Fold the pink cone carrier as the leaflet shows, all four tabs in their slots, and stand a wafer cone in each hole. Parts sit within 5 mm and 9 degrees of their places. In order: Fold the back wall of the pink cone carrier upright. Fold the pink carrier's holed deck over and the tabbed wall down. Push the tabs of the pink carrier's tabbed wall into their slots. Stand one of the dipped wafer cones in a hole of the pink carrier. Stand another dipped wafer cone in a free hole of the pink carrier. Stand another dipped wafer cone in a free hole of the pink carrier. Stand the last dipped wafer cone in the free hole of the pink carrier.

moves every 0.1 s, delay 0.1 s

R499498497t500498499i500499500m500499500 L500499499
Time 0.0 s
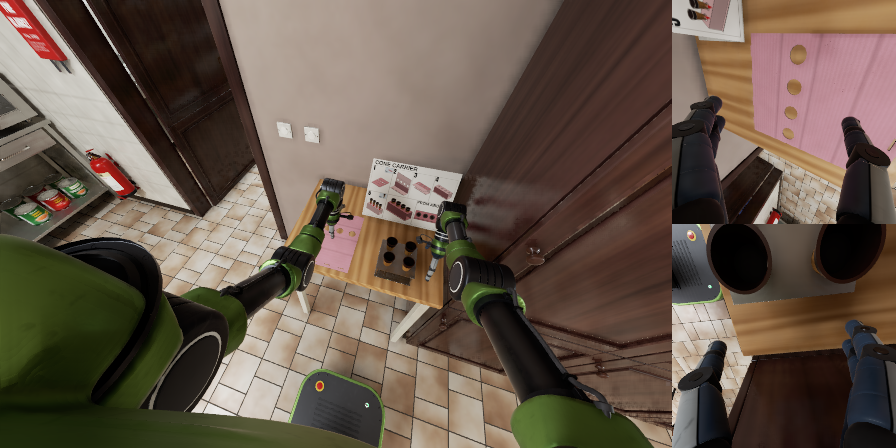C552 R591706361500600500530500596126t500425646i512574647m488574647e575620299 L497701410514588546474548416126t500575645i512426647m488426647e468638316

Rt500485492i500496500m500496500
Rt500476485i500482505m500482505
Rt500477485i500480505m500480505
Rt500483487i500479504m500479504
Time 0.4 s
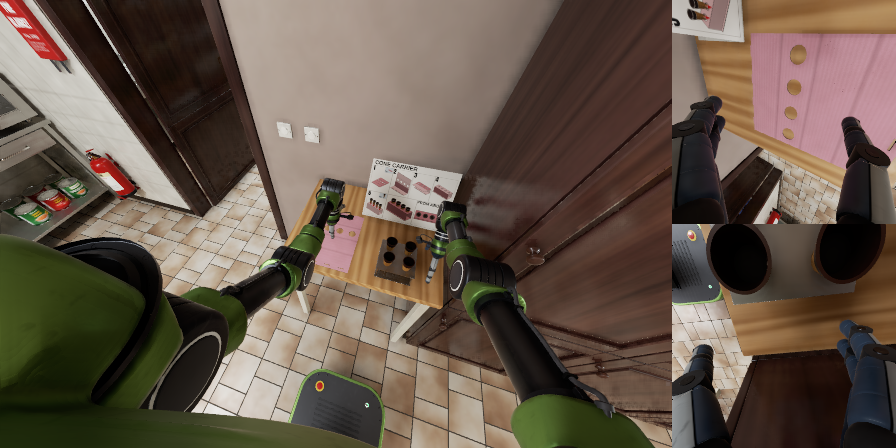C552 R591706361500600500530500596126t500404634i512560650m488560650e575619300 L497701410514588546474548416126t500575645i512426647m488426647e468638316

Ri500479502m500479502
Ri500479501m500479501
Ri500479500m500479500 L499499498
Ri500480498m500480498
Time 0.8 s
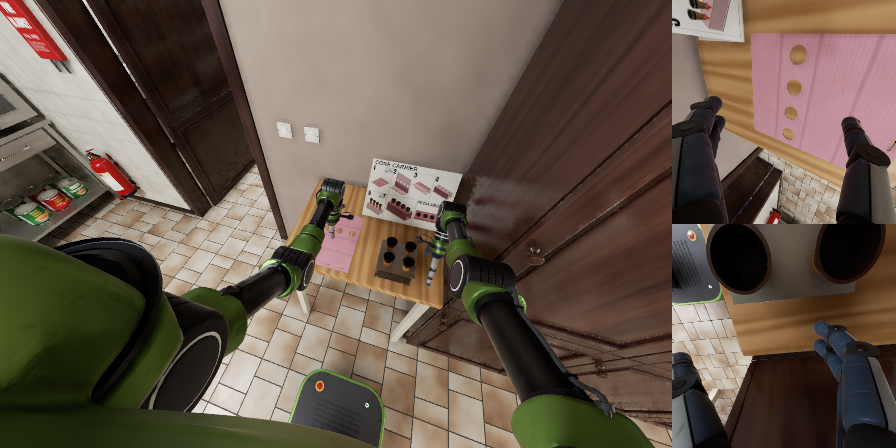C552 R591706361500600500530500596123t500396626i512536652m488536652e575619300 L497701410514588546474548416126t500575645i512426647m488426647e468638316

Ri500480497m500480497
Ri500480495m500480495
Ri500481494m500481494
Ri500481493m500481493
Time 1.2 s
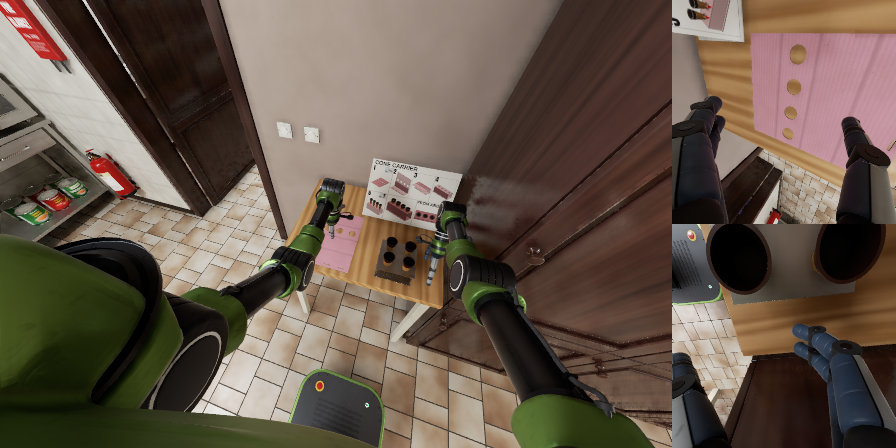C552 R591706361500600500530500596099t500396626i512512648m488512648e575619300 L497701410514588546474548416126t500575645i512426647m488426647e468638316

Ri500482492m500482492
Ri500483491m500483491
Ri500484490m500484490
Ri500487490m500487490
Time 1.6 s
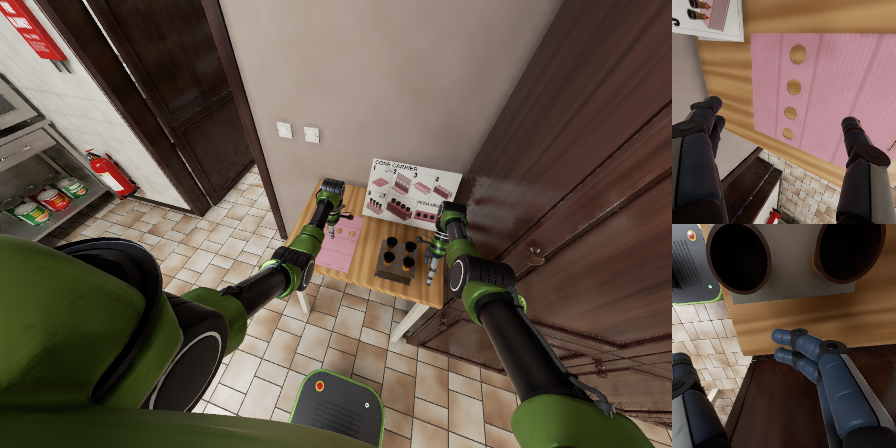C552 R591706361500600500530500596078t500396626i512491638m488491638e575619300 L497701410514588546474548416126t500575645i512426647m488426647e468638316

Ri500491491m500491491
Ri500494493m500494493
Ri500496493m500496493
Ri500497494m500497494
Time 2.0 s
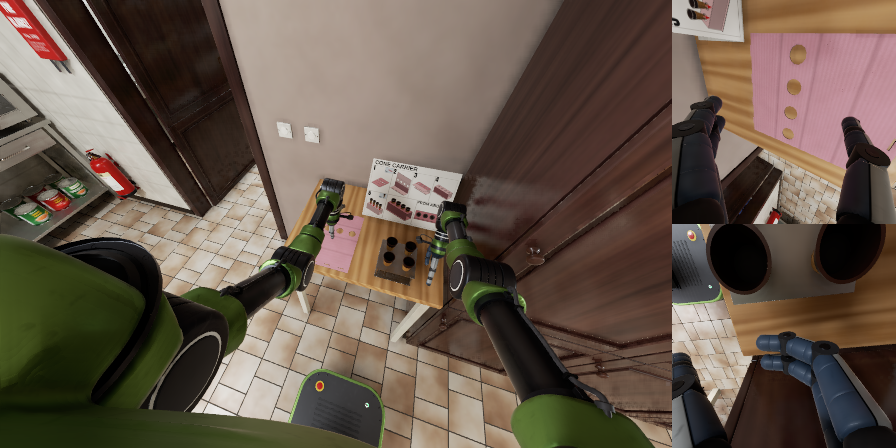C552 R591706361500600500530500596069t500396626i512482628m488482628e575619300 L497701410514588546474548416126t500575645i512426647m488426647e468638316

Ri500498494m500498494
Ri500498494m500498494
Ri500498494m500498494
Ri500499494m500499494
Ri500499494m500499494 Lt500499500i500501500m500501500
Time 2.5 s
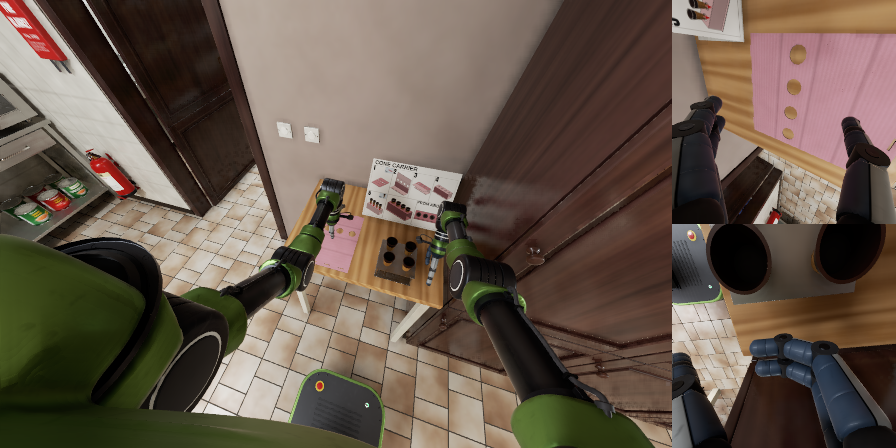C552 R591706361500600500530500596066t500396626i512479619m488479619e575619300 L497701410514588546474548416126t500575645i512426647m488426647e468638316

R501498499502499499500i500499494m500499494 L500499497500498500500t500491500i500509500m500509500
R503497503504499497500i500499494m500499494 L499499494499496499500t500488500i500512500m500512500
R507496510508497495500i500499494m500499494 L499500488498491497500t500489500i500511500m500511500
R511493519512496491500i500500494m500500494 L497502483496485496500t500489500i500511500m500511500
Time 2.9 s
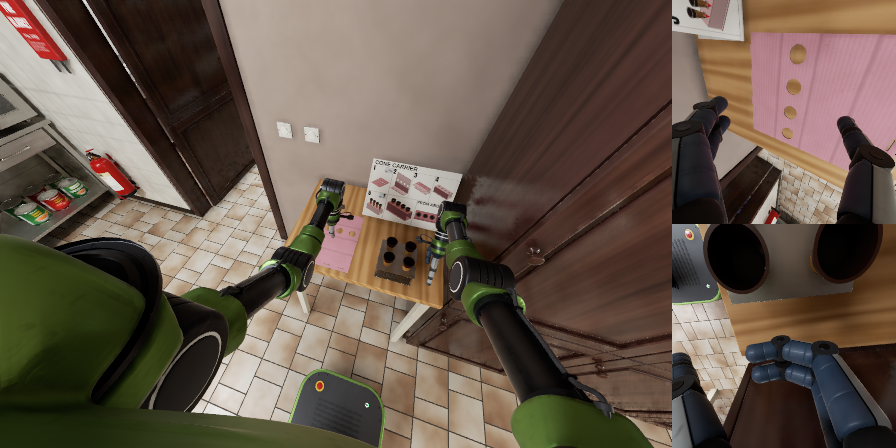C552 R592706362501600502529498596065t500396626i512477612m488477612e574621298 L497701409513588546476548415112t500565646i512436647m488436647e467639315

R513489524516496489500i500500494m500500494 L497503481496480495500t500489500i500511500m500511500
R513484528518497487500i500500494m500500494 L497504482496477494500t500489500i500511500m500511500
R511480527520499486500i500500494m500500494 L498505484497476493500t500489500i500511500m500511500
R509475525521501486500i500501494m500501494 L498504486497476492500t500489497i500511496m500511496
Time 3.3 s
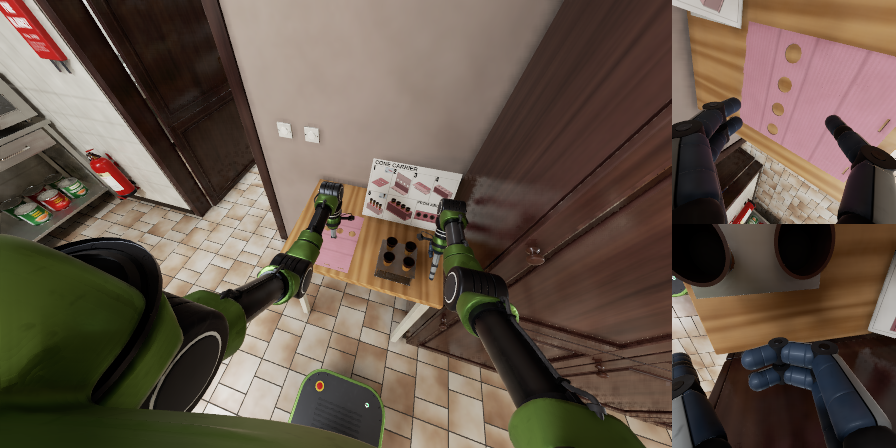C552 R596703371513597519524478595064t500396626i512477604m488477604e572628294 L496702404509589544498545411087t500553646i512449647m488449647e466643311

R505471520521504488500i500501494m500501494 L499504488497476492500t500489493i500511492m500511492
R500468515521507490500 L499503490496476493500t500488487i500513486m500513486
R495466508521510492500 L499502491495476493500t500488486i500512487m500512487
R491466502520513495500 L499501492495476493500t500489490i500511491m500511491
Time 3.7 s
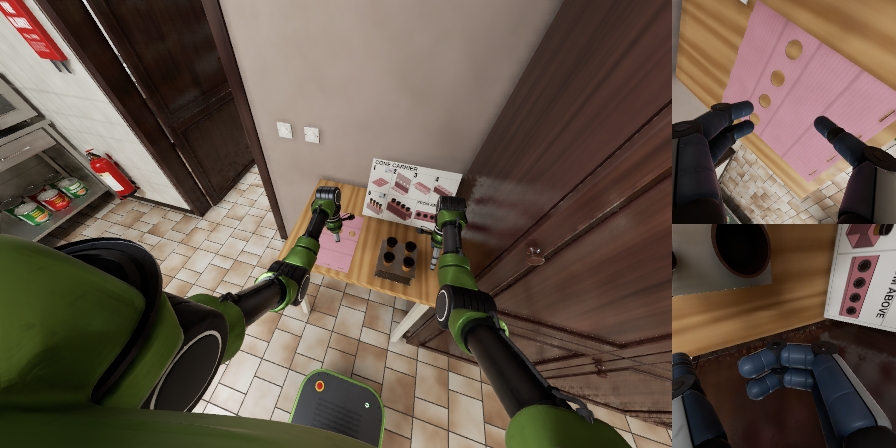C552 R598693379526588539524455586065t500396626i512478598m488478598e568638286 L495704401504590543526540412056t500538637i512465636m488465636e464645308

R485466496519515498500 L499500492494476493500t500489495i500510496m500510496
R480468490518516501500 L499500492494476493500t500490498i500506499m500506499
R475471485517516504500 L499499492493476494500t500495500i500505500m500505500
R471474481517516507500 L499499492492477494500t500495500i500505500m500505500
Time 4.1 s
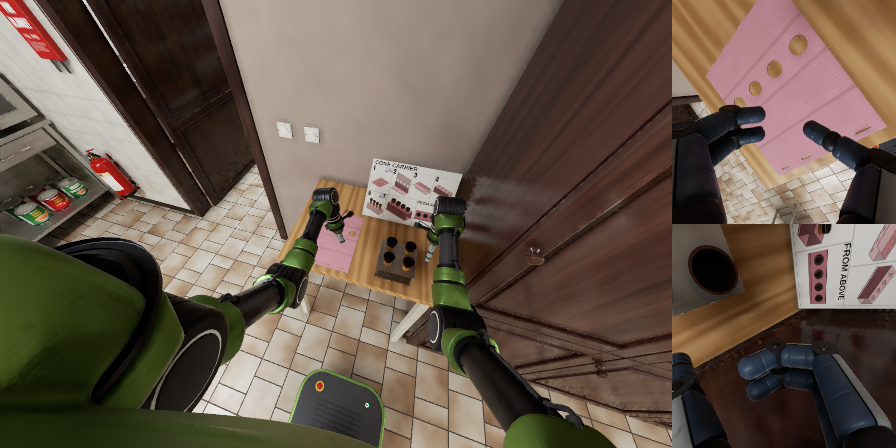C552 R593683378535578552535438570065t500396626i512478597m488478597e564646276 L495704398500593537551532420032t500525629i512475630m488475630e463646307

R465479478516516510500 L499499491492477494500t500498500i500502500m500502500
R460486475514515513500 L499499491492477493500t500492496i500506498m500506498
R455496473511513516500 L499499489492477493500t500497499i500502500m500502500
R453507471508511519500 L498500488491477494500t500493497i500505498m500505498
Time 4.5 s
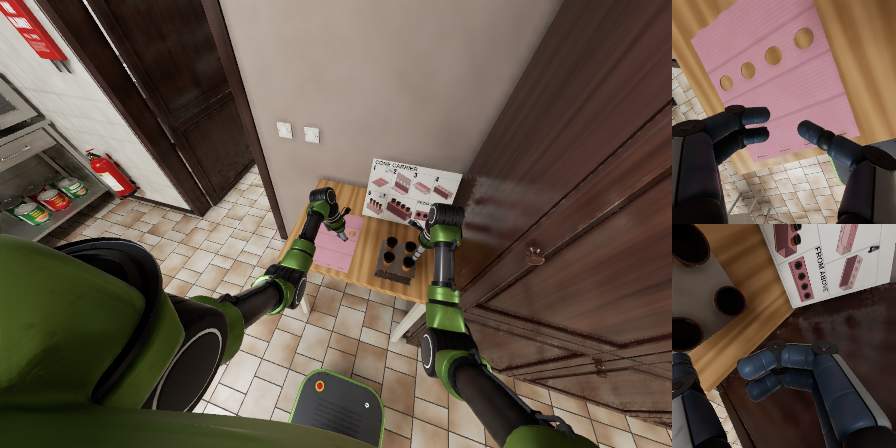C552 R582676372537573558553432551065t500396626i512478597m488478597e560653265 L495704396498596529572521434022t500519628i512480630m488480630e462647307

R454516469505510521500 L498501487491477494500t500503502i500499501m500499501
R457523467501508522500 L498502487491476494500t500503502i500499501m500499501
R462527465498508523500 L498502488491476495500
R465528464496508523500 L498502489491476495500
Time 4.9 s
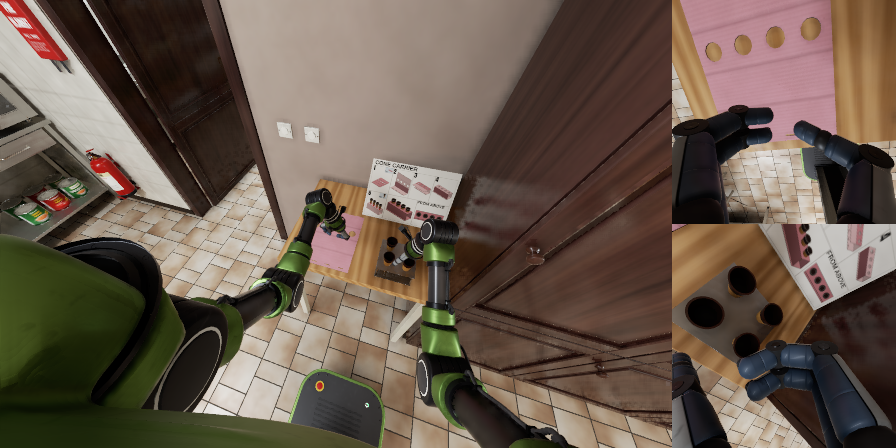C552 R568682362526577558573445541065t500396626i512478597m488478597e558658254 L495705392498598519588510454022t500520629i512481630m488481630e460648305

R468528466496510521500 L499502491491478496500
R471525470496512518500 L499502493492479496500
R476521476496511513500 L500501495493483497500
R482514484497509509500 L500501496494487498500
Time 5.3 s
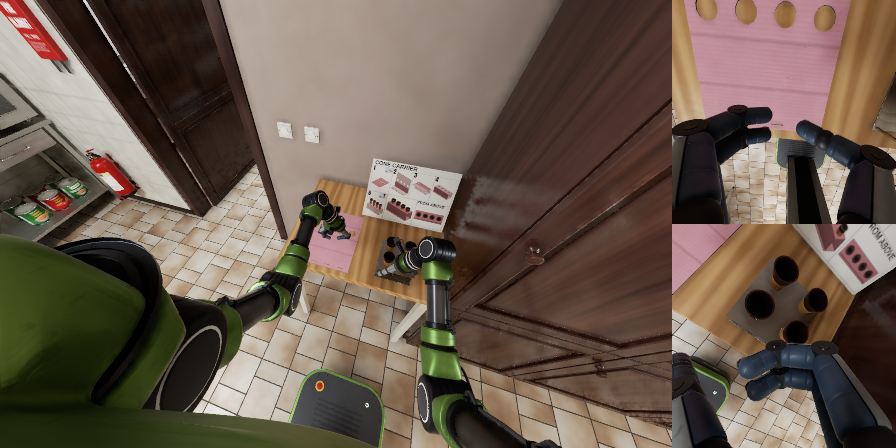C552 R557691351515584552587464533065t500396626i512478597m488478597e556661244 L494706389500600509597502476023t500521629i512480631m488480631e459649304

R489508491499506505500 L500500498496492499500
hold
R498501497
R499500498500501500500
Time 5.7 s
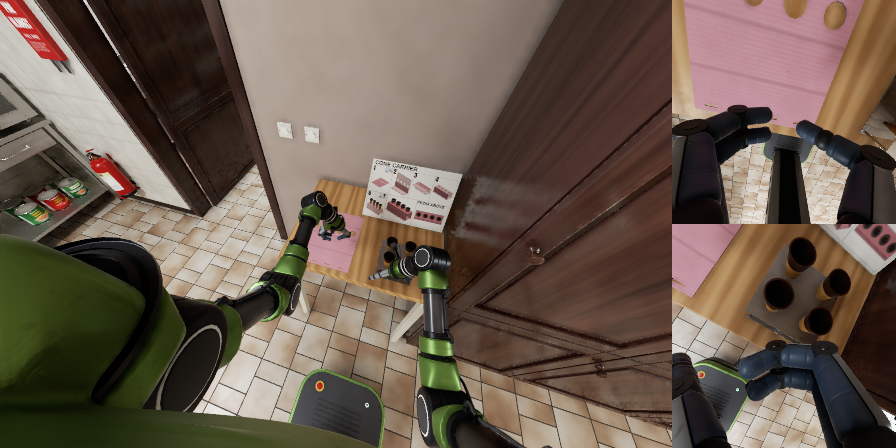C552 R554694349513586550591470528065t500396626i512478597m488478597e556661242 L494706389500600504599500485023t500521629i512480631m488480631e459649304

hold
hold
hold
hold
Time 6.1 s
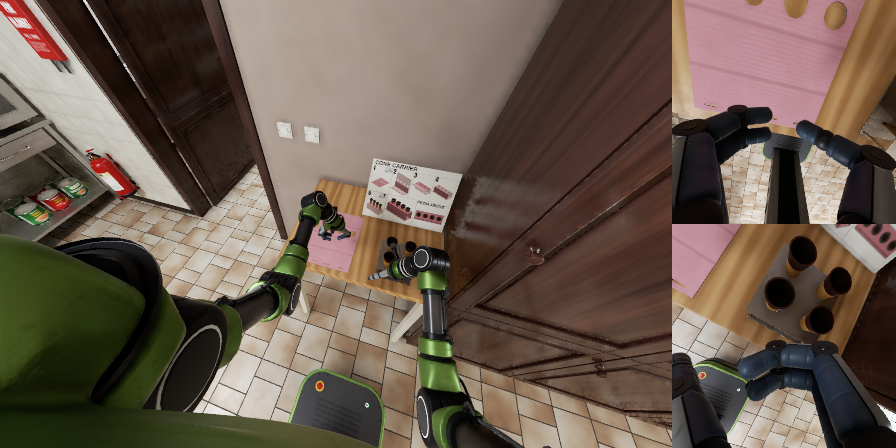C552 R553694348514586549591470527065t500396626i512478597m488478597e556661242 L494706389500600504599500485023t500521629i512480631m488480631e459649304

hold
R501499498 L500499498
L500498497
hold
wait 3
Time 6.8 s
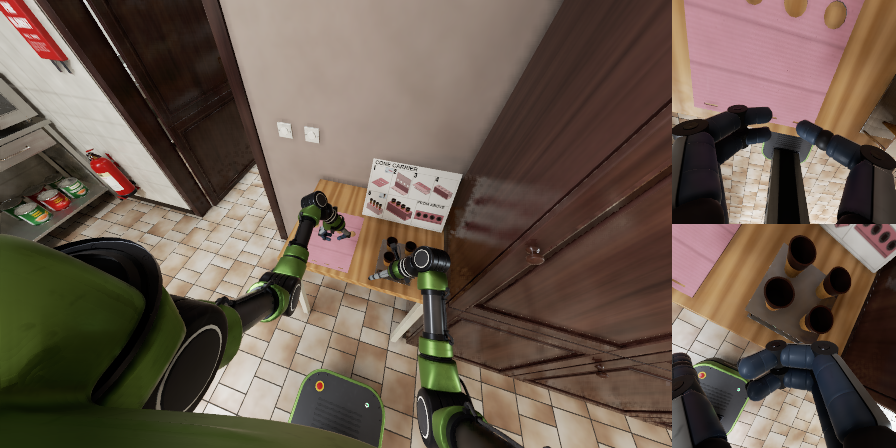C552 R554694348514586549591470527065t500396626i512478597m488478597e556661241 L494706388500600504599500485023t500521629i512480631m488480631e459649304

B501503499
B502510496
B505520492
B507530488
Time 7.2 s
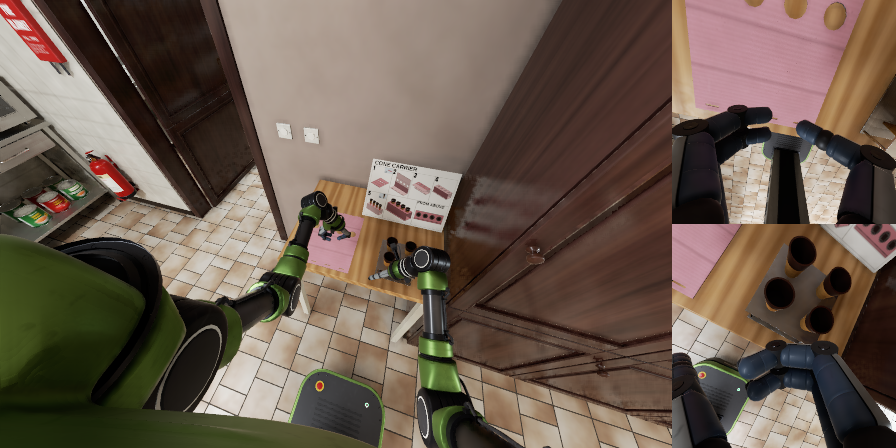C552 R553694349513586550592470527065t500396626i512478597m488478597e554661243 L493706389500600504599501485023t500521629i512480631m488480631e457649305

B510539484
B512546481
B514553478
B514558476
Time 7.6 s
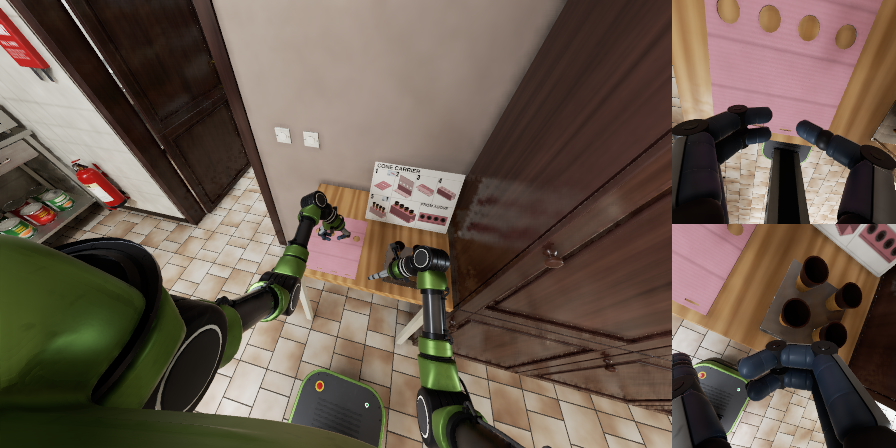C552 R553694349514586549591470527065t500396626i512478597m488478597e556661242 L494706389500600504599500485023t500521629i512480631m488480631e459649304

B515561475
B516562474
B517562474
B516561475
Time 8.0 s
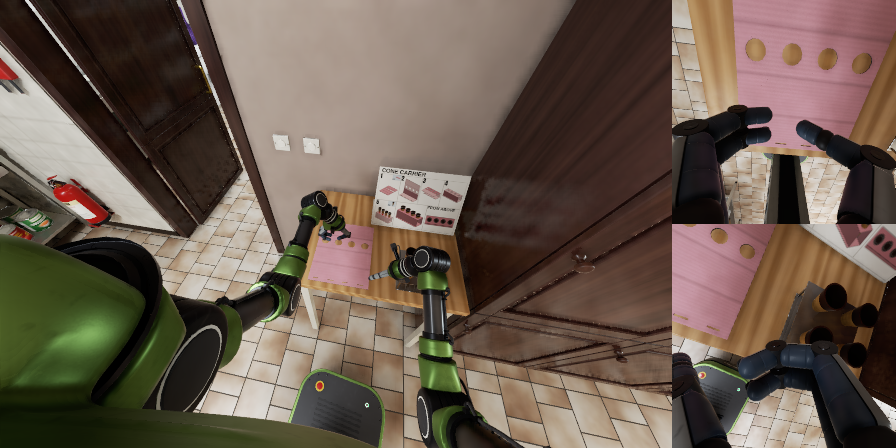C552 R554693348514586550591470527065t500396626i512478597m488478597e556661242 L494706389500600504599500485023t500521629i512480631m488480631e459649304

B515558476
B513553478
B511547481
B509539484
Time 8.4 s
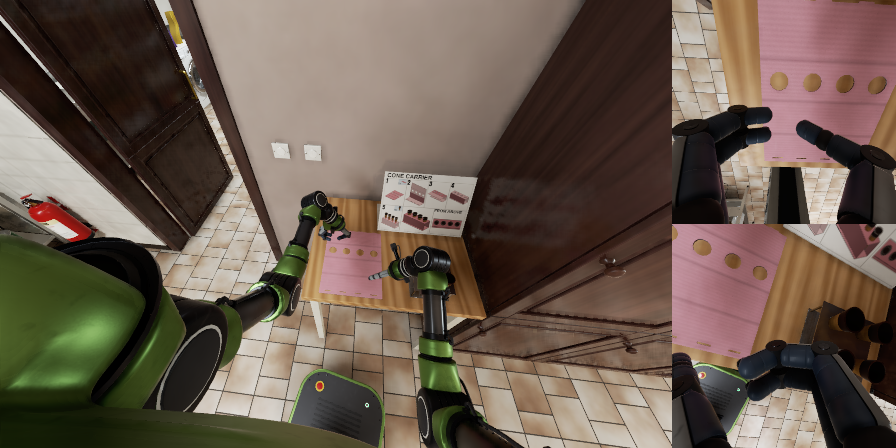C552 R554694348514586549591470527065t500396626i512478597m488478597e557661240 L495706388501600504599500485023t500521629i512480631m488480631e460649303

B508530487
B505520491
B503511496
hold
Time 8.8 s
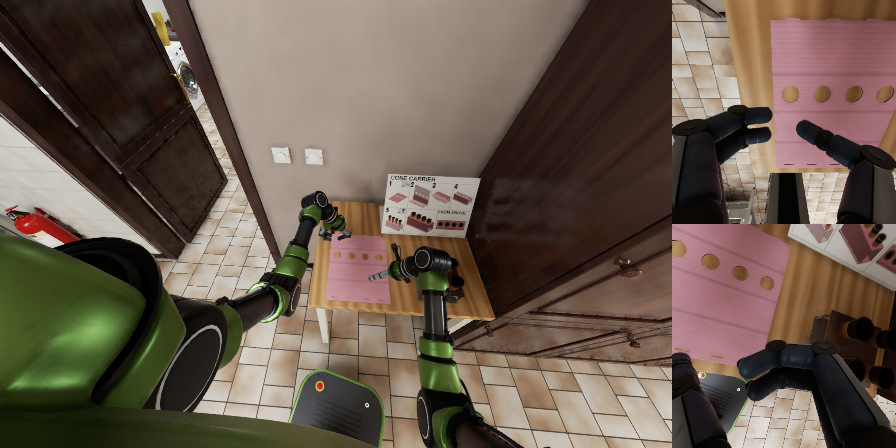C552 R555694348514586549591470527065t500396626i512478597m488478597e557661240 L495706388501600504599500485023t500521629i512480631m488480631e460649303

hold
hold
hold
hold
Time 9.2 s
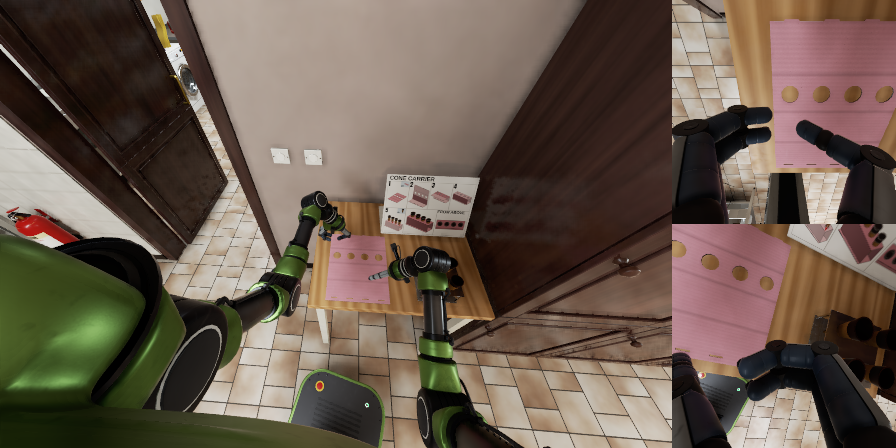C552 R553694348513586550591470527065t500396626i512478597m488478597e555661242 L494706389500600504599500485023t500521629i512480631m488480631e458649304

hold
R499502499 L499502499
R500509499e500509501 L500509499e500508501
R501518498e500518501 L501518498e500517502
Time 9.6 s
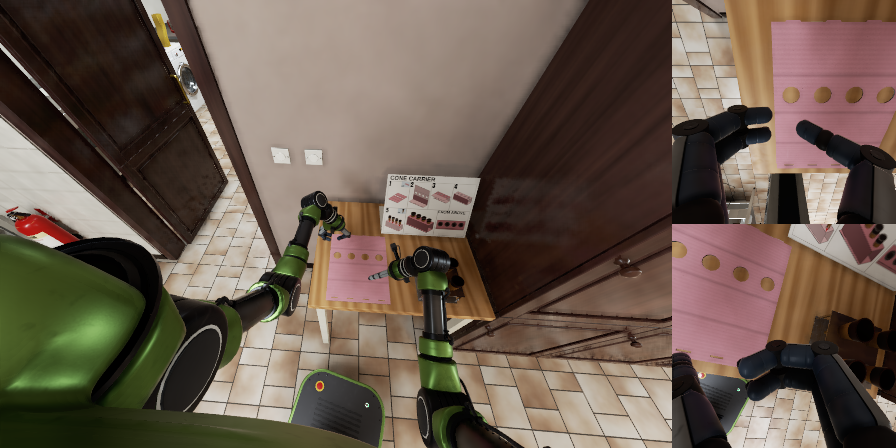C552 R554694348514586549591470527065t500396626i512478597m488478597e556661241 L494706388501600504599500485023t500521629i512480631m488480631e459649304

R501527498e500525501 L501527498e501525502
R500531499e500528501 L500531499e501527502
R500532499e500528501 L500531499e500527502
R500529499e500528501 L500529499e500527502
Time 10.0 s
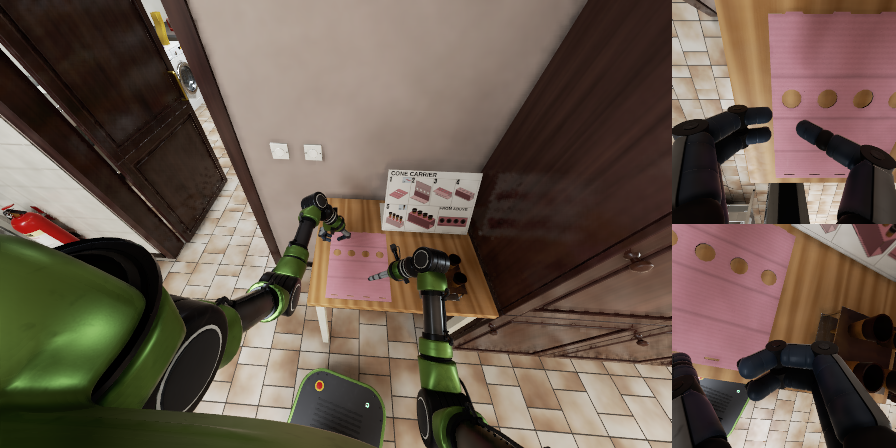C552 R554695348514586549591470527065t500396626i512478597m488478597e556661241 L494707388500600504599500485023t500521629i512480631m488480631e459649304

R500522499e500527503 L500522499e500527501
R500513499e500520503 L500513499e500520502
hold
hold
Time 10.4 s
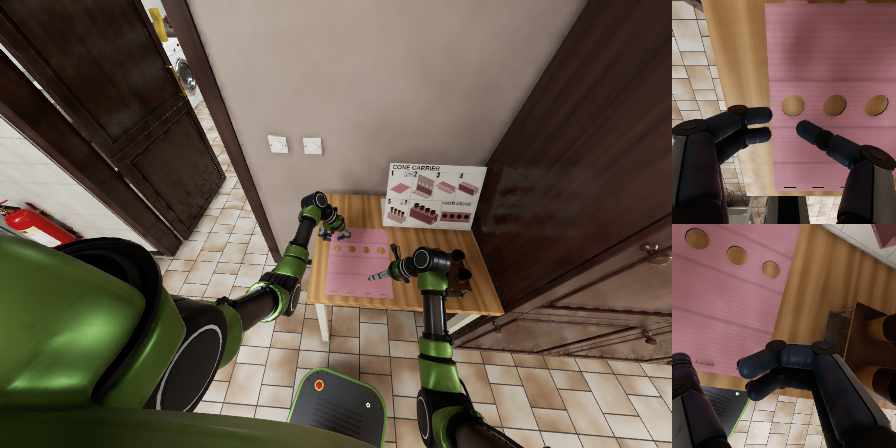C552 R554693348514586550591470527065t500396626i512478597m488478597e556661241 L494706388500600504599500485023t500521629i512480631m488480631e459649304

hold
hold
R501503499499501501500 L497502496499498499500
R502506499498501501500 L495506494498496499500
R503512500497503503500 L492515492497494498500
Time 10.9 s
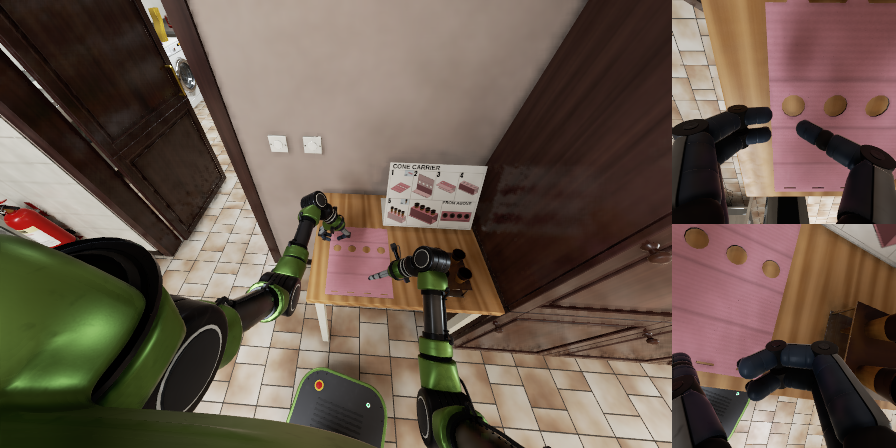C552 R554694348513586549592471527065t500396626i512478597m488478597e556661242 L494707388501600503599499487023t500521629i512480631m488480631e458650303

R504517501496504504500 L490524492496492497500
R505521501494505505500 L492530496
R506523501494505505500 L495532500
R506522501494505505500 L499528502
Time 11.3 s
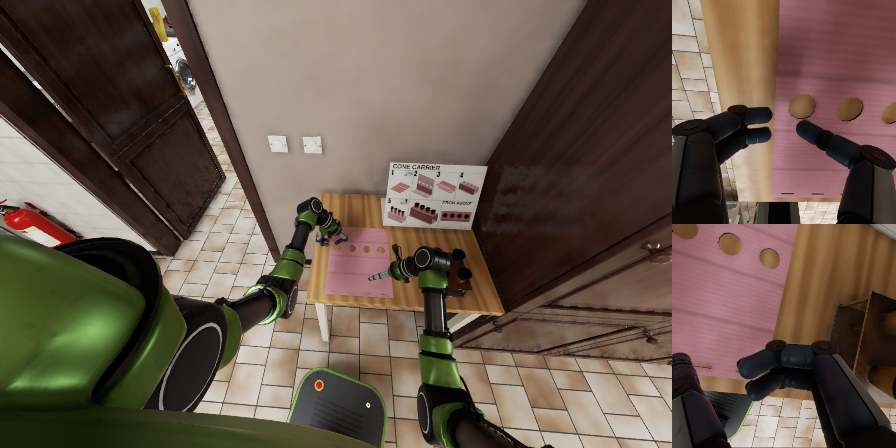C552 R555700349512590543594476524065t500396626i512478597m488478597e557661244 L491715386504600500600496494023t500521629i512480631m488480631e457650303

R506521501494505505500 L500522501
R505516500496504504500 L500515500
R503511500497503503500 L500509499
R501506499
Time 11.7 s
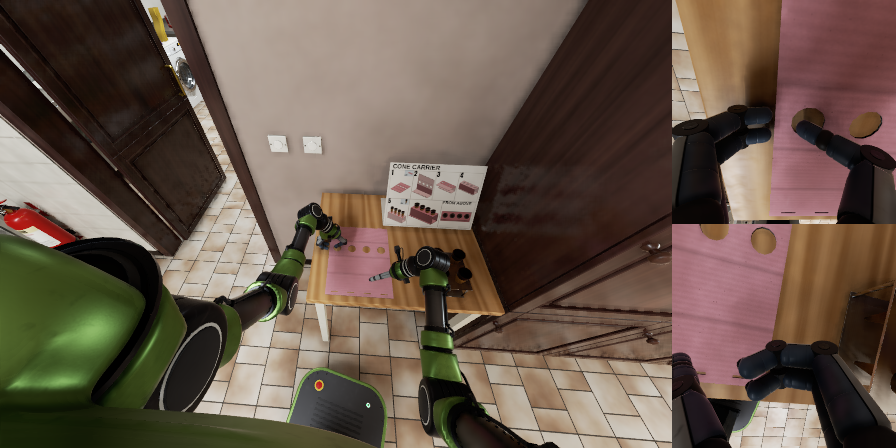C552 R557707349509592537596482520065t500396626i512478597m488478597e557660246 L491721387504600499600496494023t500521629i512480631m488480631e457649304

L500501498
hold
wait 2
L500502499
L500503499
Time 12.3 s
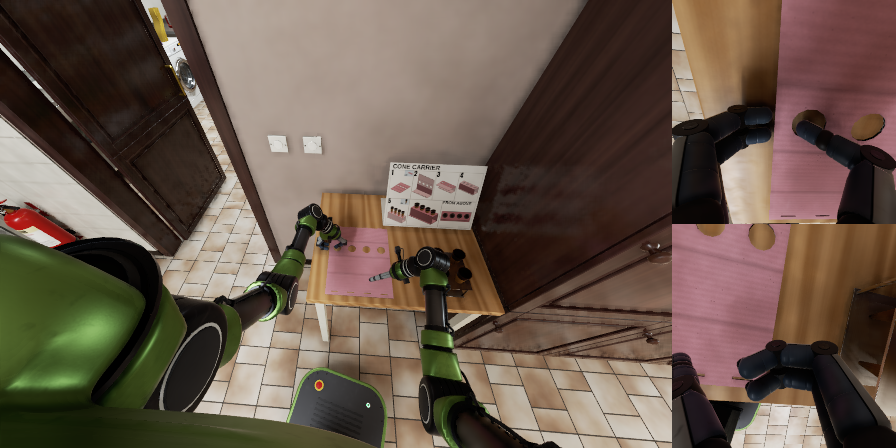C552 R557707349509593537596483520065t500396626i512478597m488478597e558660246 L491722387504600500600496494023t500521629i512480630m488480630e457649304

hold
Lt500501501
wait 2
Lt500496500i500505500m500505500
hold
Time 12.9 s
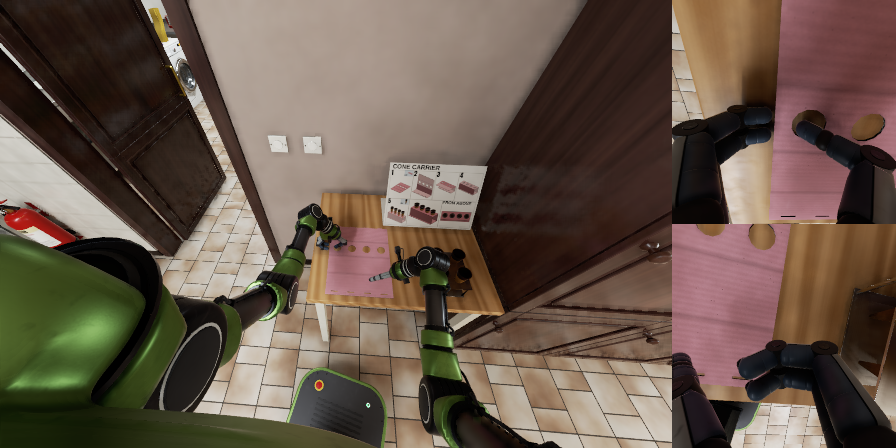C552 R557707349509593537596483520065t500396626i512478597m488478597e558660247 L491722387504600500600496494023t500521629i512480630m488480630e457649305

hold
Lt500496501i500504501m500504501
Lt500496501i500504501m500504501
Lt500496501i500499501m500499501
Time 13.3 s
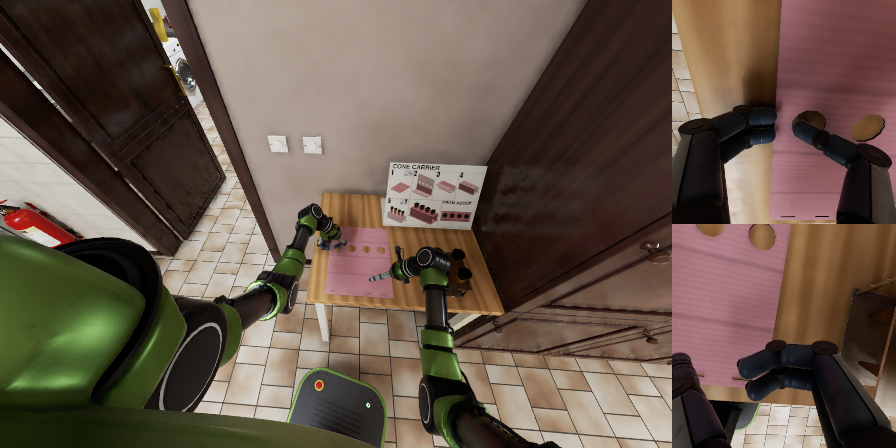C552 R557707349509593537596483520065t500396626i512478597m488478597e557660247 L491722388504600500600496494013t500516629i512486630m488486630e457649305

L499503498t500496501i500498500m500498500
Lt500496500
Lt500496500
Lt500496500
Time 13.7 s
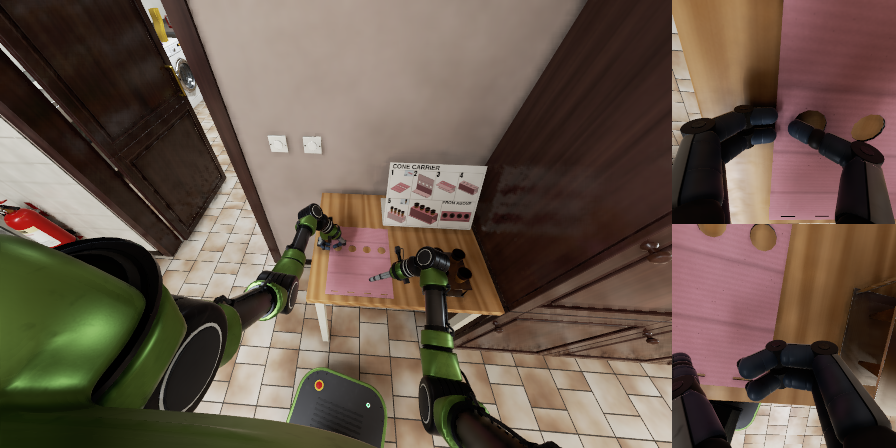C552 R557707349509593537596483520065t500396626i512478597m488478597e557660247 L491722388504600500600496494010t500512629i512485630m488485630e457649305

hold
Lt500496500
hold
Lt500496500
Lt500498500
Lt500497498i500503499m500503499
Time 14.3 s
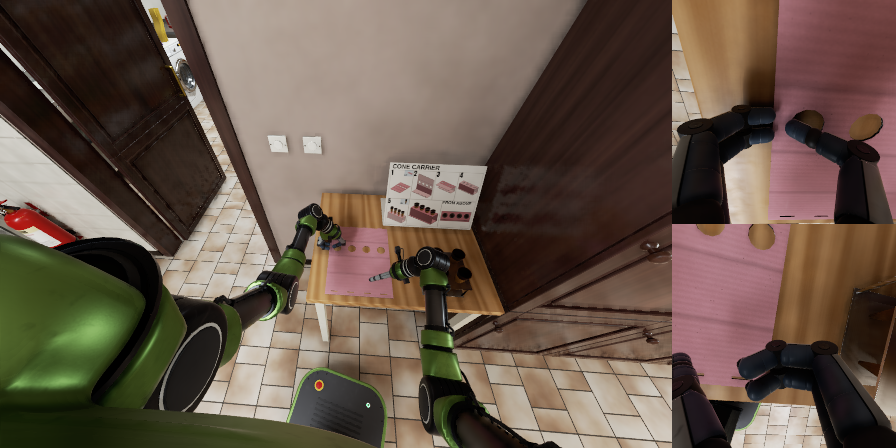C552 R557707349509593537596483520065t500396626i512478597m488478597e557660247 L491722388504600500600496494009t500510629i512484631m488484630e457649305

L498502498
L498501498
L497497498
L495493498
L488491499
L479492500t500495498i500504499m500503499
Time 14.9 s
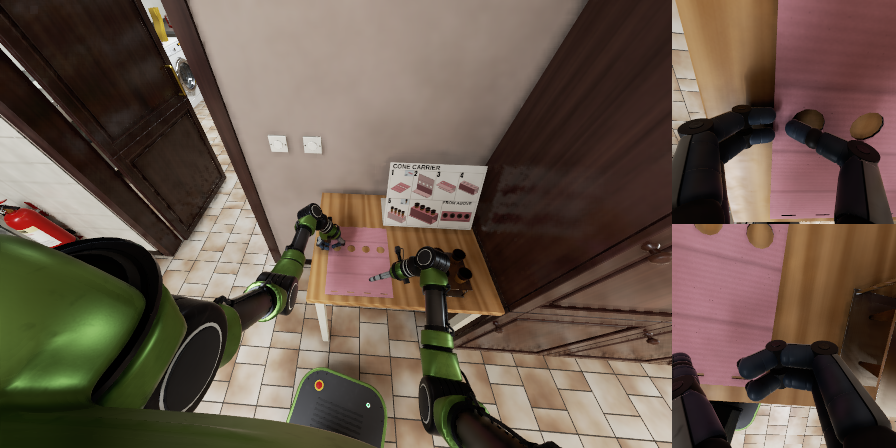C552 R557707349509593537596483520065t500396626i512478597m488478597e558660246 L490720387504600500600496494009t500510629i512484631m488484631e457650304

L472496501t500495497i500504498m500504498
L468498501t500494497i500505498
L472500501t500494496
L478500501
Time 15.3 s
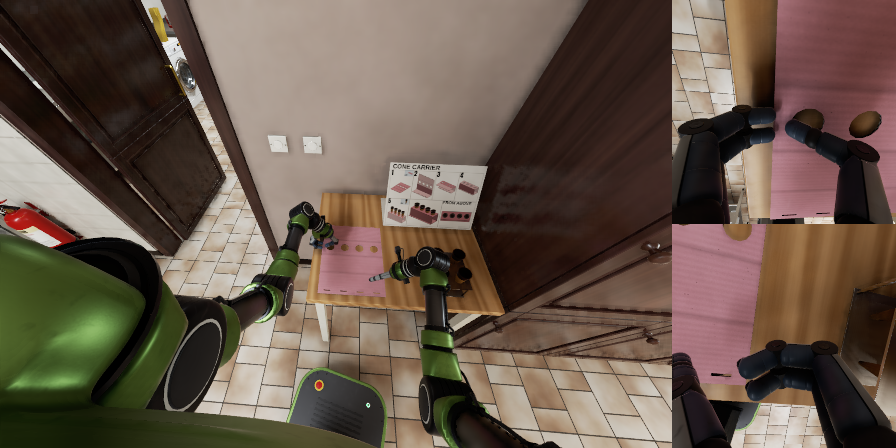C552 R557707349509593537596483520065t500396626i512478597m488478597e558660246 L481720387504600500600496494009t500510629i512484631m488484631e453650303

L486500500t500493495i500506497m500506497
hold
Lt500492495i500507497
hold
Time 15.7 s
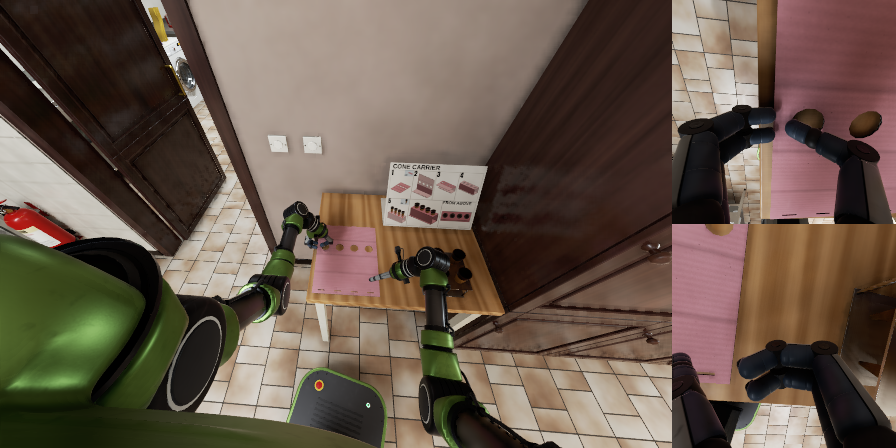C552 R557707349509593537596483520065t500396626i512478597m488478597e558660246 L477720388504600500600496494009t500510629i512484631m488484631e452650303

Lt500491494i500508496m500507496
hold
R500500499 Lt500490493i500509496m500508496
R501504500
R501509501500499500500
R501518502
R501525503500499500500
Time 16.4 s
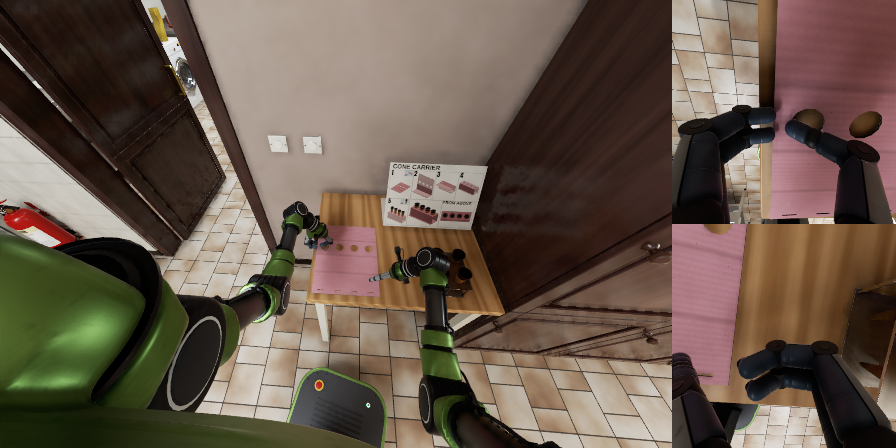C552 R557709349509593537596483521065t500396626i512478597m488478597e558660247 L477720388504600500600496494009t500510629i512484631m488484631e452650303

R501529502500499500500
R501528501
R501524499
R500519499 L500499499
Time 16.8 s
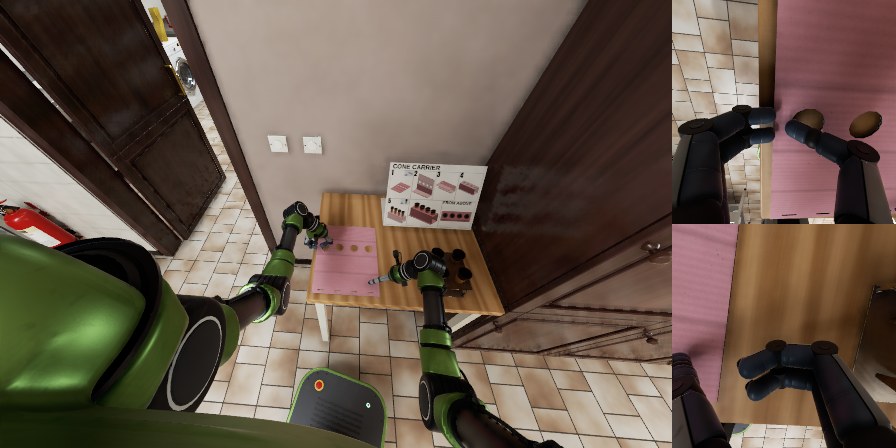C552 R557718350508593537596483521066t500395625i512478597m488478597e558660248 L477720388504600500600496494009t500510629i512484631m488484631e452650303

R500516498t500504504
R499515497t500509508 Lt500489492i500510495m500509495
R498514497t500513512 Lt500487491i500511494m500510494
R498512497 Lt500486490i500512494m500512494
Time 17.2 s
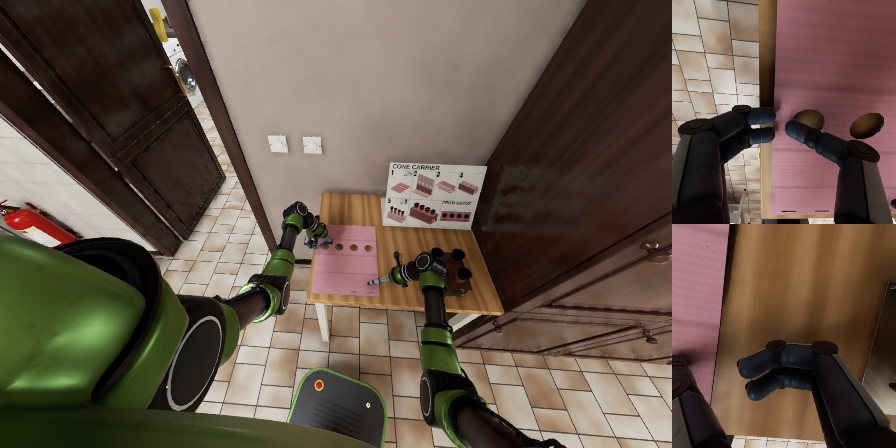C552 R557720352503593536597488522068t500393623i512478597m488478597e559659250 L477720388503600500600497494009t500510629i512484631m488484631e452650304

hold
Rt500515513
Rt500515513
Rt500515513
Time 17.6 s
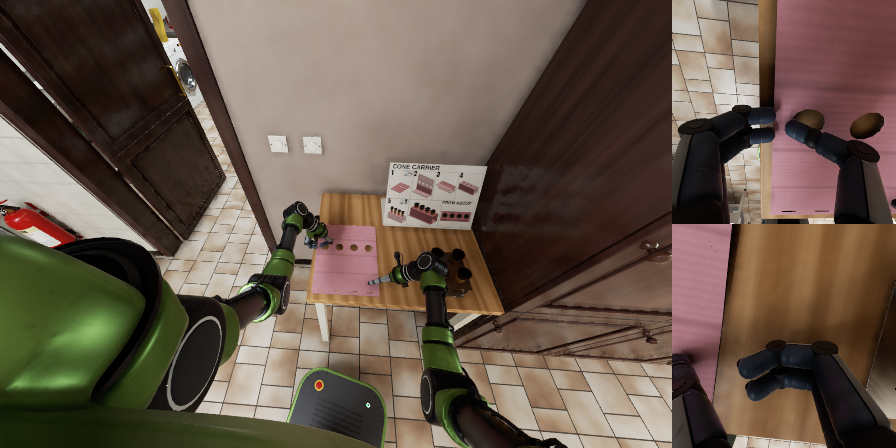C552 R557720352501593536597490522066t500395625i512478597m488478597e559659251 L477720388504600500600496494009t500510629i512484631m488484631e452650305

L500499499501499500500
L500497499504498500500
Rt500512510 L500493498508498500500
Rt500511509 L500488497512499499500
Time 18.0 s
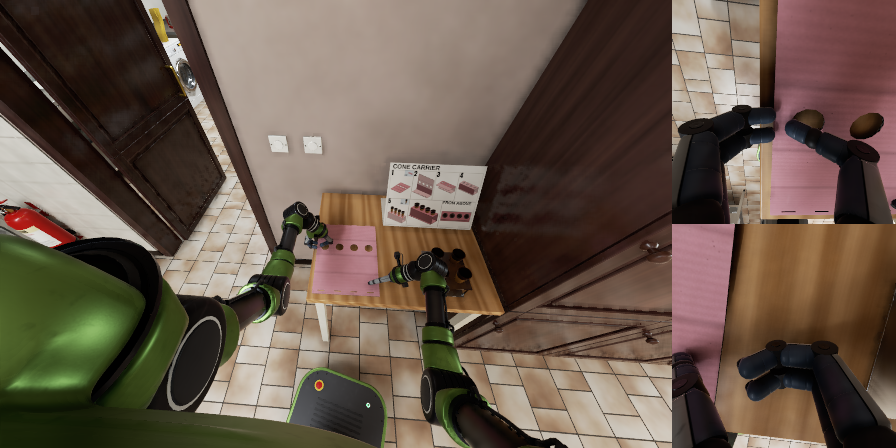C552 R557720351500593536597491523065t500397627i512478597m488478597e559659251 L477720388504600502600497495009t500510629i512484631m488484631e452651302

Rt500510508 L500483496515499499500
Rt500510509 L500479494518499499500
Rt500511510 L500476492521499499500
Rt500513511 L500475490523500499500
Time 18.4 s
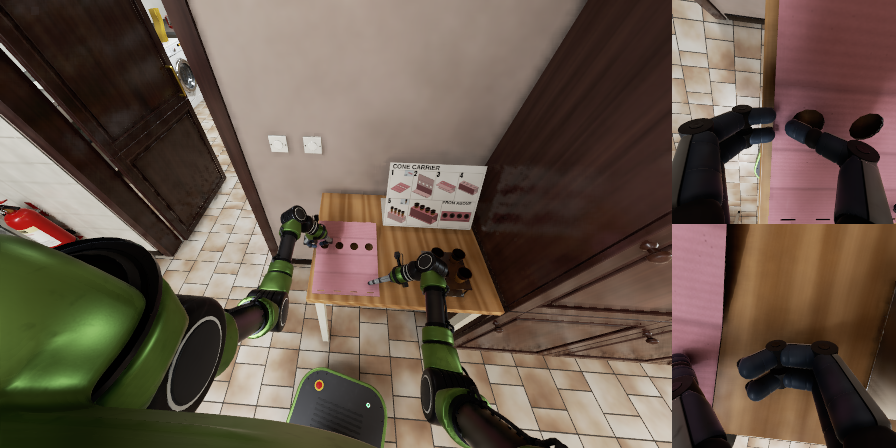C552 R557720352501593536597490522067t500394625i512478597m488478597e559659251 L477714387504598519600497495009t500510629i512484631m488484631e451657290

Rt500515513 L500475488524500498500
Rt500515513 L500476487524500498500
L500477485524500498500
L500478484524500498500
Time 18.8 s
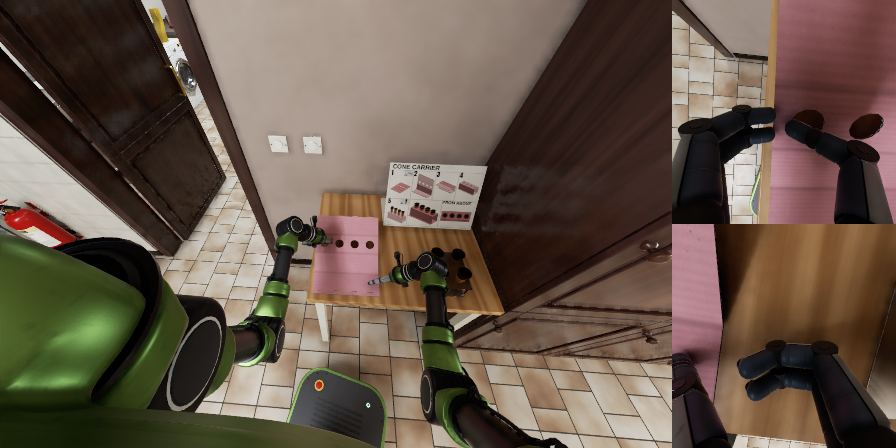C552 R557720352501593536597491523065t500396627i512478597m488478597e559659251 L477707385505590544600497494009t500510629i512484631m488484631e450662273

Rt500512510 L500479483524500498500
Rt500511509 L500480482525500498500
Rt500510508 L500481480525499499500
Rt500509508 L499482478525499499500
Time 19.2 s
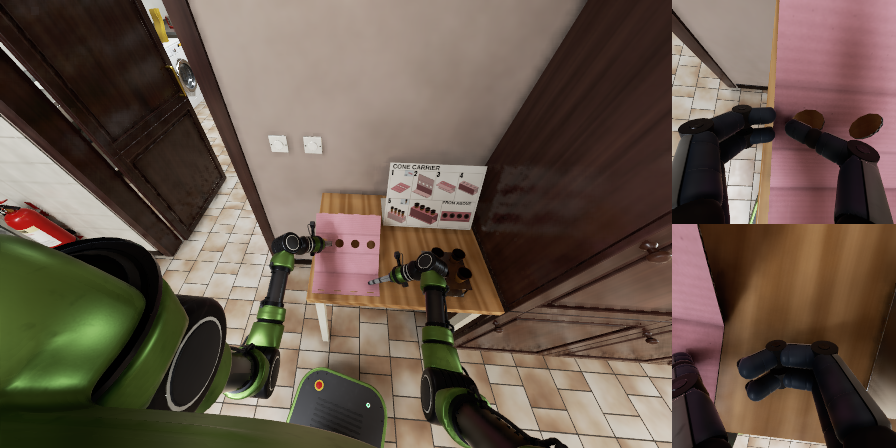C552 R557720352501593536597491523066t500395626i512478597m488478597e559659251 L477700380507574566600497493009t500510629i512484630m488484631e449663256

Rt500511510 L499484477524500498500
Rt500513511 L499486477523500498500
Rt500515513 L499489480520500498500
Rt500515513 L499492484516499499500
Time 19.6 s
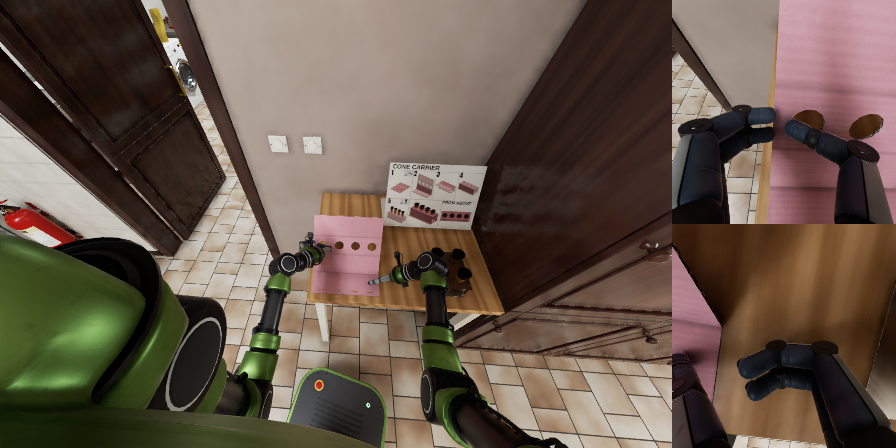C552 R557720352501593536597490522066t500395625i512478597m488478597e559659251 L477694373507554584600498492009t500510629i512484630m488484631e448662241

L499496492508499499500
L500500502499500500500
Rt500512510 L501504511490500500500
Rt500511509 L501508519483500500500
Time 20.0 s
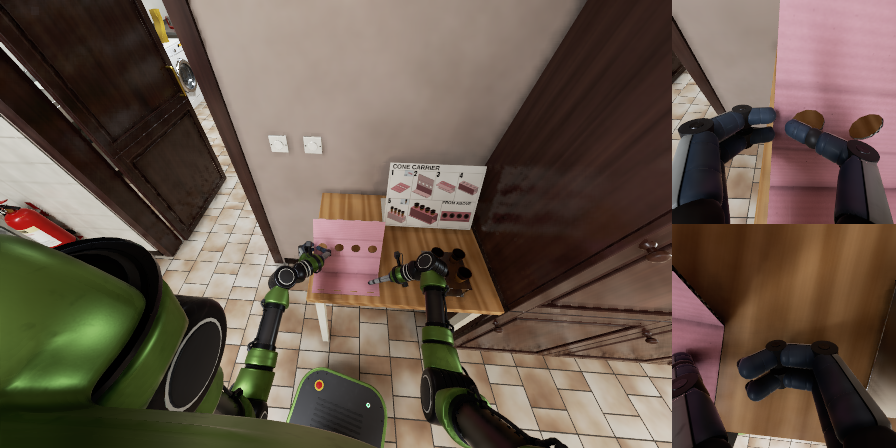C552 R557720352501593536597491522065t500397627i512478597m488478597e559659252 L477693371507548588600499493009t500510629i512484631m488484631e448661240

Rt500510509 L501511522478499501500
L501513523475499501500
L501515522474499501500
Rt500513511 L501517520474499501500
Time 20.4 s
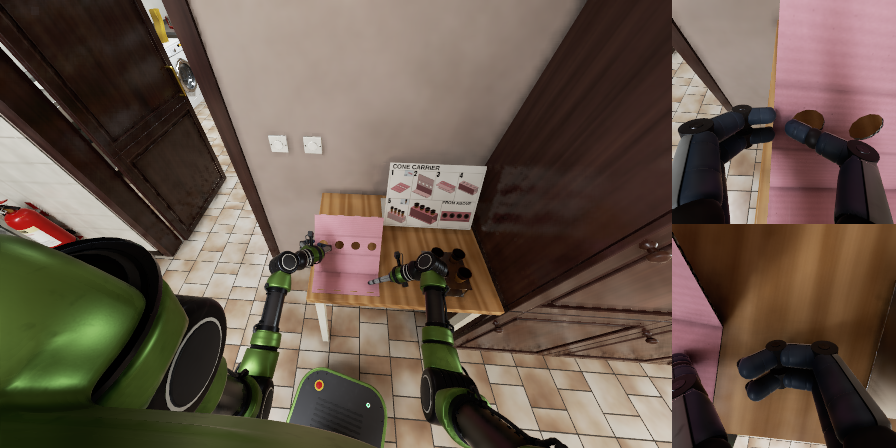C552 R557720352501593536597490522066t500395626i512478597m488478597e559659251 L477697378507567574600498493009t500510629i512484631m488484631e449663254

L500515516478499501500t500487491m500513492
Rt500514512
Rt500515512 L500505504
Rt500516513
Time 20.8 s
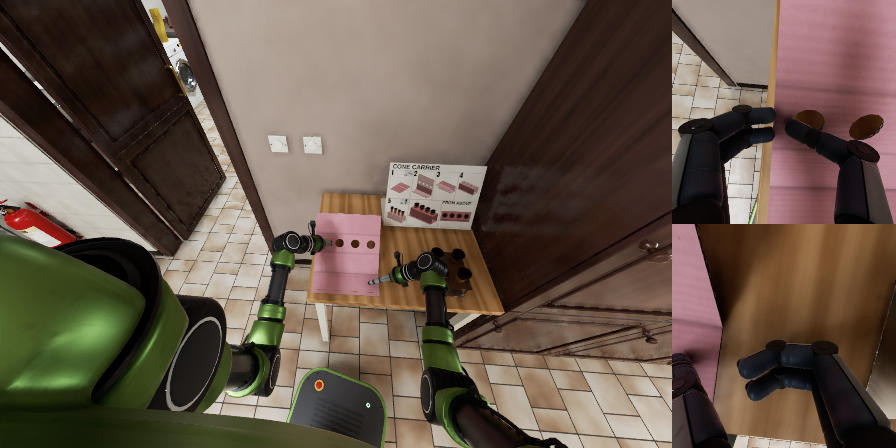C552 R557720352501593536597491522066t500395626i512478597m488478597e559659251 L477702382506581558600497494009t500510629i512484631m488484631e450663265

Rt500516513
Rt500517514
Lt500489492i500509495m500509495
Rt500517514 Lt500494501i500505502m500506501
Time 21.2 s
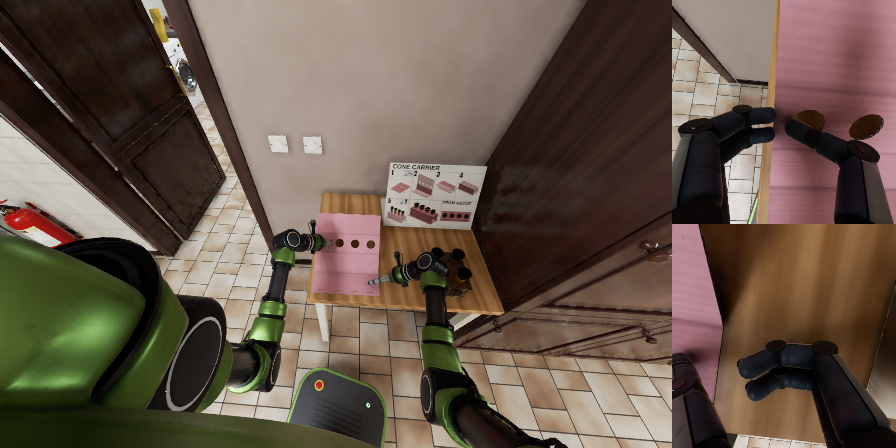C552 R557720352500593536597491522065t500397627i512478597m488478597e559659251 L477702382506582557600497494009t500510629i512484631m488484631e450663266

Lt500518516i500484515m500485514
Rt500514512 Lt500548520i500457518m500458518
Rt500513510 L500500500500500500500t500560513i500445512m500445512
Rt500511509 Li500460502m500459502
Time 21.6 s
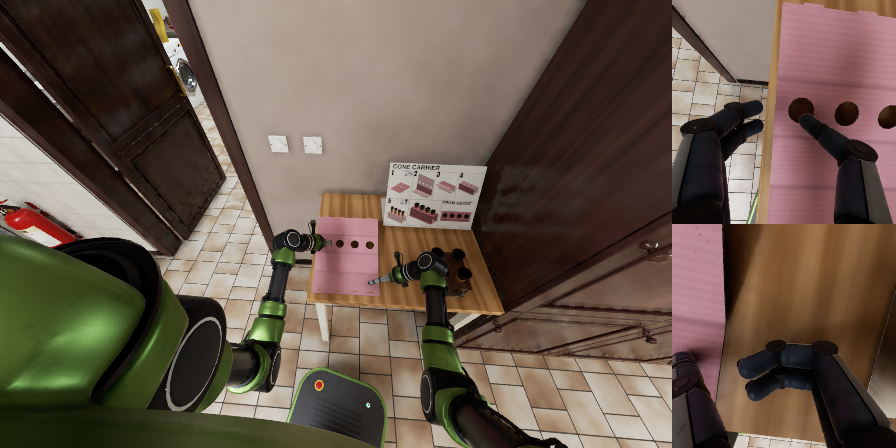C552 R557720352500593536597491522064t500397627i512478597m488478597e559659251 L477702382506582557600497494083t500549650i512448650m488449650e450663266

Rt500510508 Lt500522497m500480498
Lt500511497i500491498m500491498
Li500495499
Rt500513512 L501499500
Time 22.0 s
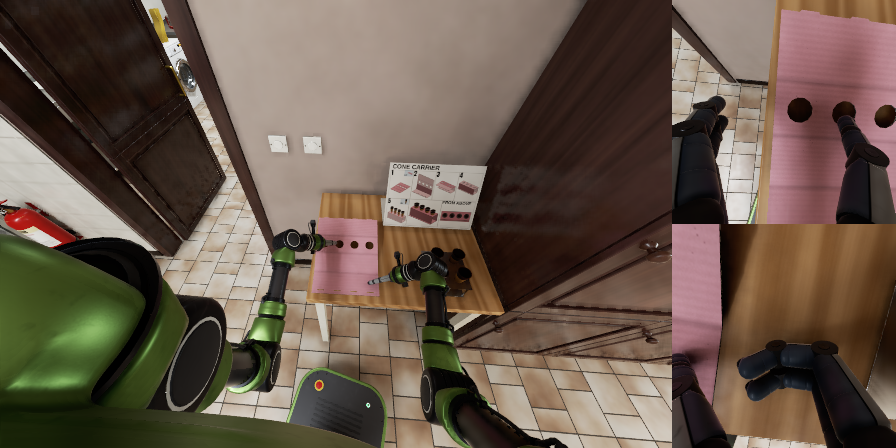C552 R557720352501593536597490522067t500395625i512478597m488478597e559659251 L477702382506582557600497494126t500573646i512427647m488427647e450663266

Rt500515513 L504495501499498499500
Rt500514512 L510490503498495499500
Rt500515513 L518482507495489498500
L526476511493485498500
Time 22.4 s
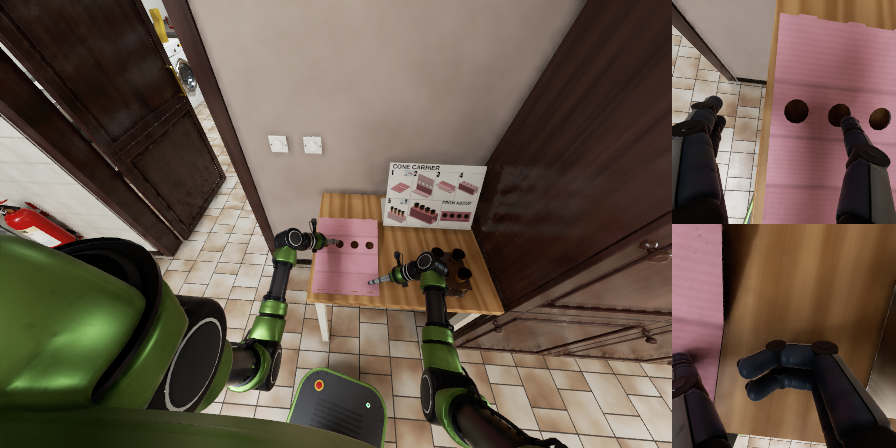C552 R557720352501593536597490522065t500396626i512478597m488478597e559659251 L480700383504583556600496499126t500574646i512426647m488426647e450663267

L532472515492482497500
L534472517492480496500
L534475519492479496500
Rt500513511 L533479520492479496500
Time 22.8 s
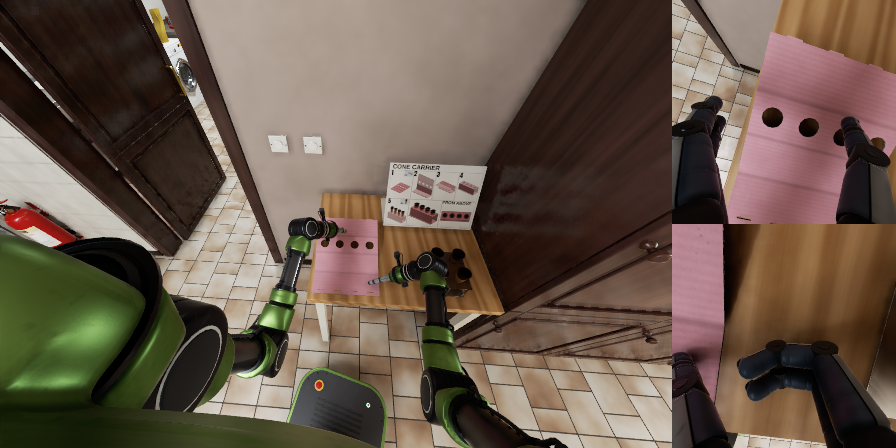C552 R557720352501593536597491522065t500397627i512478597m488478597e559659251 L489691388496588548598494521126t500574646i512426647m488426647e454661276

L533482522491479496500
Rt500512510 L532485523491479496500
Rt500511509 L531486525491479496500
L530488525492479496500
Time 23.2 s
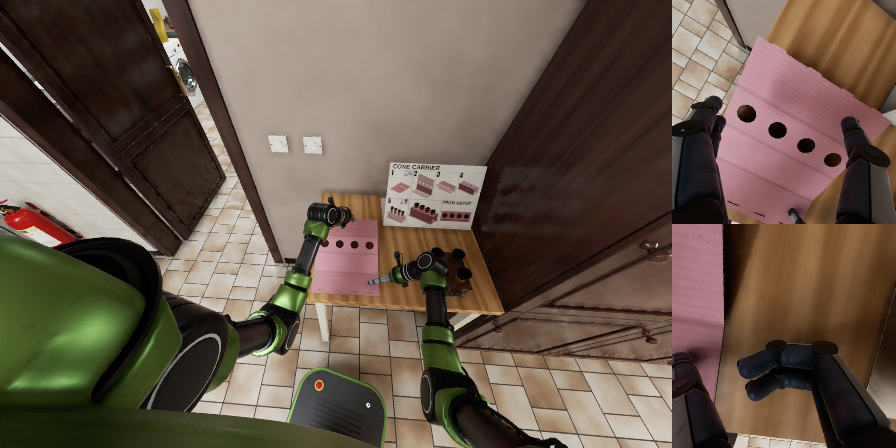C552 R557720352501593536597491522066t500396626i512478597m488478597e559659251 L499686396489592537590493543126t500575646i512426647m488426647e461657289

L528490525492480497500
Rt500513511 L524493524493482497500
Rt500515513 L518495520495486497500
Rt500516514 L512497514496490498500
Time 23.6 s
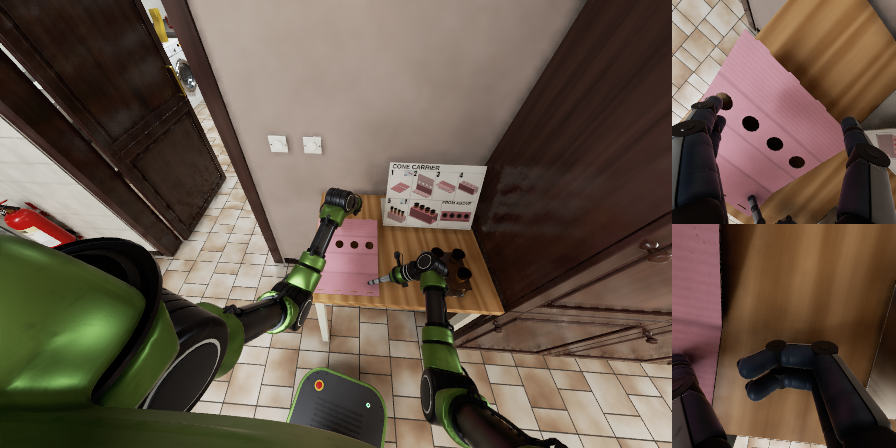C552 R557720352501593536597490522067t500395625i512478597m488478597e559659251 L507684403486595527579494562126t500575646i512426647m488426647e467650300

Rt500517514 L506499508
Rt500518514
L501500501500499500500
hold
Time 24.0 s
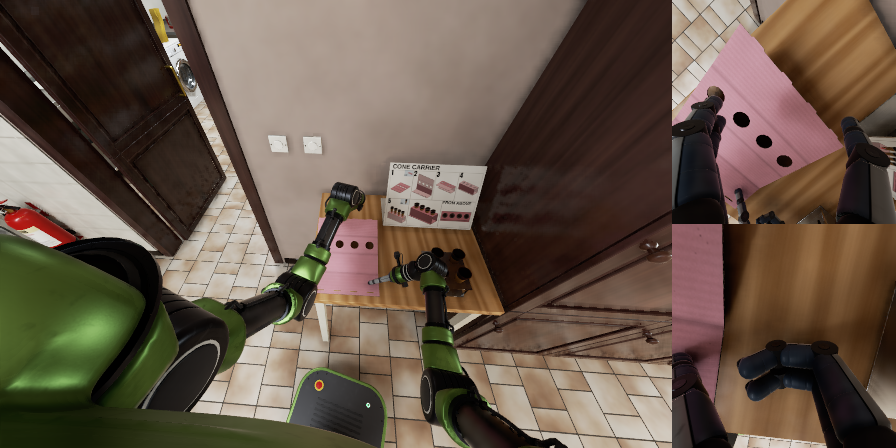C552 R557720352501593536597491522065t500396627i512478597m488478597e559659251 L509684405486596524575495565126t500575646i512426647m488426647e469648303

hold
Rt500516513
L501503502500499501500
Rt500515512 L502509505500497503500
Rt500514511 L504519509499496506500
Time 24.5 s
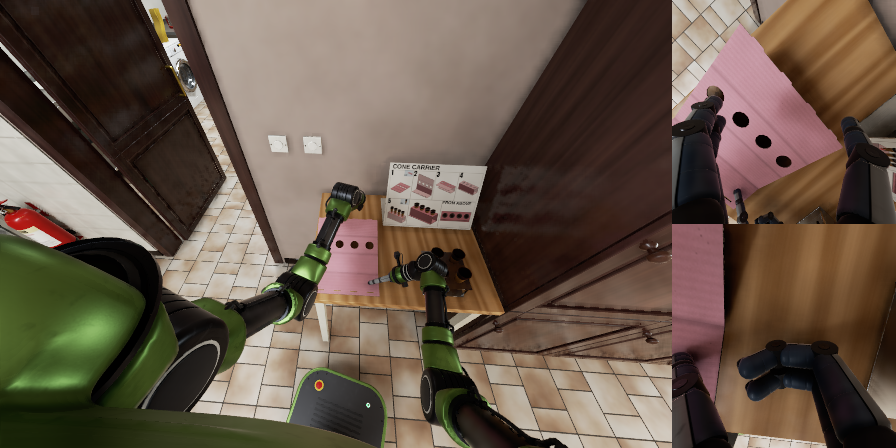C552 R557720352500593536597491522064t500397627i512478597m488478597e559659251 L509684406485596524575495566126t500575646i512426647m488426647e470648303

Rt500513511 L505533513498496511500
Rt500513511 L505544512499498514500
Rt500513511 L502550508500503516500
L499544502499507513500
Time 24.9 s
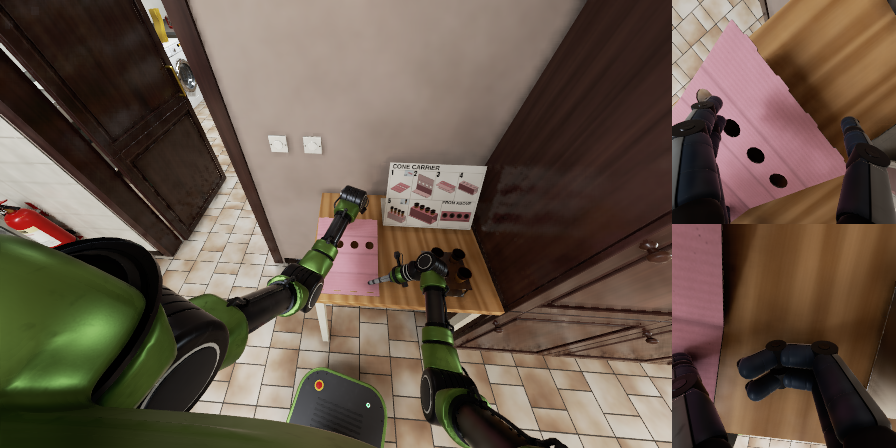C552 R557720352501593536597491522065t500396626i512478597m488478597e559659251 L510697409471593522573507568126t500575646i512426647m488426647e475644308

L496532499497511506500
L494518497493511497500
L492507497489510490500
L491501496487509485500
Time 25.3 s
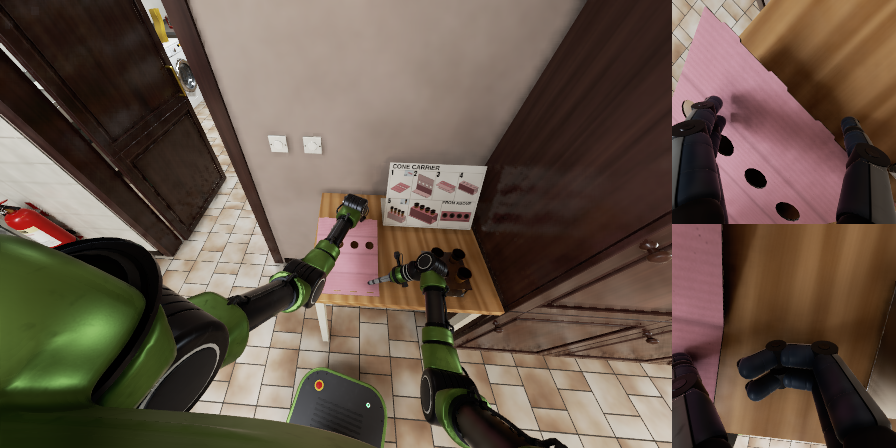C552 R557720352501593536597491522065t500396626i512478597m488478597e559659251 L509705409472594519580512559126t500575646i512426647m488426647e474643310

L492499497488510482500
L492500494492511483500
L493503488496512487500
L495505477499508494500
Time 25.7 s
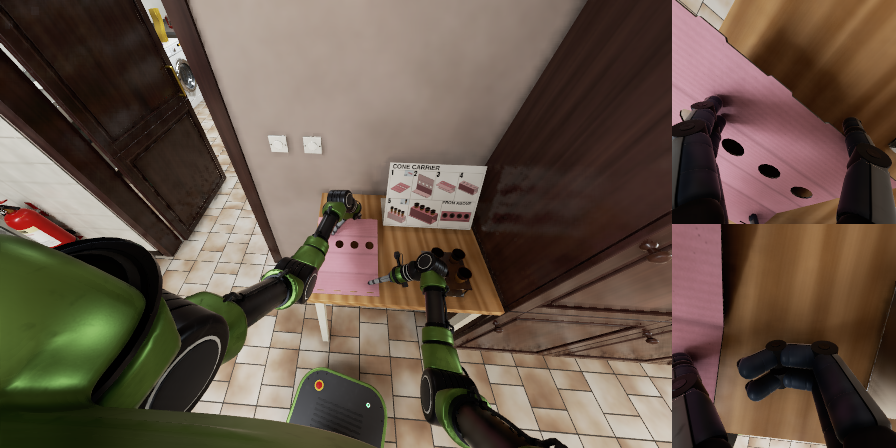C552 R557720351501593536597491522065t500396626i512478597m488478597e559659250 L507704407491599512587502549126t500578644i512426647m488426647e468644310

Rt500514511 L498507464502502504500
L502504455504497512500t500495503
L504496456506495518500t500494503
L505481464506495520500t500494503
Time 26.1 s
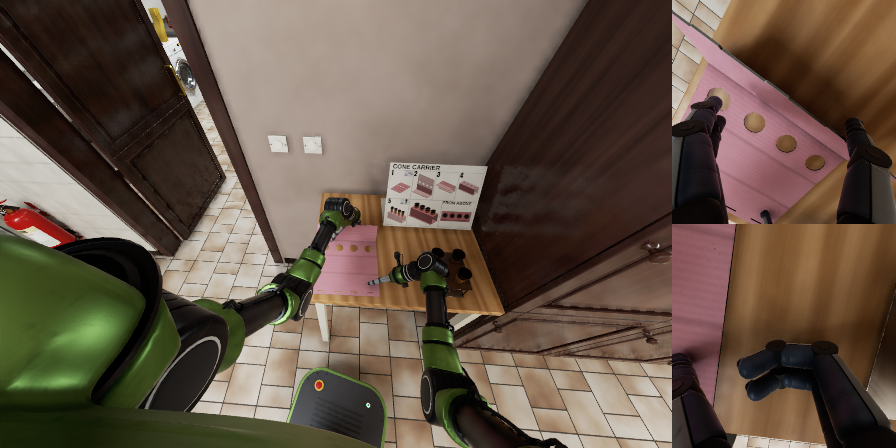C552 R557720351501593536597491523066t500396626i512478597m488478597e559659251 L507705396484597515586507550126t500577645i512426647m488426647e467651299

Rt500515512 L505466475504497521500t500495502
Rt500513511 L505453485501499521500
Rt500511510 L505448490498502521500
L504451492495505521500
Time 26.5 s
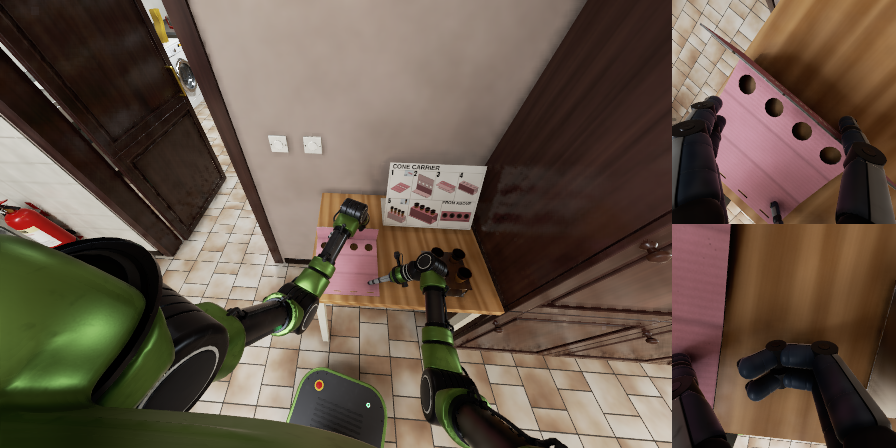C552 R557720352501593536597490522066t500395625i512478597m488478597e559659251 L508692390462591517582524552126t500572647i512426647m488426647e472651297

Rt500514512 L503460492493509521500t500501499
Rt500515513 L503468493493512520500t500502499
L503475492493514519500
L502480492494516518500t500502499
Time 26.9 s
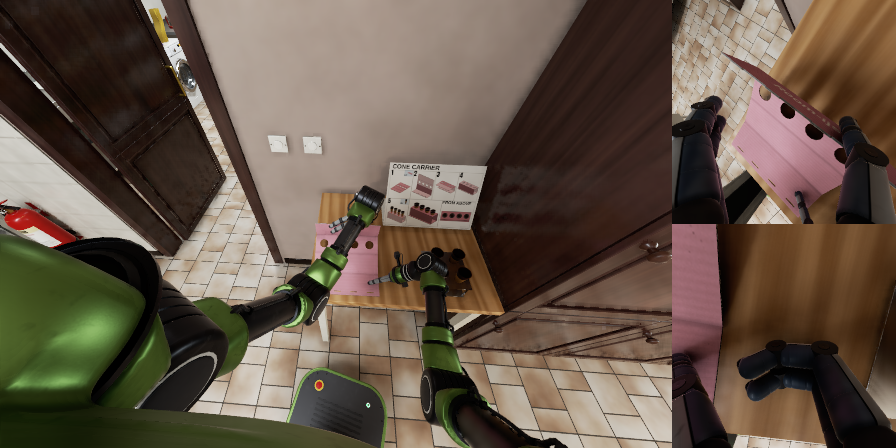C552 R557720352501593536597491522065t500396626i512478597m488478597e559659251 L508681388445582516580545540126t500573646i512426647m488426647e478646301

L502483492494517518500t500502499
Rt500513511 L502485492495519516500t500502499
Rt500512510 L503486492497520514500t500502499
Rt500511509 L501488492498522511500
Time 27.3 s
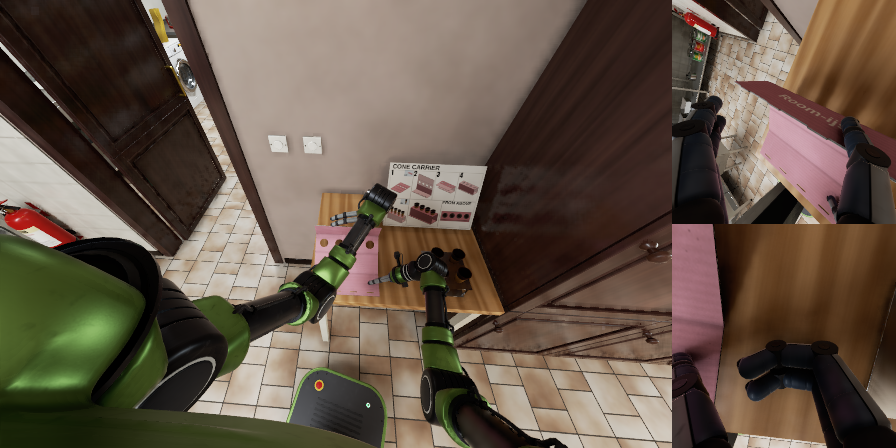C552 R557720352500593536597491522065t500396626i512478597m488478597e559659251 L509675385435572524576561522126t500575645i512426647m488426647e482645301

Rt500510509 L499490492500523507500
L496492493501523501500
Rt500513511 L493495494501523495500
Rt500514512 L491497495501522491500
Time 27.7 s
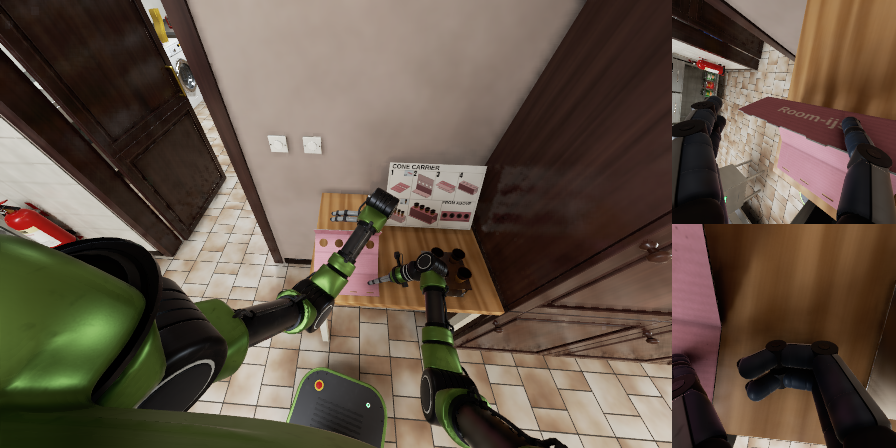C552 R557720352501593536597490522067t500395625i512478597m488478597e559659251 L508672383441570541577564503126t500575645i512426647m488426647e478650295

Rt500515513 L490498496500521488500
L491500497499520486500
L491501499498519484500
Rt500515512 L492502499497518483500
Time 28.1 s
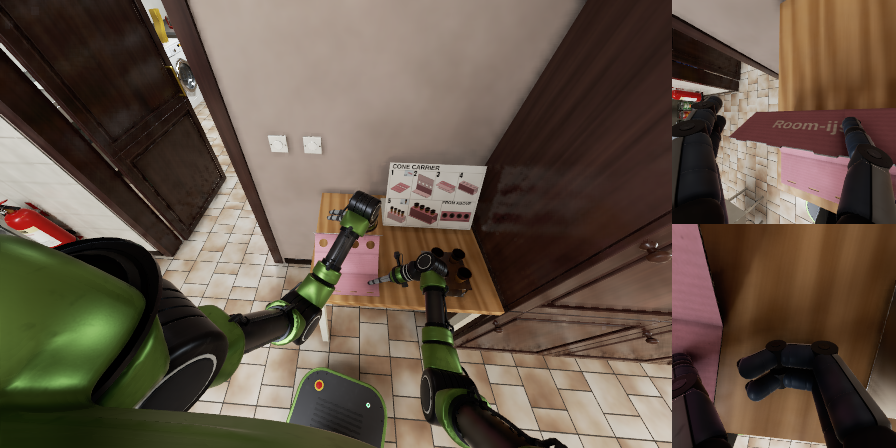C552 R557720352501593536597491522065t500396626i512478597m488478597e559659251 L506672383462577552584552484126t500576645i512426647m488426647e470654290

L493502500496517483500
Rt500514512 L494503500495517482500t500500501
L495504500494516482500
Rt500515513 L495507500494514481500t500501500
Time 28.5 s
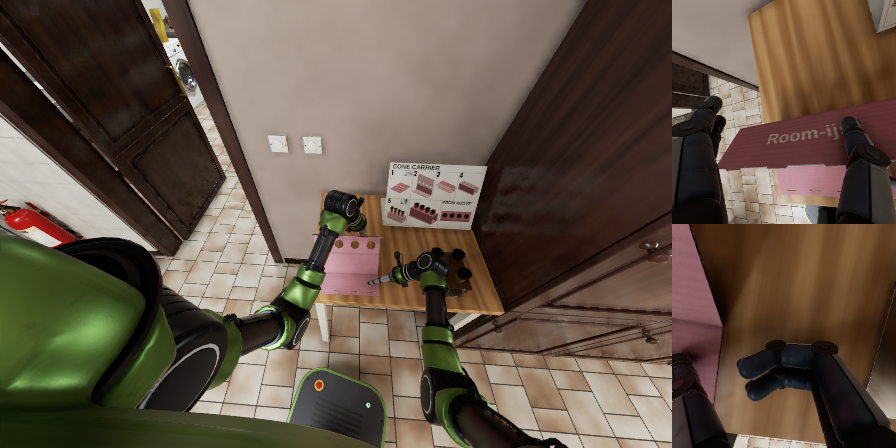C552 R557720352501593536597491522065t500396626i512478597m488478597e559659251 L505673383489584553588533466126t500574646i512426647m488426647e463656288

Rt500515513 L495510500493511479500
L495513500493507478500
L496515500492504477500t500502499
Rt500513510 L497516500492502477500
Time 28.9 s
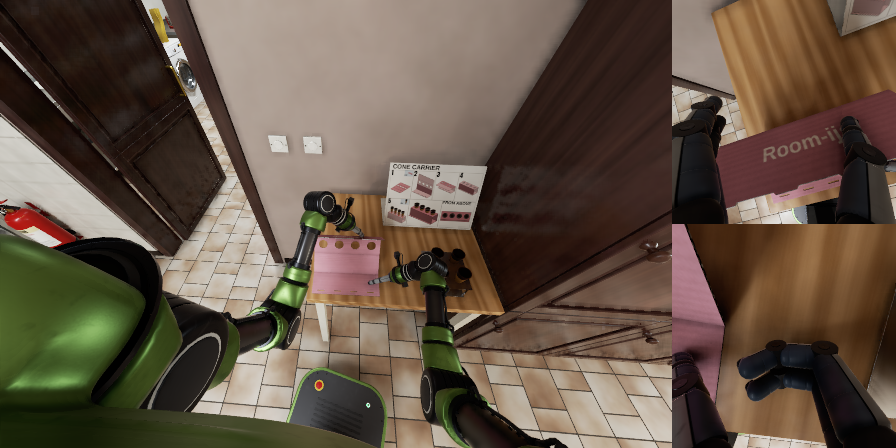C552 R557720352500593536597491523064t500397627i512478597m488478597e559659251 L504676383514587547589509456126t500574646i512426647m488426647e458658288

Rt500512510 L498517500492502477500t500502499
Rt500511509 L499517499492502477500
L499517498493502477500t500502499
Rt500513511 L500510488495504478500t500502499
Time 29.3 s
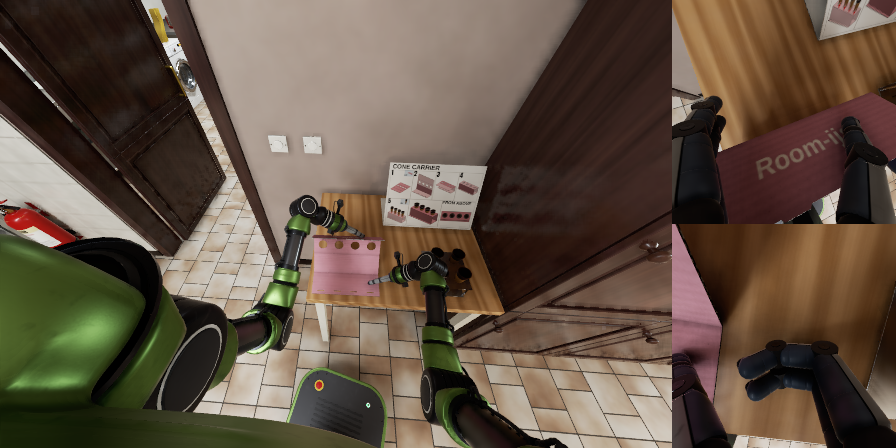C552 R557720352501593536597490522066t500395625i512478597m488478597e559659251 L504681382538584539587482455126t500575646i512426647m488426647e454658286

Rt500515513 L500498472497506479500
Rt500516514 L501486456500509481500t500501499
Rt500517514 L501480445501510483500
Rt500517514 L500482442505508489500
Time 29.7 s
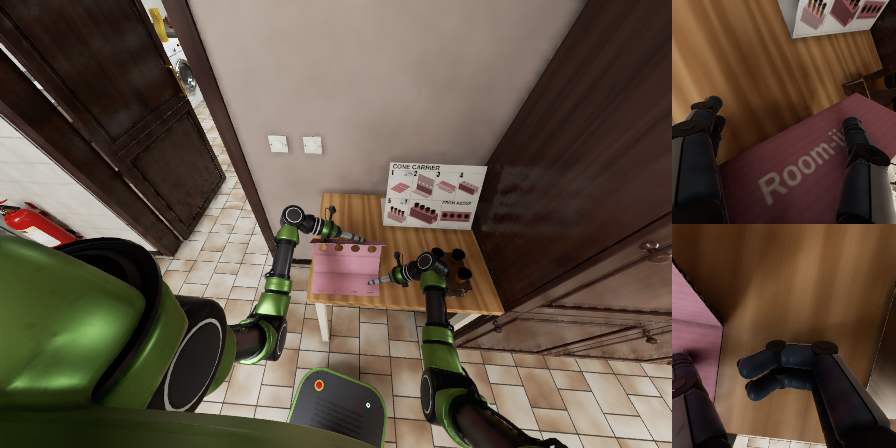C552 R557720352501593536597491523065t500396627i512478597m488478597e559659251 L505679371558574534577462449126t500576645i512426647m488426647e451661277

L499489444511505496500
Rt500516513 L498497452516502502500
Rt500515511 L498503463519500506500t500499500
Rt500513510 L498505475517499507500
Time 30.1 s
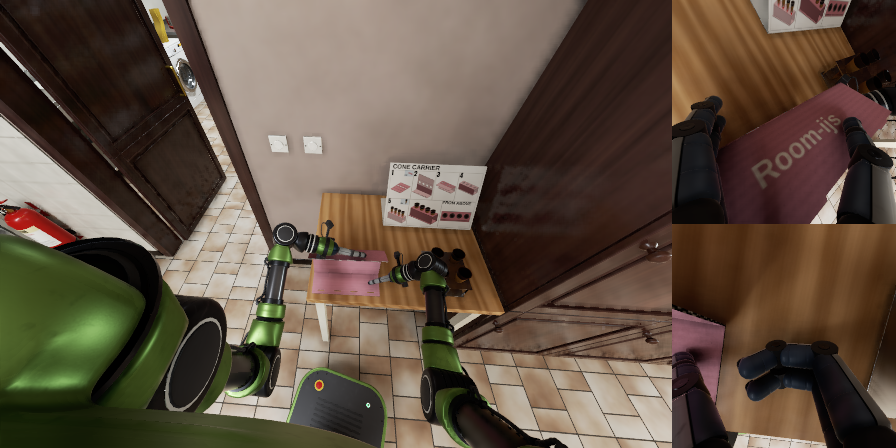C552 R557720352500593536597491523064t500397627i512478597m488478597e559659252 L505676356561568542575469441126t500576645i512426647m488426647e450663259

Rt500512510 L499506485513499506500t500499501
Rt500512510 L499504493508499504500t500499501
L499503497
Rt500514512 Lt500498501
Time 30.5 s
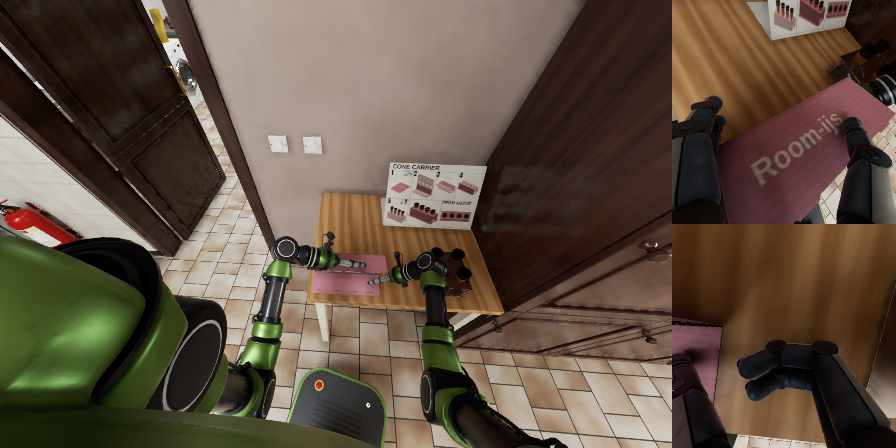C552 R557720352501593536597490522066t500395625i512478597m488478597e559659251 L504678352557566550577480439126t500577645i512426647m488426647e448663252

hold
Rt500516513
Rt500516513 Lt500497501m500499499
hold
L500502499503500500500
L500503496507501500500
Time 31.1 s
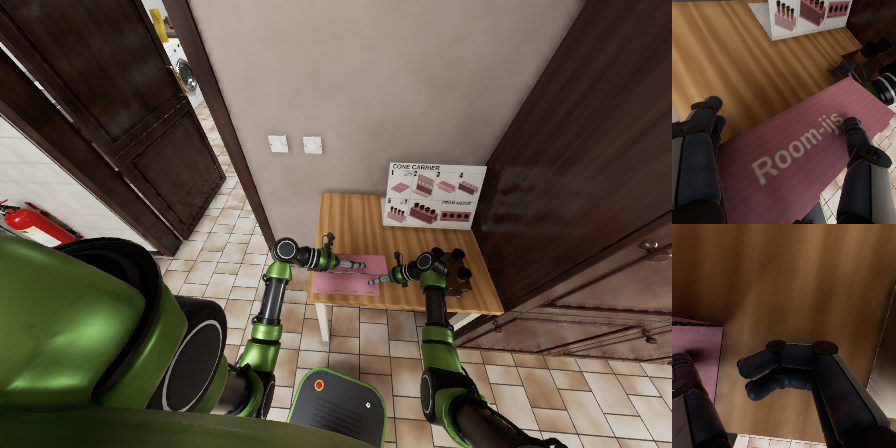C552 R557720352501593536597491522065t500396626i512478597m488478597e559659251 L504678352556565550577481439126t500576645i512426647m488426646e448663251

L501506491512503500500t500498502
Rt500517513 L501508486518504500500
L501511484522505499500
L501513483524505499500t500498501
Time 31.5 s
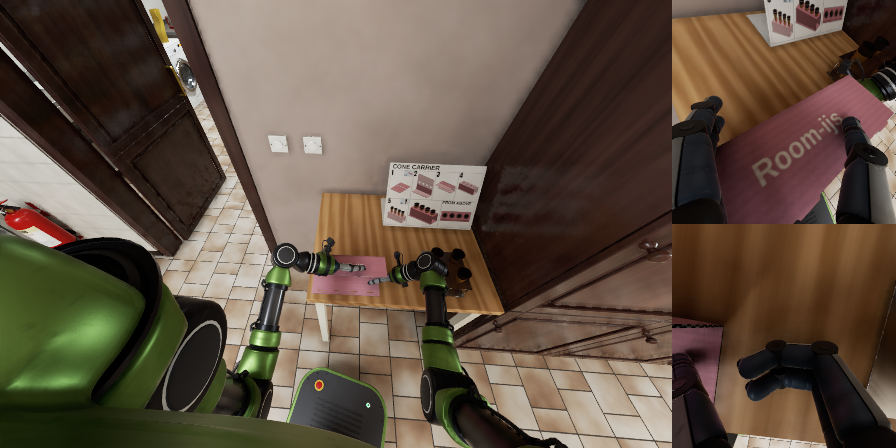C552 R557720352501593536597491522065t500396626i512478597m488478597e559659251 L505679349558558557575489434126t500575646i512426647m488425646e447662243

L501517484525505499500t500498500m500500501
Rt500515512 L501521487525504499500
Rt500511510 L503528494523507500500m500501501
L505534503520511502500m500503501
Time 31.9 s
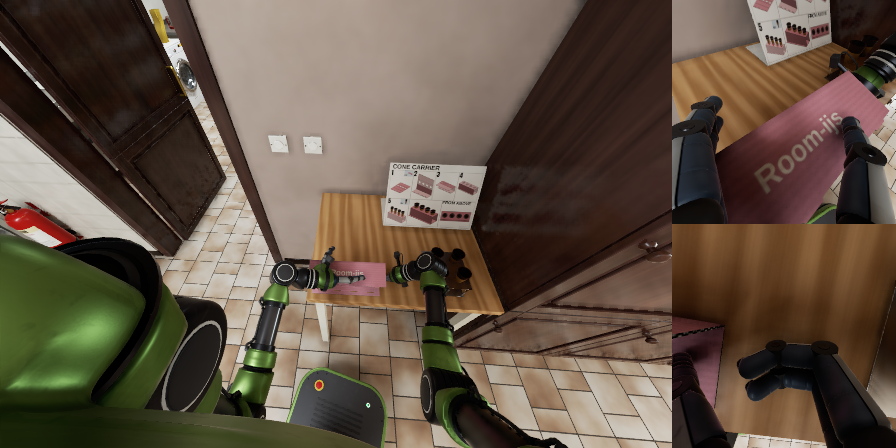C552 R557720352501593536597490522065t500396626i512478597m488478597e559659252 L505683345562540567571508430126t500575646i512426647m488423646e446660234

Rt500513511 L507537511517516503500
Rt500514512 L509535516513519503500m500503501
L509530517506519502500t500499500m500502501
Rt500513511 L508524517498516502500
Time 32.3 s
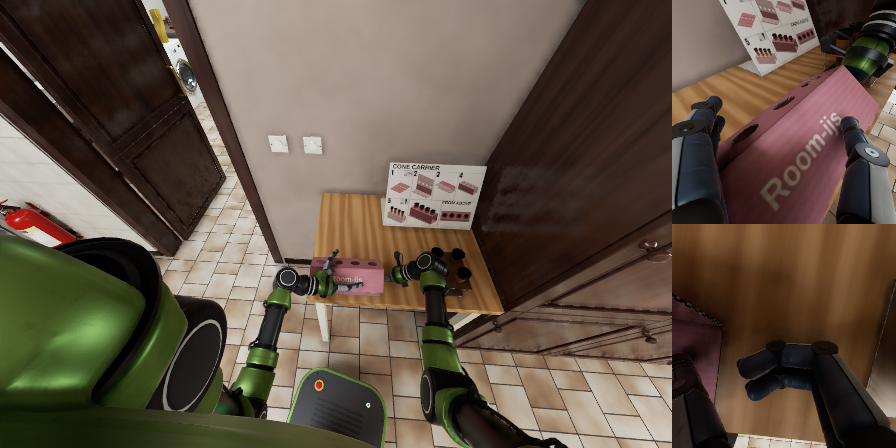C552 R557720352501593536597490522065t500396626i512478597m488478597e559659251 L508694347572530562558523422126t500574646i512426647m488426647e448662243

Rt500512510 L506516513491510506500
Rt500511509 L504508510486504511500t500501500
Rt500510509 L503503506483500515500
Rt500510509 L502500505483498518500m500499500
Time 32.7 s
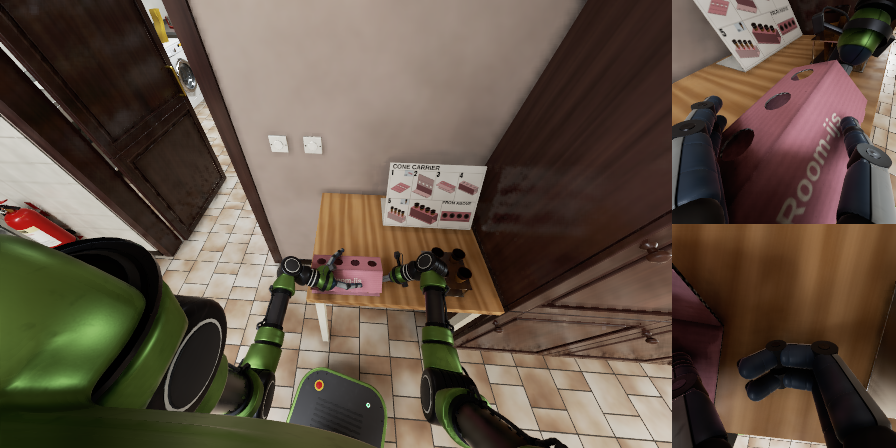C552 R557720352501593536597490522066t500395625i512478597m488478597e559659251 L509700350576541551547519414126t500575646i512426647m488427647e449663253

Rt500512511 L502499504483497519500m500499499
Rt500513511 L502498504484497520500
Rt500513511 L502498504484498520500
L502498503485498521500t500499500
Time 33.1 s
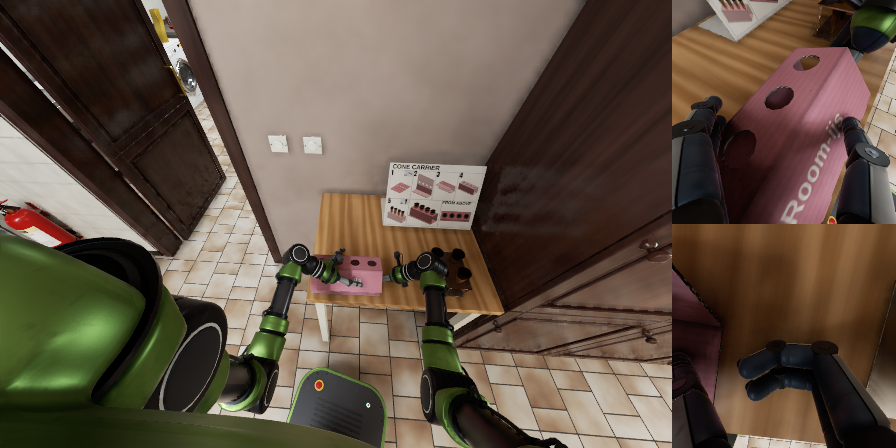C552 R557720352501593536597490522066t500395625i512478597m488478597e559659251 L510700352564564542547512412126t500575645i512426647m488427647e450663260

Rt500514512 L501498501487496521500
Rt500515513 L500498499488493521500
L498499495489489519500
Rt500515513 L496499492490486518500
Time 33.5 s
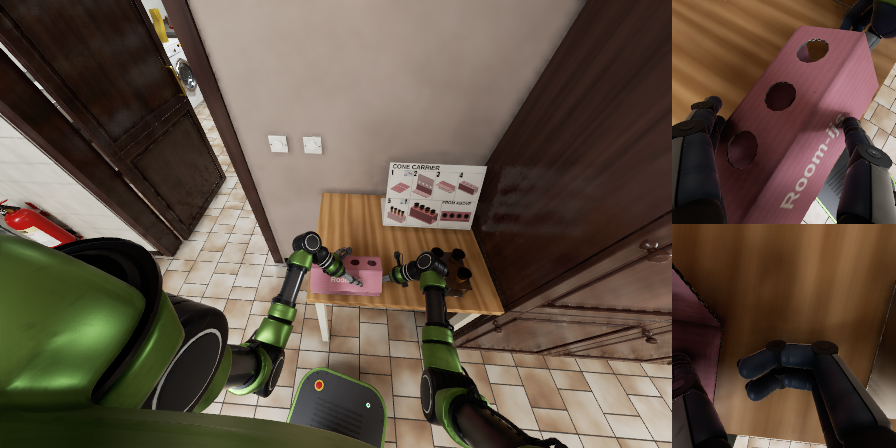C552 R557720352501593536597491522065t500396626i512478597m488478597e559659251 L510700352545583534549509413126t500576645i512426647m488426646e452663267

L494500489490484517500m500501501
L494501488491483516500
L495505489495486515500t500498501m500504502
Rt500513511 L498508491500490514500m500506503
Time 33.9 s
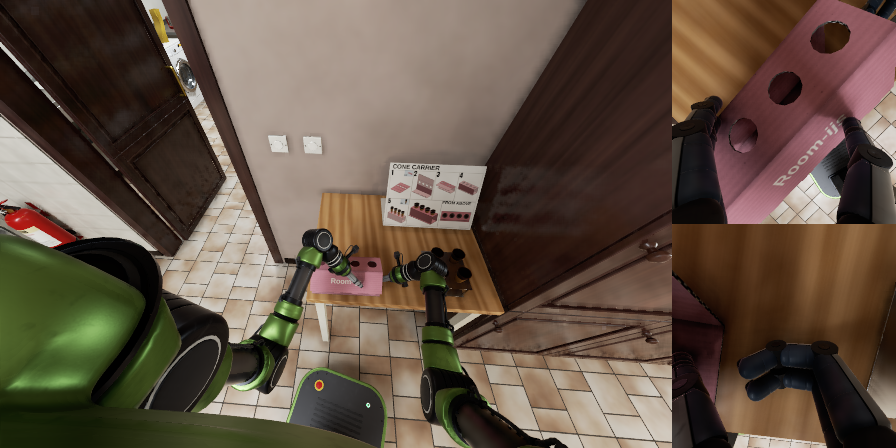C552 R557720352501593536597491522065t500396627i512478597m488478597e559659251 L508699349523592531561511421126t500576645i512426647m488421645e453663267

L500509493503495511500m500508503
Rt500512510 L500509495503498508500m500508504
L500507497502499504500t500498501m500509504
L499505499m500510504
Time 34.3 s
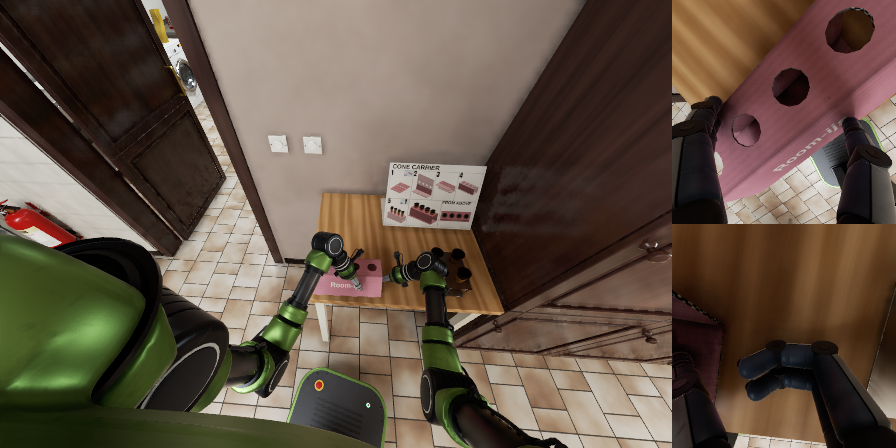C552 R557720352501593536597491522065t500396626i512478597m488478597e559659251 L508701347509593535562522425126t500576645i512426647m488422645e453663266

Lt500498501m500511504
Lm500512504
Rt500514512 Lm500512504
Rt500515512 Lm500512504
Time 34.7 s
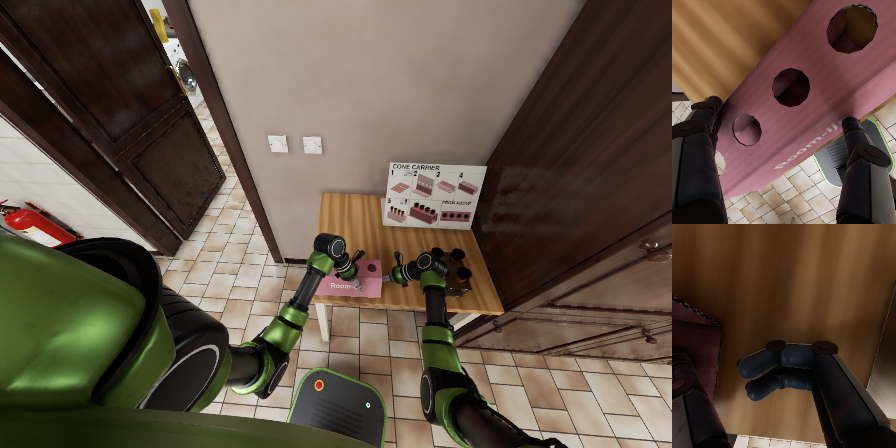C552 R557720352501593536597490522066t500395625i512478597m488478597e559659251 L507701347508593536562523425126t500575645i512426647m488423645e453663265

Rt500516513 L499501499499499497500t500498501m500512504
Rt500516513 L499498500498499494500m500513504
Rt500517513 L497493502497499489500m500513505
Rt500517514 L496488505497499483500
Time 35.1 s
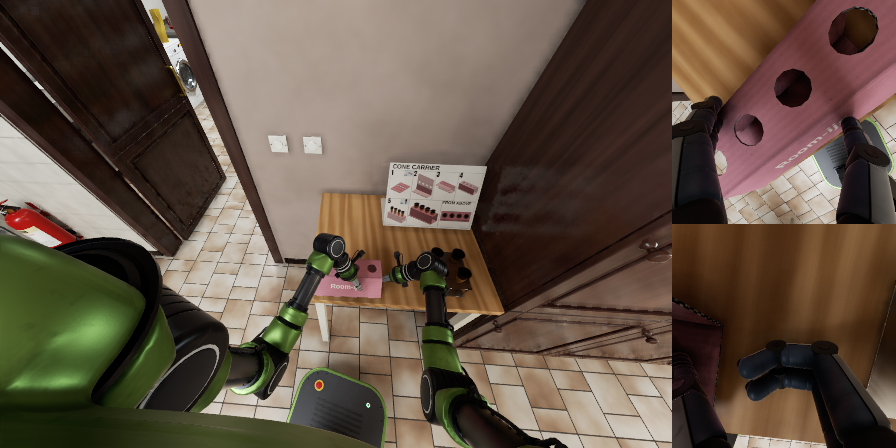C552 R557720352501593536597491522066t500395626i512478597m488478597e559659251 L507701347510593535563521426126t500575646i512426647m488425646e453663265

Rt500518514 L496484509498501479500
Rt500518514 L498483514499504476500
L500483519500506475500m500507502
L501484523500507475500m500503501
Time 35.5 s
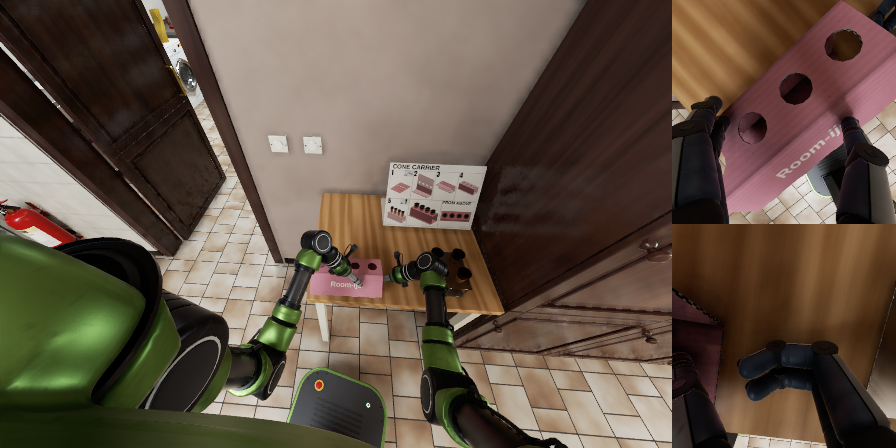C552 R557720352501593536597491522065t500396627i512478597m488478597e559659251 L507696350531589533565506424126t500574646i512426647m488434650e452663265

Rt500517513 L502486524499506475500m500494498
Rt500516513 L502490524498506475500m500491497
Rt500515512 L503495522495505476500t500501500
L503499520493505476500m500495498
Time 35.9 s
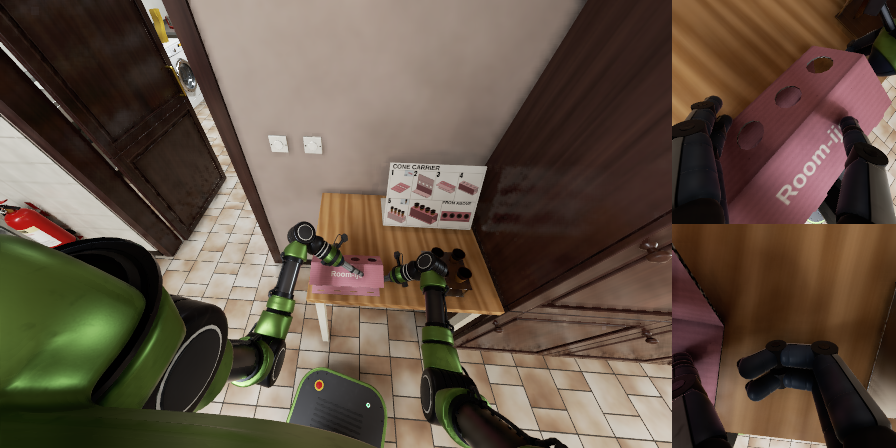C552 R557720352501593536597491522065t500396627i512478597m488478597e559659251 L508691357556578529558488420126t500574646i512426647m488430648e452662272

L504502518491505478500
Rt500514512 L505503516490505480500
L505504513490505484500
L505503509492504489500t500500499
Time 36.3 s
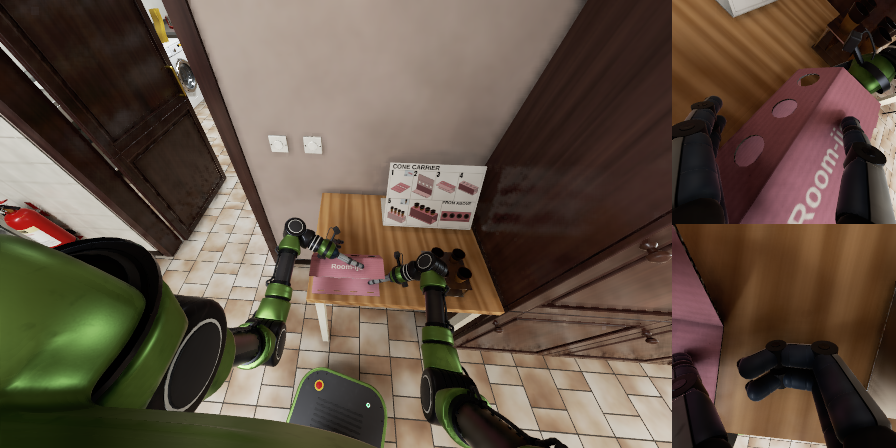C552 R557720352501593536597491522065t500396626i512478597m488478597e559659251 L510691362575564518548467419126t500575646i512426647m488426647e452660282

L503502505495503493500
hold
Rt500513511
hold
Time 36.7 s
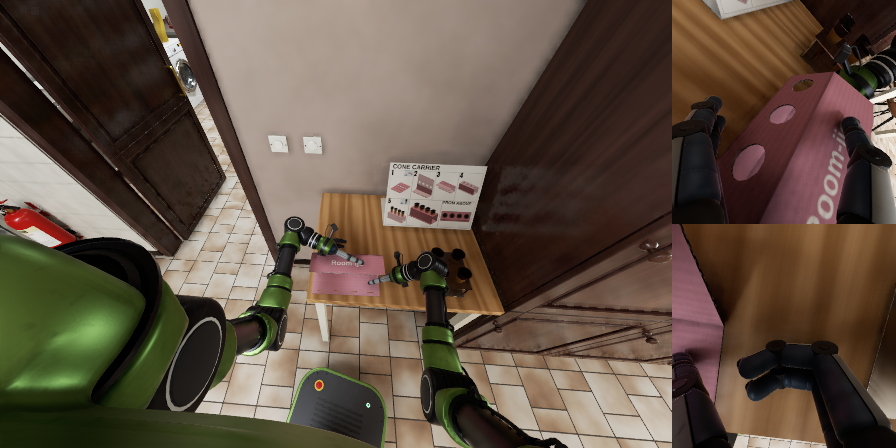C552 R557720352501593536597491522065t500396627i512478597m488478597e559659251 L511692364580558512542458419126t500575645i512426647m488426647e452658286

Rt500513510
Rt500512510
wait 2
Rt500515512 L500501500
Rt500516513 L501501501t500500501
Rt500517514
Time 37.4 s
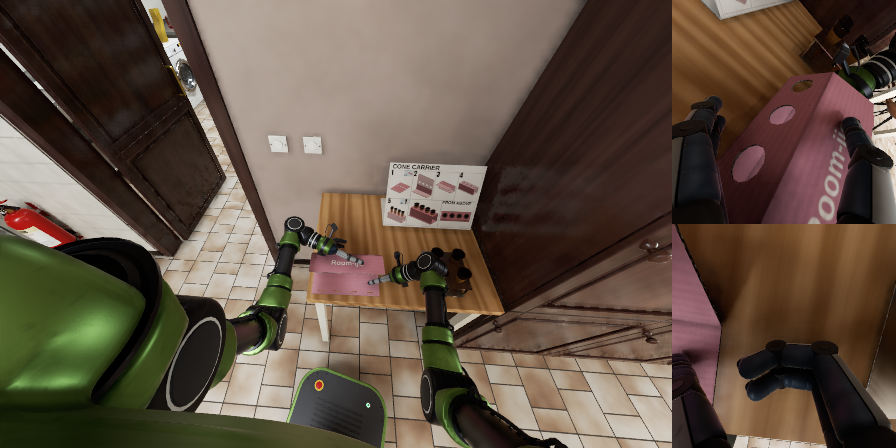C552 R557720352501593536597490522066t500395625i512478597m488478597e559659251 L511692364581558512542458419126t500575645i512426647m488426647e451658286

Rt500516513
Rt500514512 L500501500
hold
Lt500498500
Rt500514512
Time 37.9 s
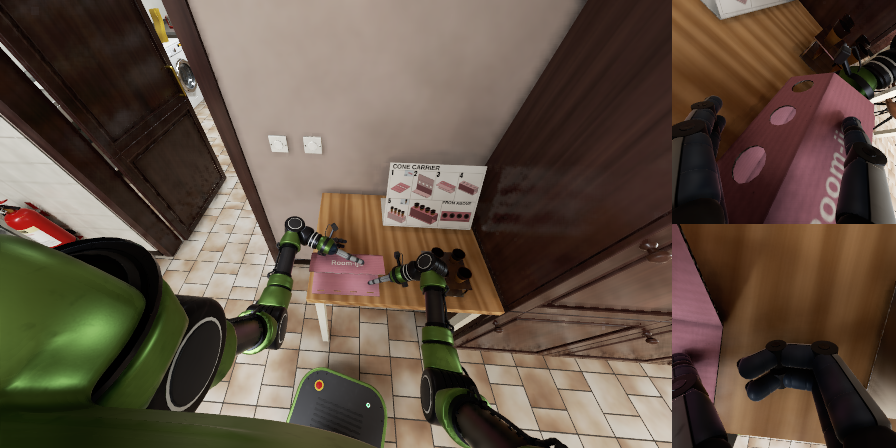C552 R557720352501593536597491522065t500396626i512478597m488478597e559659251 L511692364581558512542458419126t500576646i512426647m488426647e452658286

L501502498499501498500
Rt500513511 L501504495498501496500
L502506487501503494500
Rt500512510 L502508479506505494500
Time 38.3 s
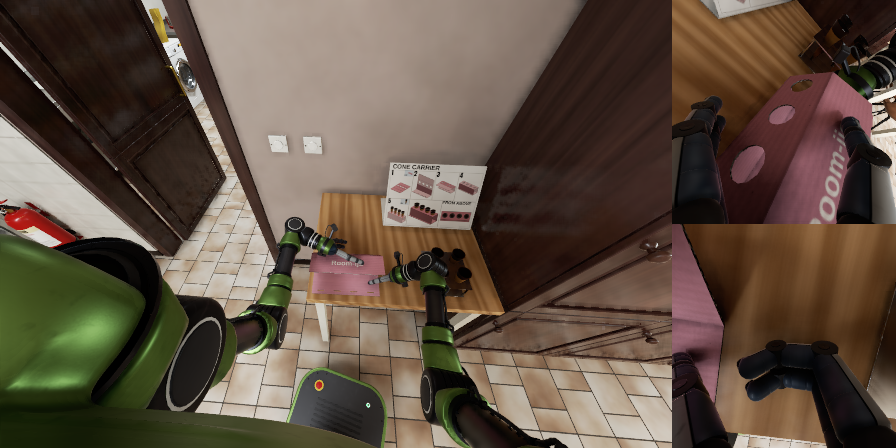C552 R557720352501593536597491522065t500396627i512478597m488478597e559659251 L511693363582556510540456420126t500574645i512426647m488426647e452658286

L502509475513506496500
Rt500512510 L502508476518507499500
L503509478521508502500
L503509481521508505500t500501500
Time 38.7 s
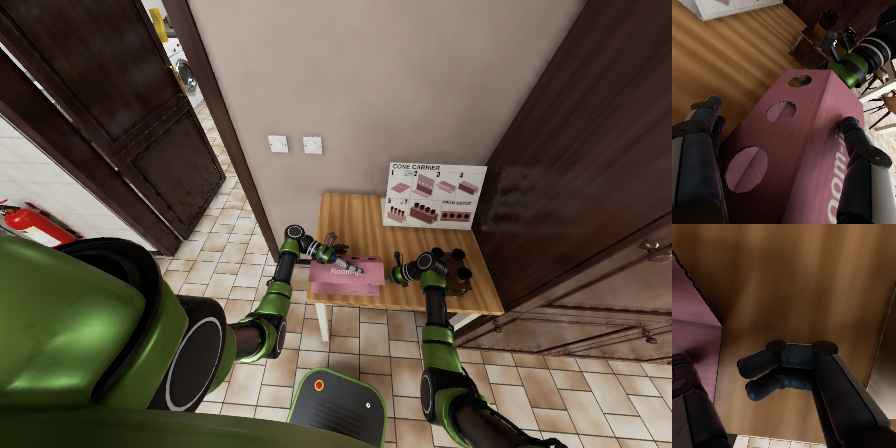C552 R557720352501593536597490522066t500395625i512478597m488478597e559659251 L512695356585552512533467412126t500574645i512426647m488426647e451661279

Rt500515512 L504510484520509508500
Rt500516513 L504510487518509511500
L504510489515508515500
Rt500517514 L503509492513505517500
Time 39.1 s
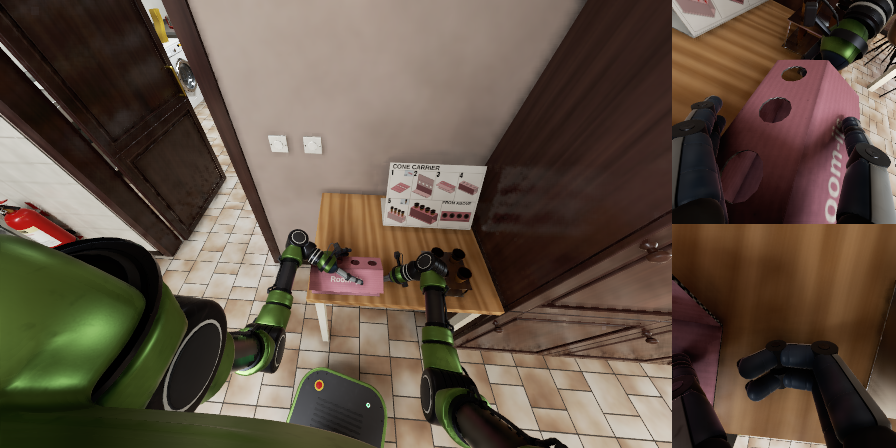C552 R557720352501593536597490522066t500395626i512478597m488478597e559659251 L513699351581556516526489404126t500576645i512426647m488426647e452662274

Rt500515513 L501507494509499519500
L497505496505492518500
L494502498502487517500t500499501
L493501499500484516500
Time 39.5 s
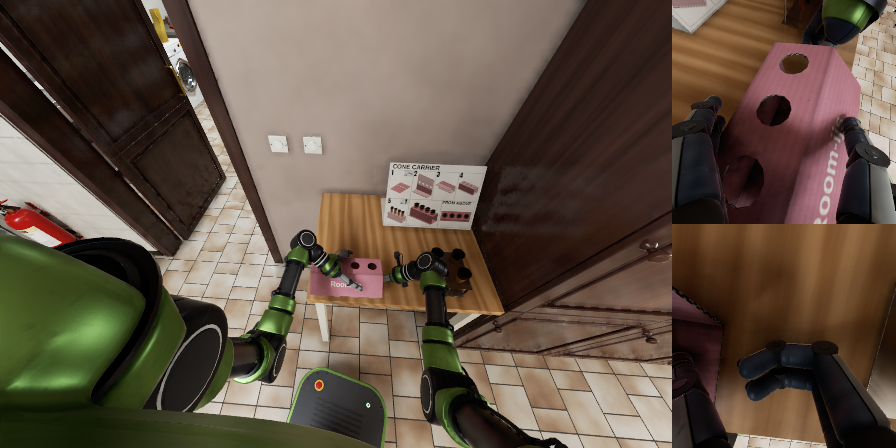C552 R557720352501593536597491522065t500396627i512478597m488478597e559659251 L513701349568570523529504404126t500576645i512426647m488426647e452662269

L493501501498483516500
Rt500513511 L494501501497483517500
L494501502495483517500t500497501
L495501501495484517500
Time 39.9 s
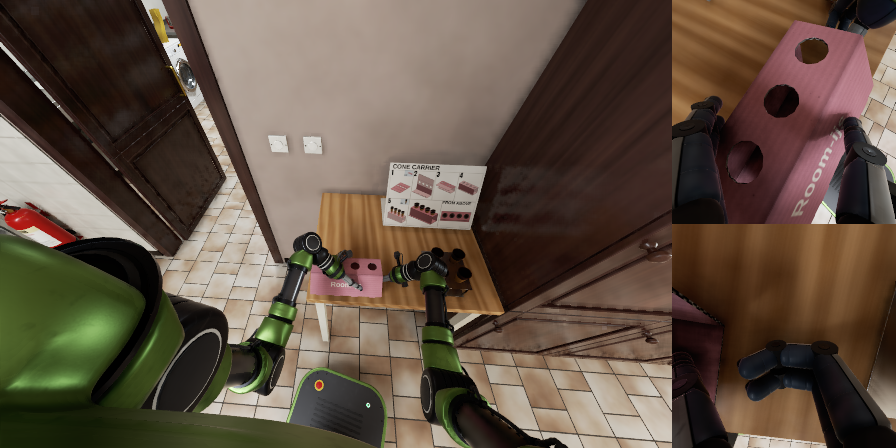C552 R557720352501593536597491522065t500396627i512478597m488478597e559659251 L510702350549581532544508411126t500577645i512426647m488425646e452663265

Rt500512510 L496502500495484517500
L496502497496485518500m500502501
Rt500512510 L497502494497486517500t500496501m500503501
L497502492498487516500
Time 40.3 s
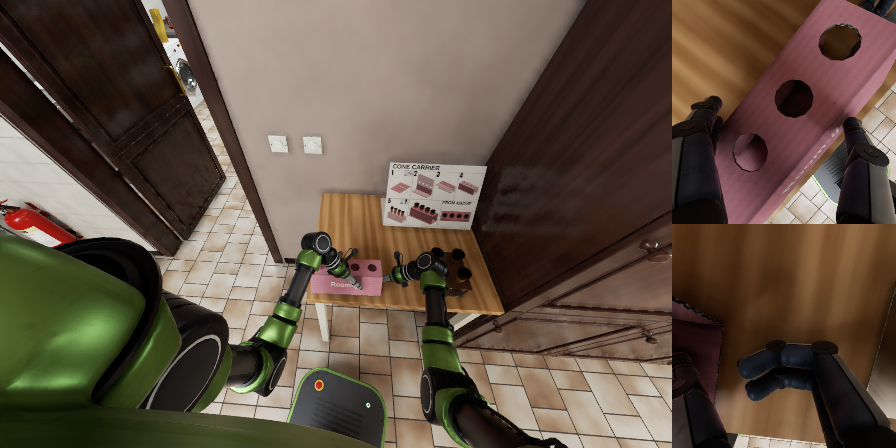C552 R557720352501593536597491522066t500395626i512478597m488478597e559659251 L508703349527590533556514418126t500577645i512426647m488424646e453663266

Rt500514511 L497501491499489512500t500495501m500504501
Rt500516513 L497501492500492508500t500495502
Rt500517514 Lm500504502
Rt500518515 L499500497500497502500t500494503
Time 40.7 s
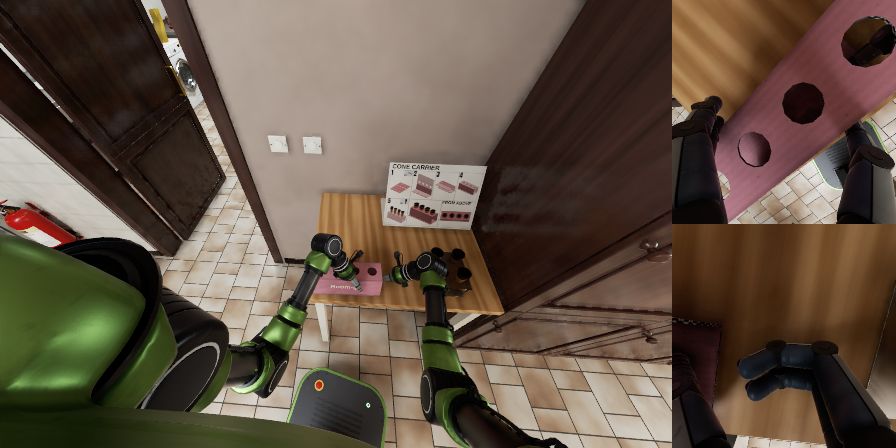C552 R557720352501593536597490522066t500395625i512478597m488478597e559659251 L507703347511593534562521424126t500577644i512426647m488425646e453663265

Rt500515513 L499500499
Rt500517514
Lm500504502
Lt500494502
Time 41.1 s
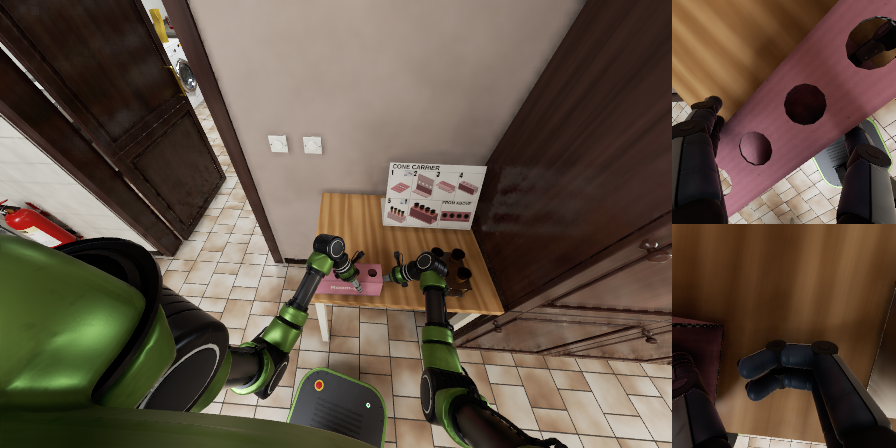C552 R557720352501593536597491522065t500396627i512478597m488478597e559659251 L508703347509594534562521425126t500576645i512426647m488425647e453663265

Rt500515512 L500501500501500501500m500505501
L501503499503501502500t500494502
L503506498505503505500
Rt500515512 L505508498509505507500
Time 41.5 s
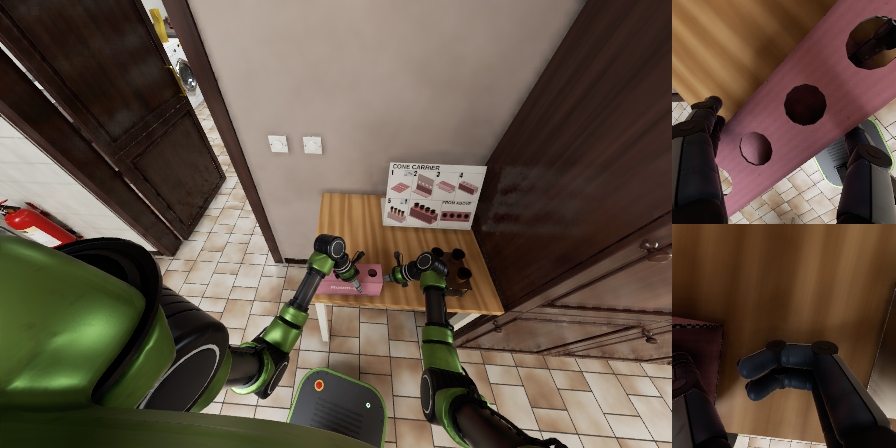C552 R557720352501593536597491522065t500396626i512478597m488478597e559659251 L508703346508593535561524424126t500575645i512426647m488426646e453663265

L506510498511505509500t500495502
L506511500513503510500t500496502
L504510502512500509500m500506503
L503509503510499507500t500496502m500507503
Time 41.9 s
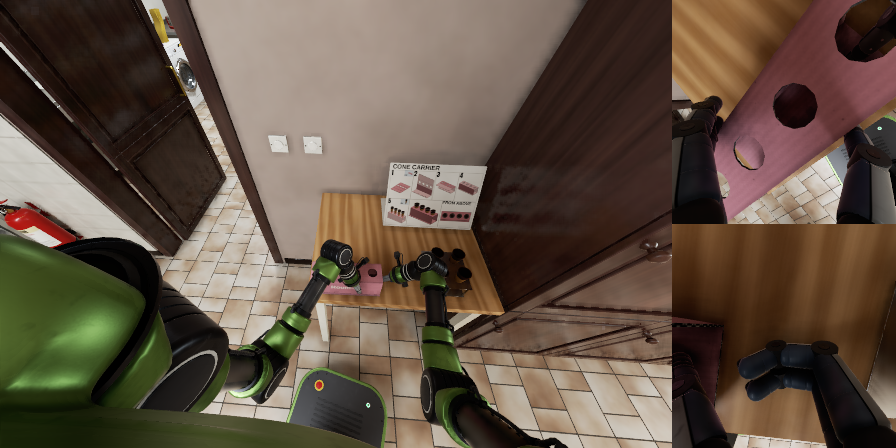C552 R557720352501593536597491522065t500396626i512478597m488478597e559659252 L509706346501589545554538425126t500575645i512426647m488424645e453663263

L502507503508498505500
Rt500515513 Lm500508504
Lm500508503
L501502502m500509504
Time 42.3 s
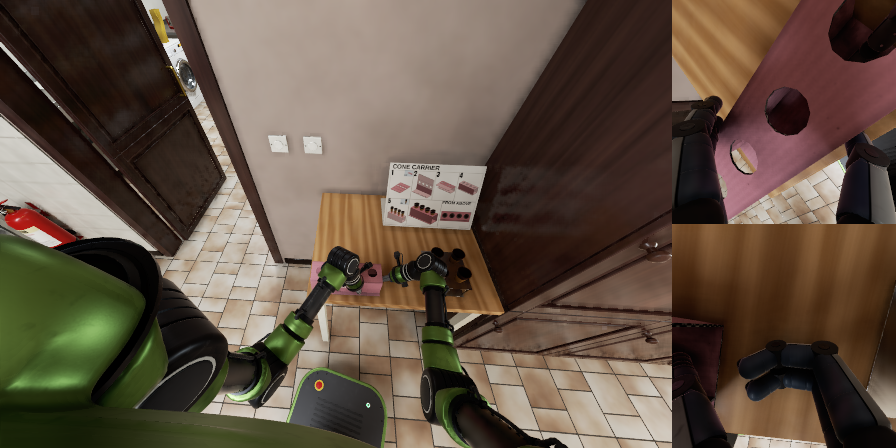C552 R557720352501593536597490522065t500396626i512478597m488478597e559659252 L510707347496586552553546428126t500575645i512426647m488424646e452663262

hold
Rt500513511 Lm500510503
R502511498t500512510 L501502502501500500500
R501507498t500511509 L503502501501503501500
R500500498 L505502500501507502500m500510504
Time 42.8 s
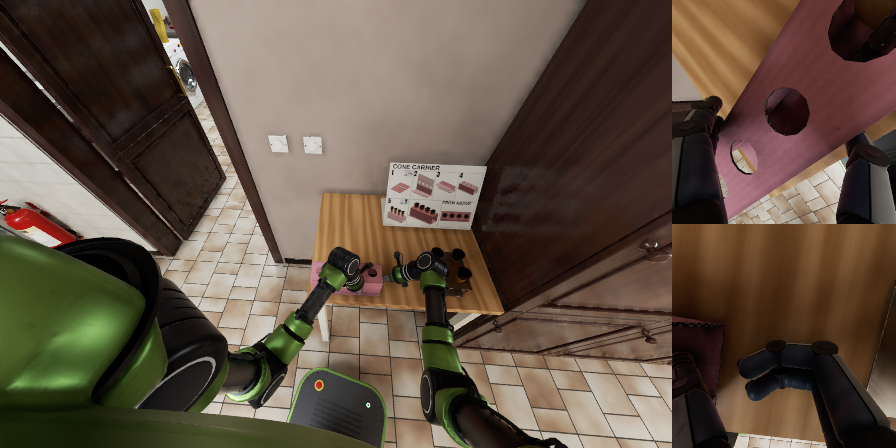C552 R557720352501593536597490522065t500396627i512478597m488478597e559659251 L510707347496585552552546428126t500575645i512426647m488425646e453663262

R500489499t500510509 L508501499501514502500
R503478499t500509508 L510500498501519501500
R517471498t500506505 L509495498500521497500
R530467496t500499499 L506489497498521492500t500498501
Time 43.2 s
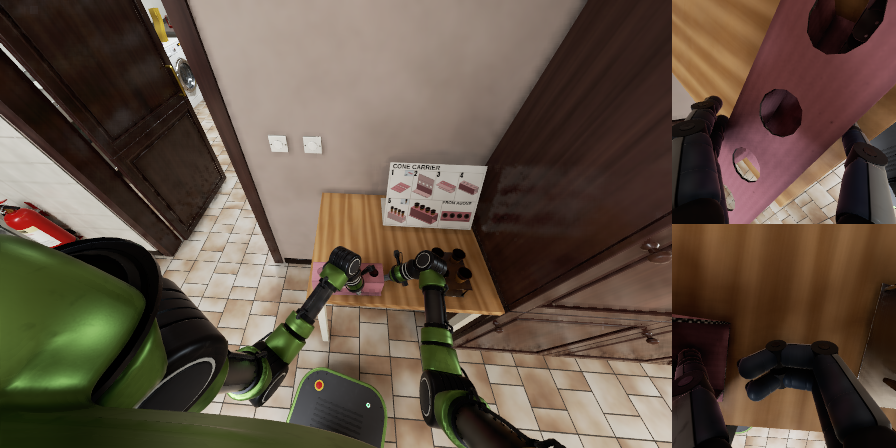C552 R558715351506593536596485522057t500405634i512478597m488478597e558659249 L512707346504585552538547420125t500571647i512426647m488432649e453663261

R536461492500502498500t500493494 L501477499495516486500t500502499m500500499
R535454490499505500500t500492493 L497466502493511482500t500504499m500494498
R528447489497510502500 L493456504493503479500t500504498m500492497
R521442489495515503500 L489450504494496479500
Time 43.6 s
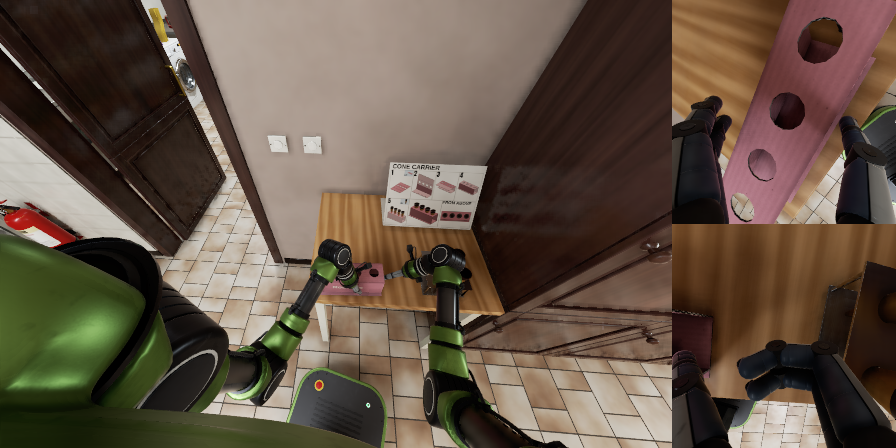C552 R569701349508593535597485517064t500397627i512478597m488478597e561659249 L513698346527585545533536413126t500574646i512426647m488429648e452663262

R517443493493519504500 L485452502495489480500
R517447499492521505500 L482458500495484483500
R518454507492522506500 L479465499494481485500
R519462512493522506500 L478472500494480486500
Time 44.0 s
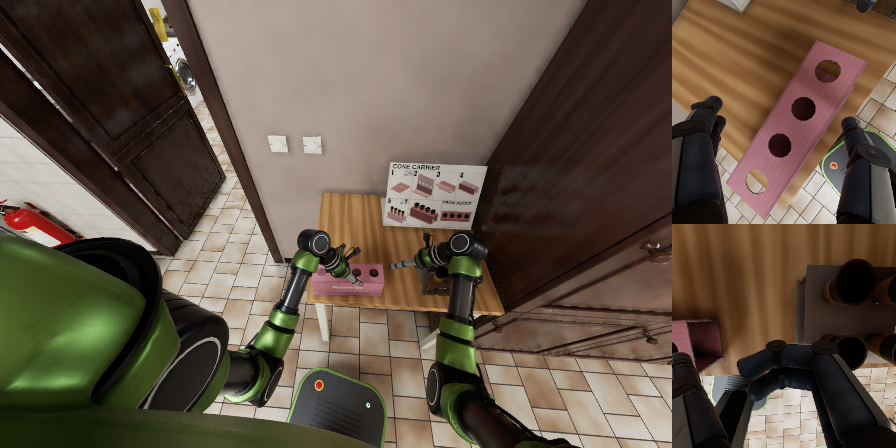C552 R575684348510596526600491497065t500396626i512478597m488478597e564657255 L508684347537581545552522417126t500575645i512426647m488426647e450663260

R518472514494519505500 L480480500495483488500
R514481514495515504500 L483487500496486491500
R508489509 L489493499498491494500
R504494504
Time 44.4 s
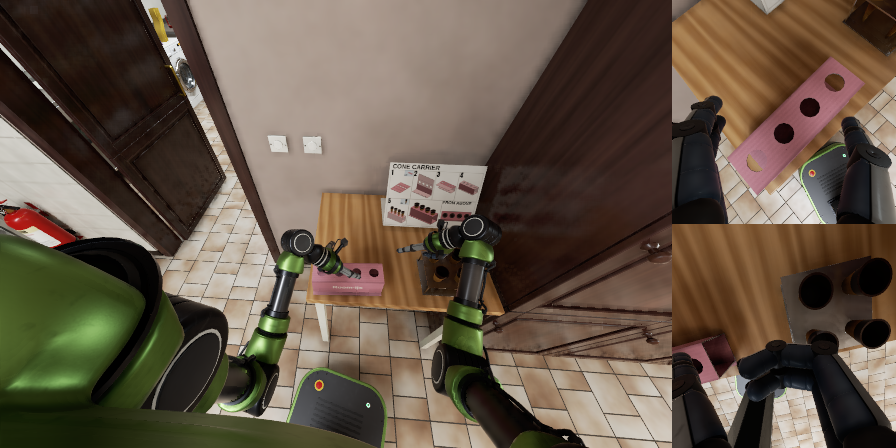C552 R580677352509598518598495479065t500396626i512478597m488478597e567654262 L502678347539579547567511426126t500575645i512426647m488426647e449663255

hold
hold
L499500499
hold
R501500500500501501500t500525515i500537542m500537542 L497500499500499499500
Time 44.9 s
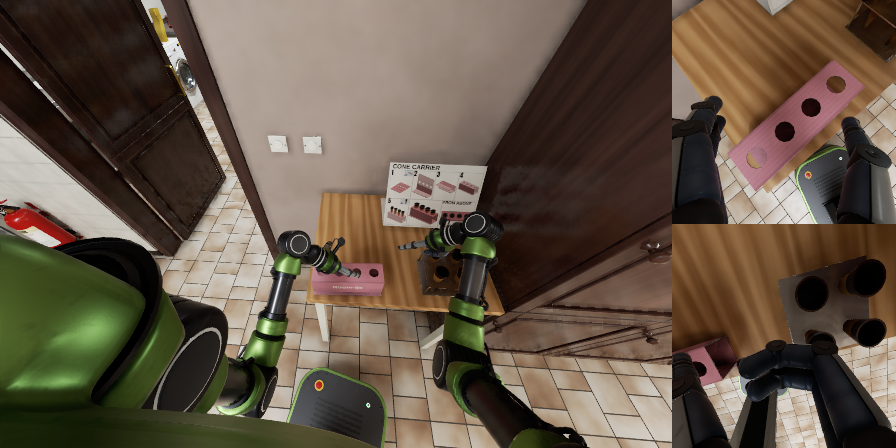C552 R580676352509598518597495478065t500396626i512478597m488478597e567653263 L502678347539579548568511427126t500575645i512426647m488426647e448663254

R503500502499503501500t500542519i500578549m500578549 L492499499499496497500
R505500504498506502500 L484499499498492494500
R508500505497509502500 L474500500496487491500
R510500507497511503500t500510501i500522500m500522500 L464501500496484489500
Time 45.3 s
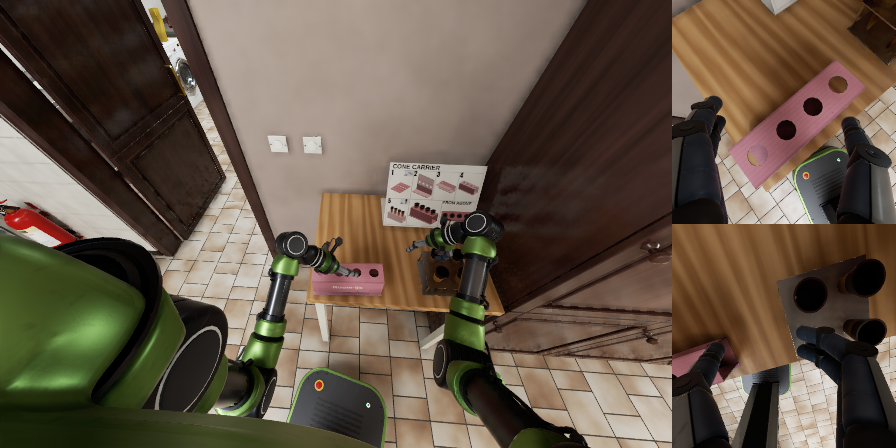C552 R581676353508598516597496474094t500434645i512545647m488545647e568653264 L498678347539578549572507431126t500575645i512426647m488426647e448663251

R511501507497512503500 L454503500495482487500
R511502508496512503500 L447504500495482487500
R512502508496512503500 L441507500495482487500
R512503508496512503500 L438509500496482488500
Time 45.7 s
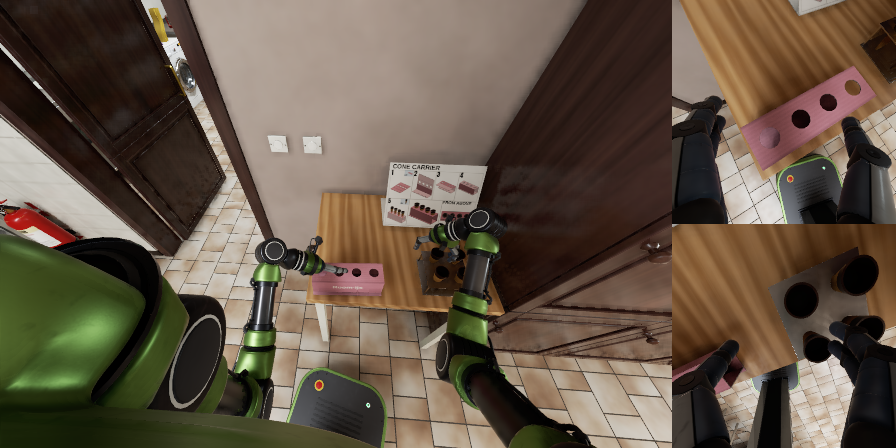C552 R585677356507599511593498462100t500440645i512557647m488557647e570651268 L484679347541575552584492446126t500575645i512426647m488426647e450662244

R512504507496512504500 L435512500496482488500
R512504508497512504500 L435514499496483489500
R511506507497512503500 L435516499496485490500
R511507507497512503500 L436517499497486491500
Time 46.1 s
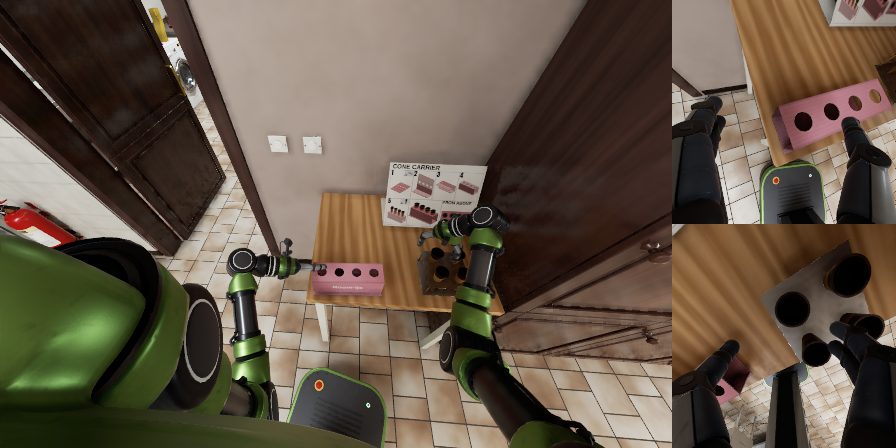C552 R589678359503600505587500450100t500441645i512557647m488557647e573648270 L464683347540572556590478463126t500575645i512426647m488426647e455662243

R511509507496512503500 L437518500497487491500
R510509506497510503500 L446518500497489493500
R507507504497508502500 L458514500497491495500
R505504502 L473510499498494497500
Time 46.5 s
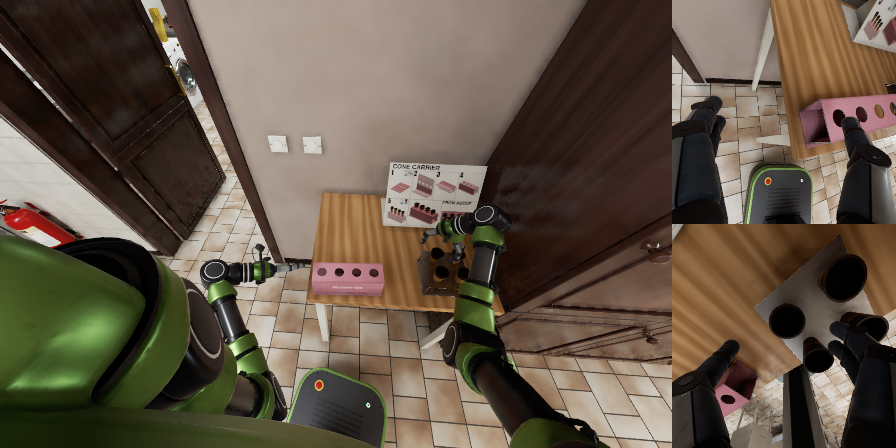C552 R592681361500600501580500440100t500441645i512557647m488557647e575647272 L445688347540570559592468477126t500575645i512426647m488426647e455662248

hold
R501501499500501500500 L494502499
R500500499 L498500499
hold
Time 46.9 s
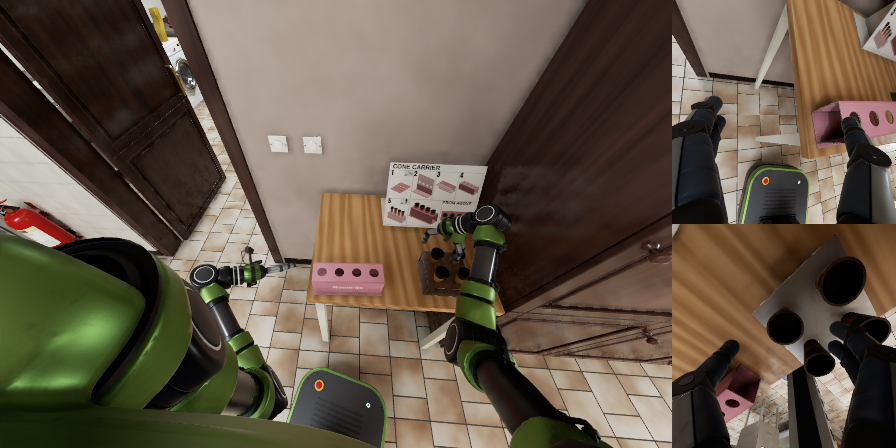C552 R593682362500600500578500437100t500441645i512557647m488557647e575646273 L440690347539570560592465480126t500575645i512426647m488426647e455663249

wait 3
R500499499 L500499499
hold
hold
R502506500t500509501i500492500m500492500
R504513500t500513501i500489500m500489500 L499499499
R504521500t500512500i500489500m500489500
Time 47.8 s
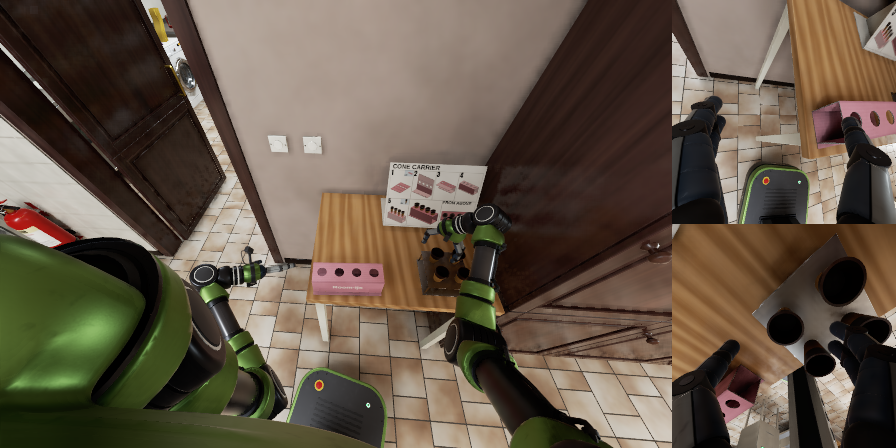C552 R593683362500600500578500437092t500445646i512554647m488554647e575646273 L440690347539570560592466481126t500575645i512426647m488426647e455663249

R502525499t500510500i500489500m500489500
R501521499t500511500i500489500m500489500 L500499499
R500515498t500512500i500488500m500488500
Rt500511500i500488500m500488500
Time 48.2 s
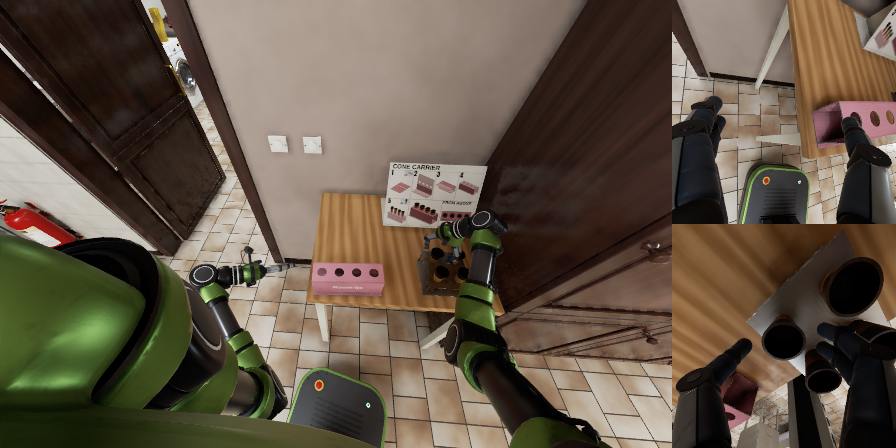C552 R594690362500600499578500437065t500459646i512540647m488540647e575647272 L439690347539570560592466481126t500575645i512426647m488426647e455663249

Rt500512500i500488500m500488500
Rt500512500i500488500m500488500
Rt500504499i500497499m500497499
Rt500507498i500495499m500495499
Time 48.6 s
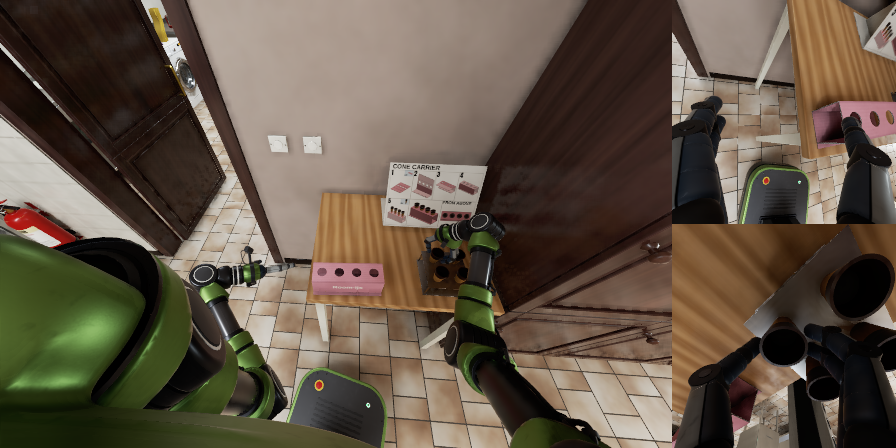C552 R594692362500600500578500437038t500472646i512527647m488527647e575647272 L439690347539570560592466481126t500575645i512426647m488426647e455663249

R500498499i500495499
R500492499m500495499
R500484499
R500469499i500495499
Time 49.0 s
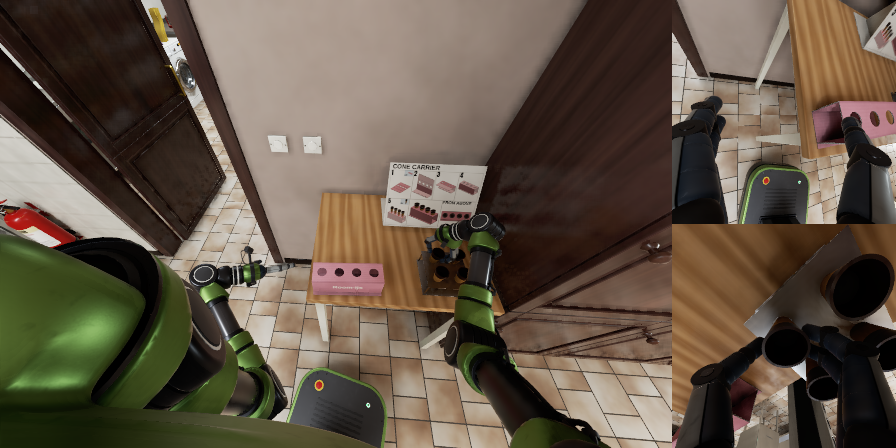C552 R594691362500600500578500437036t500473645i512527647m488526646e575647272 L439690347539570560592466481126t500575645i512426647m488426647e455663249

R499456499
R499445499
R496441499
R483446497
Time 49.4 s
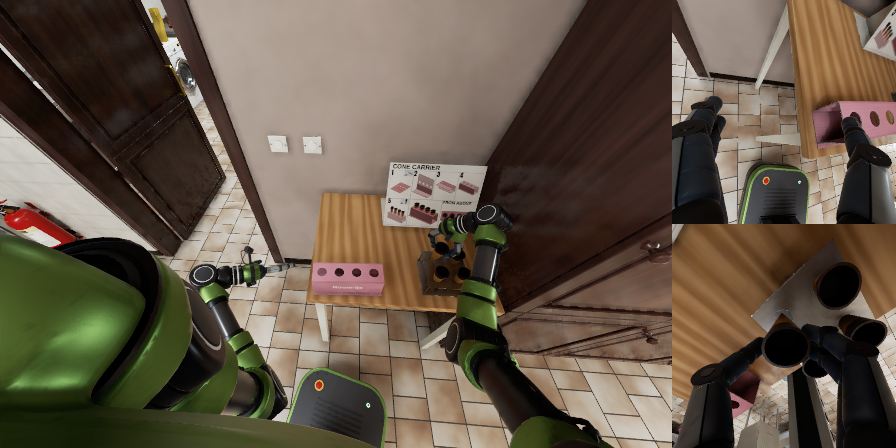C552 R594677362500600500578500437036t500473645i512527647m488526646e576645275 L439690347539570560592466481126t500575645i512426647m488426647e455663249

R467455495
R450470492
R439482491
R432491490
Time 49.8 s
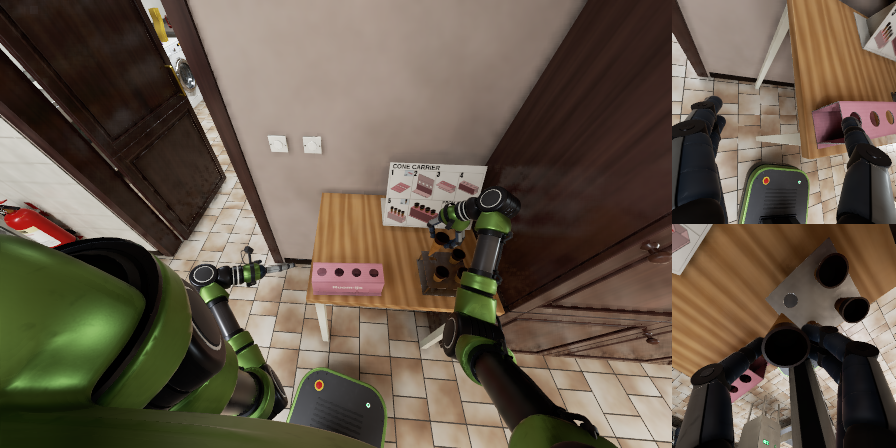C552 R583663361500600500578500437036t500473645i512527647m488526646e571646275 L439690347539570560592466481126t500575645i512426647m488426647e454663249

R430495490
R429498489
R429498489
R428499489
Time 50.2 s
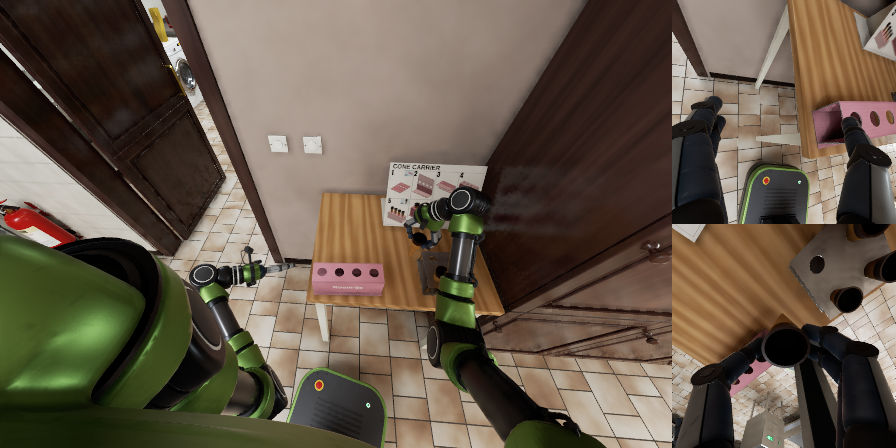C552 R561662357500600500578499437036t500473645i512527647m488526646e561649272 L440690347539570560592466481126t500575645i512426647m488426647e455663249

R428499489
R428500489
R429500489
R429501489
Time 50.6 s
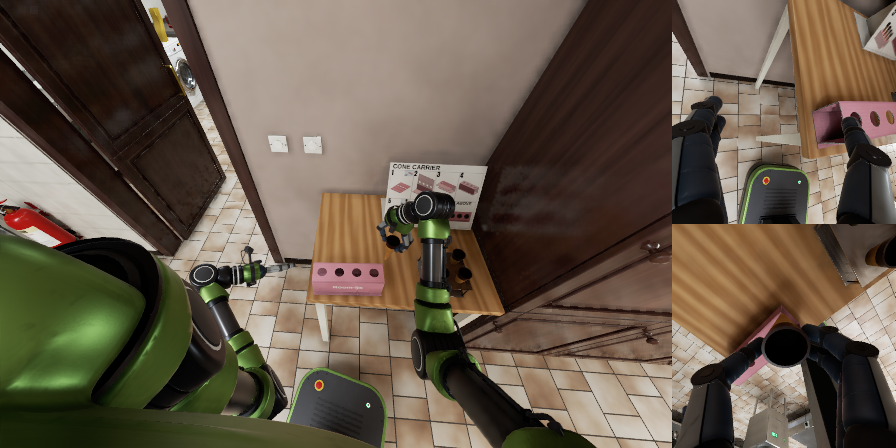C552 R538662354500600500578499437036t500473645i512527647m488526646e552651269 L440690347539570560592466481126t500575645i512426647m488426647e455663249

R429503489
R429505489
R429506489
R429507489
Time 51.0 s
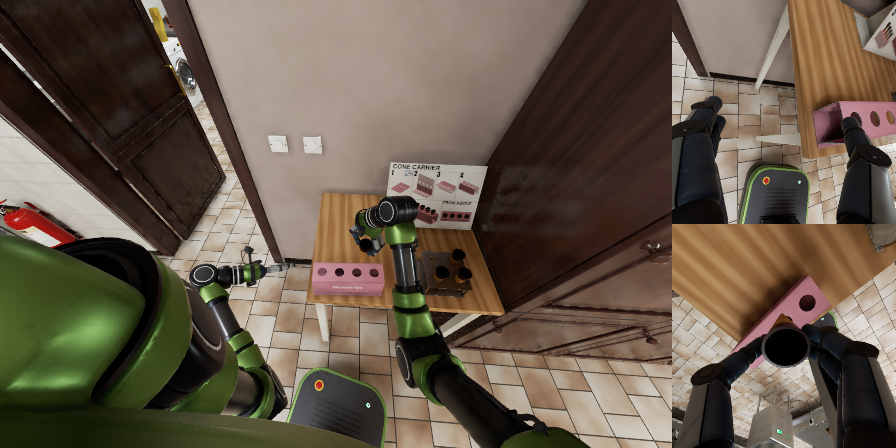C552 R515663351501600499578499437036t500473645i512527647m488526646e544651267 L440690347539570560592466481126t500575645i512426647m488426647e455663249

R430508489
R434509489
R440509490
R453507492
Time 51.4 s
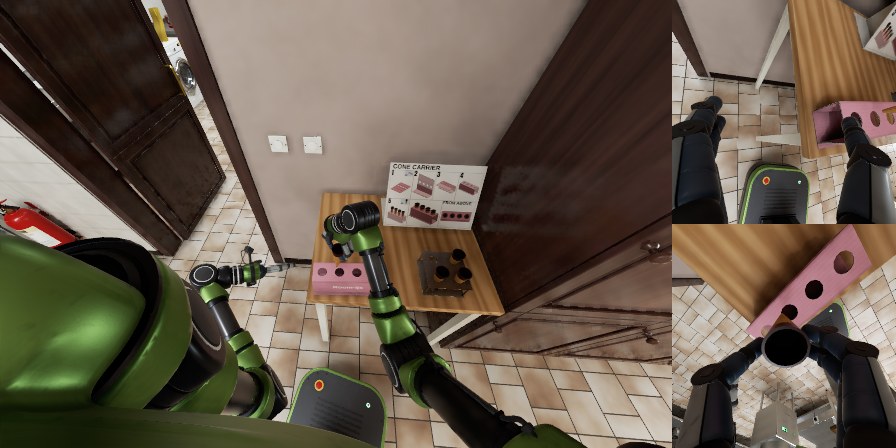C552 R493666348501600499578499437036t500473645i512527647m488526646e536650267 L440690347539570560592466481126t500575645i512426647m488426647e455663249

R467504494
R482502496
hold
hold
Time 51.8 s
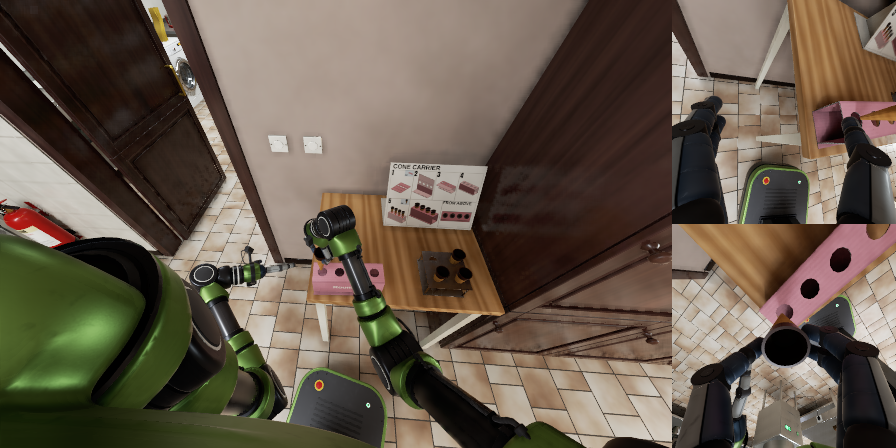C552 R483668346500600499578499437036t500473645i512527647m488526646e532650266 L440690347539570560592466481126t500575645i512426647m488426647e455663249

hold
hold
hold
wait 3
R503500499499500497500
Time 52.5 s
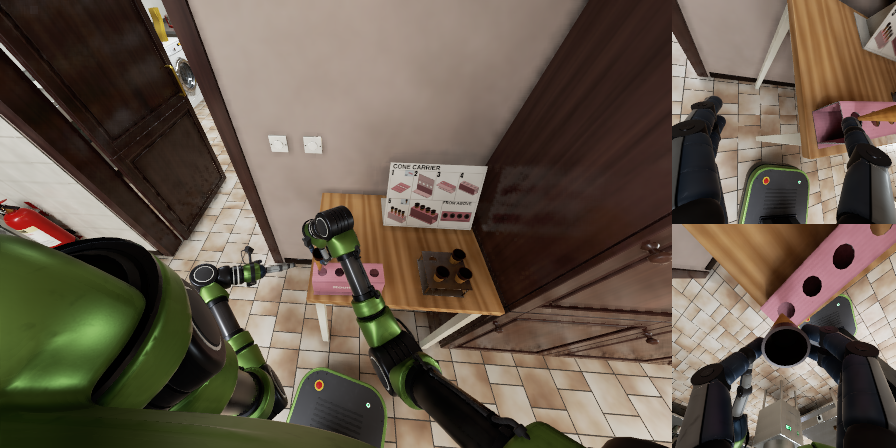C552 R482668346500600500578500437036t500473645i512527647m488526646e532650266 L440690347539570560592466481126t500575645i512426647m488426647e455663249

R504503499499500495500
R503518499498500495500
R502534499
R502547499
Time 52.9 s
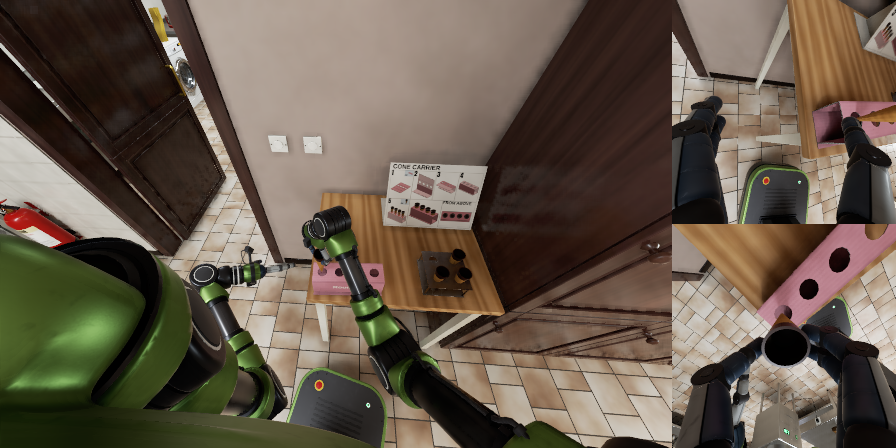C552 R483673346505600498578495437036t500473645i512527647m488526646e532650266 L440690347539570560592466481126t500575645i512426647m488426647e455663249

R502550499
R501544498
R501536498501500500500
R501525498
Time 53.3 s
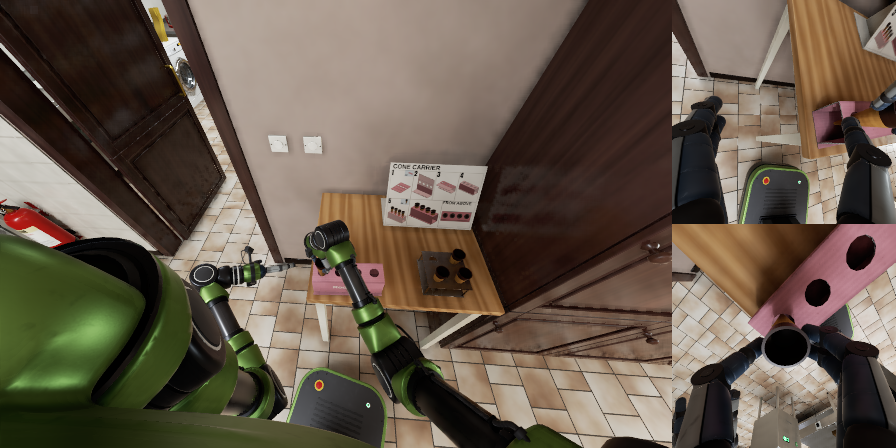C552 R483687346505600497578494437036t500473645i512527647m488526646e534652263 L440690347539570560592466481126t500575645i512426647m488426647e455663249

R501515499
R501508499
hold
hold
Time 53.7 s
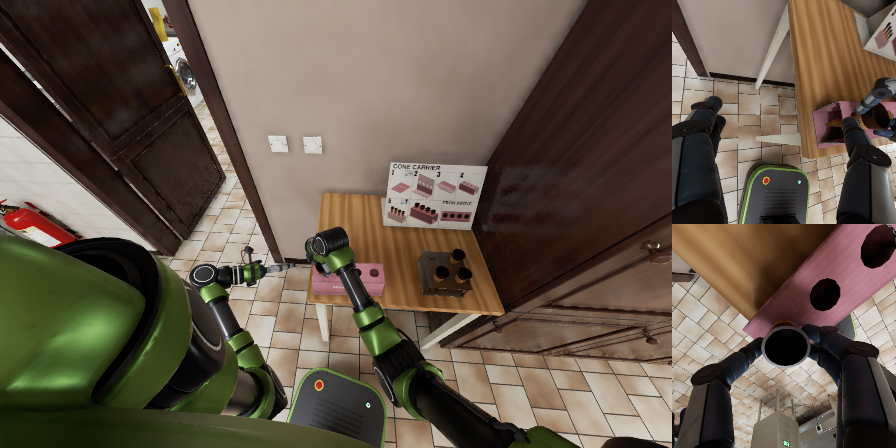C552 R483692346505600498578494437036t500473645i512527647m488526646e534652262 L440690347539570560592466481126t500575645i512426647m488426647e455663249

hold
hold
R500497499t500502500i500497500m500498500
R500495499t500501500i500499500m500499500
R500494499t500498500i500502500m500502500
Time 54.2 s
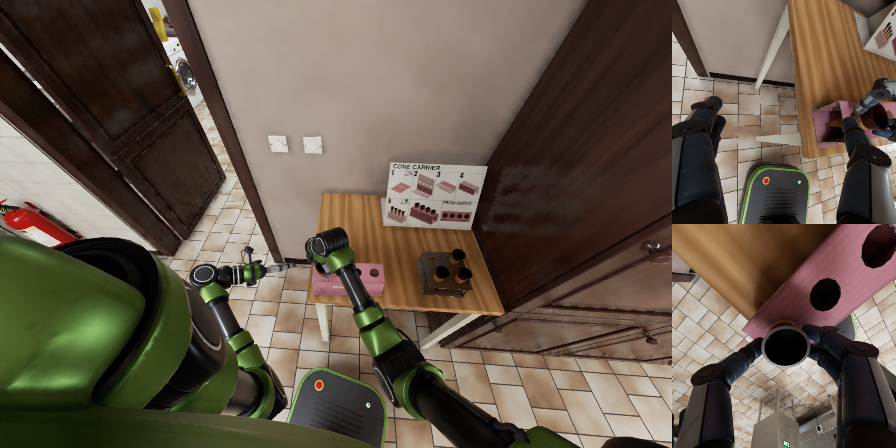C552 R483691346505600498578495437037t500473645i512527647m488526647e534652262 L440690347539570560592466481126t500575645i512426647m488426647e455663249

R501492499t500497500i500503500m500503500
R501487498t500496500i500504500m500504500
R502480498t500492500i500508500m500508500
R509471498t500485500i500515500m500515500
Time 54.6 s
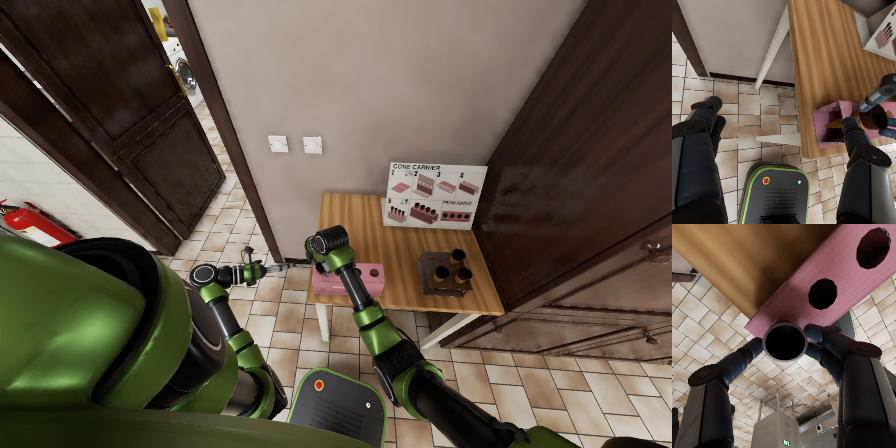C552 R483688346505600498578495437046t500468645i512532647m488531647e534652262 L440690347539570560592466481126t500575645i512426647m488426647e455663249

R520464498t500478500i500521500m500522500
R536467497t500477500i500522499m500523500
R551475496
R562484495500500501500
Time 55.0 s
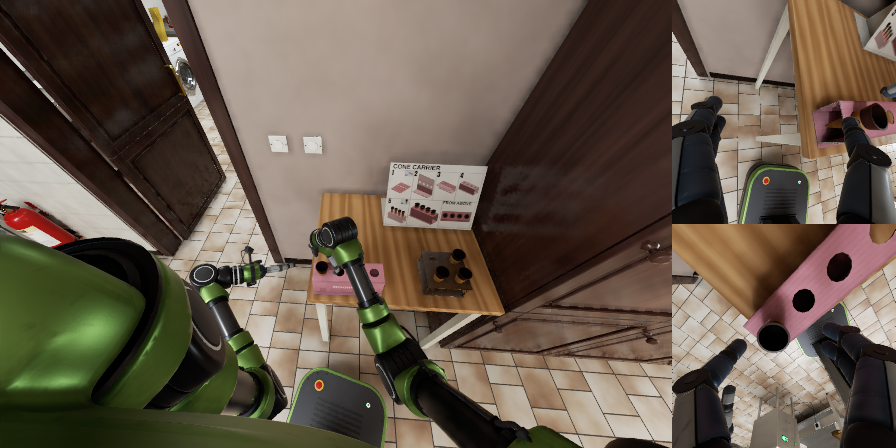C552 R493678346505600498578495437094t500444646i512555647m488555647e537653262 L440690347539570560592466481126t500575645i512426647m488426647e455663249

R568490495
R572493495500500501500
R573495495500500501500
R574496495
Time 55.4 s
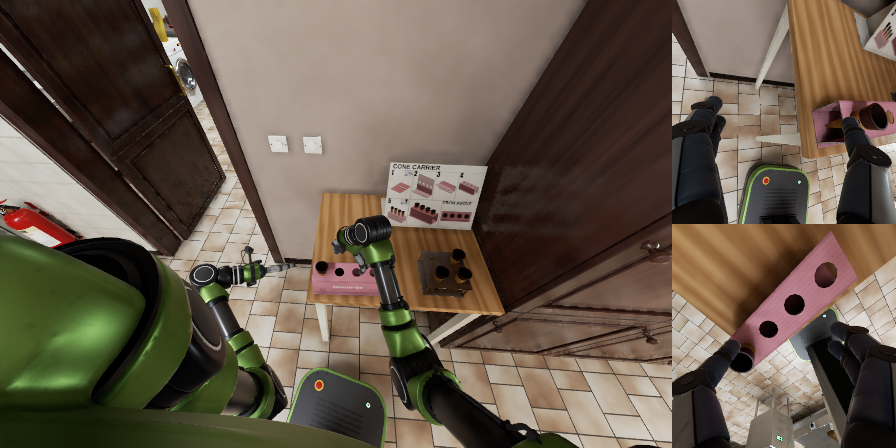C552 R514675345503600499578497437099t500441646i512557646m488557647e546656259 L440690347539570560592466481126t500575645i512426647m488426647e455663249

R574497495
R575498495500500501500
R575499494
R575501494
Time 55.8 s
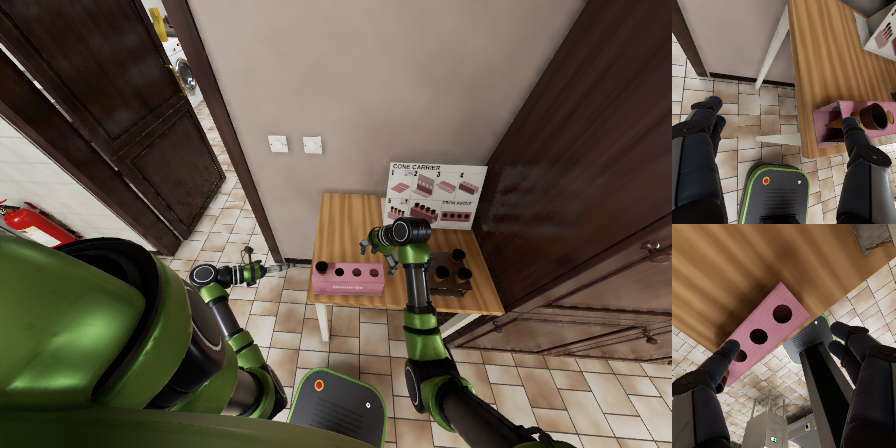C552 R538675344502600499578498437099t500441646i512557646m488557647e554657257 L440690347539570560592466481126t500575645i512426647m488426647e455663249

R575503494501500500500
R575506495
R574508495501500501500
R574510495
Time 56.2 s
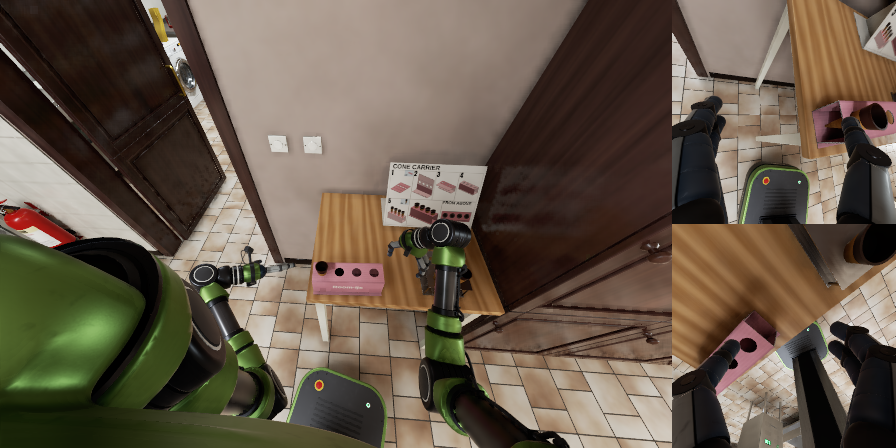C552 R562676343501600500578499437099t500441646i512557646m488557647e561657256 L440690347539570560592466481126t500575645i512426647m488426647e455663249

R573511495
R569512495
R563511495500499500500
R549509496
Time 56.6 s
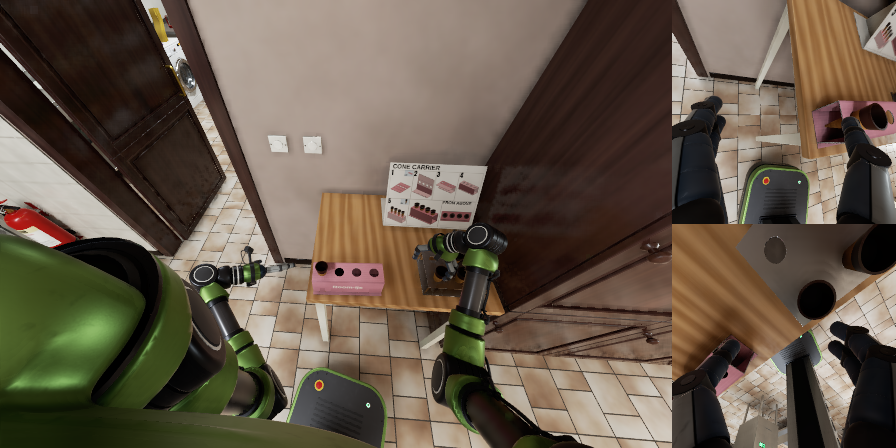C552 R584680342500600500578500437099t500441646i512557646m488557647e568656257 L439690347539570560592466481126t500575645i512426647m488426647e455663249

R534507497
R519503498
hold
hold
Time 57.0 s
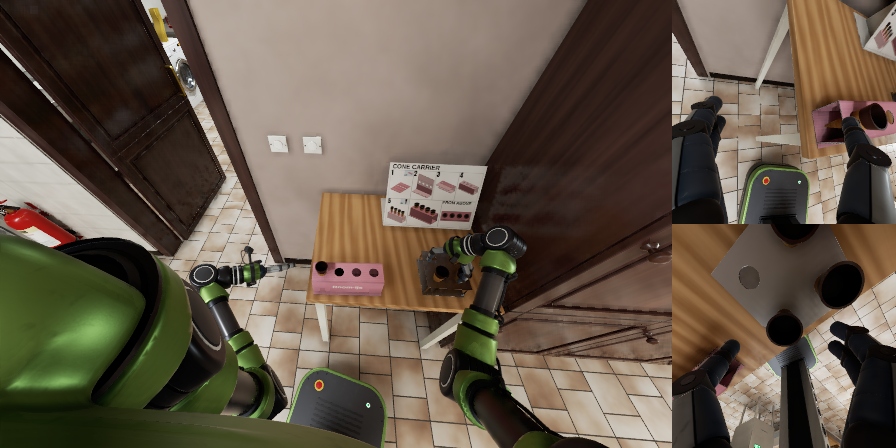C552 R593682342500600500579500438099t500441646i512557646m488557647e571655258 L439690347539570560592466481126t500575645i512426647m488426647e455663249

hold
R500500499
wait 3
R499500499
hold
hold
R499506499t500508500i500491500m500492500
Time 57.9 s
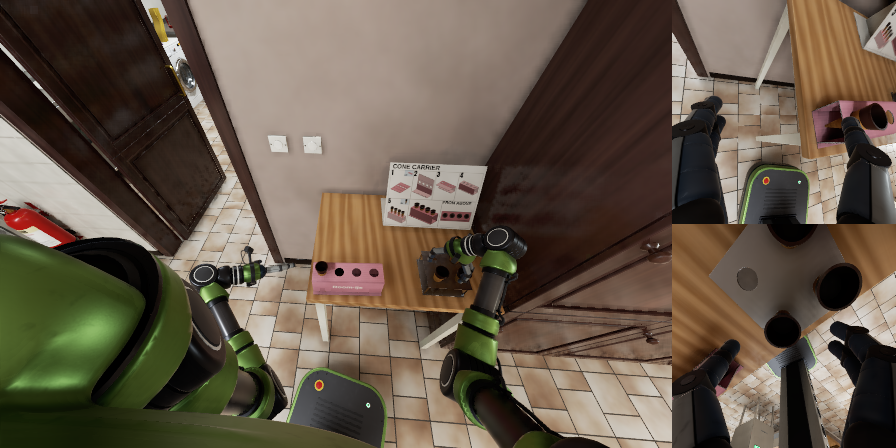C552 R593682342500600500578500438099t500441646i512557646m488557647e571655258 L439690347539570560592466481126t500575645i512426647m488426647e455663249

R499513500t500512500i500487500m500488500
R499521500t500512500i500487500m500488500
R499525499t500511500i500487500m500488500
R499521499t500512500i500487500m500488500
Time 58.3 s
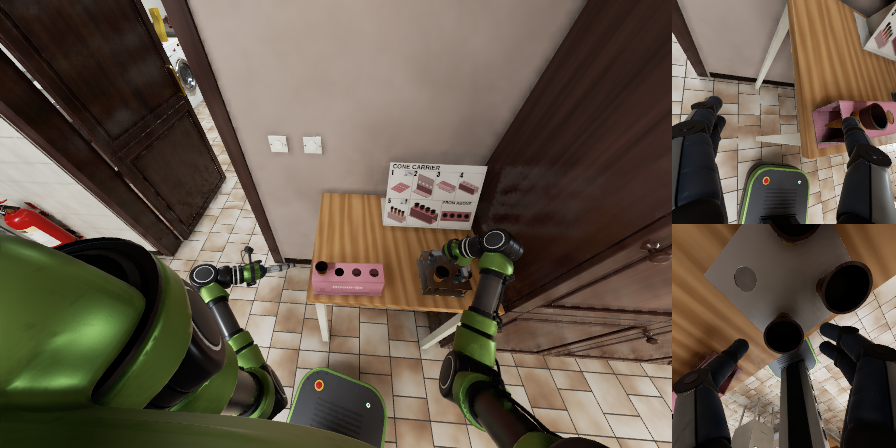C552 R593688342500600500578500438073t500454646i512544646m488545647e571656257 L439690347539570560592466481126t500575645i512426647m488426647e455663249

R500514499t500512500i500488500m500488500
R500507499t500512500i500488500m500488500
Rt500512500i500488500m500488500
Rt500505500i500497500m500496500
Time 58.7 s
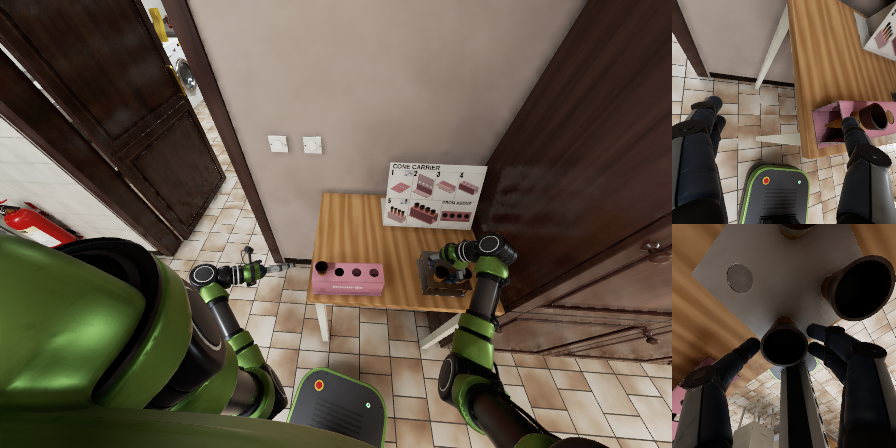C552 R593692342500600500578500438045t500468646i512529646m488531647e570656256 L439690347539570560592466481126t500575645i512426647m488426647e455663249

Rt500505499i500497500m500496499
Rt500506498i500496499m500495499
R500498499i500495499
R500492499t500504499
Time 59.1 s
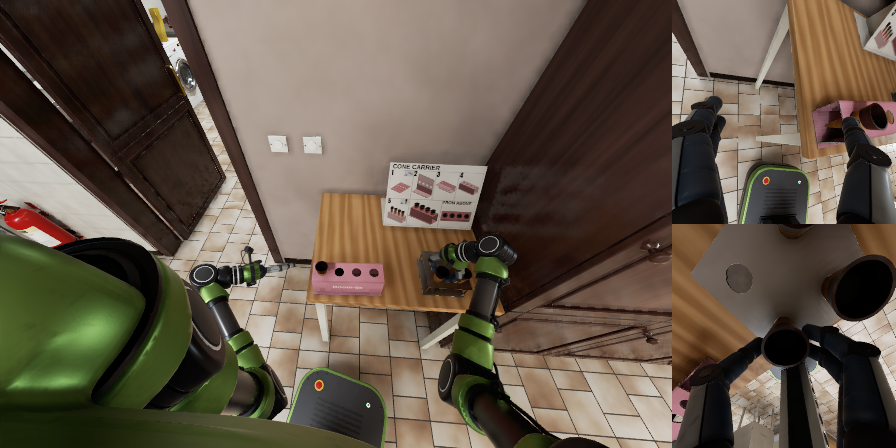C552 R593692342500600500578500438037t500473645i512527646m488526646e570656256 L439690347539570560592466481126t500575645i512426647m488426647e455663249

R500483499m500498500
R500469499
R500455499
R499444500m500497499
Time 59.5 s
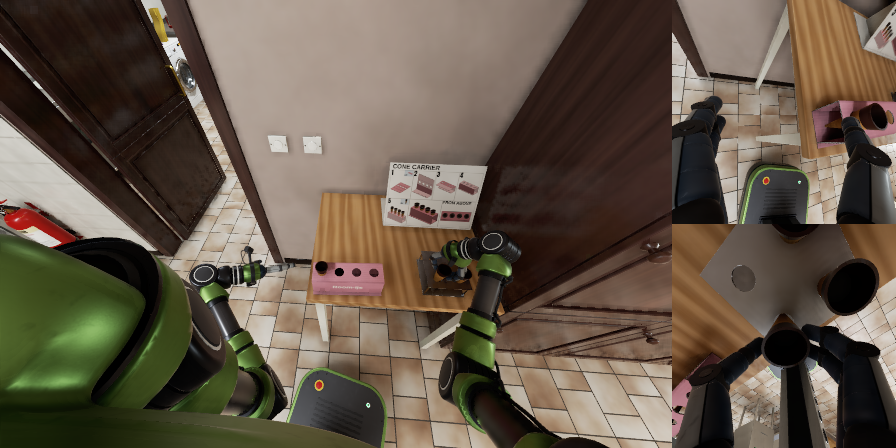C552 R593684342500600500578500438037t500473645i512527646m488527646e571655257 L439690347539570560592466481126t500575645i512426647m488426647e455663249

R495440499
R480446500i500495499
R463456500t500504499
R446471501
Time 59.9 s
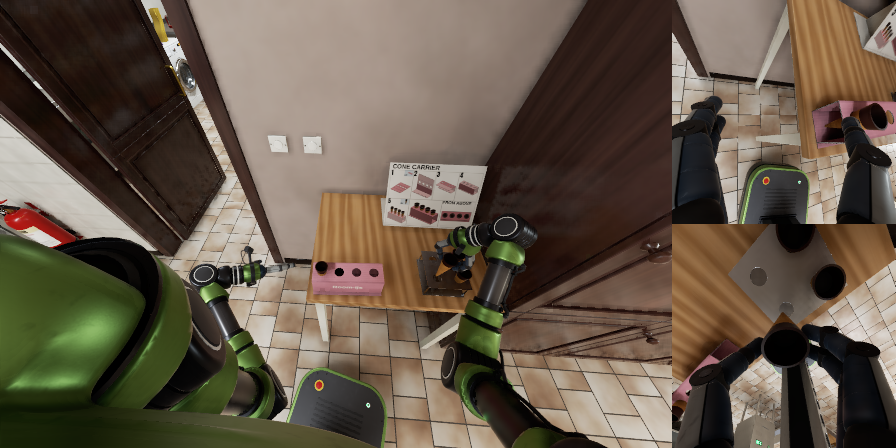C552 R588666342500600500578500438037t500473645i512527646m488526646e571653262 L439690347539570560592466481126t500575645i512426647m488426647e454663249

R435483502
R429492502
R427495503
R426497502
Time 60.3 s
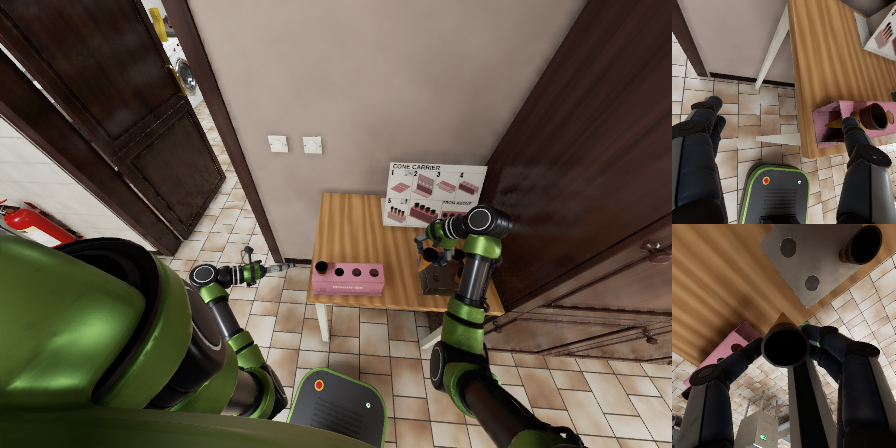C552 R567662343501600500578499438037t500473645i512527646m488526646e564654262 L440690347539570560592466481126t500575645i512426647m488426647e455663249

R426499502
R426500502
R426501502
R427503502
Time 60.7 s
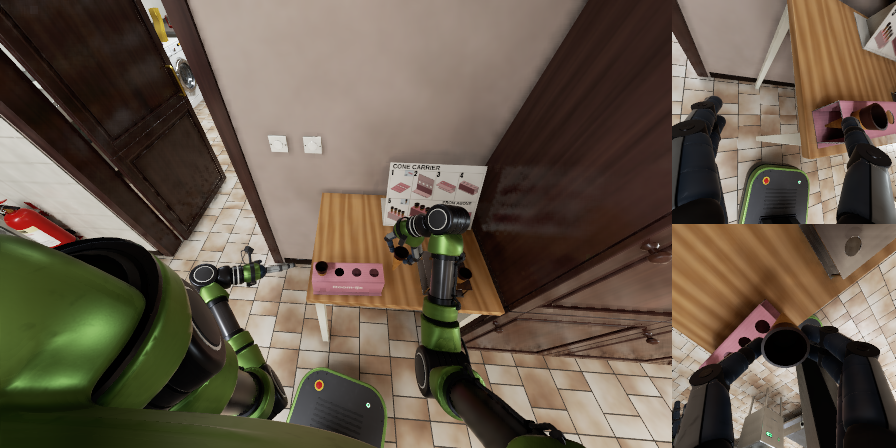C552 R543662344501600500578499438037t500473645i512527646m488526646e555655262 L440690347539570560592466481126t500575645i512426647m488426647e455663249

R427505502
R427507502
R427509502
R431510501
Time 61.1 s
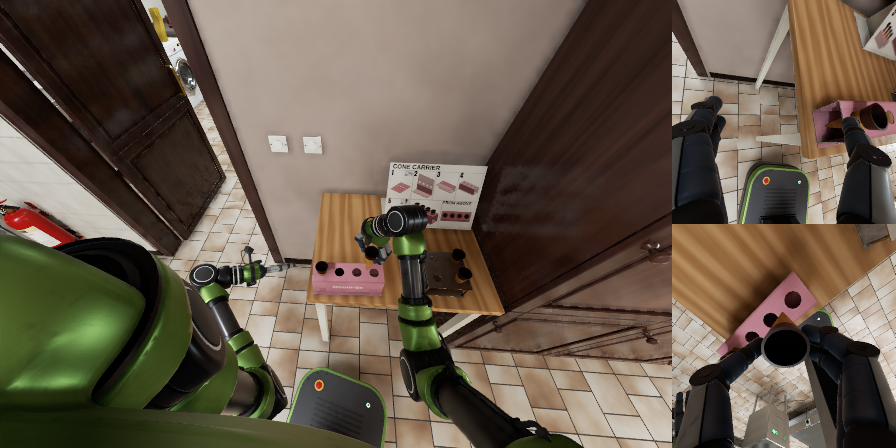C552 R520664345501600499578499438037t500473645i512527646m488526646e547654262 L440690347539570560592466481126t500575645i512426647m488426647e455663249

R438510501
R452508500
R466506500
R482503500
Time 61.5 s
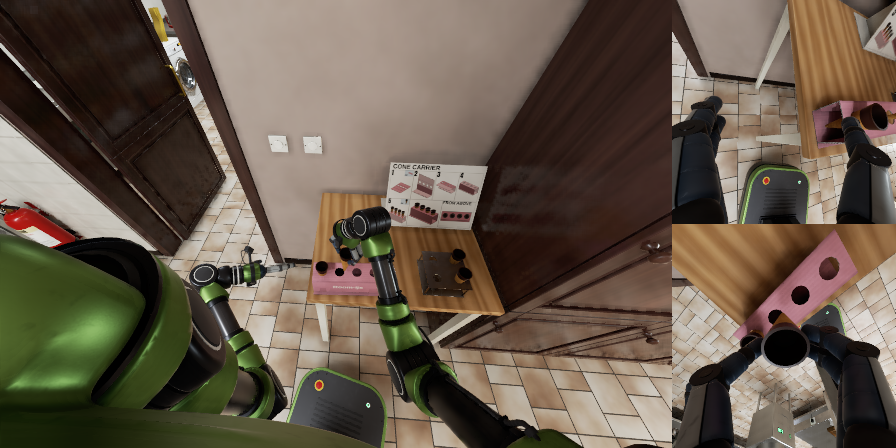C552 R502668345501600499578499438037t500473645i512527646m488526646e541653263 L440690347539570560592466481126t500575645i512426647m488426647e455663249

R492501499
hold
hold
hold
hold
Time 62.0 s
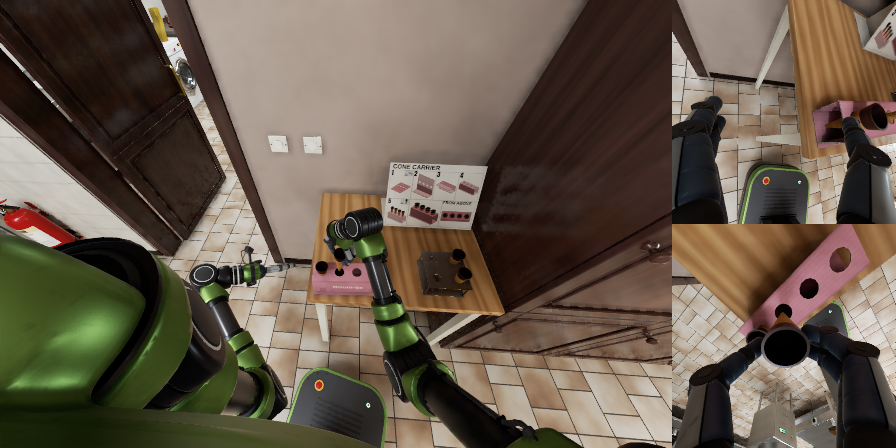C552 R500668346500600500578500438037t500473645i512527646m488526646e540653263 L440690347539570560592466481126t500575645i512426647m488426647e455663249

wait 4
R501504499499500500500
R501512500498500499500
R500525500
R500536501498500499500
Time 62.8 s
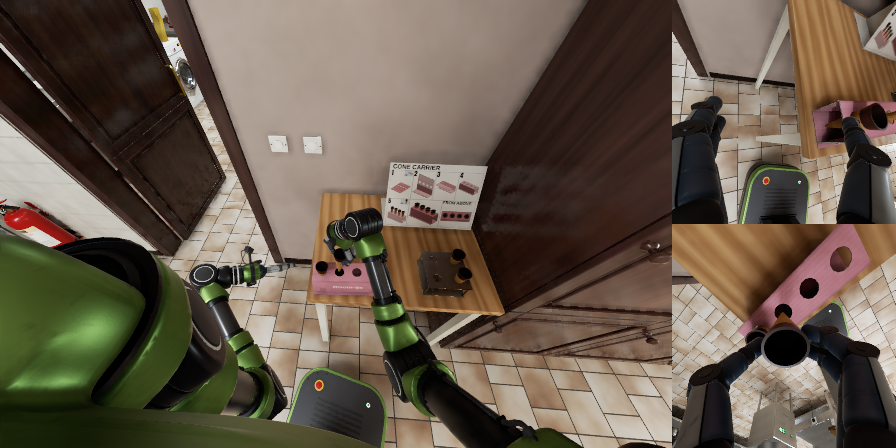C552 R500670346501600498578498438037t500473645i512527646m488526646e540653263 L440690347539570560592466481126t500575645i512426647m488426647e455663249

R500544500
R500545499
R501540498
R501532498
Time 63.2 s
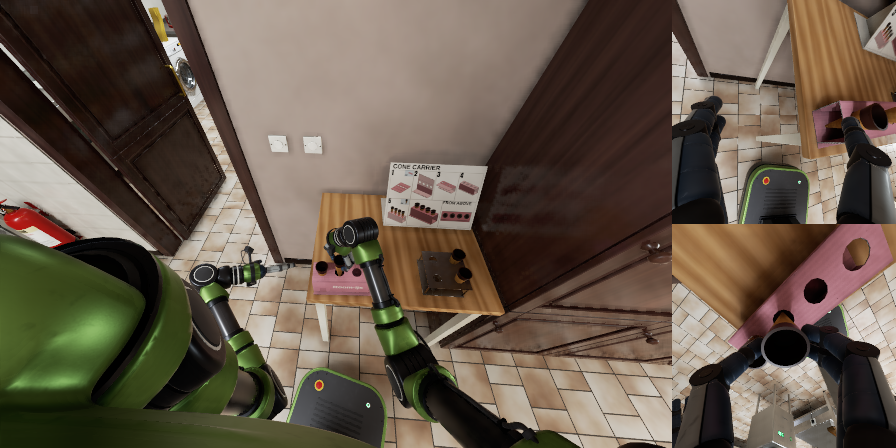C552 R500684346502600497578497438037t500473645i512527646m488526646e541655260 L440690347539570560592466481126t500575645i512426647m488426647e455663249

R501522499
R501514499
hold
R500502499
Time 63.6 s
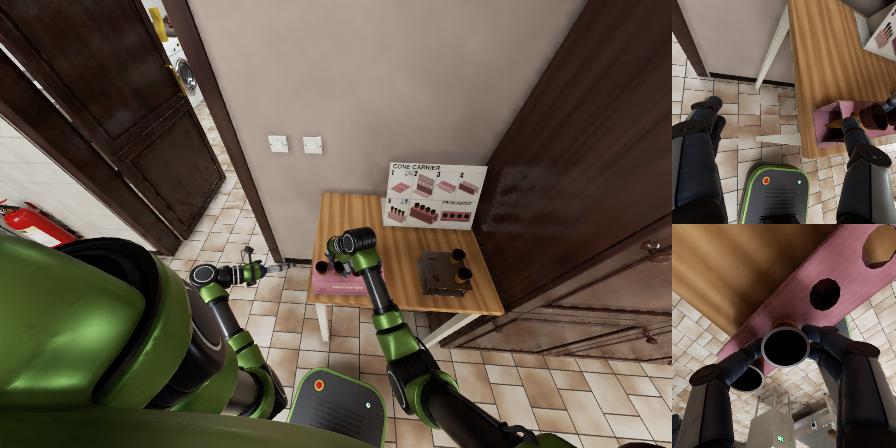C552 R500691346502600497578497438037t500473645i512527646m488526646e542656258 L440690347539570560592466481126t500575645i512426647m488426647e455663249

hold
hold
hold
R501498498t500502500i500498500m500498500
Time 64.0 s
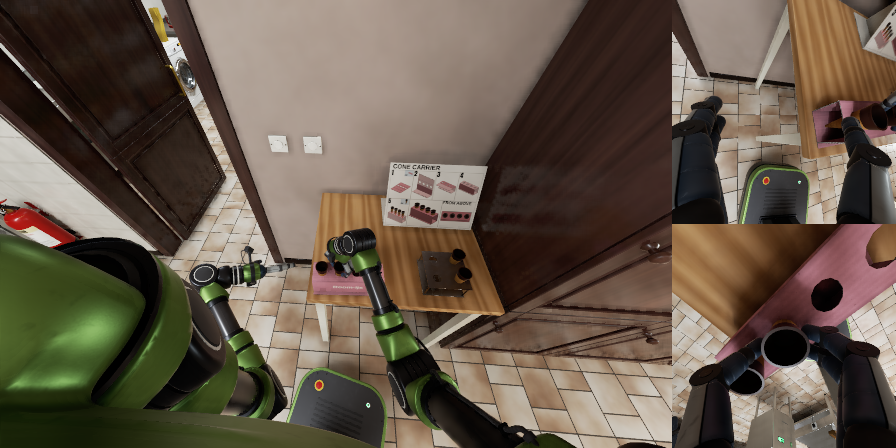C552 R500692346501600497578497438037t500473645i512527646m488526646e542656258 L440690347539570560592466481126t500575645i512426647m488426647e455663249

R501496498t500499500i500499500m500499500
R501494499t500498500i500502500m500502500
R500492499t500497500i500503500m500503500
R500487499t500497500i500504500m500505500
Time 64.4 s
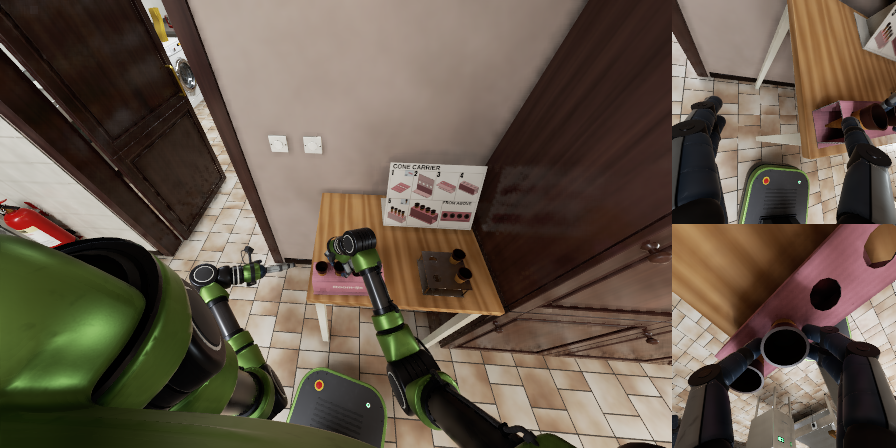C552 R500690346501600497578497438040t500471645i512528646m488528646e542655258 L440690347539570560592466481126t500575645i512426647m488426647e455663249

R502481499t500492500i500508500m500509500
R508472500t500484500i500515500m500516500
R518465501t500477500i500522500m500522500
R533467502t500478500i500522500m500522500
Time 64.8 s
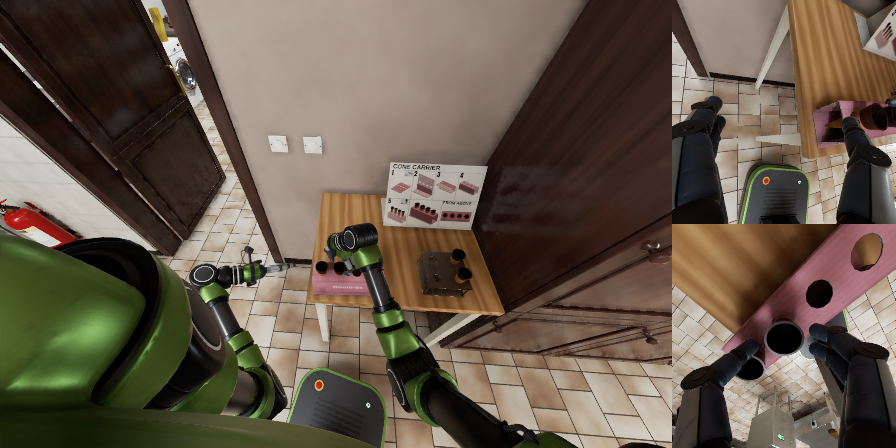C552 R502683346501600497578497438070t500456645i512542647m488543647e542655260 L440690347539570560592466481126t500575645i512426647m488426647e455663249

R547475504i500516500
R558484505t500493500m500508500
R563489506
R567493506500501500500
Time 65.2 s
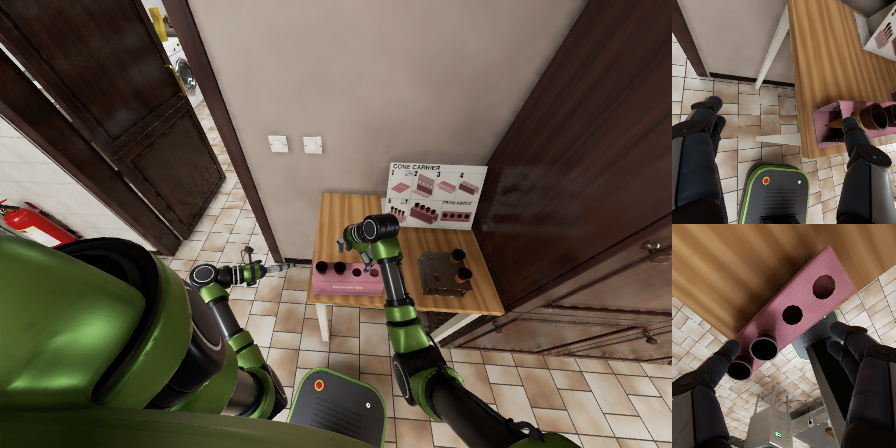C552 R518676349501600497578497438099t500441645i512558647m488557647e547655262 L440690347539570560592466481126t500575645i512426647m488426647e455663249

R569495506
R570496506501500500500
R570496506501500500500
R571497507
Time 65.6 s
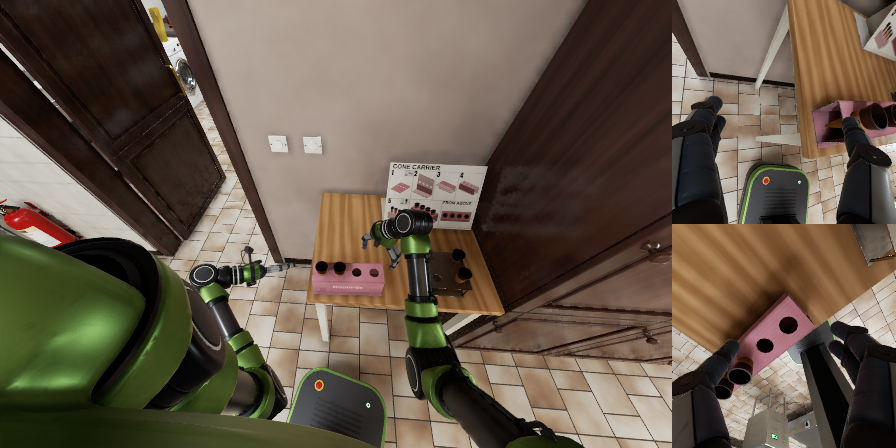C552 R540675351501600498578498438100t500441645i512558647m488558647e554654263 L440690347539570560592466481126t500575645i512426647m488426647e455663249

R571498507
R571500507
R571501506501500500500
R570502506
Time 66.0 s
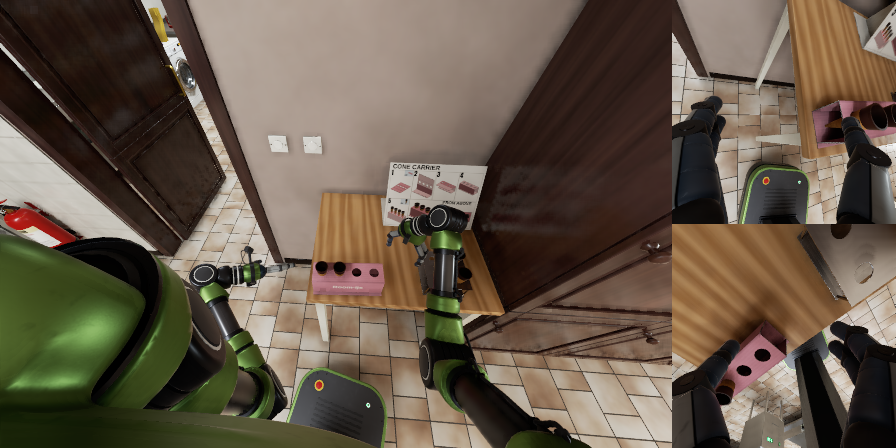C552 R562675354500600498578499438100t500441645i512558647m488558647e562653266 L439690347539570560592466481126t500575645i512426647m488426647e455663249

R570504506
R570506507
R570507507
R570509507
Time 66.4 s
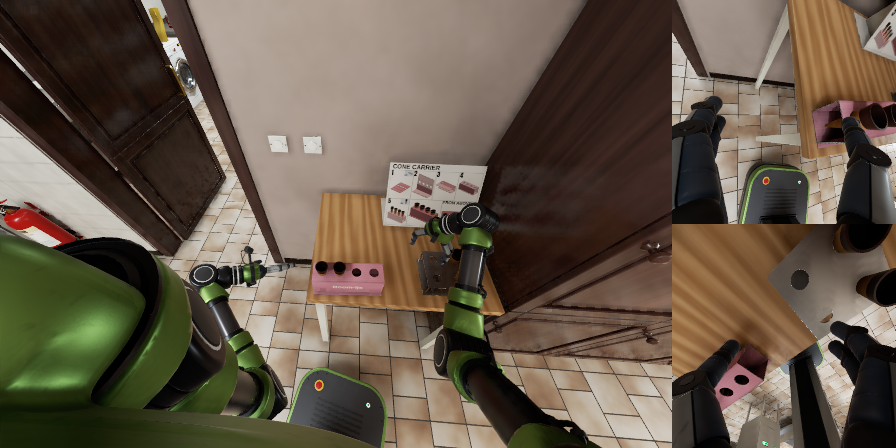C552 R585677357500600499578499438100t500441645i512558647m488558647e571649270 L439690347539570560592466481126t500575645i512426647m488426647e455663249

R569510506501500500500
R565511506
R560510505
R546508504
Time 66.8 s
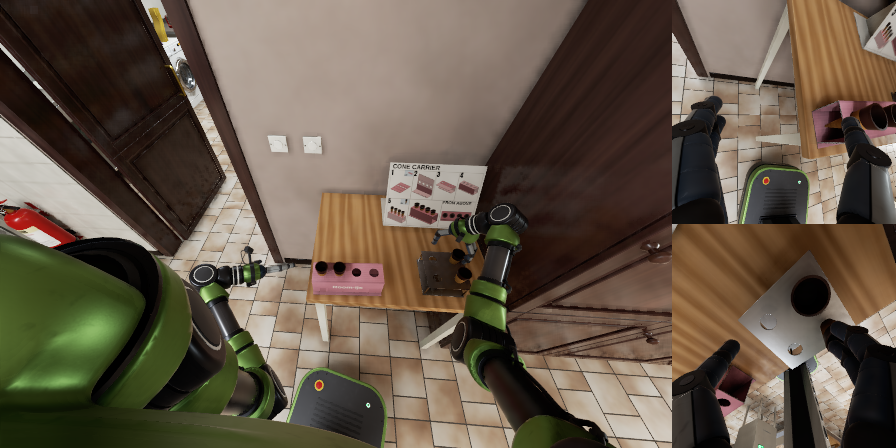C552 R606680360500600499578500438100t500441645i512558647m488558647e581644274 L439690347539570560592466481126t500575645i512426647m488426647e455663249

R532506502
R518503500
hold
hold
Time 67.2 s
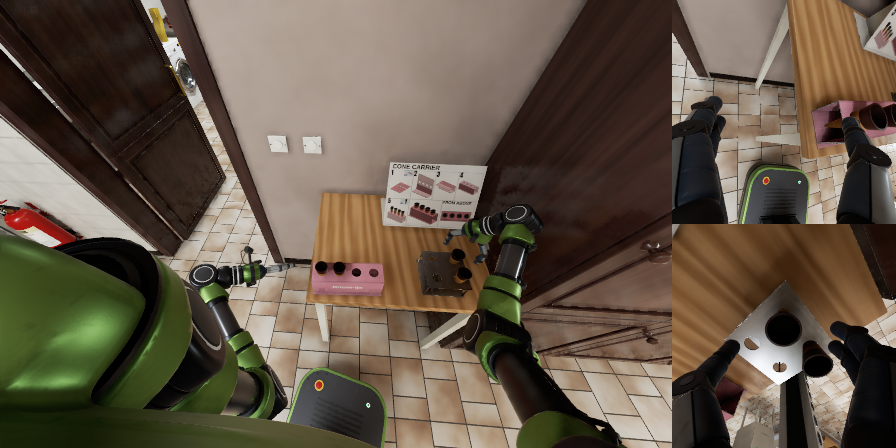C552 R614682361500600499578500438100t500441645i512558647m488558647e585641276 L439690347539570560592466481126t500575645i512426647m488426647e454663249

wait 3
R499499500
R498499500
hold
hold
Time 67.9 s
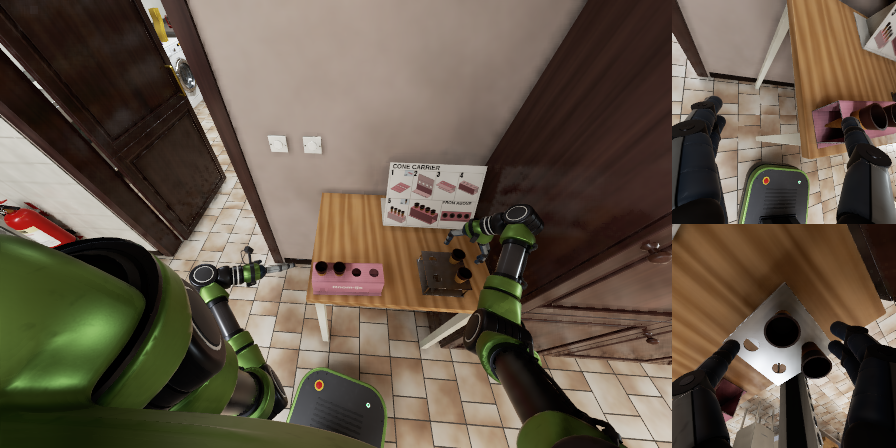C552 R614682361500600500578500438100t500441645i512558647m488558647e585641276 L439690347539570560592466481126t500575645i512426647m488426647e455663249

hold
hold
R499506499t500509500i500493500m500492500
R499514500t500513500i500489500m500489500
R499522500t500512500i500489500m500489500
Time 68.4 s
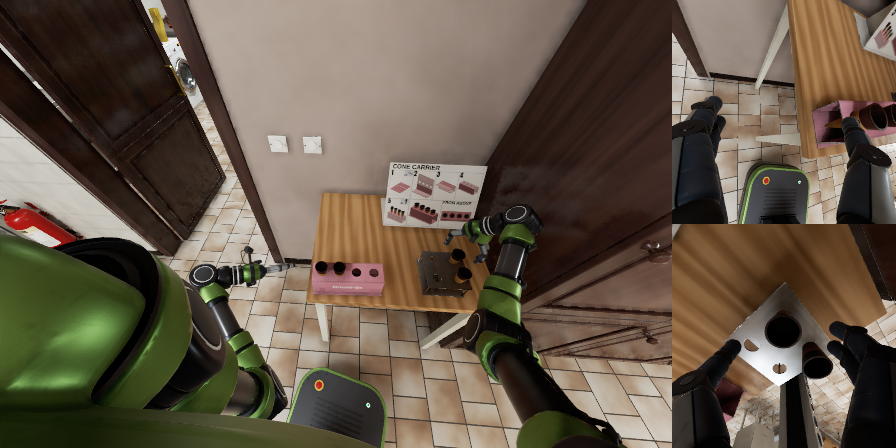C552 R614684361500600500578500438087t500448645i512553647m488552647e585641276 L439690347539570560592466481126t500575645i512426647m488426647e455663249

R499525499t500512500i500489500m500489500
R499521499t500512500i500489500m500488500
R499514498t500512500i500488500m500488500
R499507499t500512500i500488500m500488500
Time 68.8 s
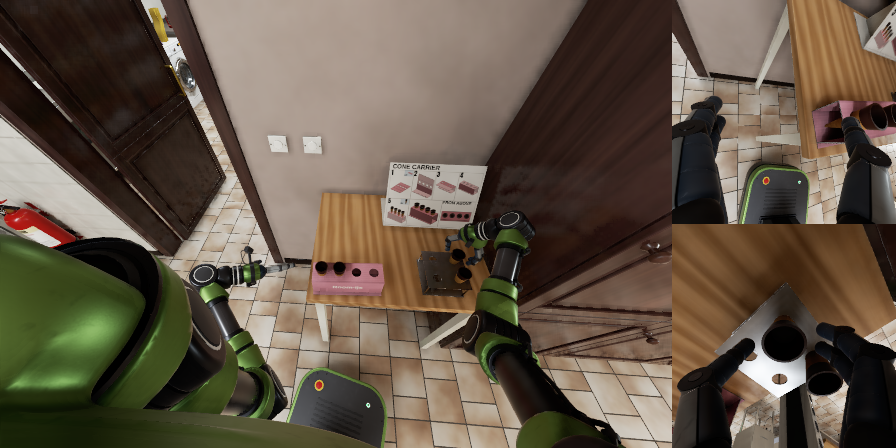C552 R614691361500600499578500438060t500462645i512540647m488538647e584641275 L439690347539570560592466481126t500575645i512426647m488426647e455663249

Rt500512500i500488500m500488500
Rt500510500i500488500m500488500
Rt500505500i500494500m500494500
Rt500501500i500494500m500495500
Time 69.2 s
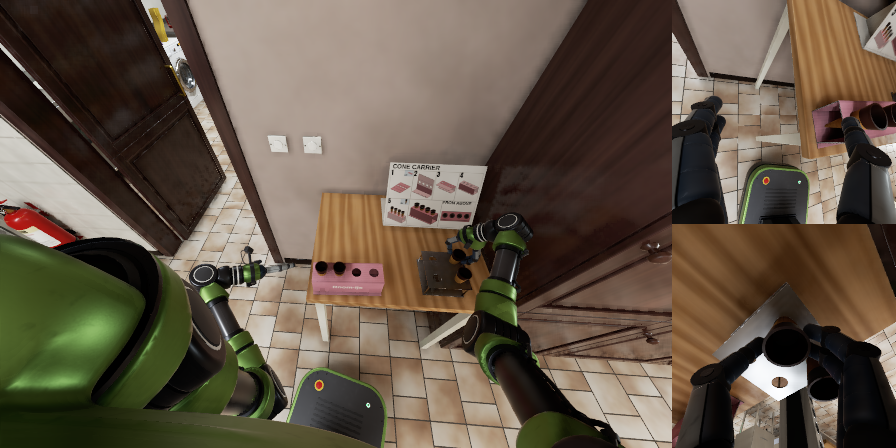C552 R614692361500600499578500438038t500473646i512528647m488527647e584641275 L439690347539570560592466481126t500575645i512426647m488426647e455663249

R500498499t500504499i500498499m500498499
R500493499t500507498i500496499m500496499
R500484499m500497499
R500470499i500495499m500496499
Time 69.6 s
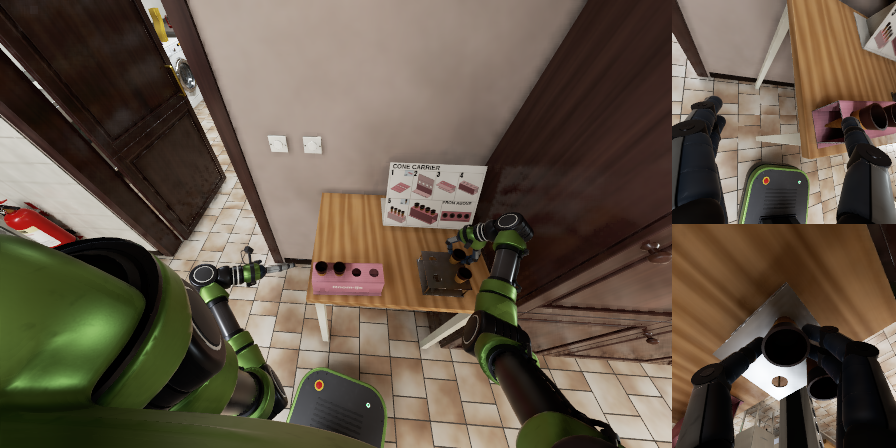C552 R614690361500600500578500438036t500474645i512527647m488526647e584641275 L439690347539570560592466481126t500575645i512426647m488426647e454663249

R500457499
R499446499
R497442498
R484445497
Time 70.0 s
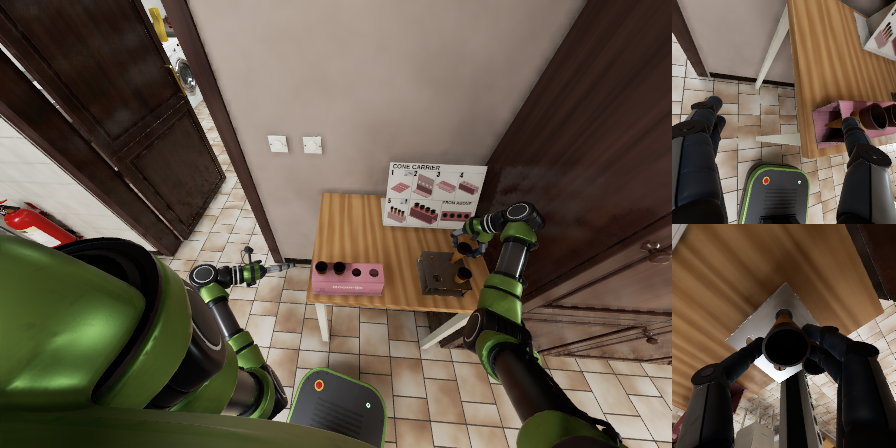C552 R614675361500600500578500438036t500474645i512527647m488526647e585640277 L439690347539570560592466481126t500575645i512426647m488426647e455663249

R469453494
R453468492
R442481490
R434491489
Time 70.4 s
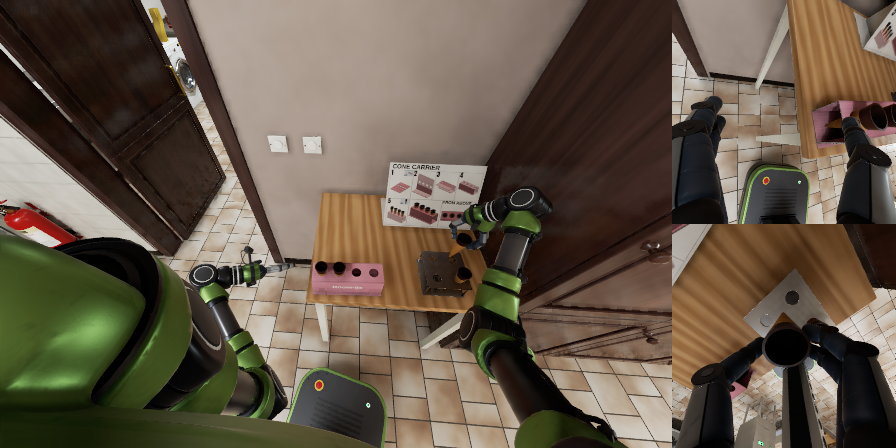C552 R601663359500600500578500438036t500474645i512527647m488526647e580642277 L439690347539570560592466481126t500575645i512426647m488426647e454663249

R431496488
R430498488
R430498489
R431498489
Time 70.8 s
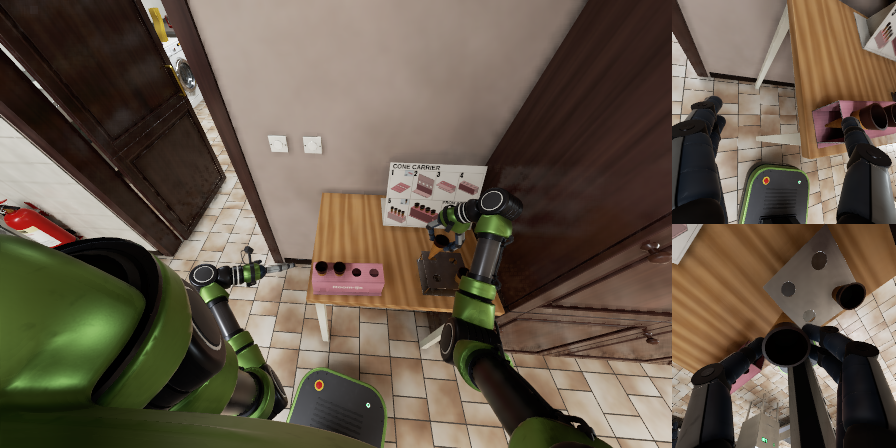C552 R579662356501600500578499438036t500474645i512527647m488526647e570648273 L439690347539570560592466481126t500575645i512426647m488426647e455663249

R431499489
R430500488
R430502488
R431504488
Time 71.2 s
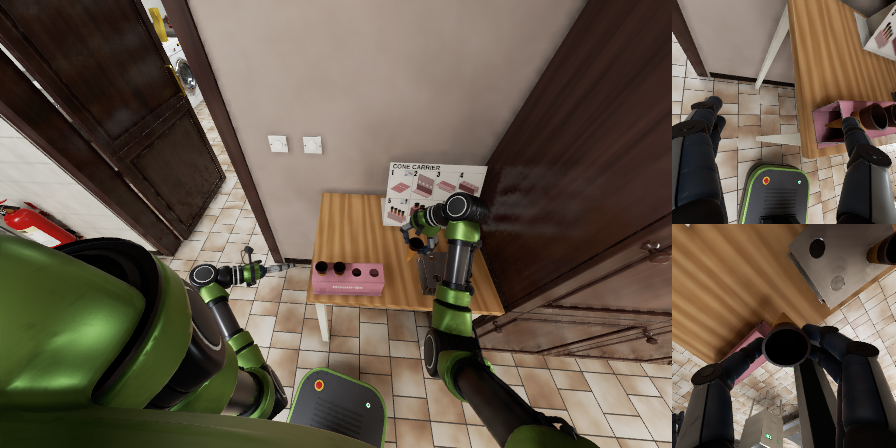C552 R557662352501600500578499438036t500474645i512527647m488526647e561651268 L439690347539570560592466481126t500575645i512426647m488426647e455663249

R431506488
R431508488
R432509488
R435509489
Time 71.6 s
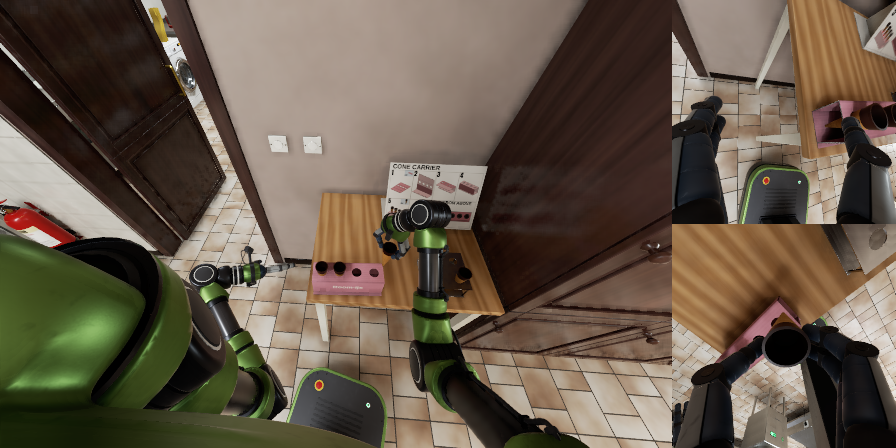C552 R535665349501600499578499438036t500474645i512527647m488526647e553654264 L440690347539570560592466481126t500575645i512426647m488426647e455663249

R441509489
R454508492
R468506494
R483503496
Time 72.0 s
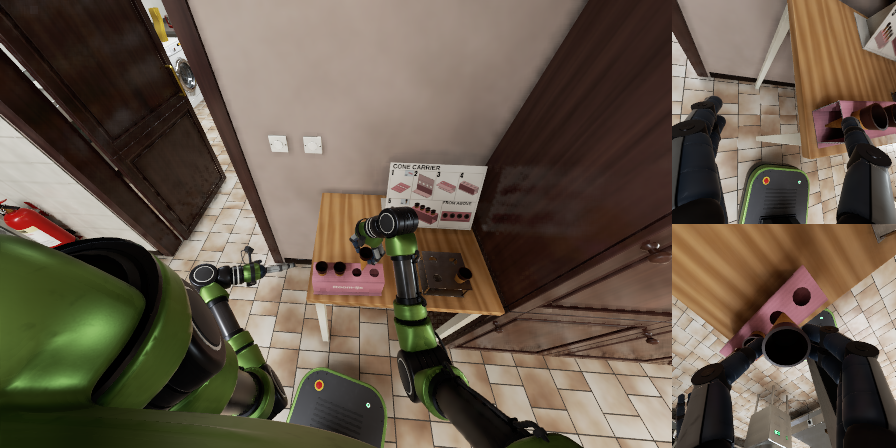C552 R519667346501600499578499438036t500474645i512527647m488526647e547655262 L440690347539570560592466481126t500575645i512426647m488426647e455663249

hold
R498500498
hold
hold
hold
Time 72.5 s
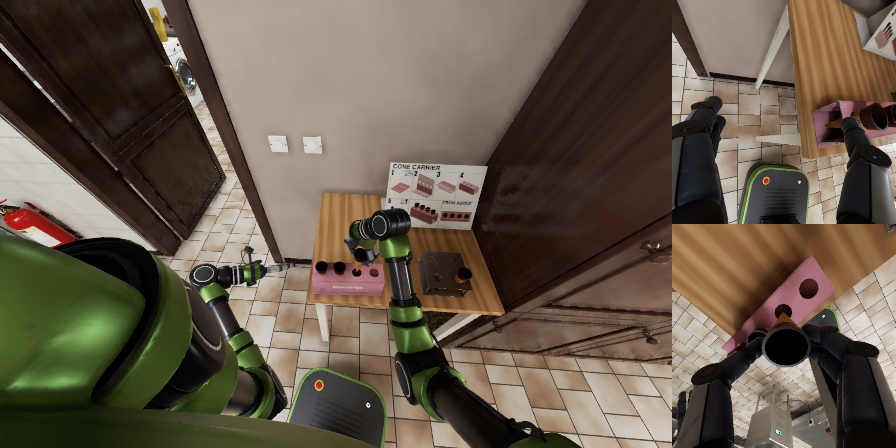C552 R517668345500600500578500438036t500474645i512527647m488526647e546655261 L440690347539570560592466481126t500575645i512426647m488426647e455663249

hold
hold
R502499498
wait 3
R501499499
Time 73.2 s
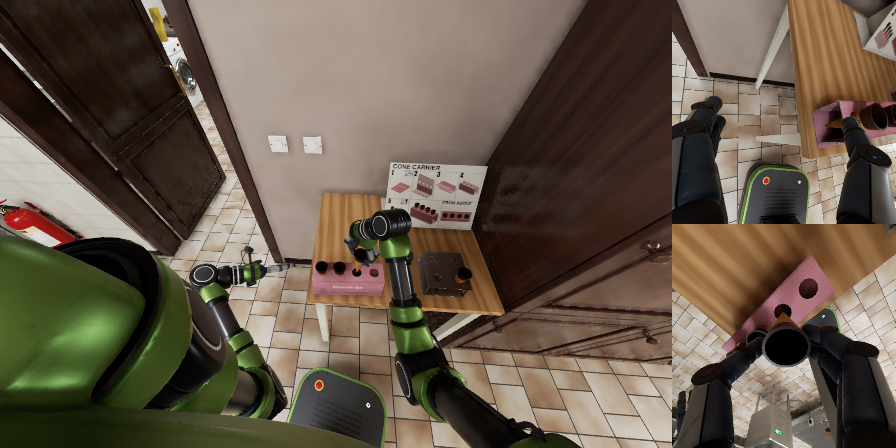C552 R517668345500600499578500438036t500474645i512527647m488526647e547655261 L440690347539570560592466481126t500575645i512426647m488426647e455663249

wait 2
R500505499500500499500
R499513499
R498526499499500498500
R497537499
R498544499499500499500
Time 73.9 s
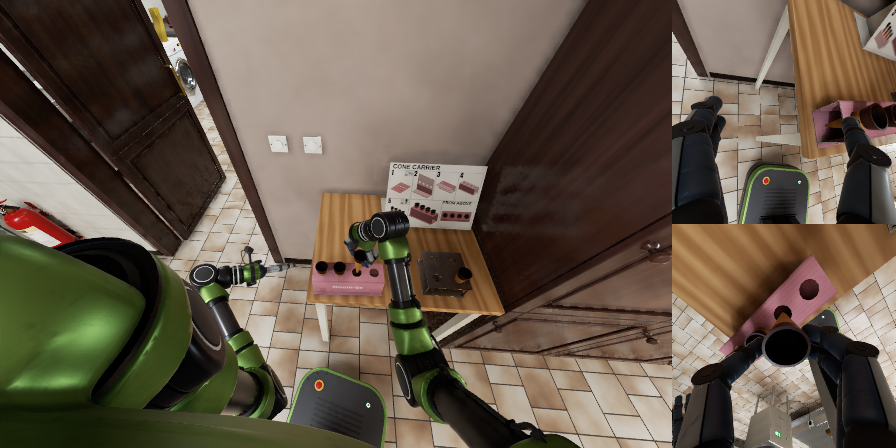C552 R516673346502600499578498438036t500474645i512527647m488526647e547656259 L440690347539570560592466481126t500575645i512426647m488426647e455663249

R499546499
R500541499
R501533498
R501522499
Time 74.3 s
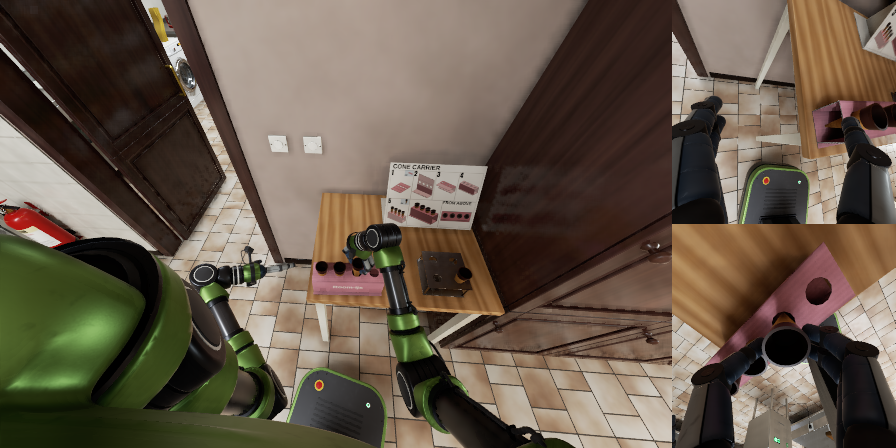C552 R516687346502600498578497438036t500474645i512527647m488526647e547657255 L440690347539570560592466481126t500575645i512426647m488426647e455663249

R501514499
hold
hold
hold
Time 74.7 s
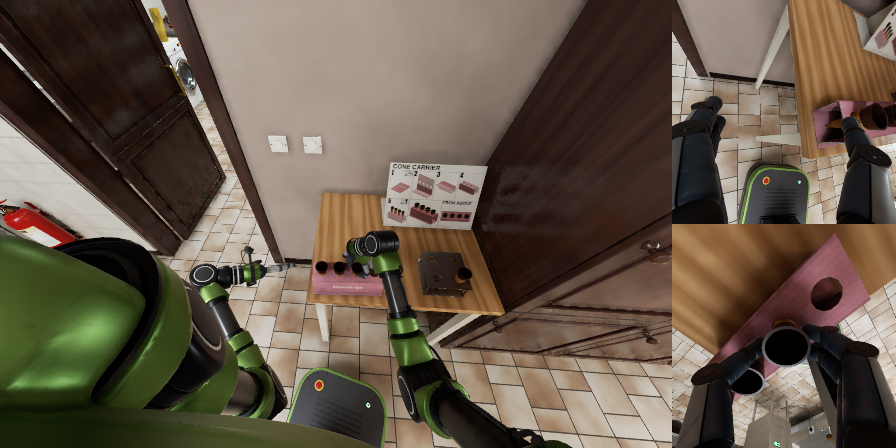C552 R516692346502600498578497438036t500474645i512527647m488526647e548658254 L440690347539570560592466481126t500575645i512426647m488426647e455663249

hold
R500498498t500503499i500497499m500498499
R500496498t500499500i500499500m500500501
R500494499t500498500i500502500m500502500
R501492499t500497500i500503500m500503500
R501488499t500497500i500504500m500504500
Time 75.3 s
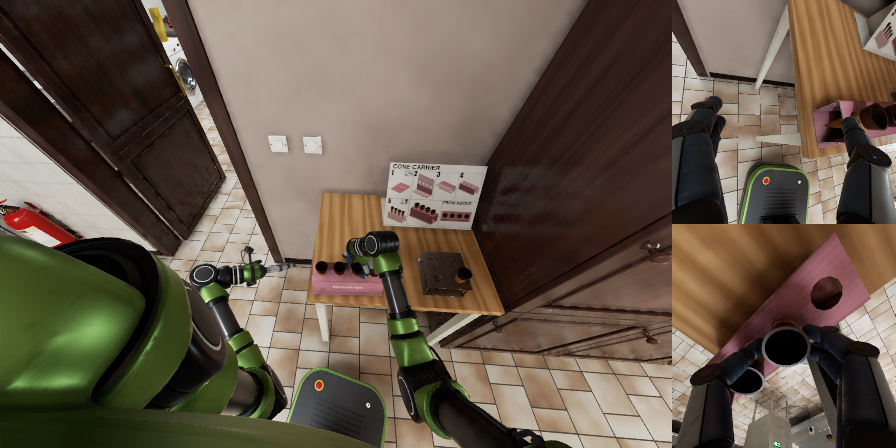C552 R516691346502600498578497438039t500472645i512529647m488528647e548657255 L440690347539570560592466481126t500575645i512426647m488426647e455663249

R502481499t500493500i500508500m500508500
R509471498t500485501i500514500m500515500
R519464497t500478500i500521499m500521499
R536467497t500476500i500522499m500523499
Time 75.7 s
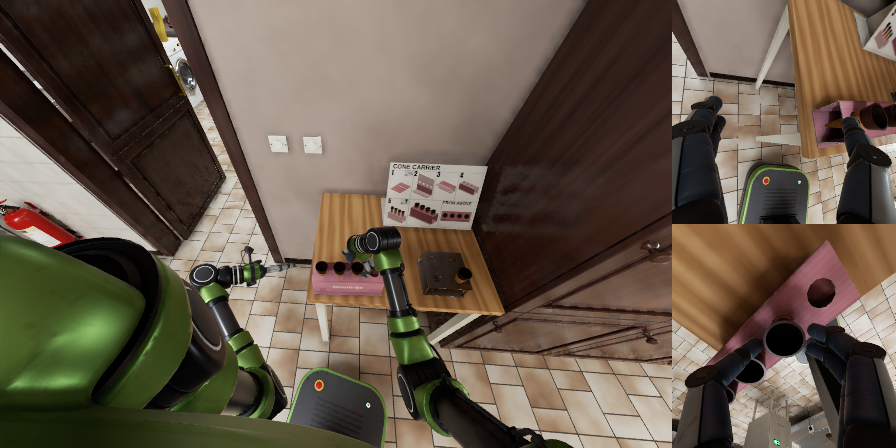C552 R517685346502600498578497438060t500461646i512539647m488538647e548657256 L440690347539570560592466481126t500575645i512426647m488426647e455663249

R550474496
R561483495m500509500
R568488494500500500500i500503500
R571492494
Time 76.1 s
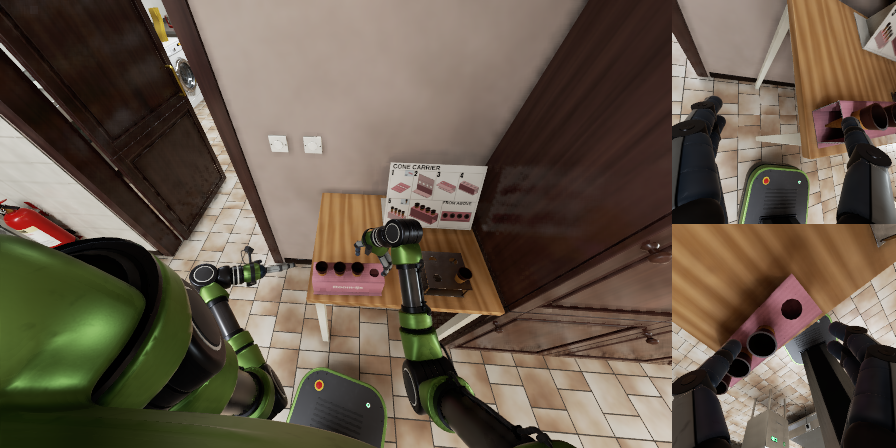C552 R533677345502600498578498438099t500441646i512557646m488558647e553657257 L440690347539570560592466481126t500575645i512426647m488426647e455663249

R573494494
R573496494500500500500
R574497494501500501500
R574499494
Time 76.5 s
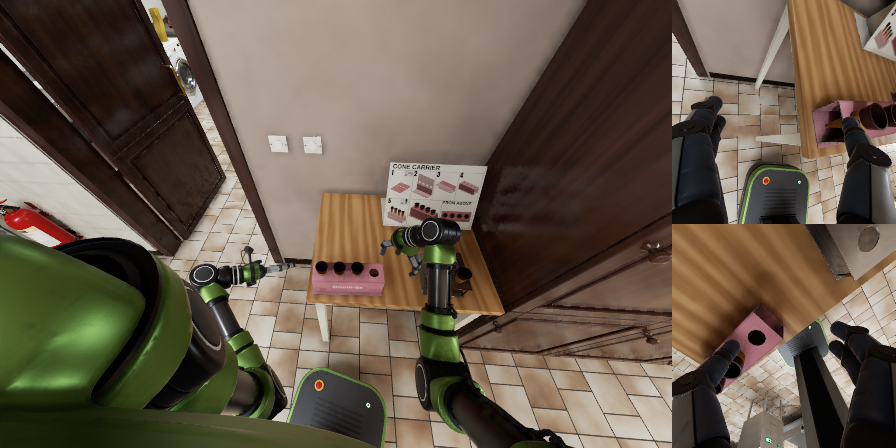C552 R556675344501600499578498438100t500441646i512558646m488558647e560657257 L440690347539570560592466481126t500575645i512426647m488426647e455663249

R574502494
R573504494
R573507494
R572509494
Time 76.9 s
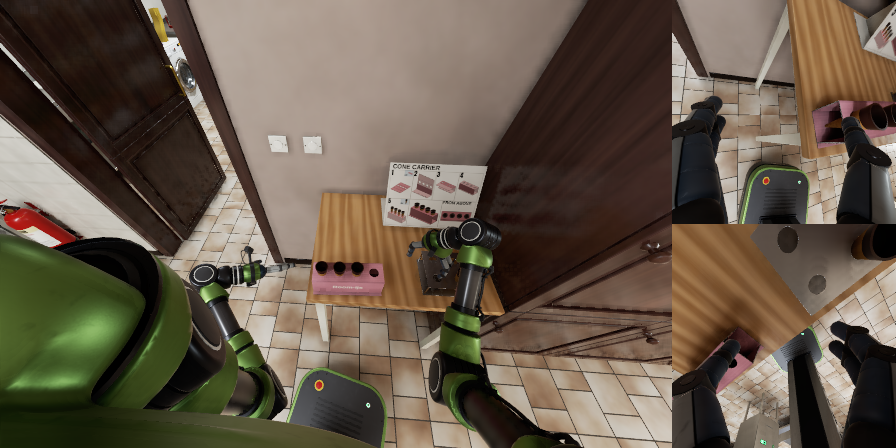C552 R579676343500600499578500438100t500441646i512558646m488558647e568655258 L439690347539570560592466481126t500575645i512426647m488426647e455663249

R572511494
R568513494500500500500
R562513495
R548511496
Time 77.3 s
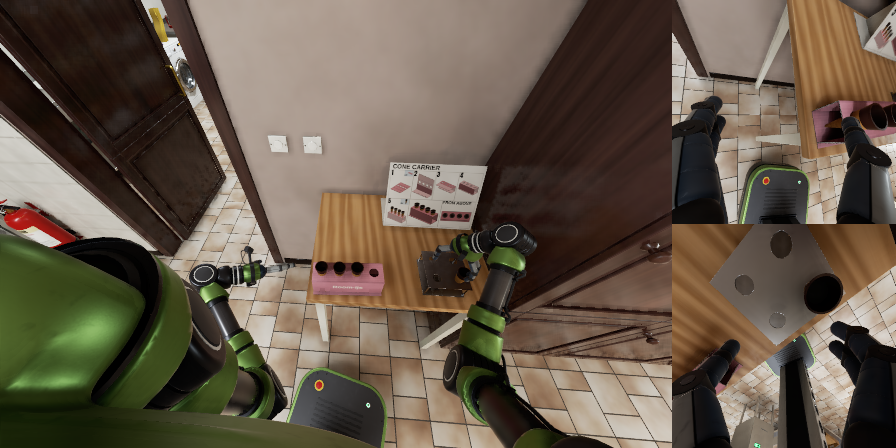C552 R602679342500600499578500438100t500441646i512558646m488558647e577653261 L439690347539570560592466481126t500575645i512426647m488426647e455663249

R533507497
R518503497
R508501498
hold
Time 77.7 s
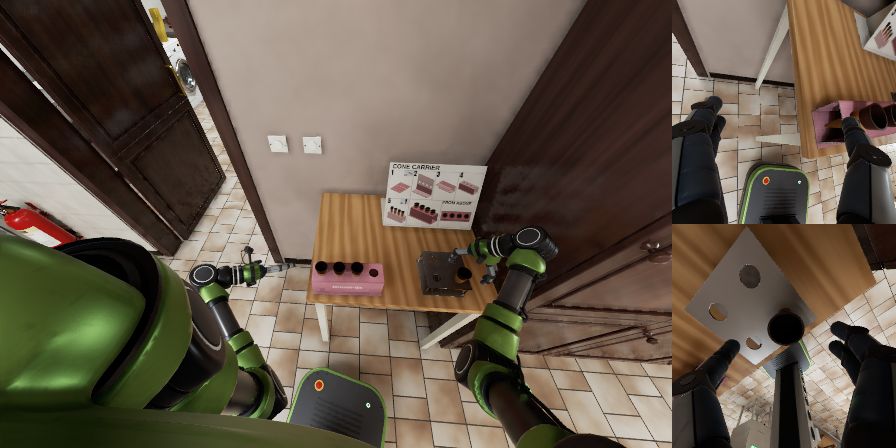C552 R613682341500600499578500438100t500441646i512558646m488558647e580651262 L439690347539570560592466481126t500575645i512426647m488426647e454663249

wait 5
R499499499
hold
hold
R499506499t500508500i500491500m500492500
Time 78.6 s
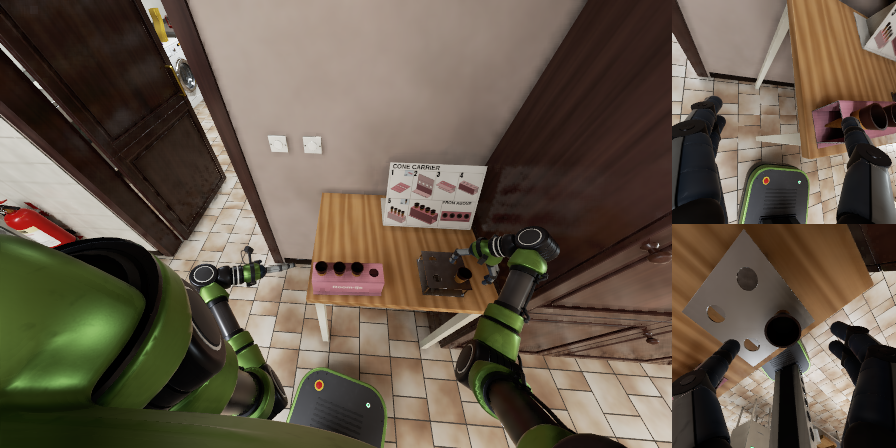C552 R613682341500600499578499438100t500441646i512558646m488558647e580651262 L439690347539570560592466481126t500575645i512426647m488426647e455663249

R499514500t500512500i500488500m500488500
R499522500t500512500i500488500m500488500
R499525499t500512500i500488500m500488500
R499521499t500512500i500488500m500488500
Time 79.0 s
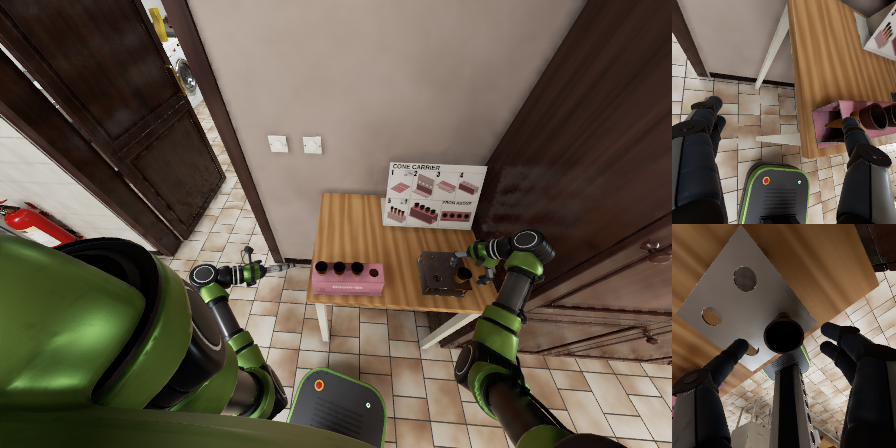C552 R613688341500600499578500438074t500454646i512545647m488545647e580652261 L439690347539570560592466481126t500575645i512426647m488426647e455663249

R499514499t500512500i500488500m500488500
Rt500512500i500488500m500488500
R500503499501501500500t500512500i500488500m500488500
Rt500511500i500489500m500488500
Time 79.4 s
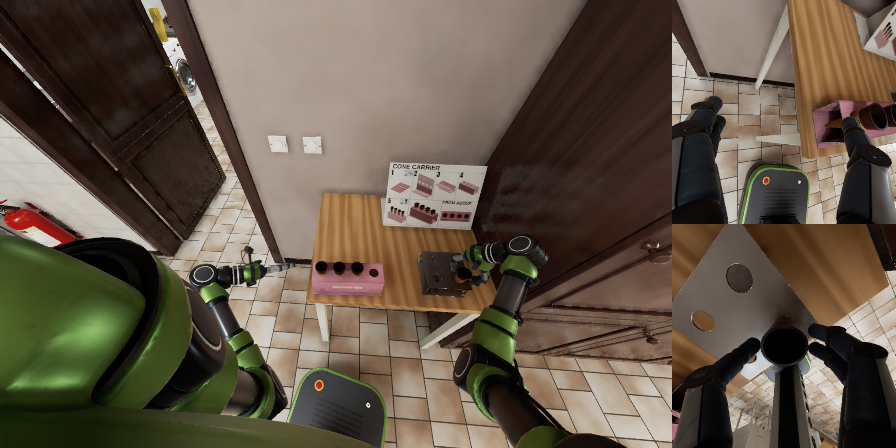C552 R613691341500600499578500437046t500469646i512531647m488531647e579652260 L439690347539570560592466481126t500575645i512426647m488426647e455663249

Rt500504499i500497499m500497499
Rt500506498i500496499m500496499
R499498499
R499492499t500506499i500495499m500496499
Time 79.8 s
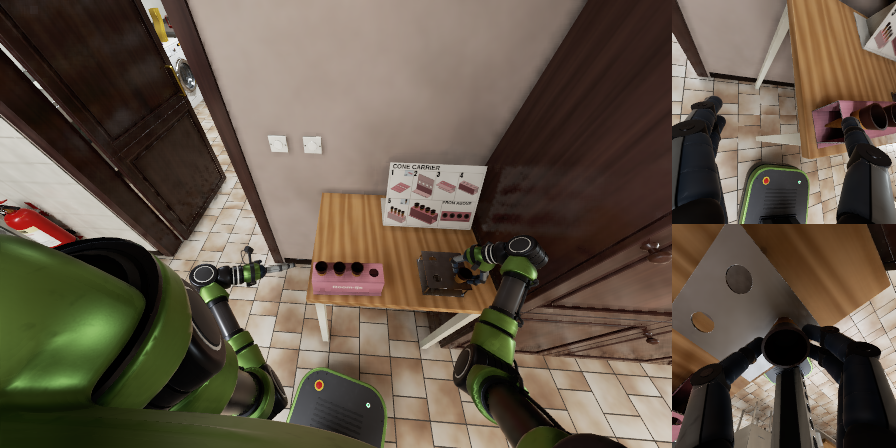C552 R613692341500600500578500437037t500473645i512528646m488527646e579652260 L439690347539570560592466481126t500575645i512426647m488426647e455663249

R499483499i500494499
R500469499m500496499
R500455499
R499445499
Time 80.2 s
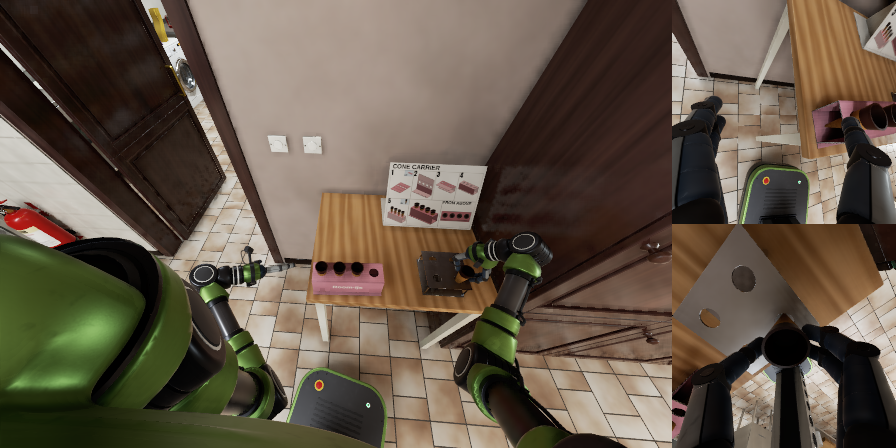C552 R613684341500600500578500437036t500474645i512527646m488526646e580651261 L439690347539570560592466481126t500575645i512426647m488426647e455663249

R495440499
R481446500
R465455501
R447470502
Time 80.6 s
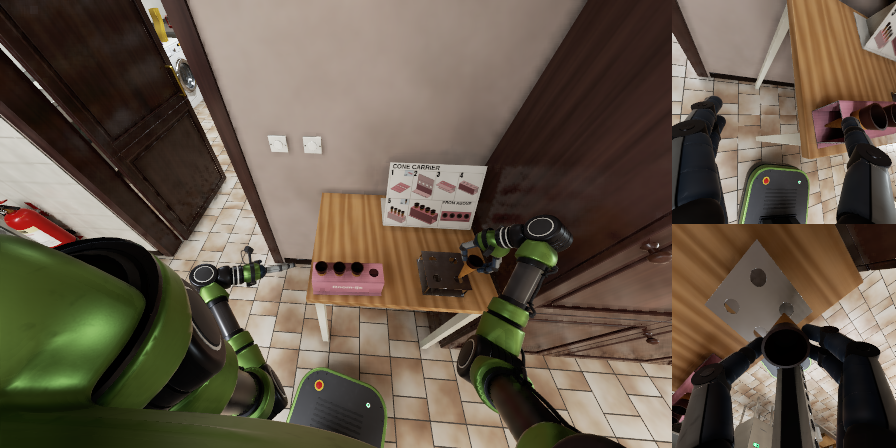C552 R608667341500600500578500437036t500474645i512527646m488526646e580649265 L439690347539570560592466481126t500575645i512426647m488426647e454663249

R436482503
R430491503
R428495503
R427498503
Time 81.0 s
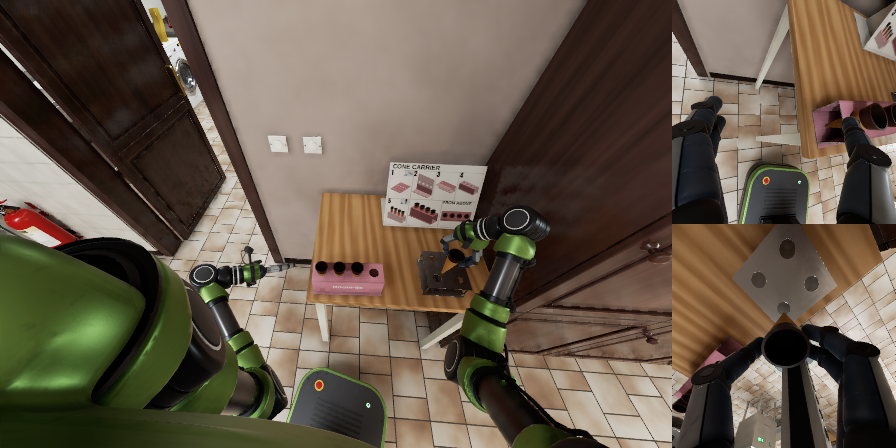C552 R587662342500600500578500437036t500474645i512527646m488526646e572652264 L439690347539570560592466481126t500575645i512426647m488426647e455663249

R427499503
R427502503
R427504503
R427507503
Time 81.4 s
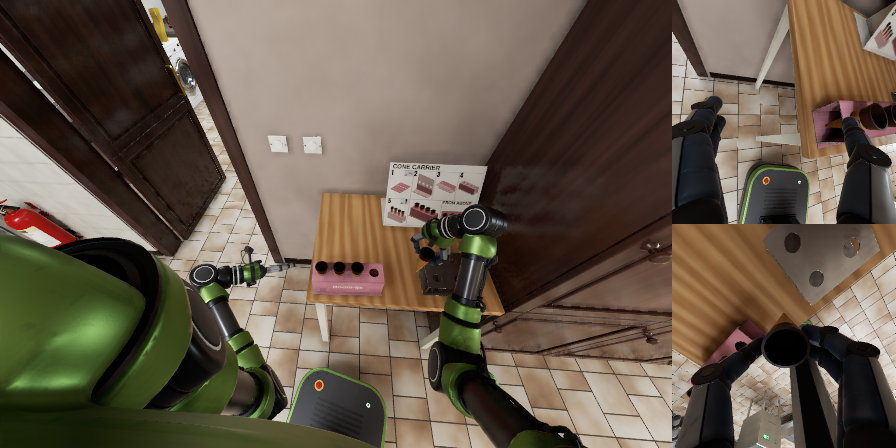C552 R564662344501600500578499437036t500474645i512527646m488526646e563654262 L439690347539570560592466481126t500575645i512426647m488426647e455663249

R428509503
R432511502
R439511502
R452510501
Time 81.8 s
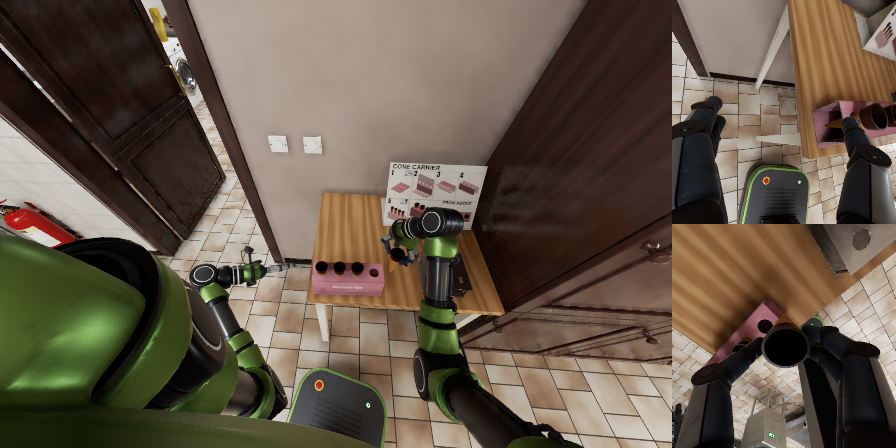C552 R542666345501600500578499437036t500474645i512527646m488526646e555656260 L440690347539570560592466481126t500575645i512426647m488426647e455663249

R467507501
R482504500
R492501499
hold
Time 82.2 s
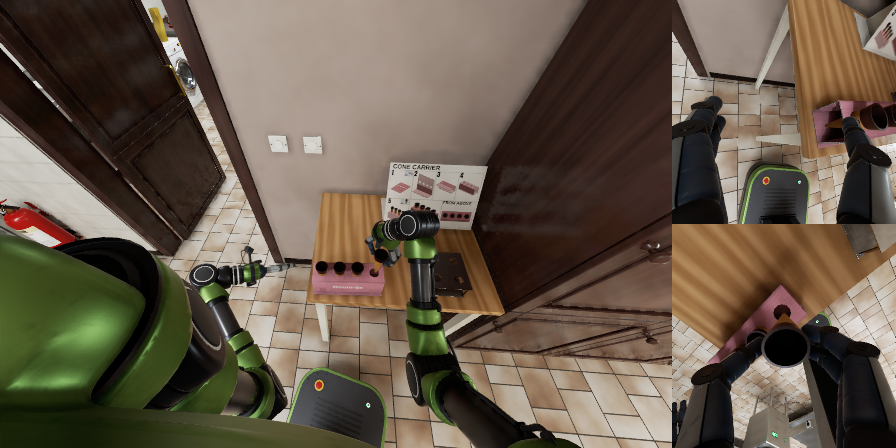C552 R533668345500600500578500437036t500474645i512527646m488526646e552656260 L440690347539570560592466481126t500575645i512426647m488426647e455663249

hold
hold
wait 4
R501505500
R500513501499500499500
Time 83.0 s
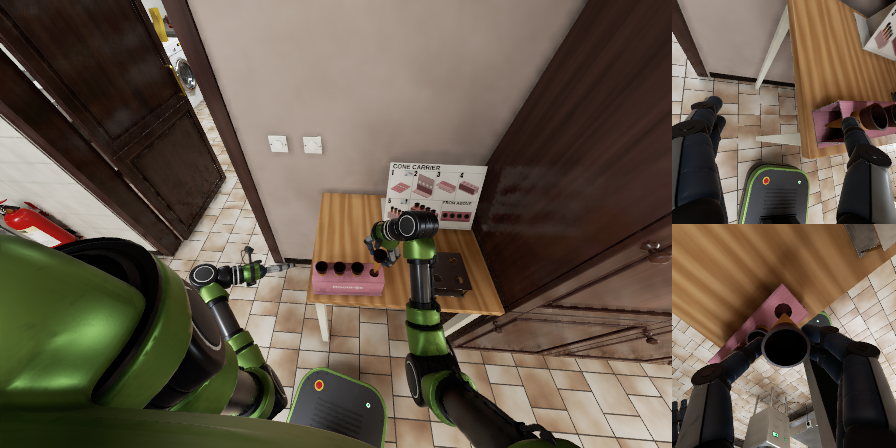C552 R533668345500600500578500437036t500474645i512527646m488526646e552656259 L440690347539570560592466481126t500575645i512426647m488426647e455663249

R499526501
R498537501
R499545500500500499500
R500546500
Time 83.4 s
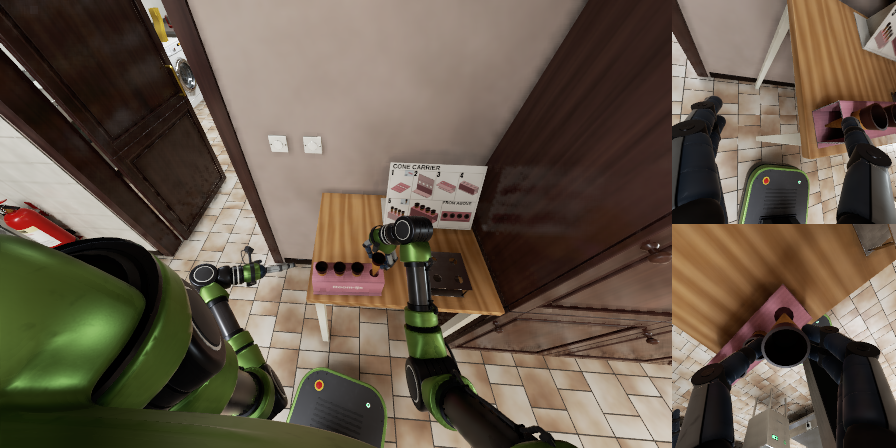C552 R533678346501600499578498437036t500474645i512527646m488526646e552657256 L440690347539570560592466481126t500575645i512426647m488426647e455663249

R500541499
R501533498
R501522499
R501514499
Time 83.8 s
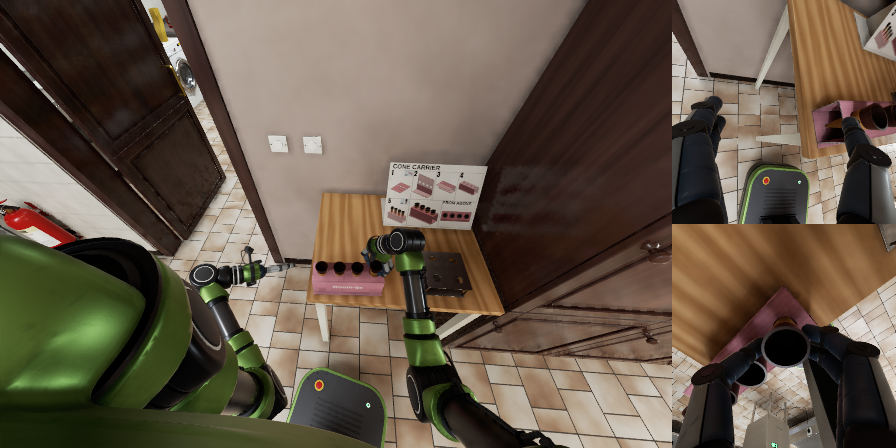C552 R533690346502600499578498437036t500474645i512527646m488526646e552658253 L440690347539570560592466481126t500575645i512426647m488426647e455663249

hold
hold
hold
hold
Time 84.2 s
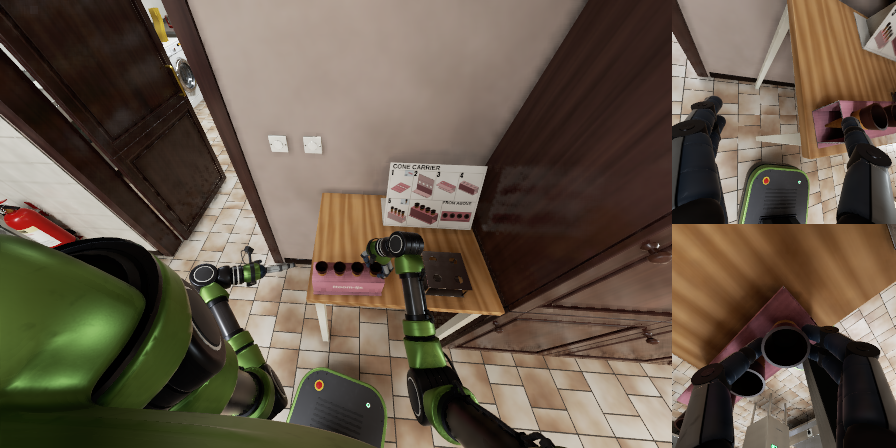C552 R533692346502600499578498437036t500474645i512527646m488526646e552659252 L440690347539570560592466481126t500575645i512426647m488426647e455663249

R500498499t500504499i500496499m500498500
R500496499t500501500i500499500m500499500
R500494499t500499500i500501500m500501500
R500492499t500498500i500502500m500502500
R500488498t500497500i500503500m500504500
R501481498t500496500i500504500m500505500
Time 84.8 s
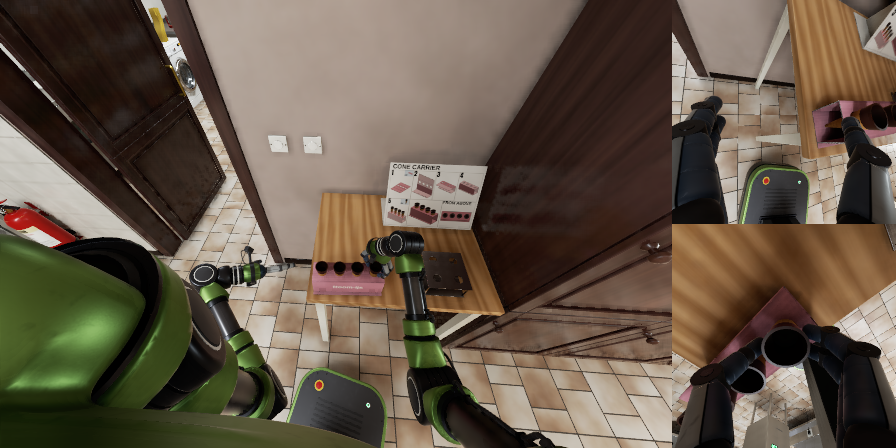C552 R533690346502600499578498437040t500472645i512529646m488528646e552658253 L440690347539570560592466481126t500575645i512426647m488426647e455663249

R505469495t500488500i500512500m500512500
R510458491t500480500i500519500m500519500
R521453481t500475500i500525500m500525500
R531455472t500480500
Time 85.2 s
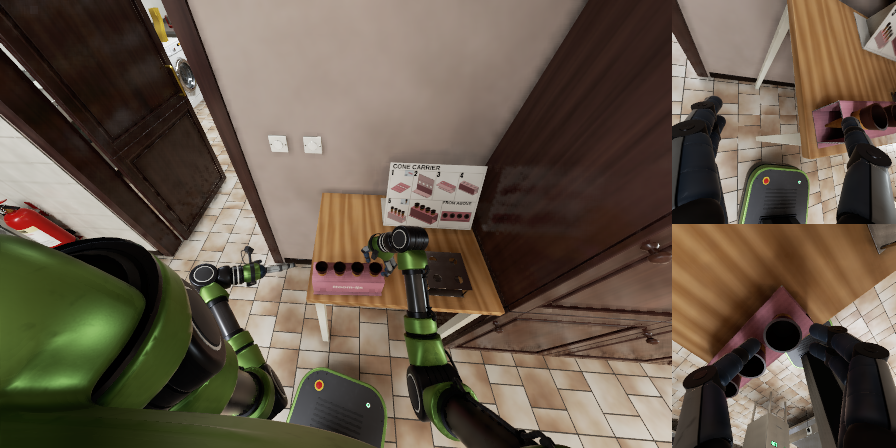C552 R534680345501600500578499437069t500457646i512543647m488542647e553658254 L440690347539570560592466481126t500575645i512426647m488426647e455663249

R539463466
R541472464
R535482469
R526489477
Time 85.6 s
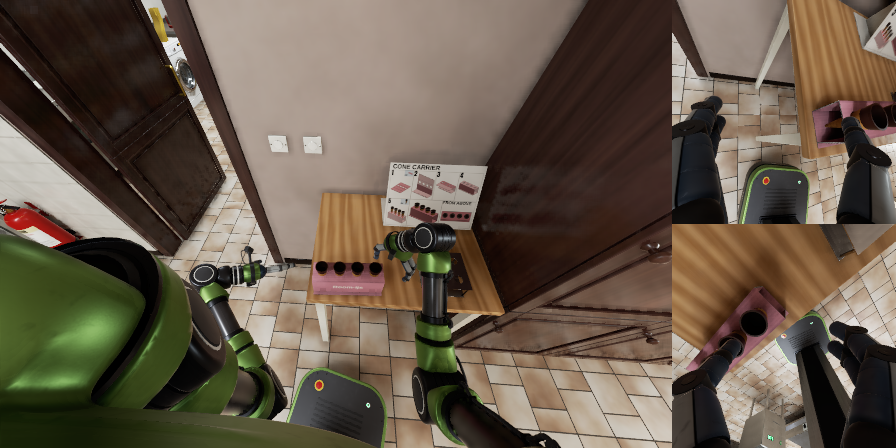C552 R546669335501600500578499437099t500441646i512557647m488557647e556659250 L440690347539570560592466481126t500575645i512426647m488426647e455663249

R515495486
hold
hold
hold
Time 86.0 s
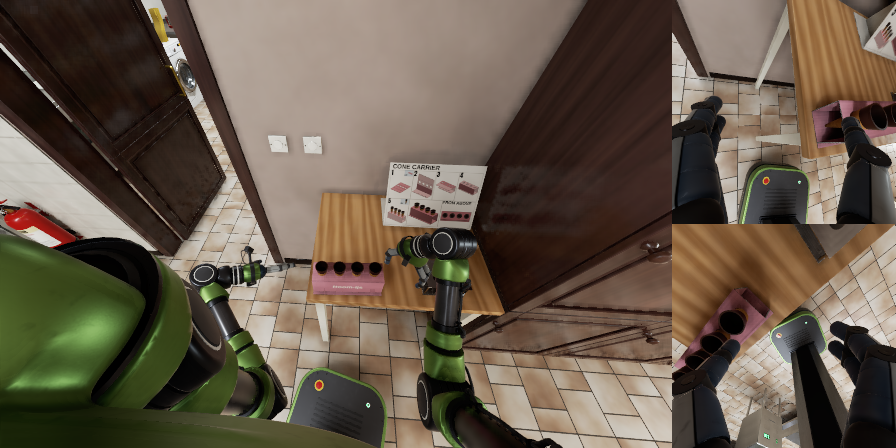C552 R551667331501600499578499437099t500441646i512557647m488557646e557660249 L440690347539570560592466481126t500575645i512426647m488426647e455663249

hold
hold
hold
hold
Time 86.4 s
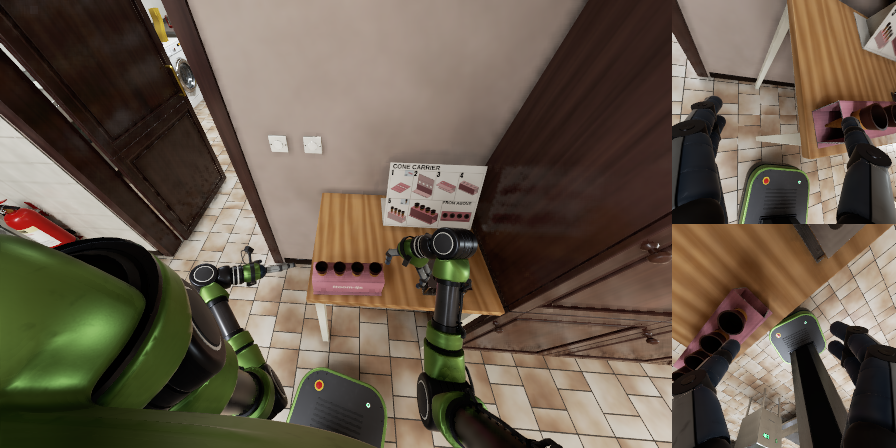C552 R551667331502600499578498437099t500441646i512557647m488557646e557660249 L440690347539570560592466481126t500575645i512426647m488426647e455663249

R500499499
hold
hold
hold
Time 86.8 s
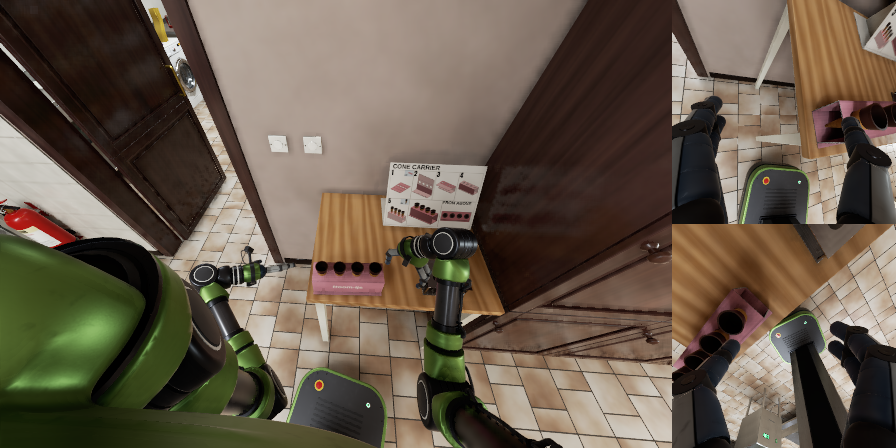C552 R551667331502600499578498437099t500441646i512557647m488557646e557660249 L440690347539570560592466481126t500575645i512426647m488426647e455663249

done
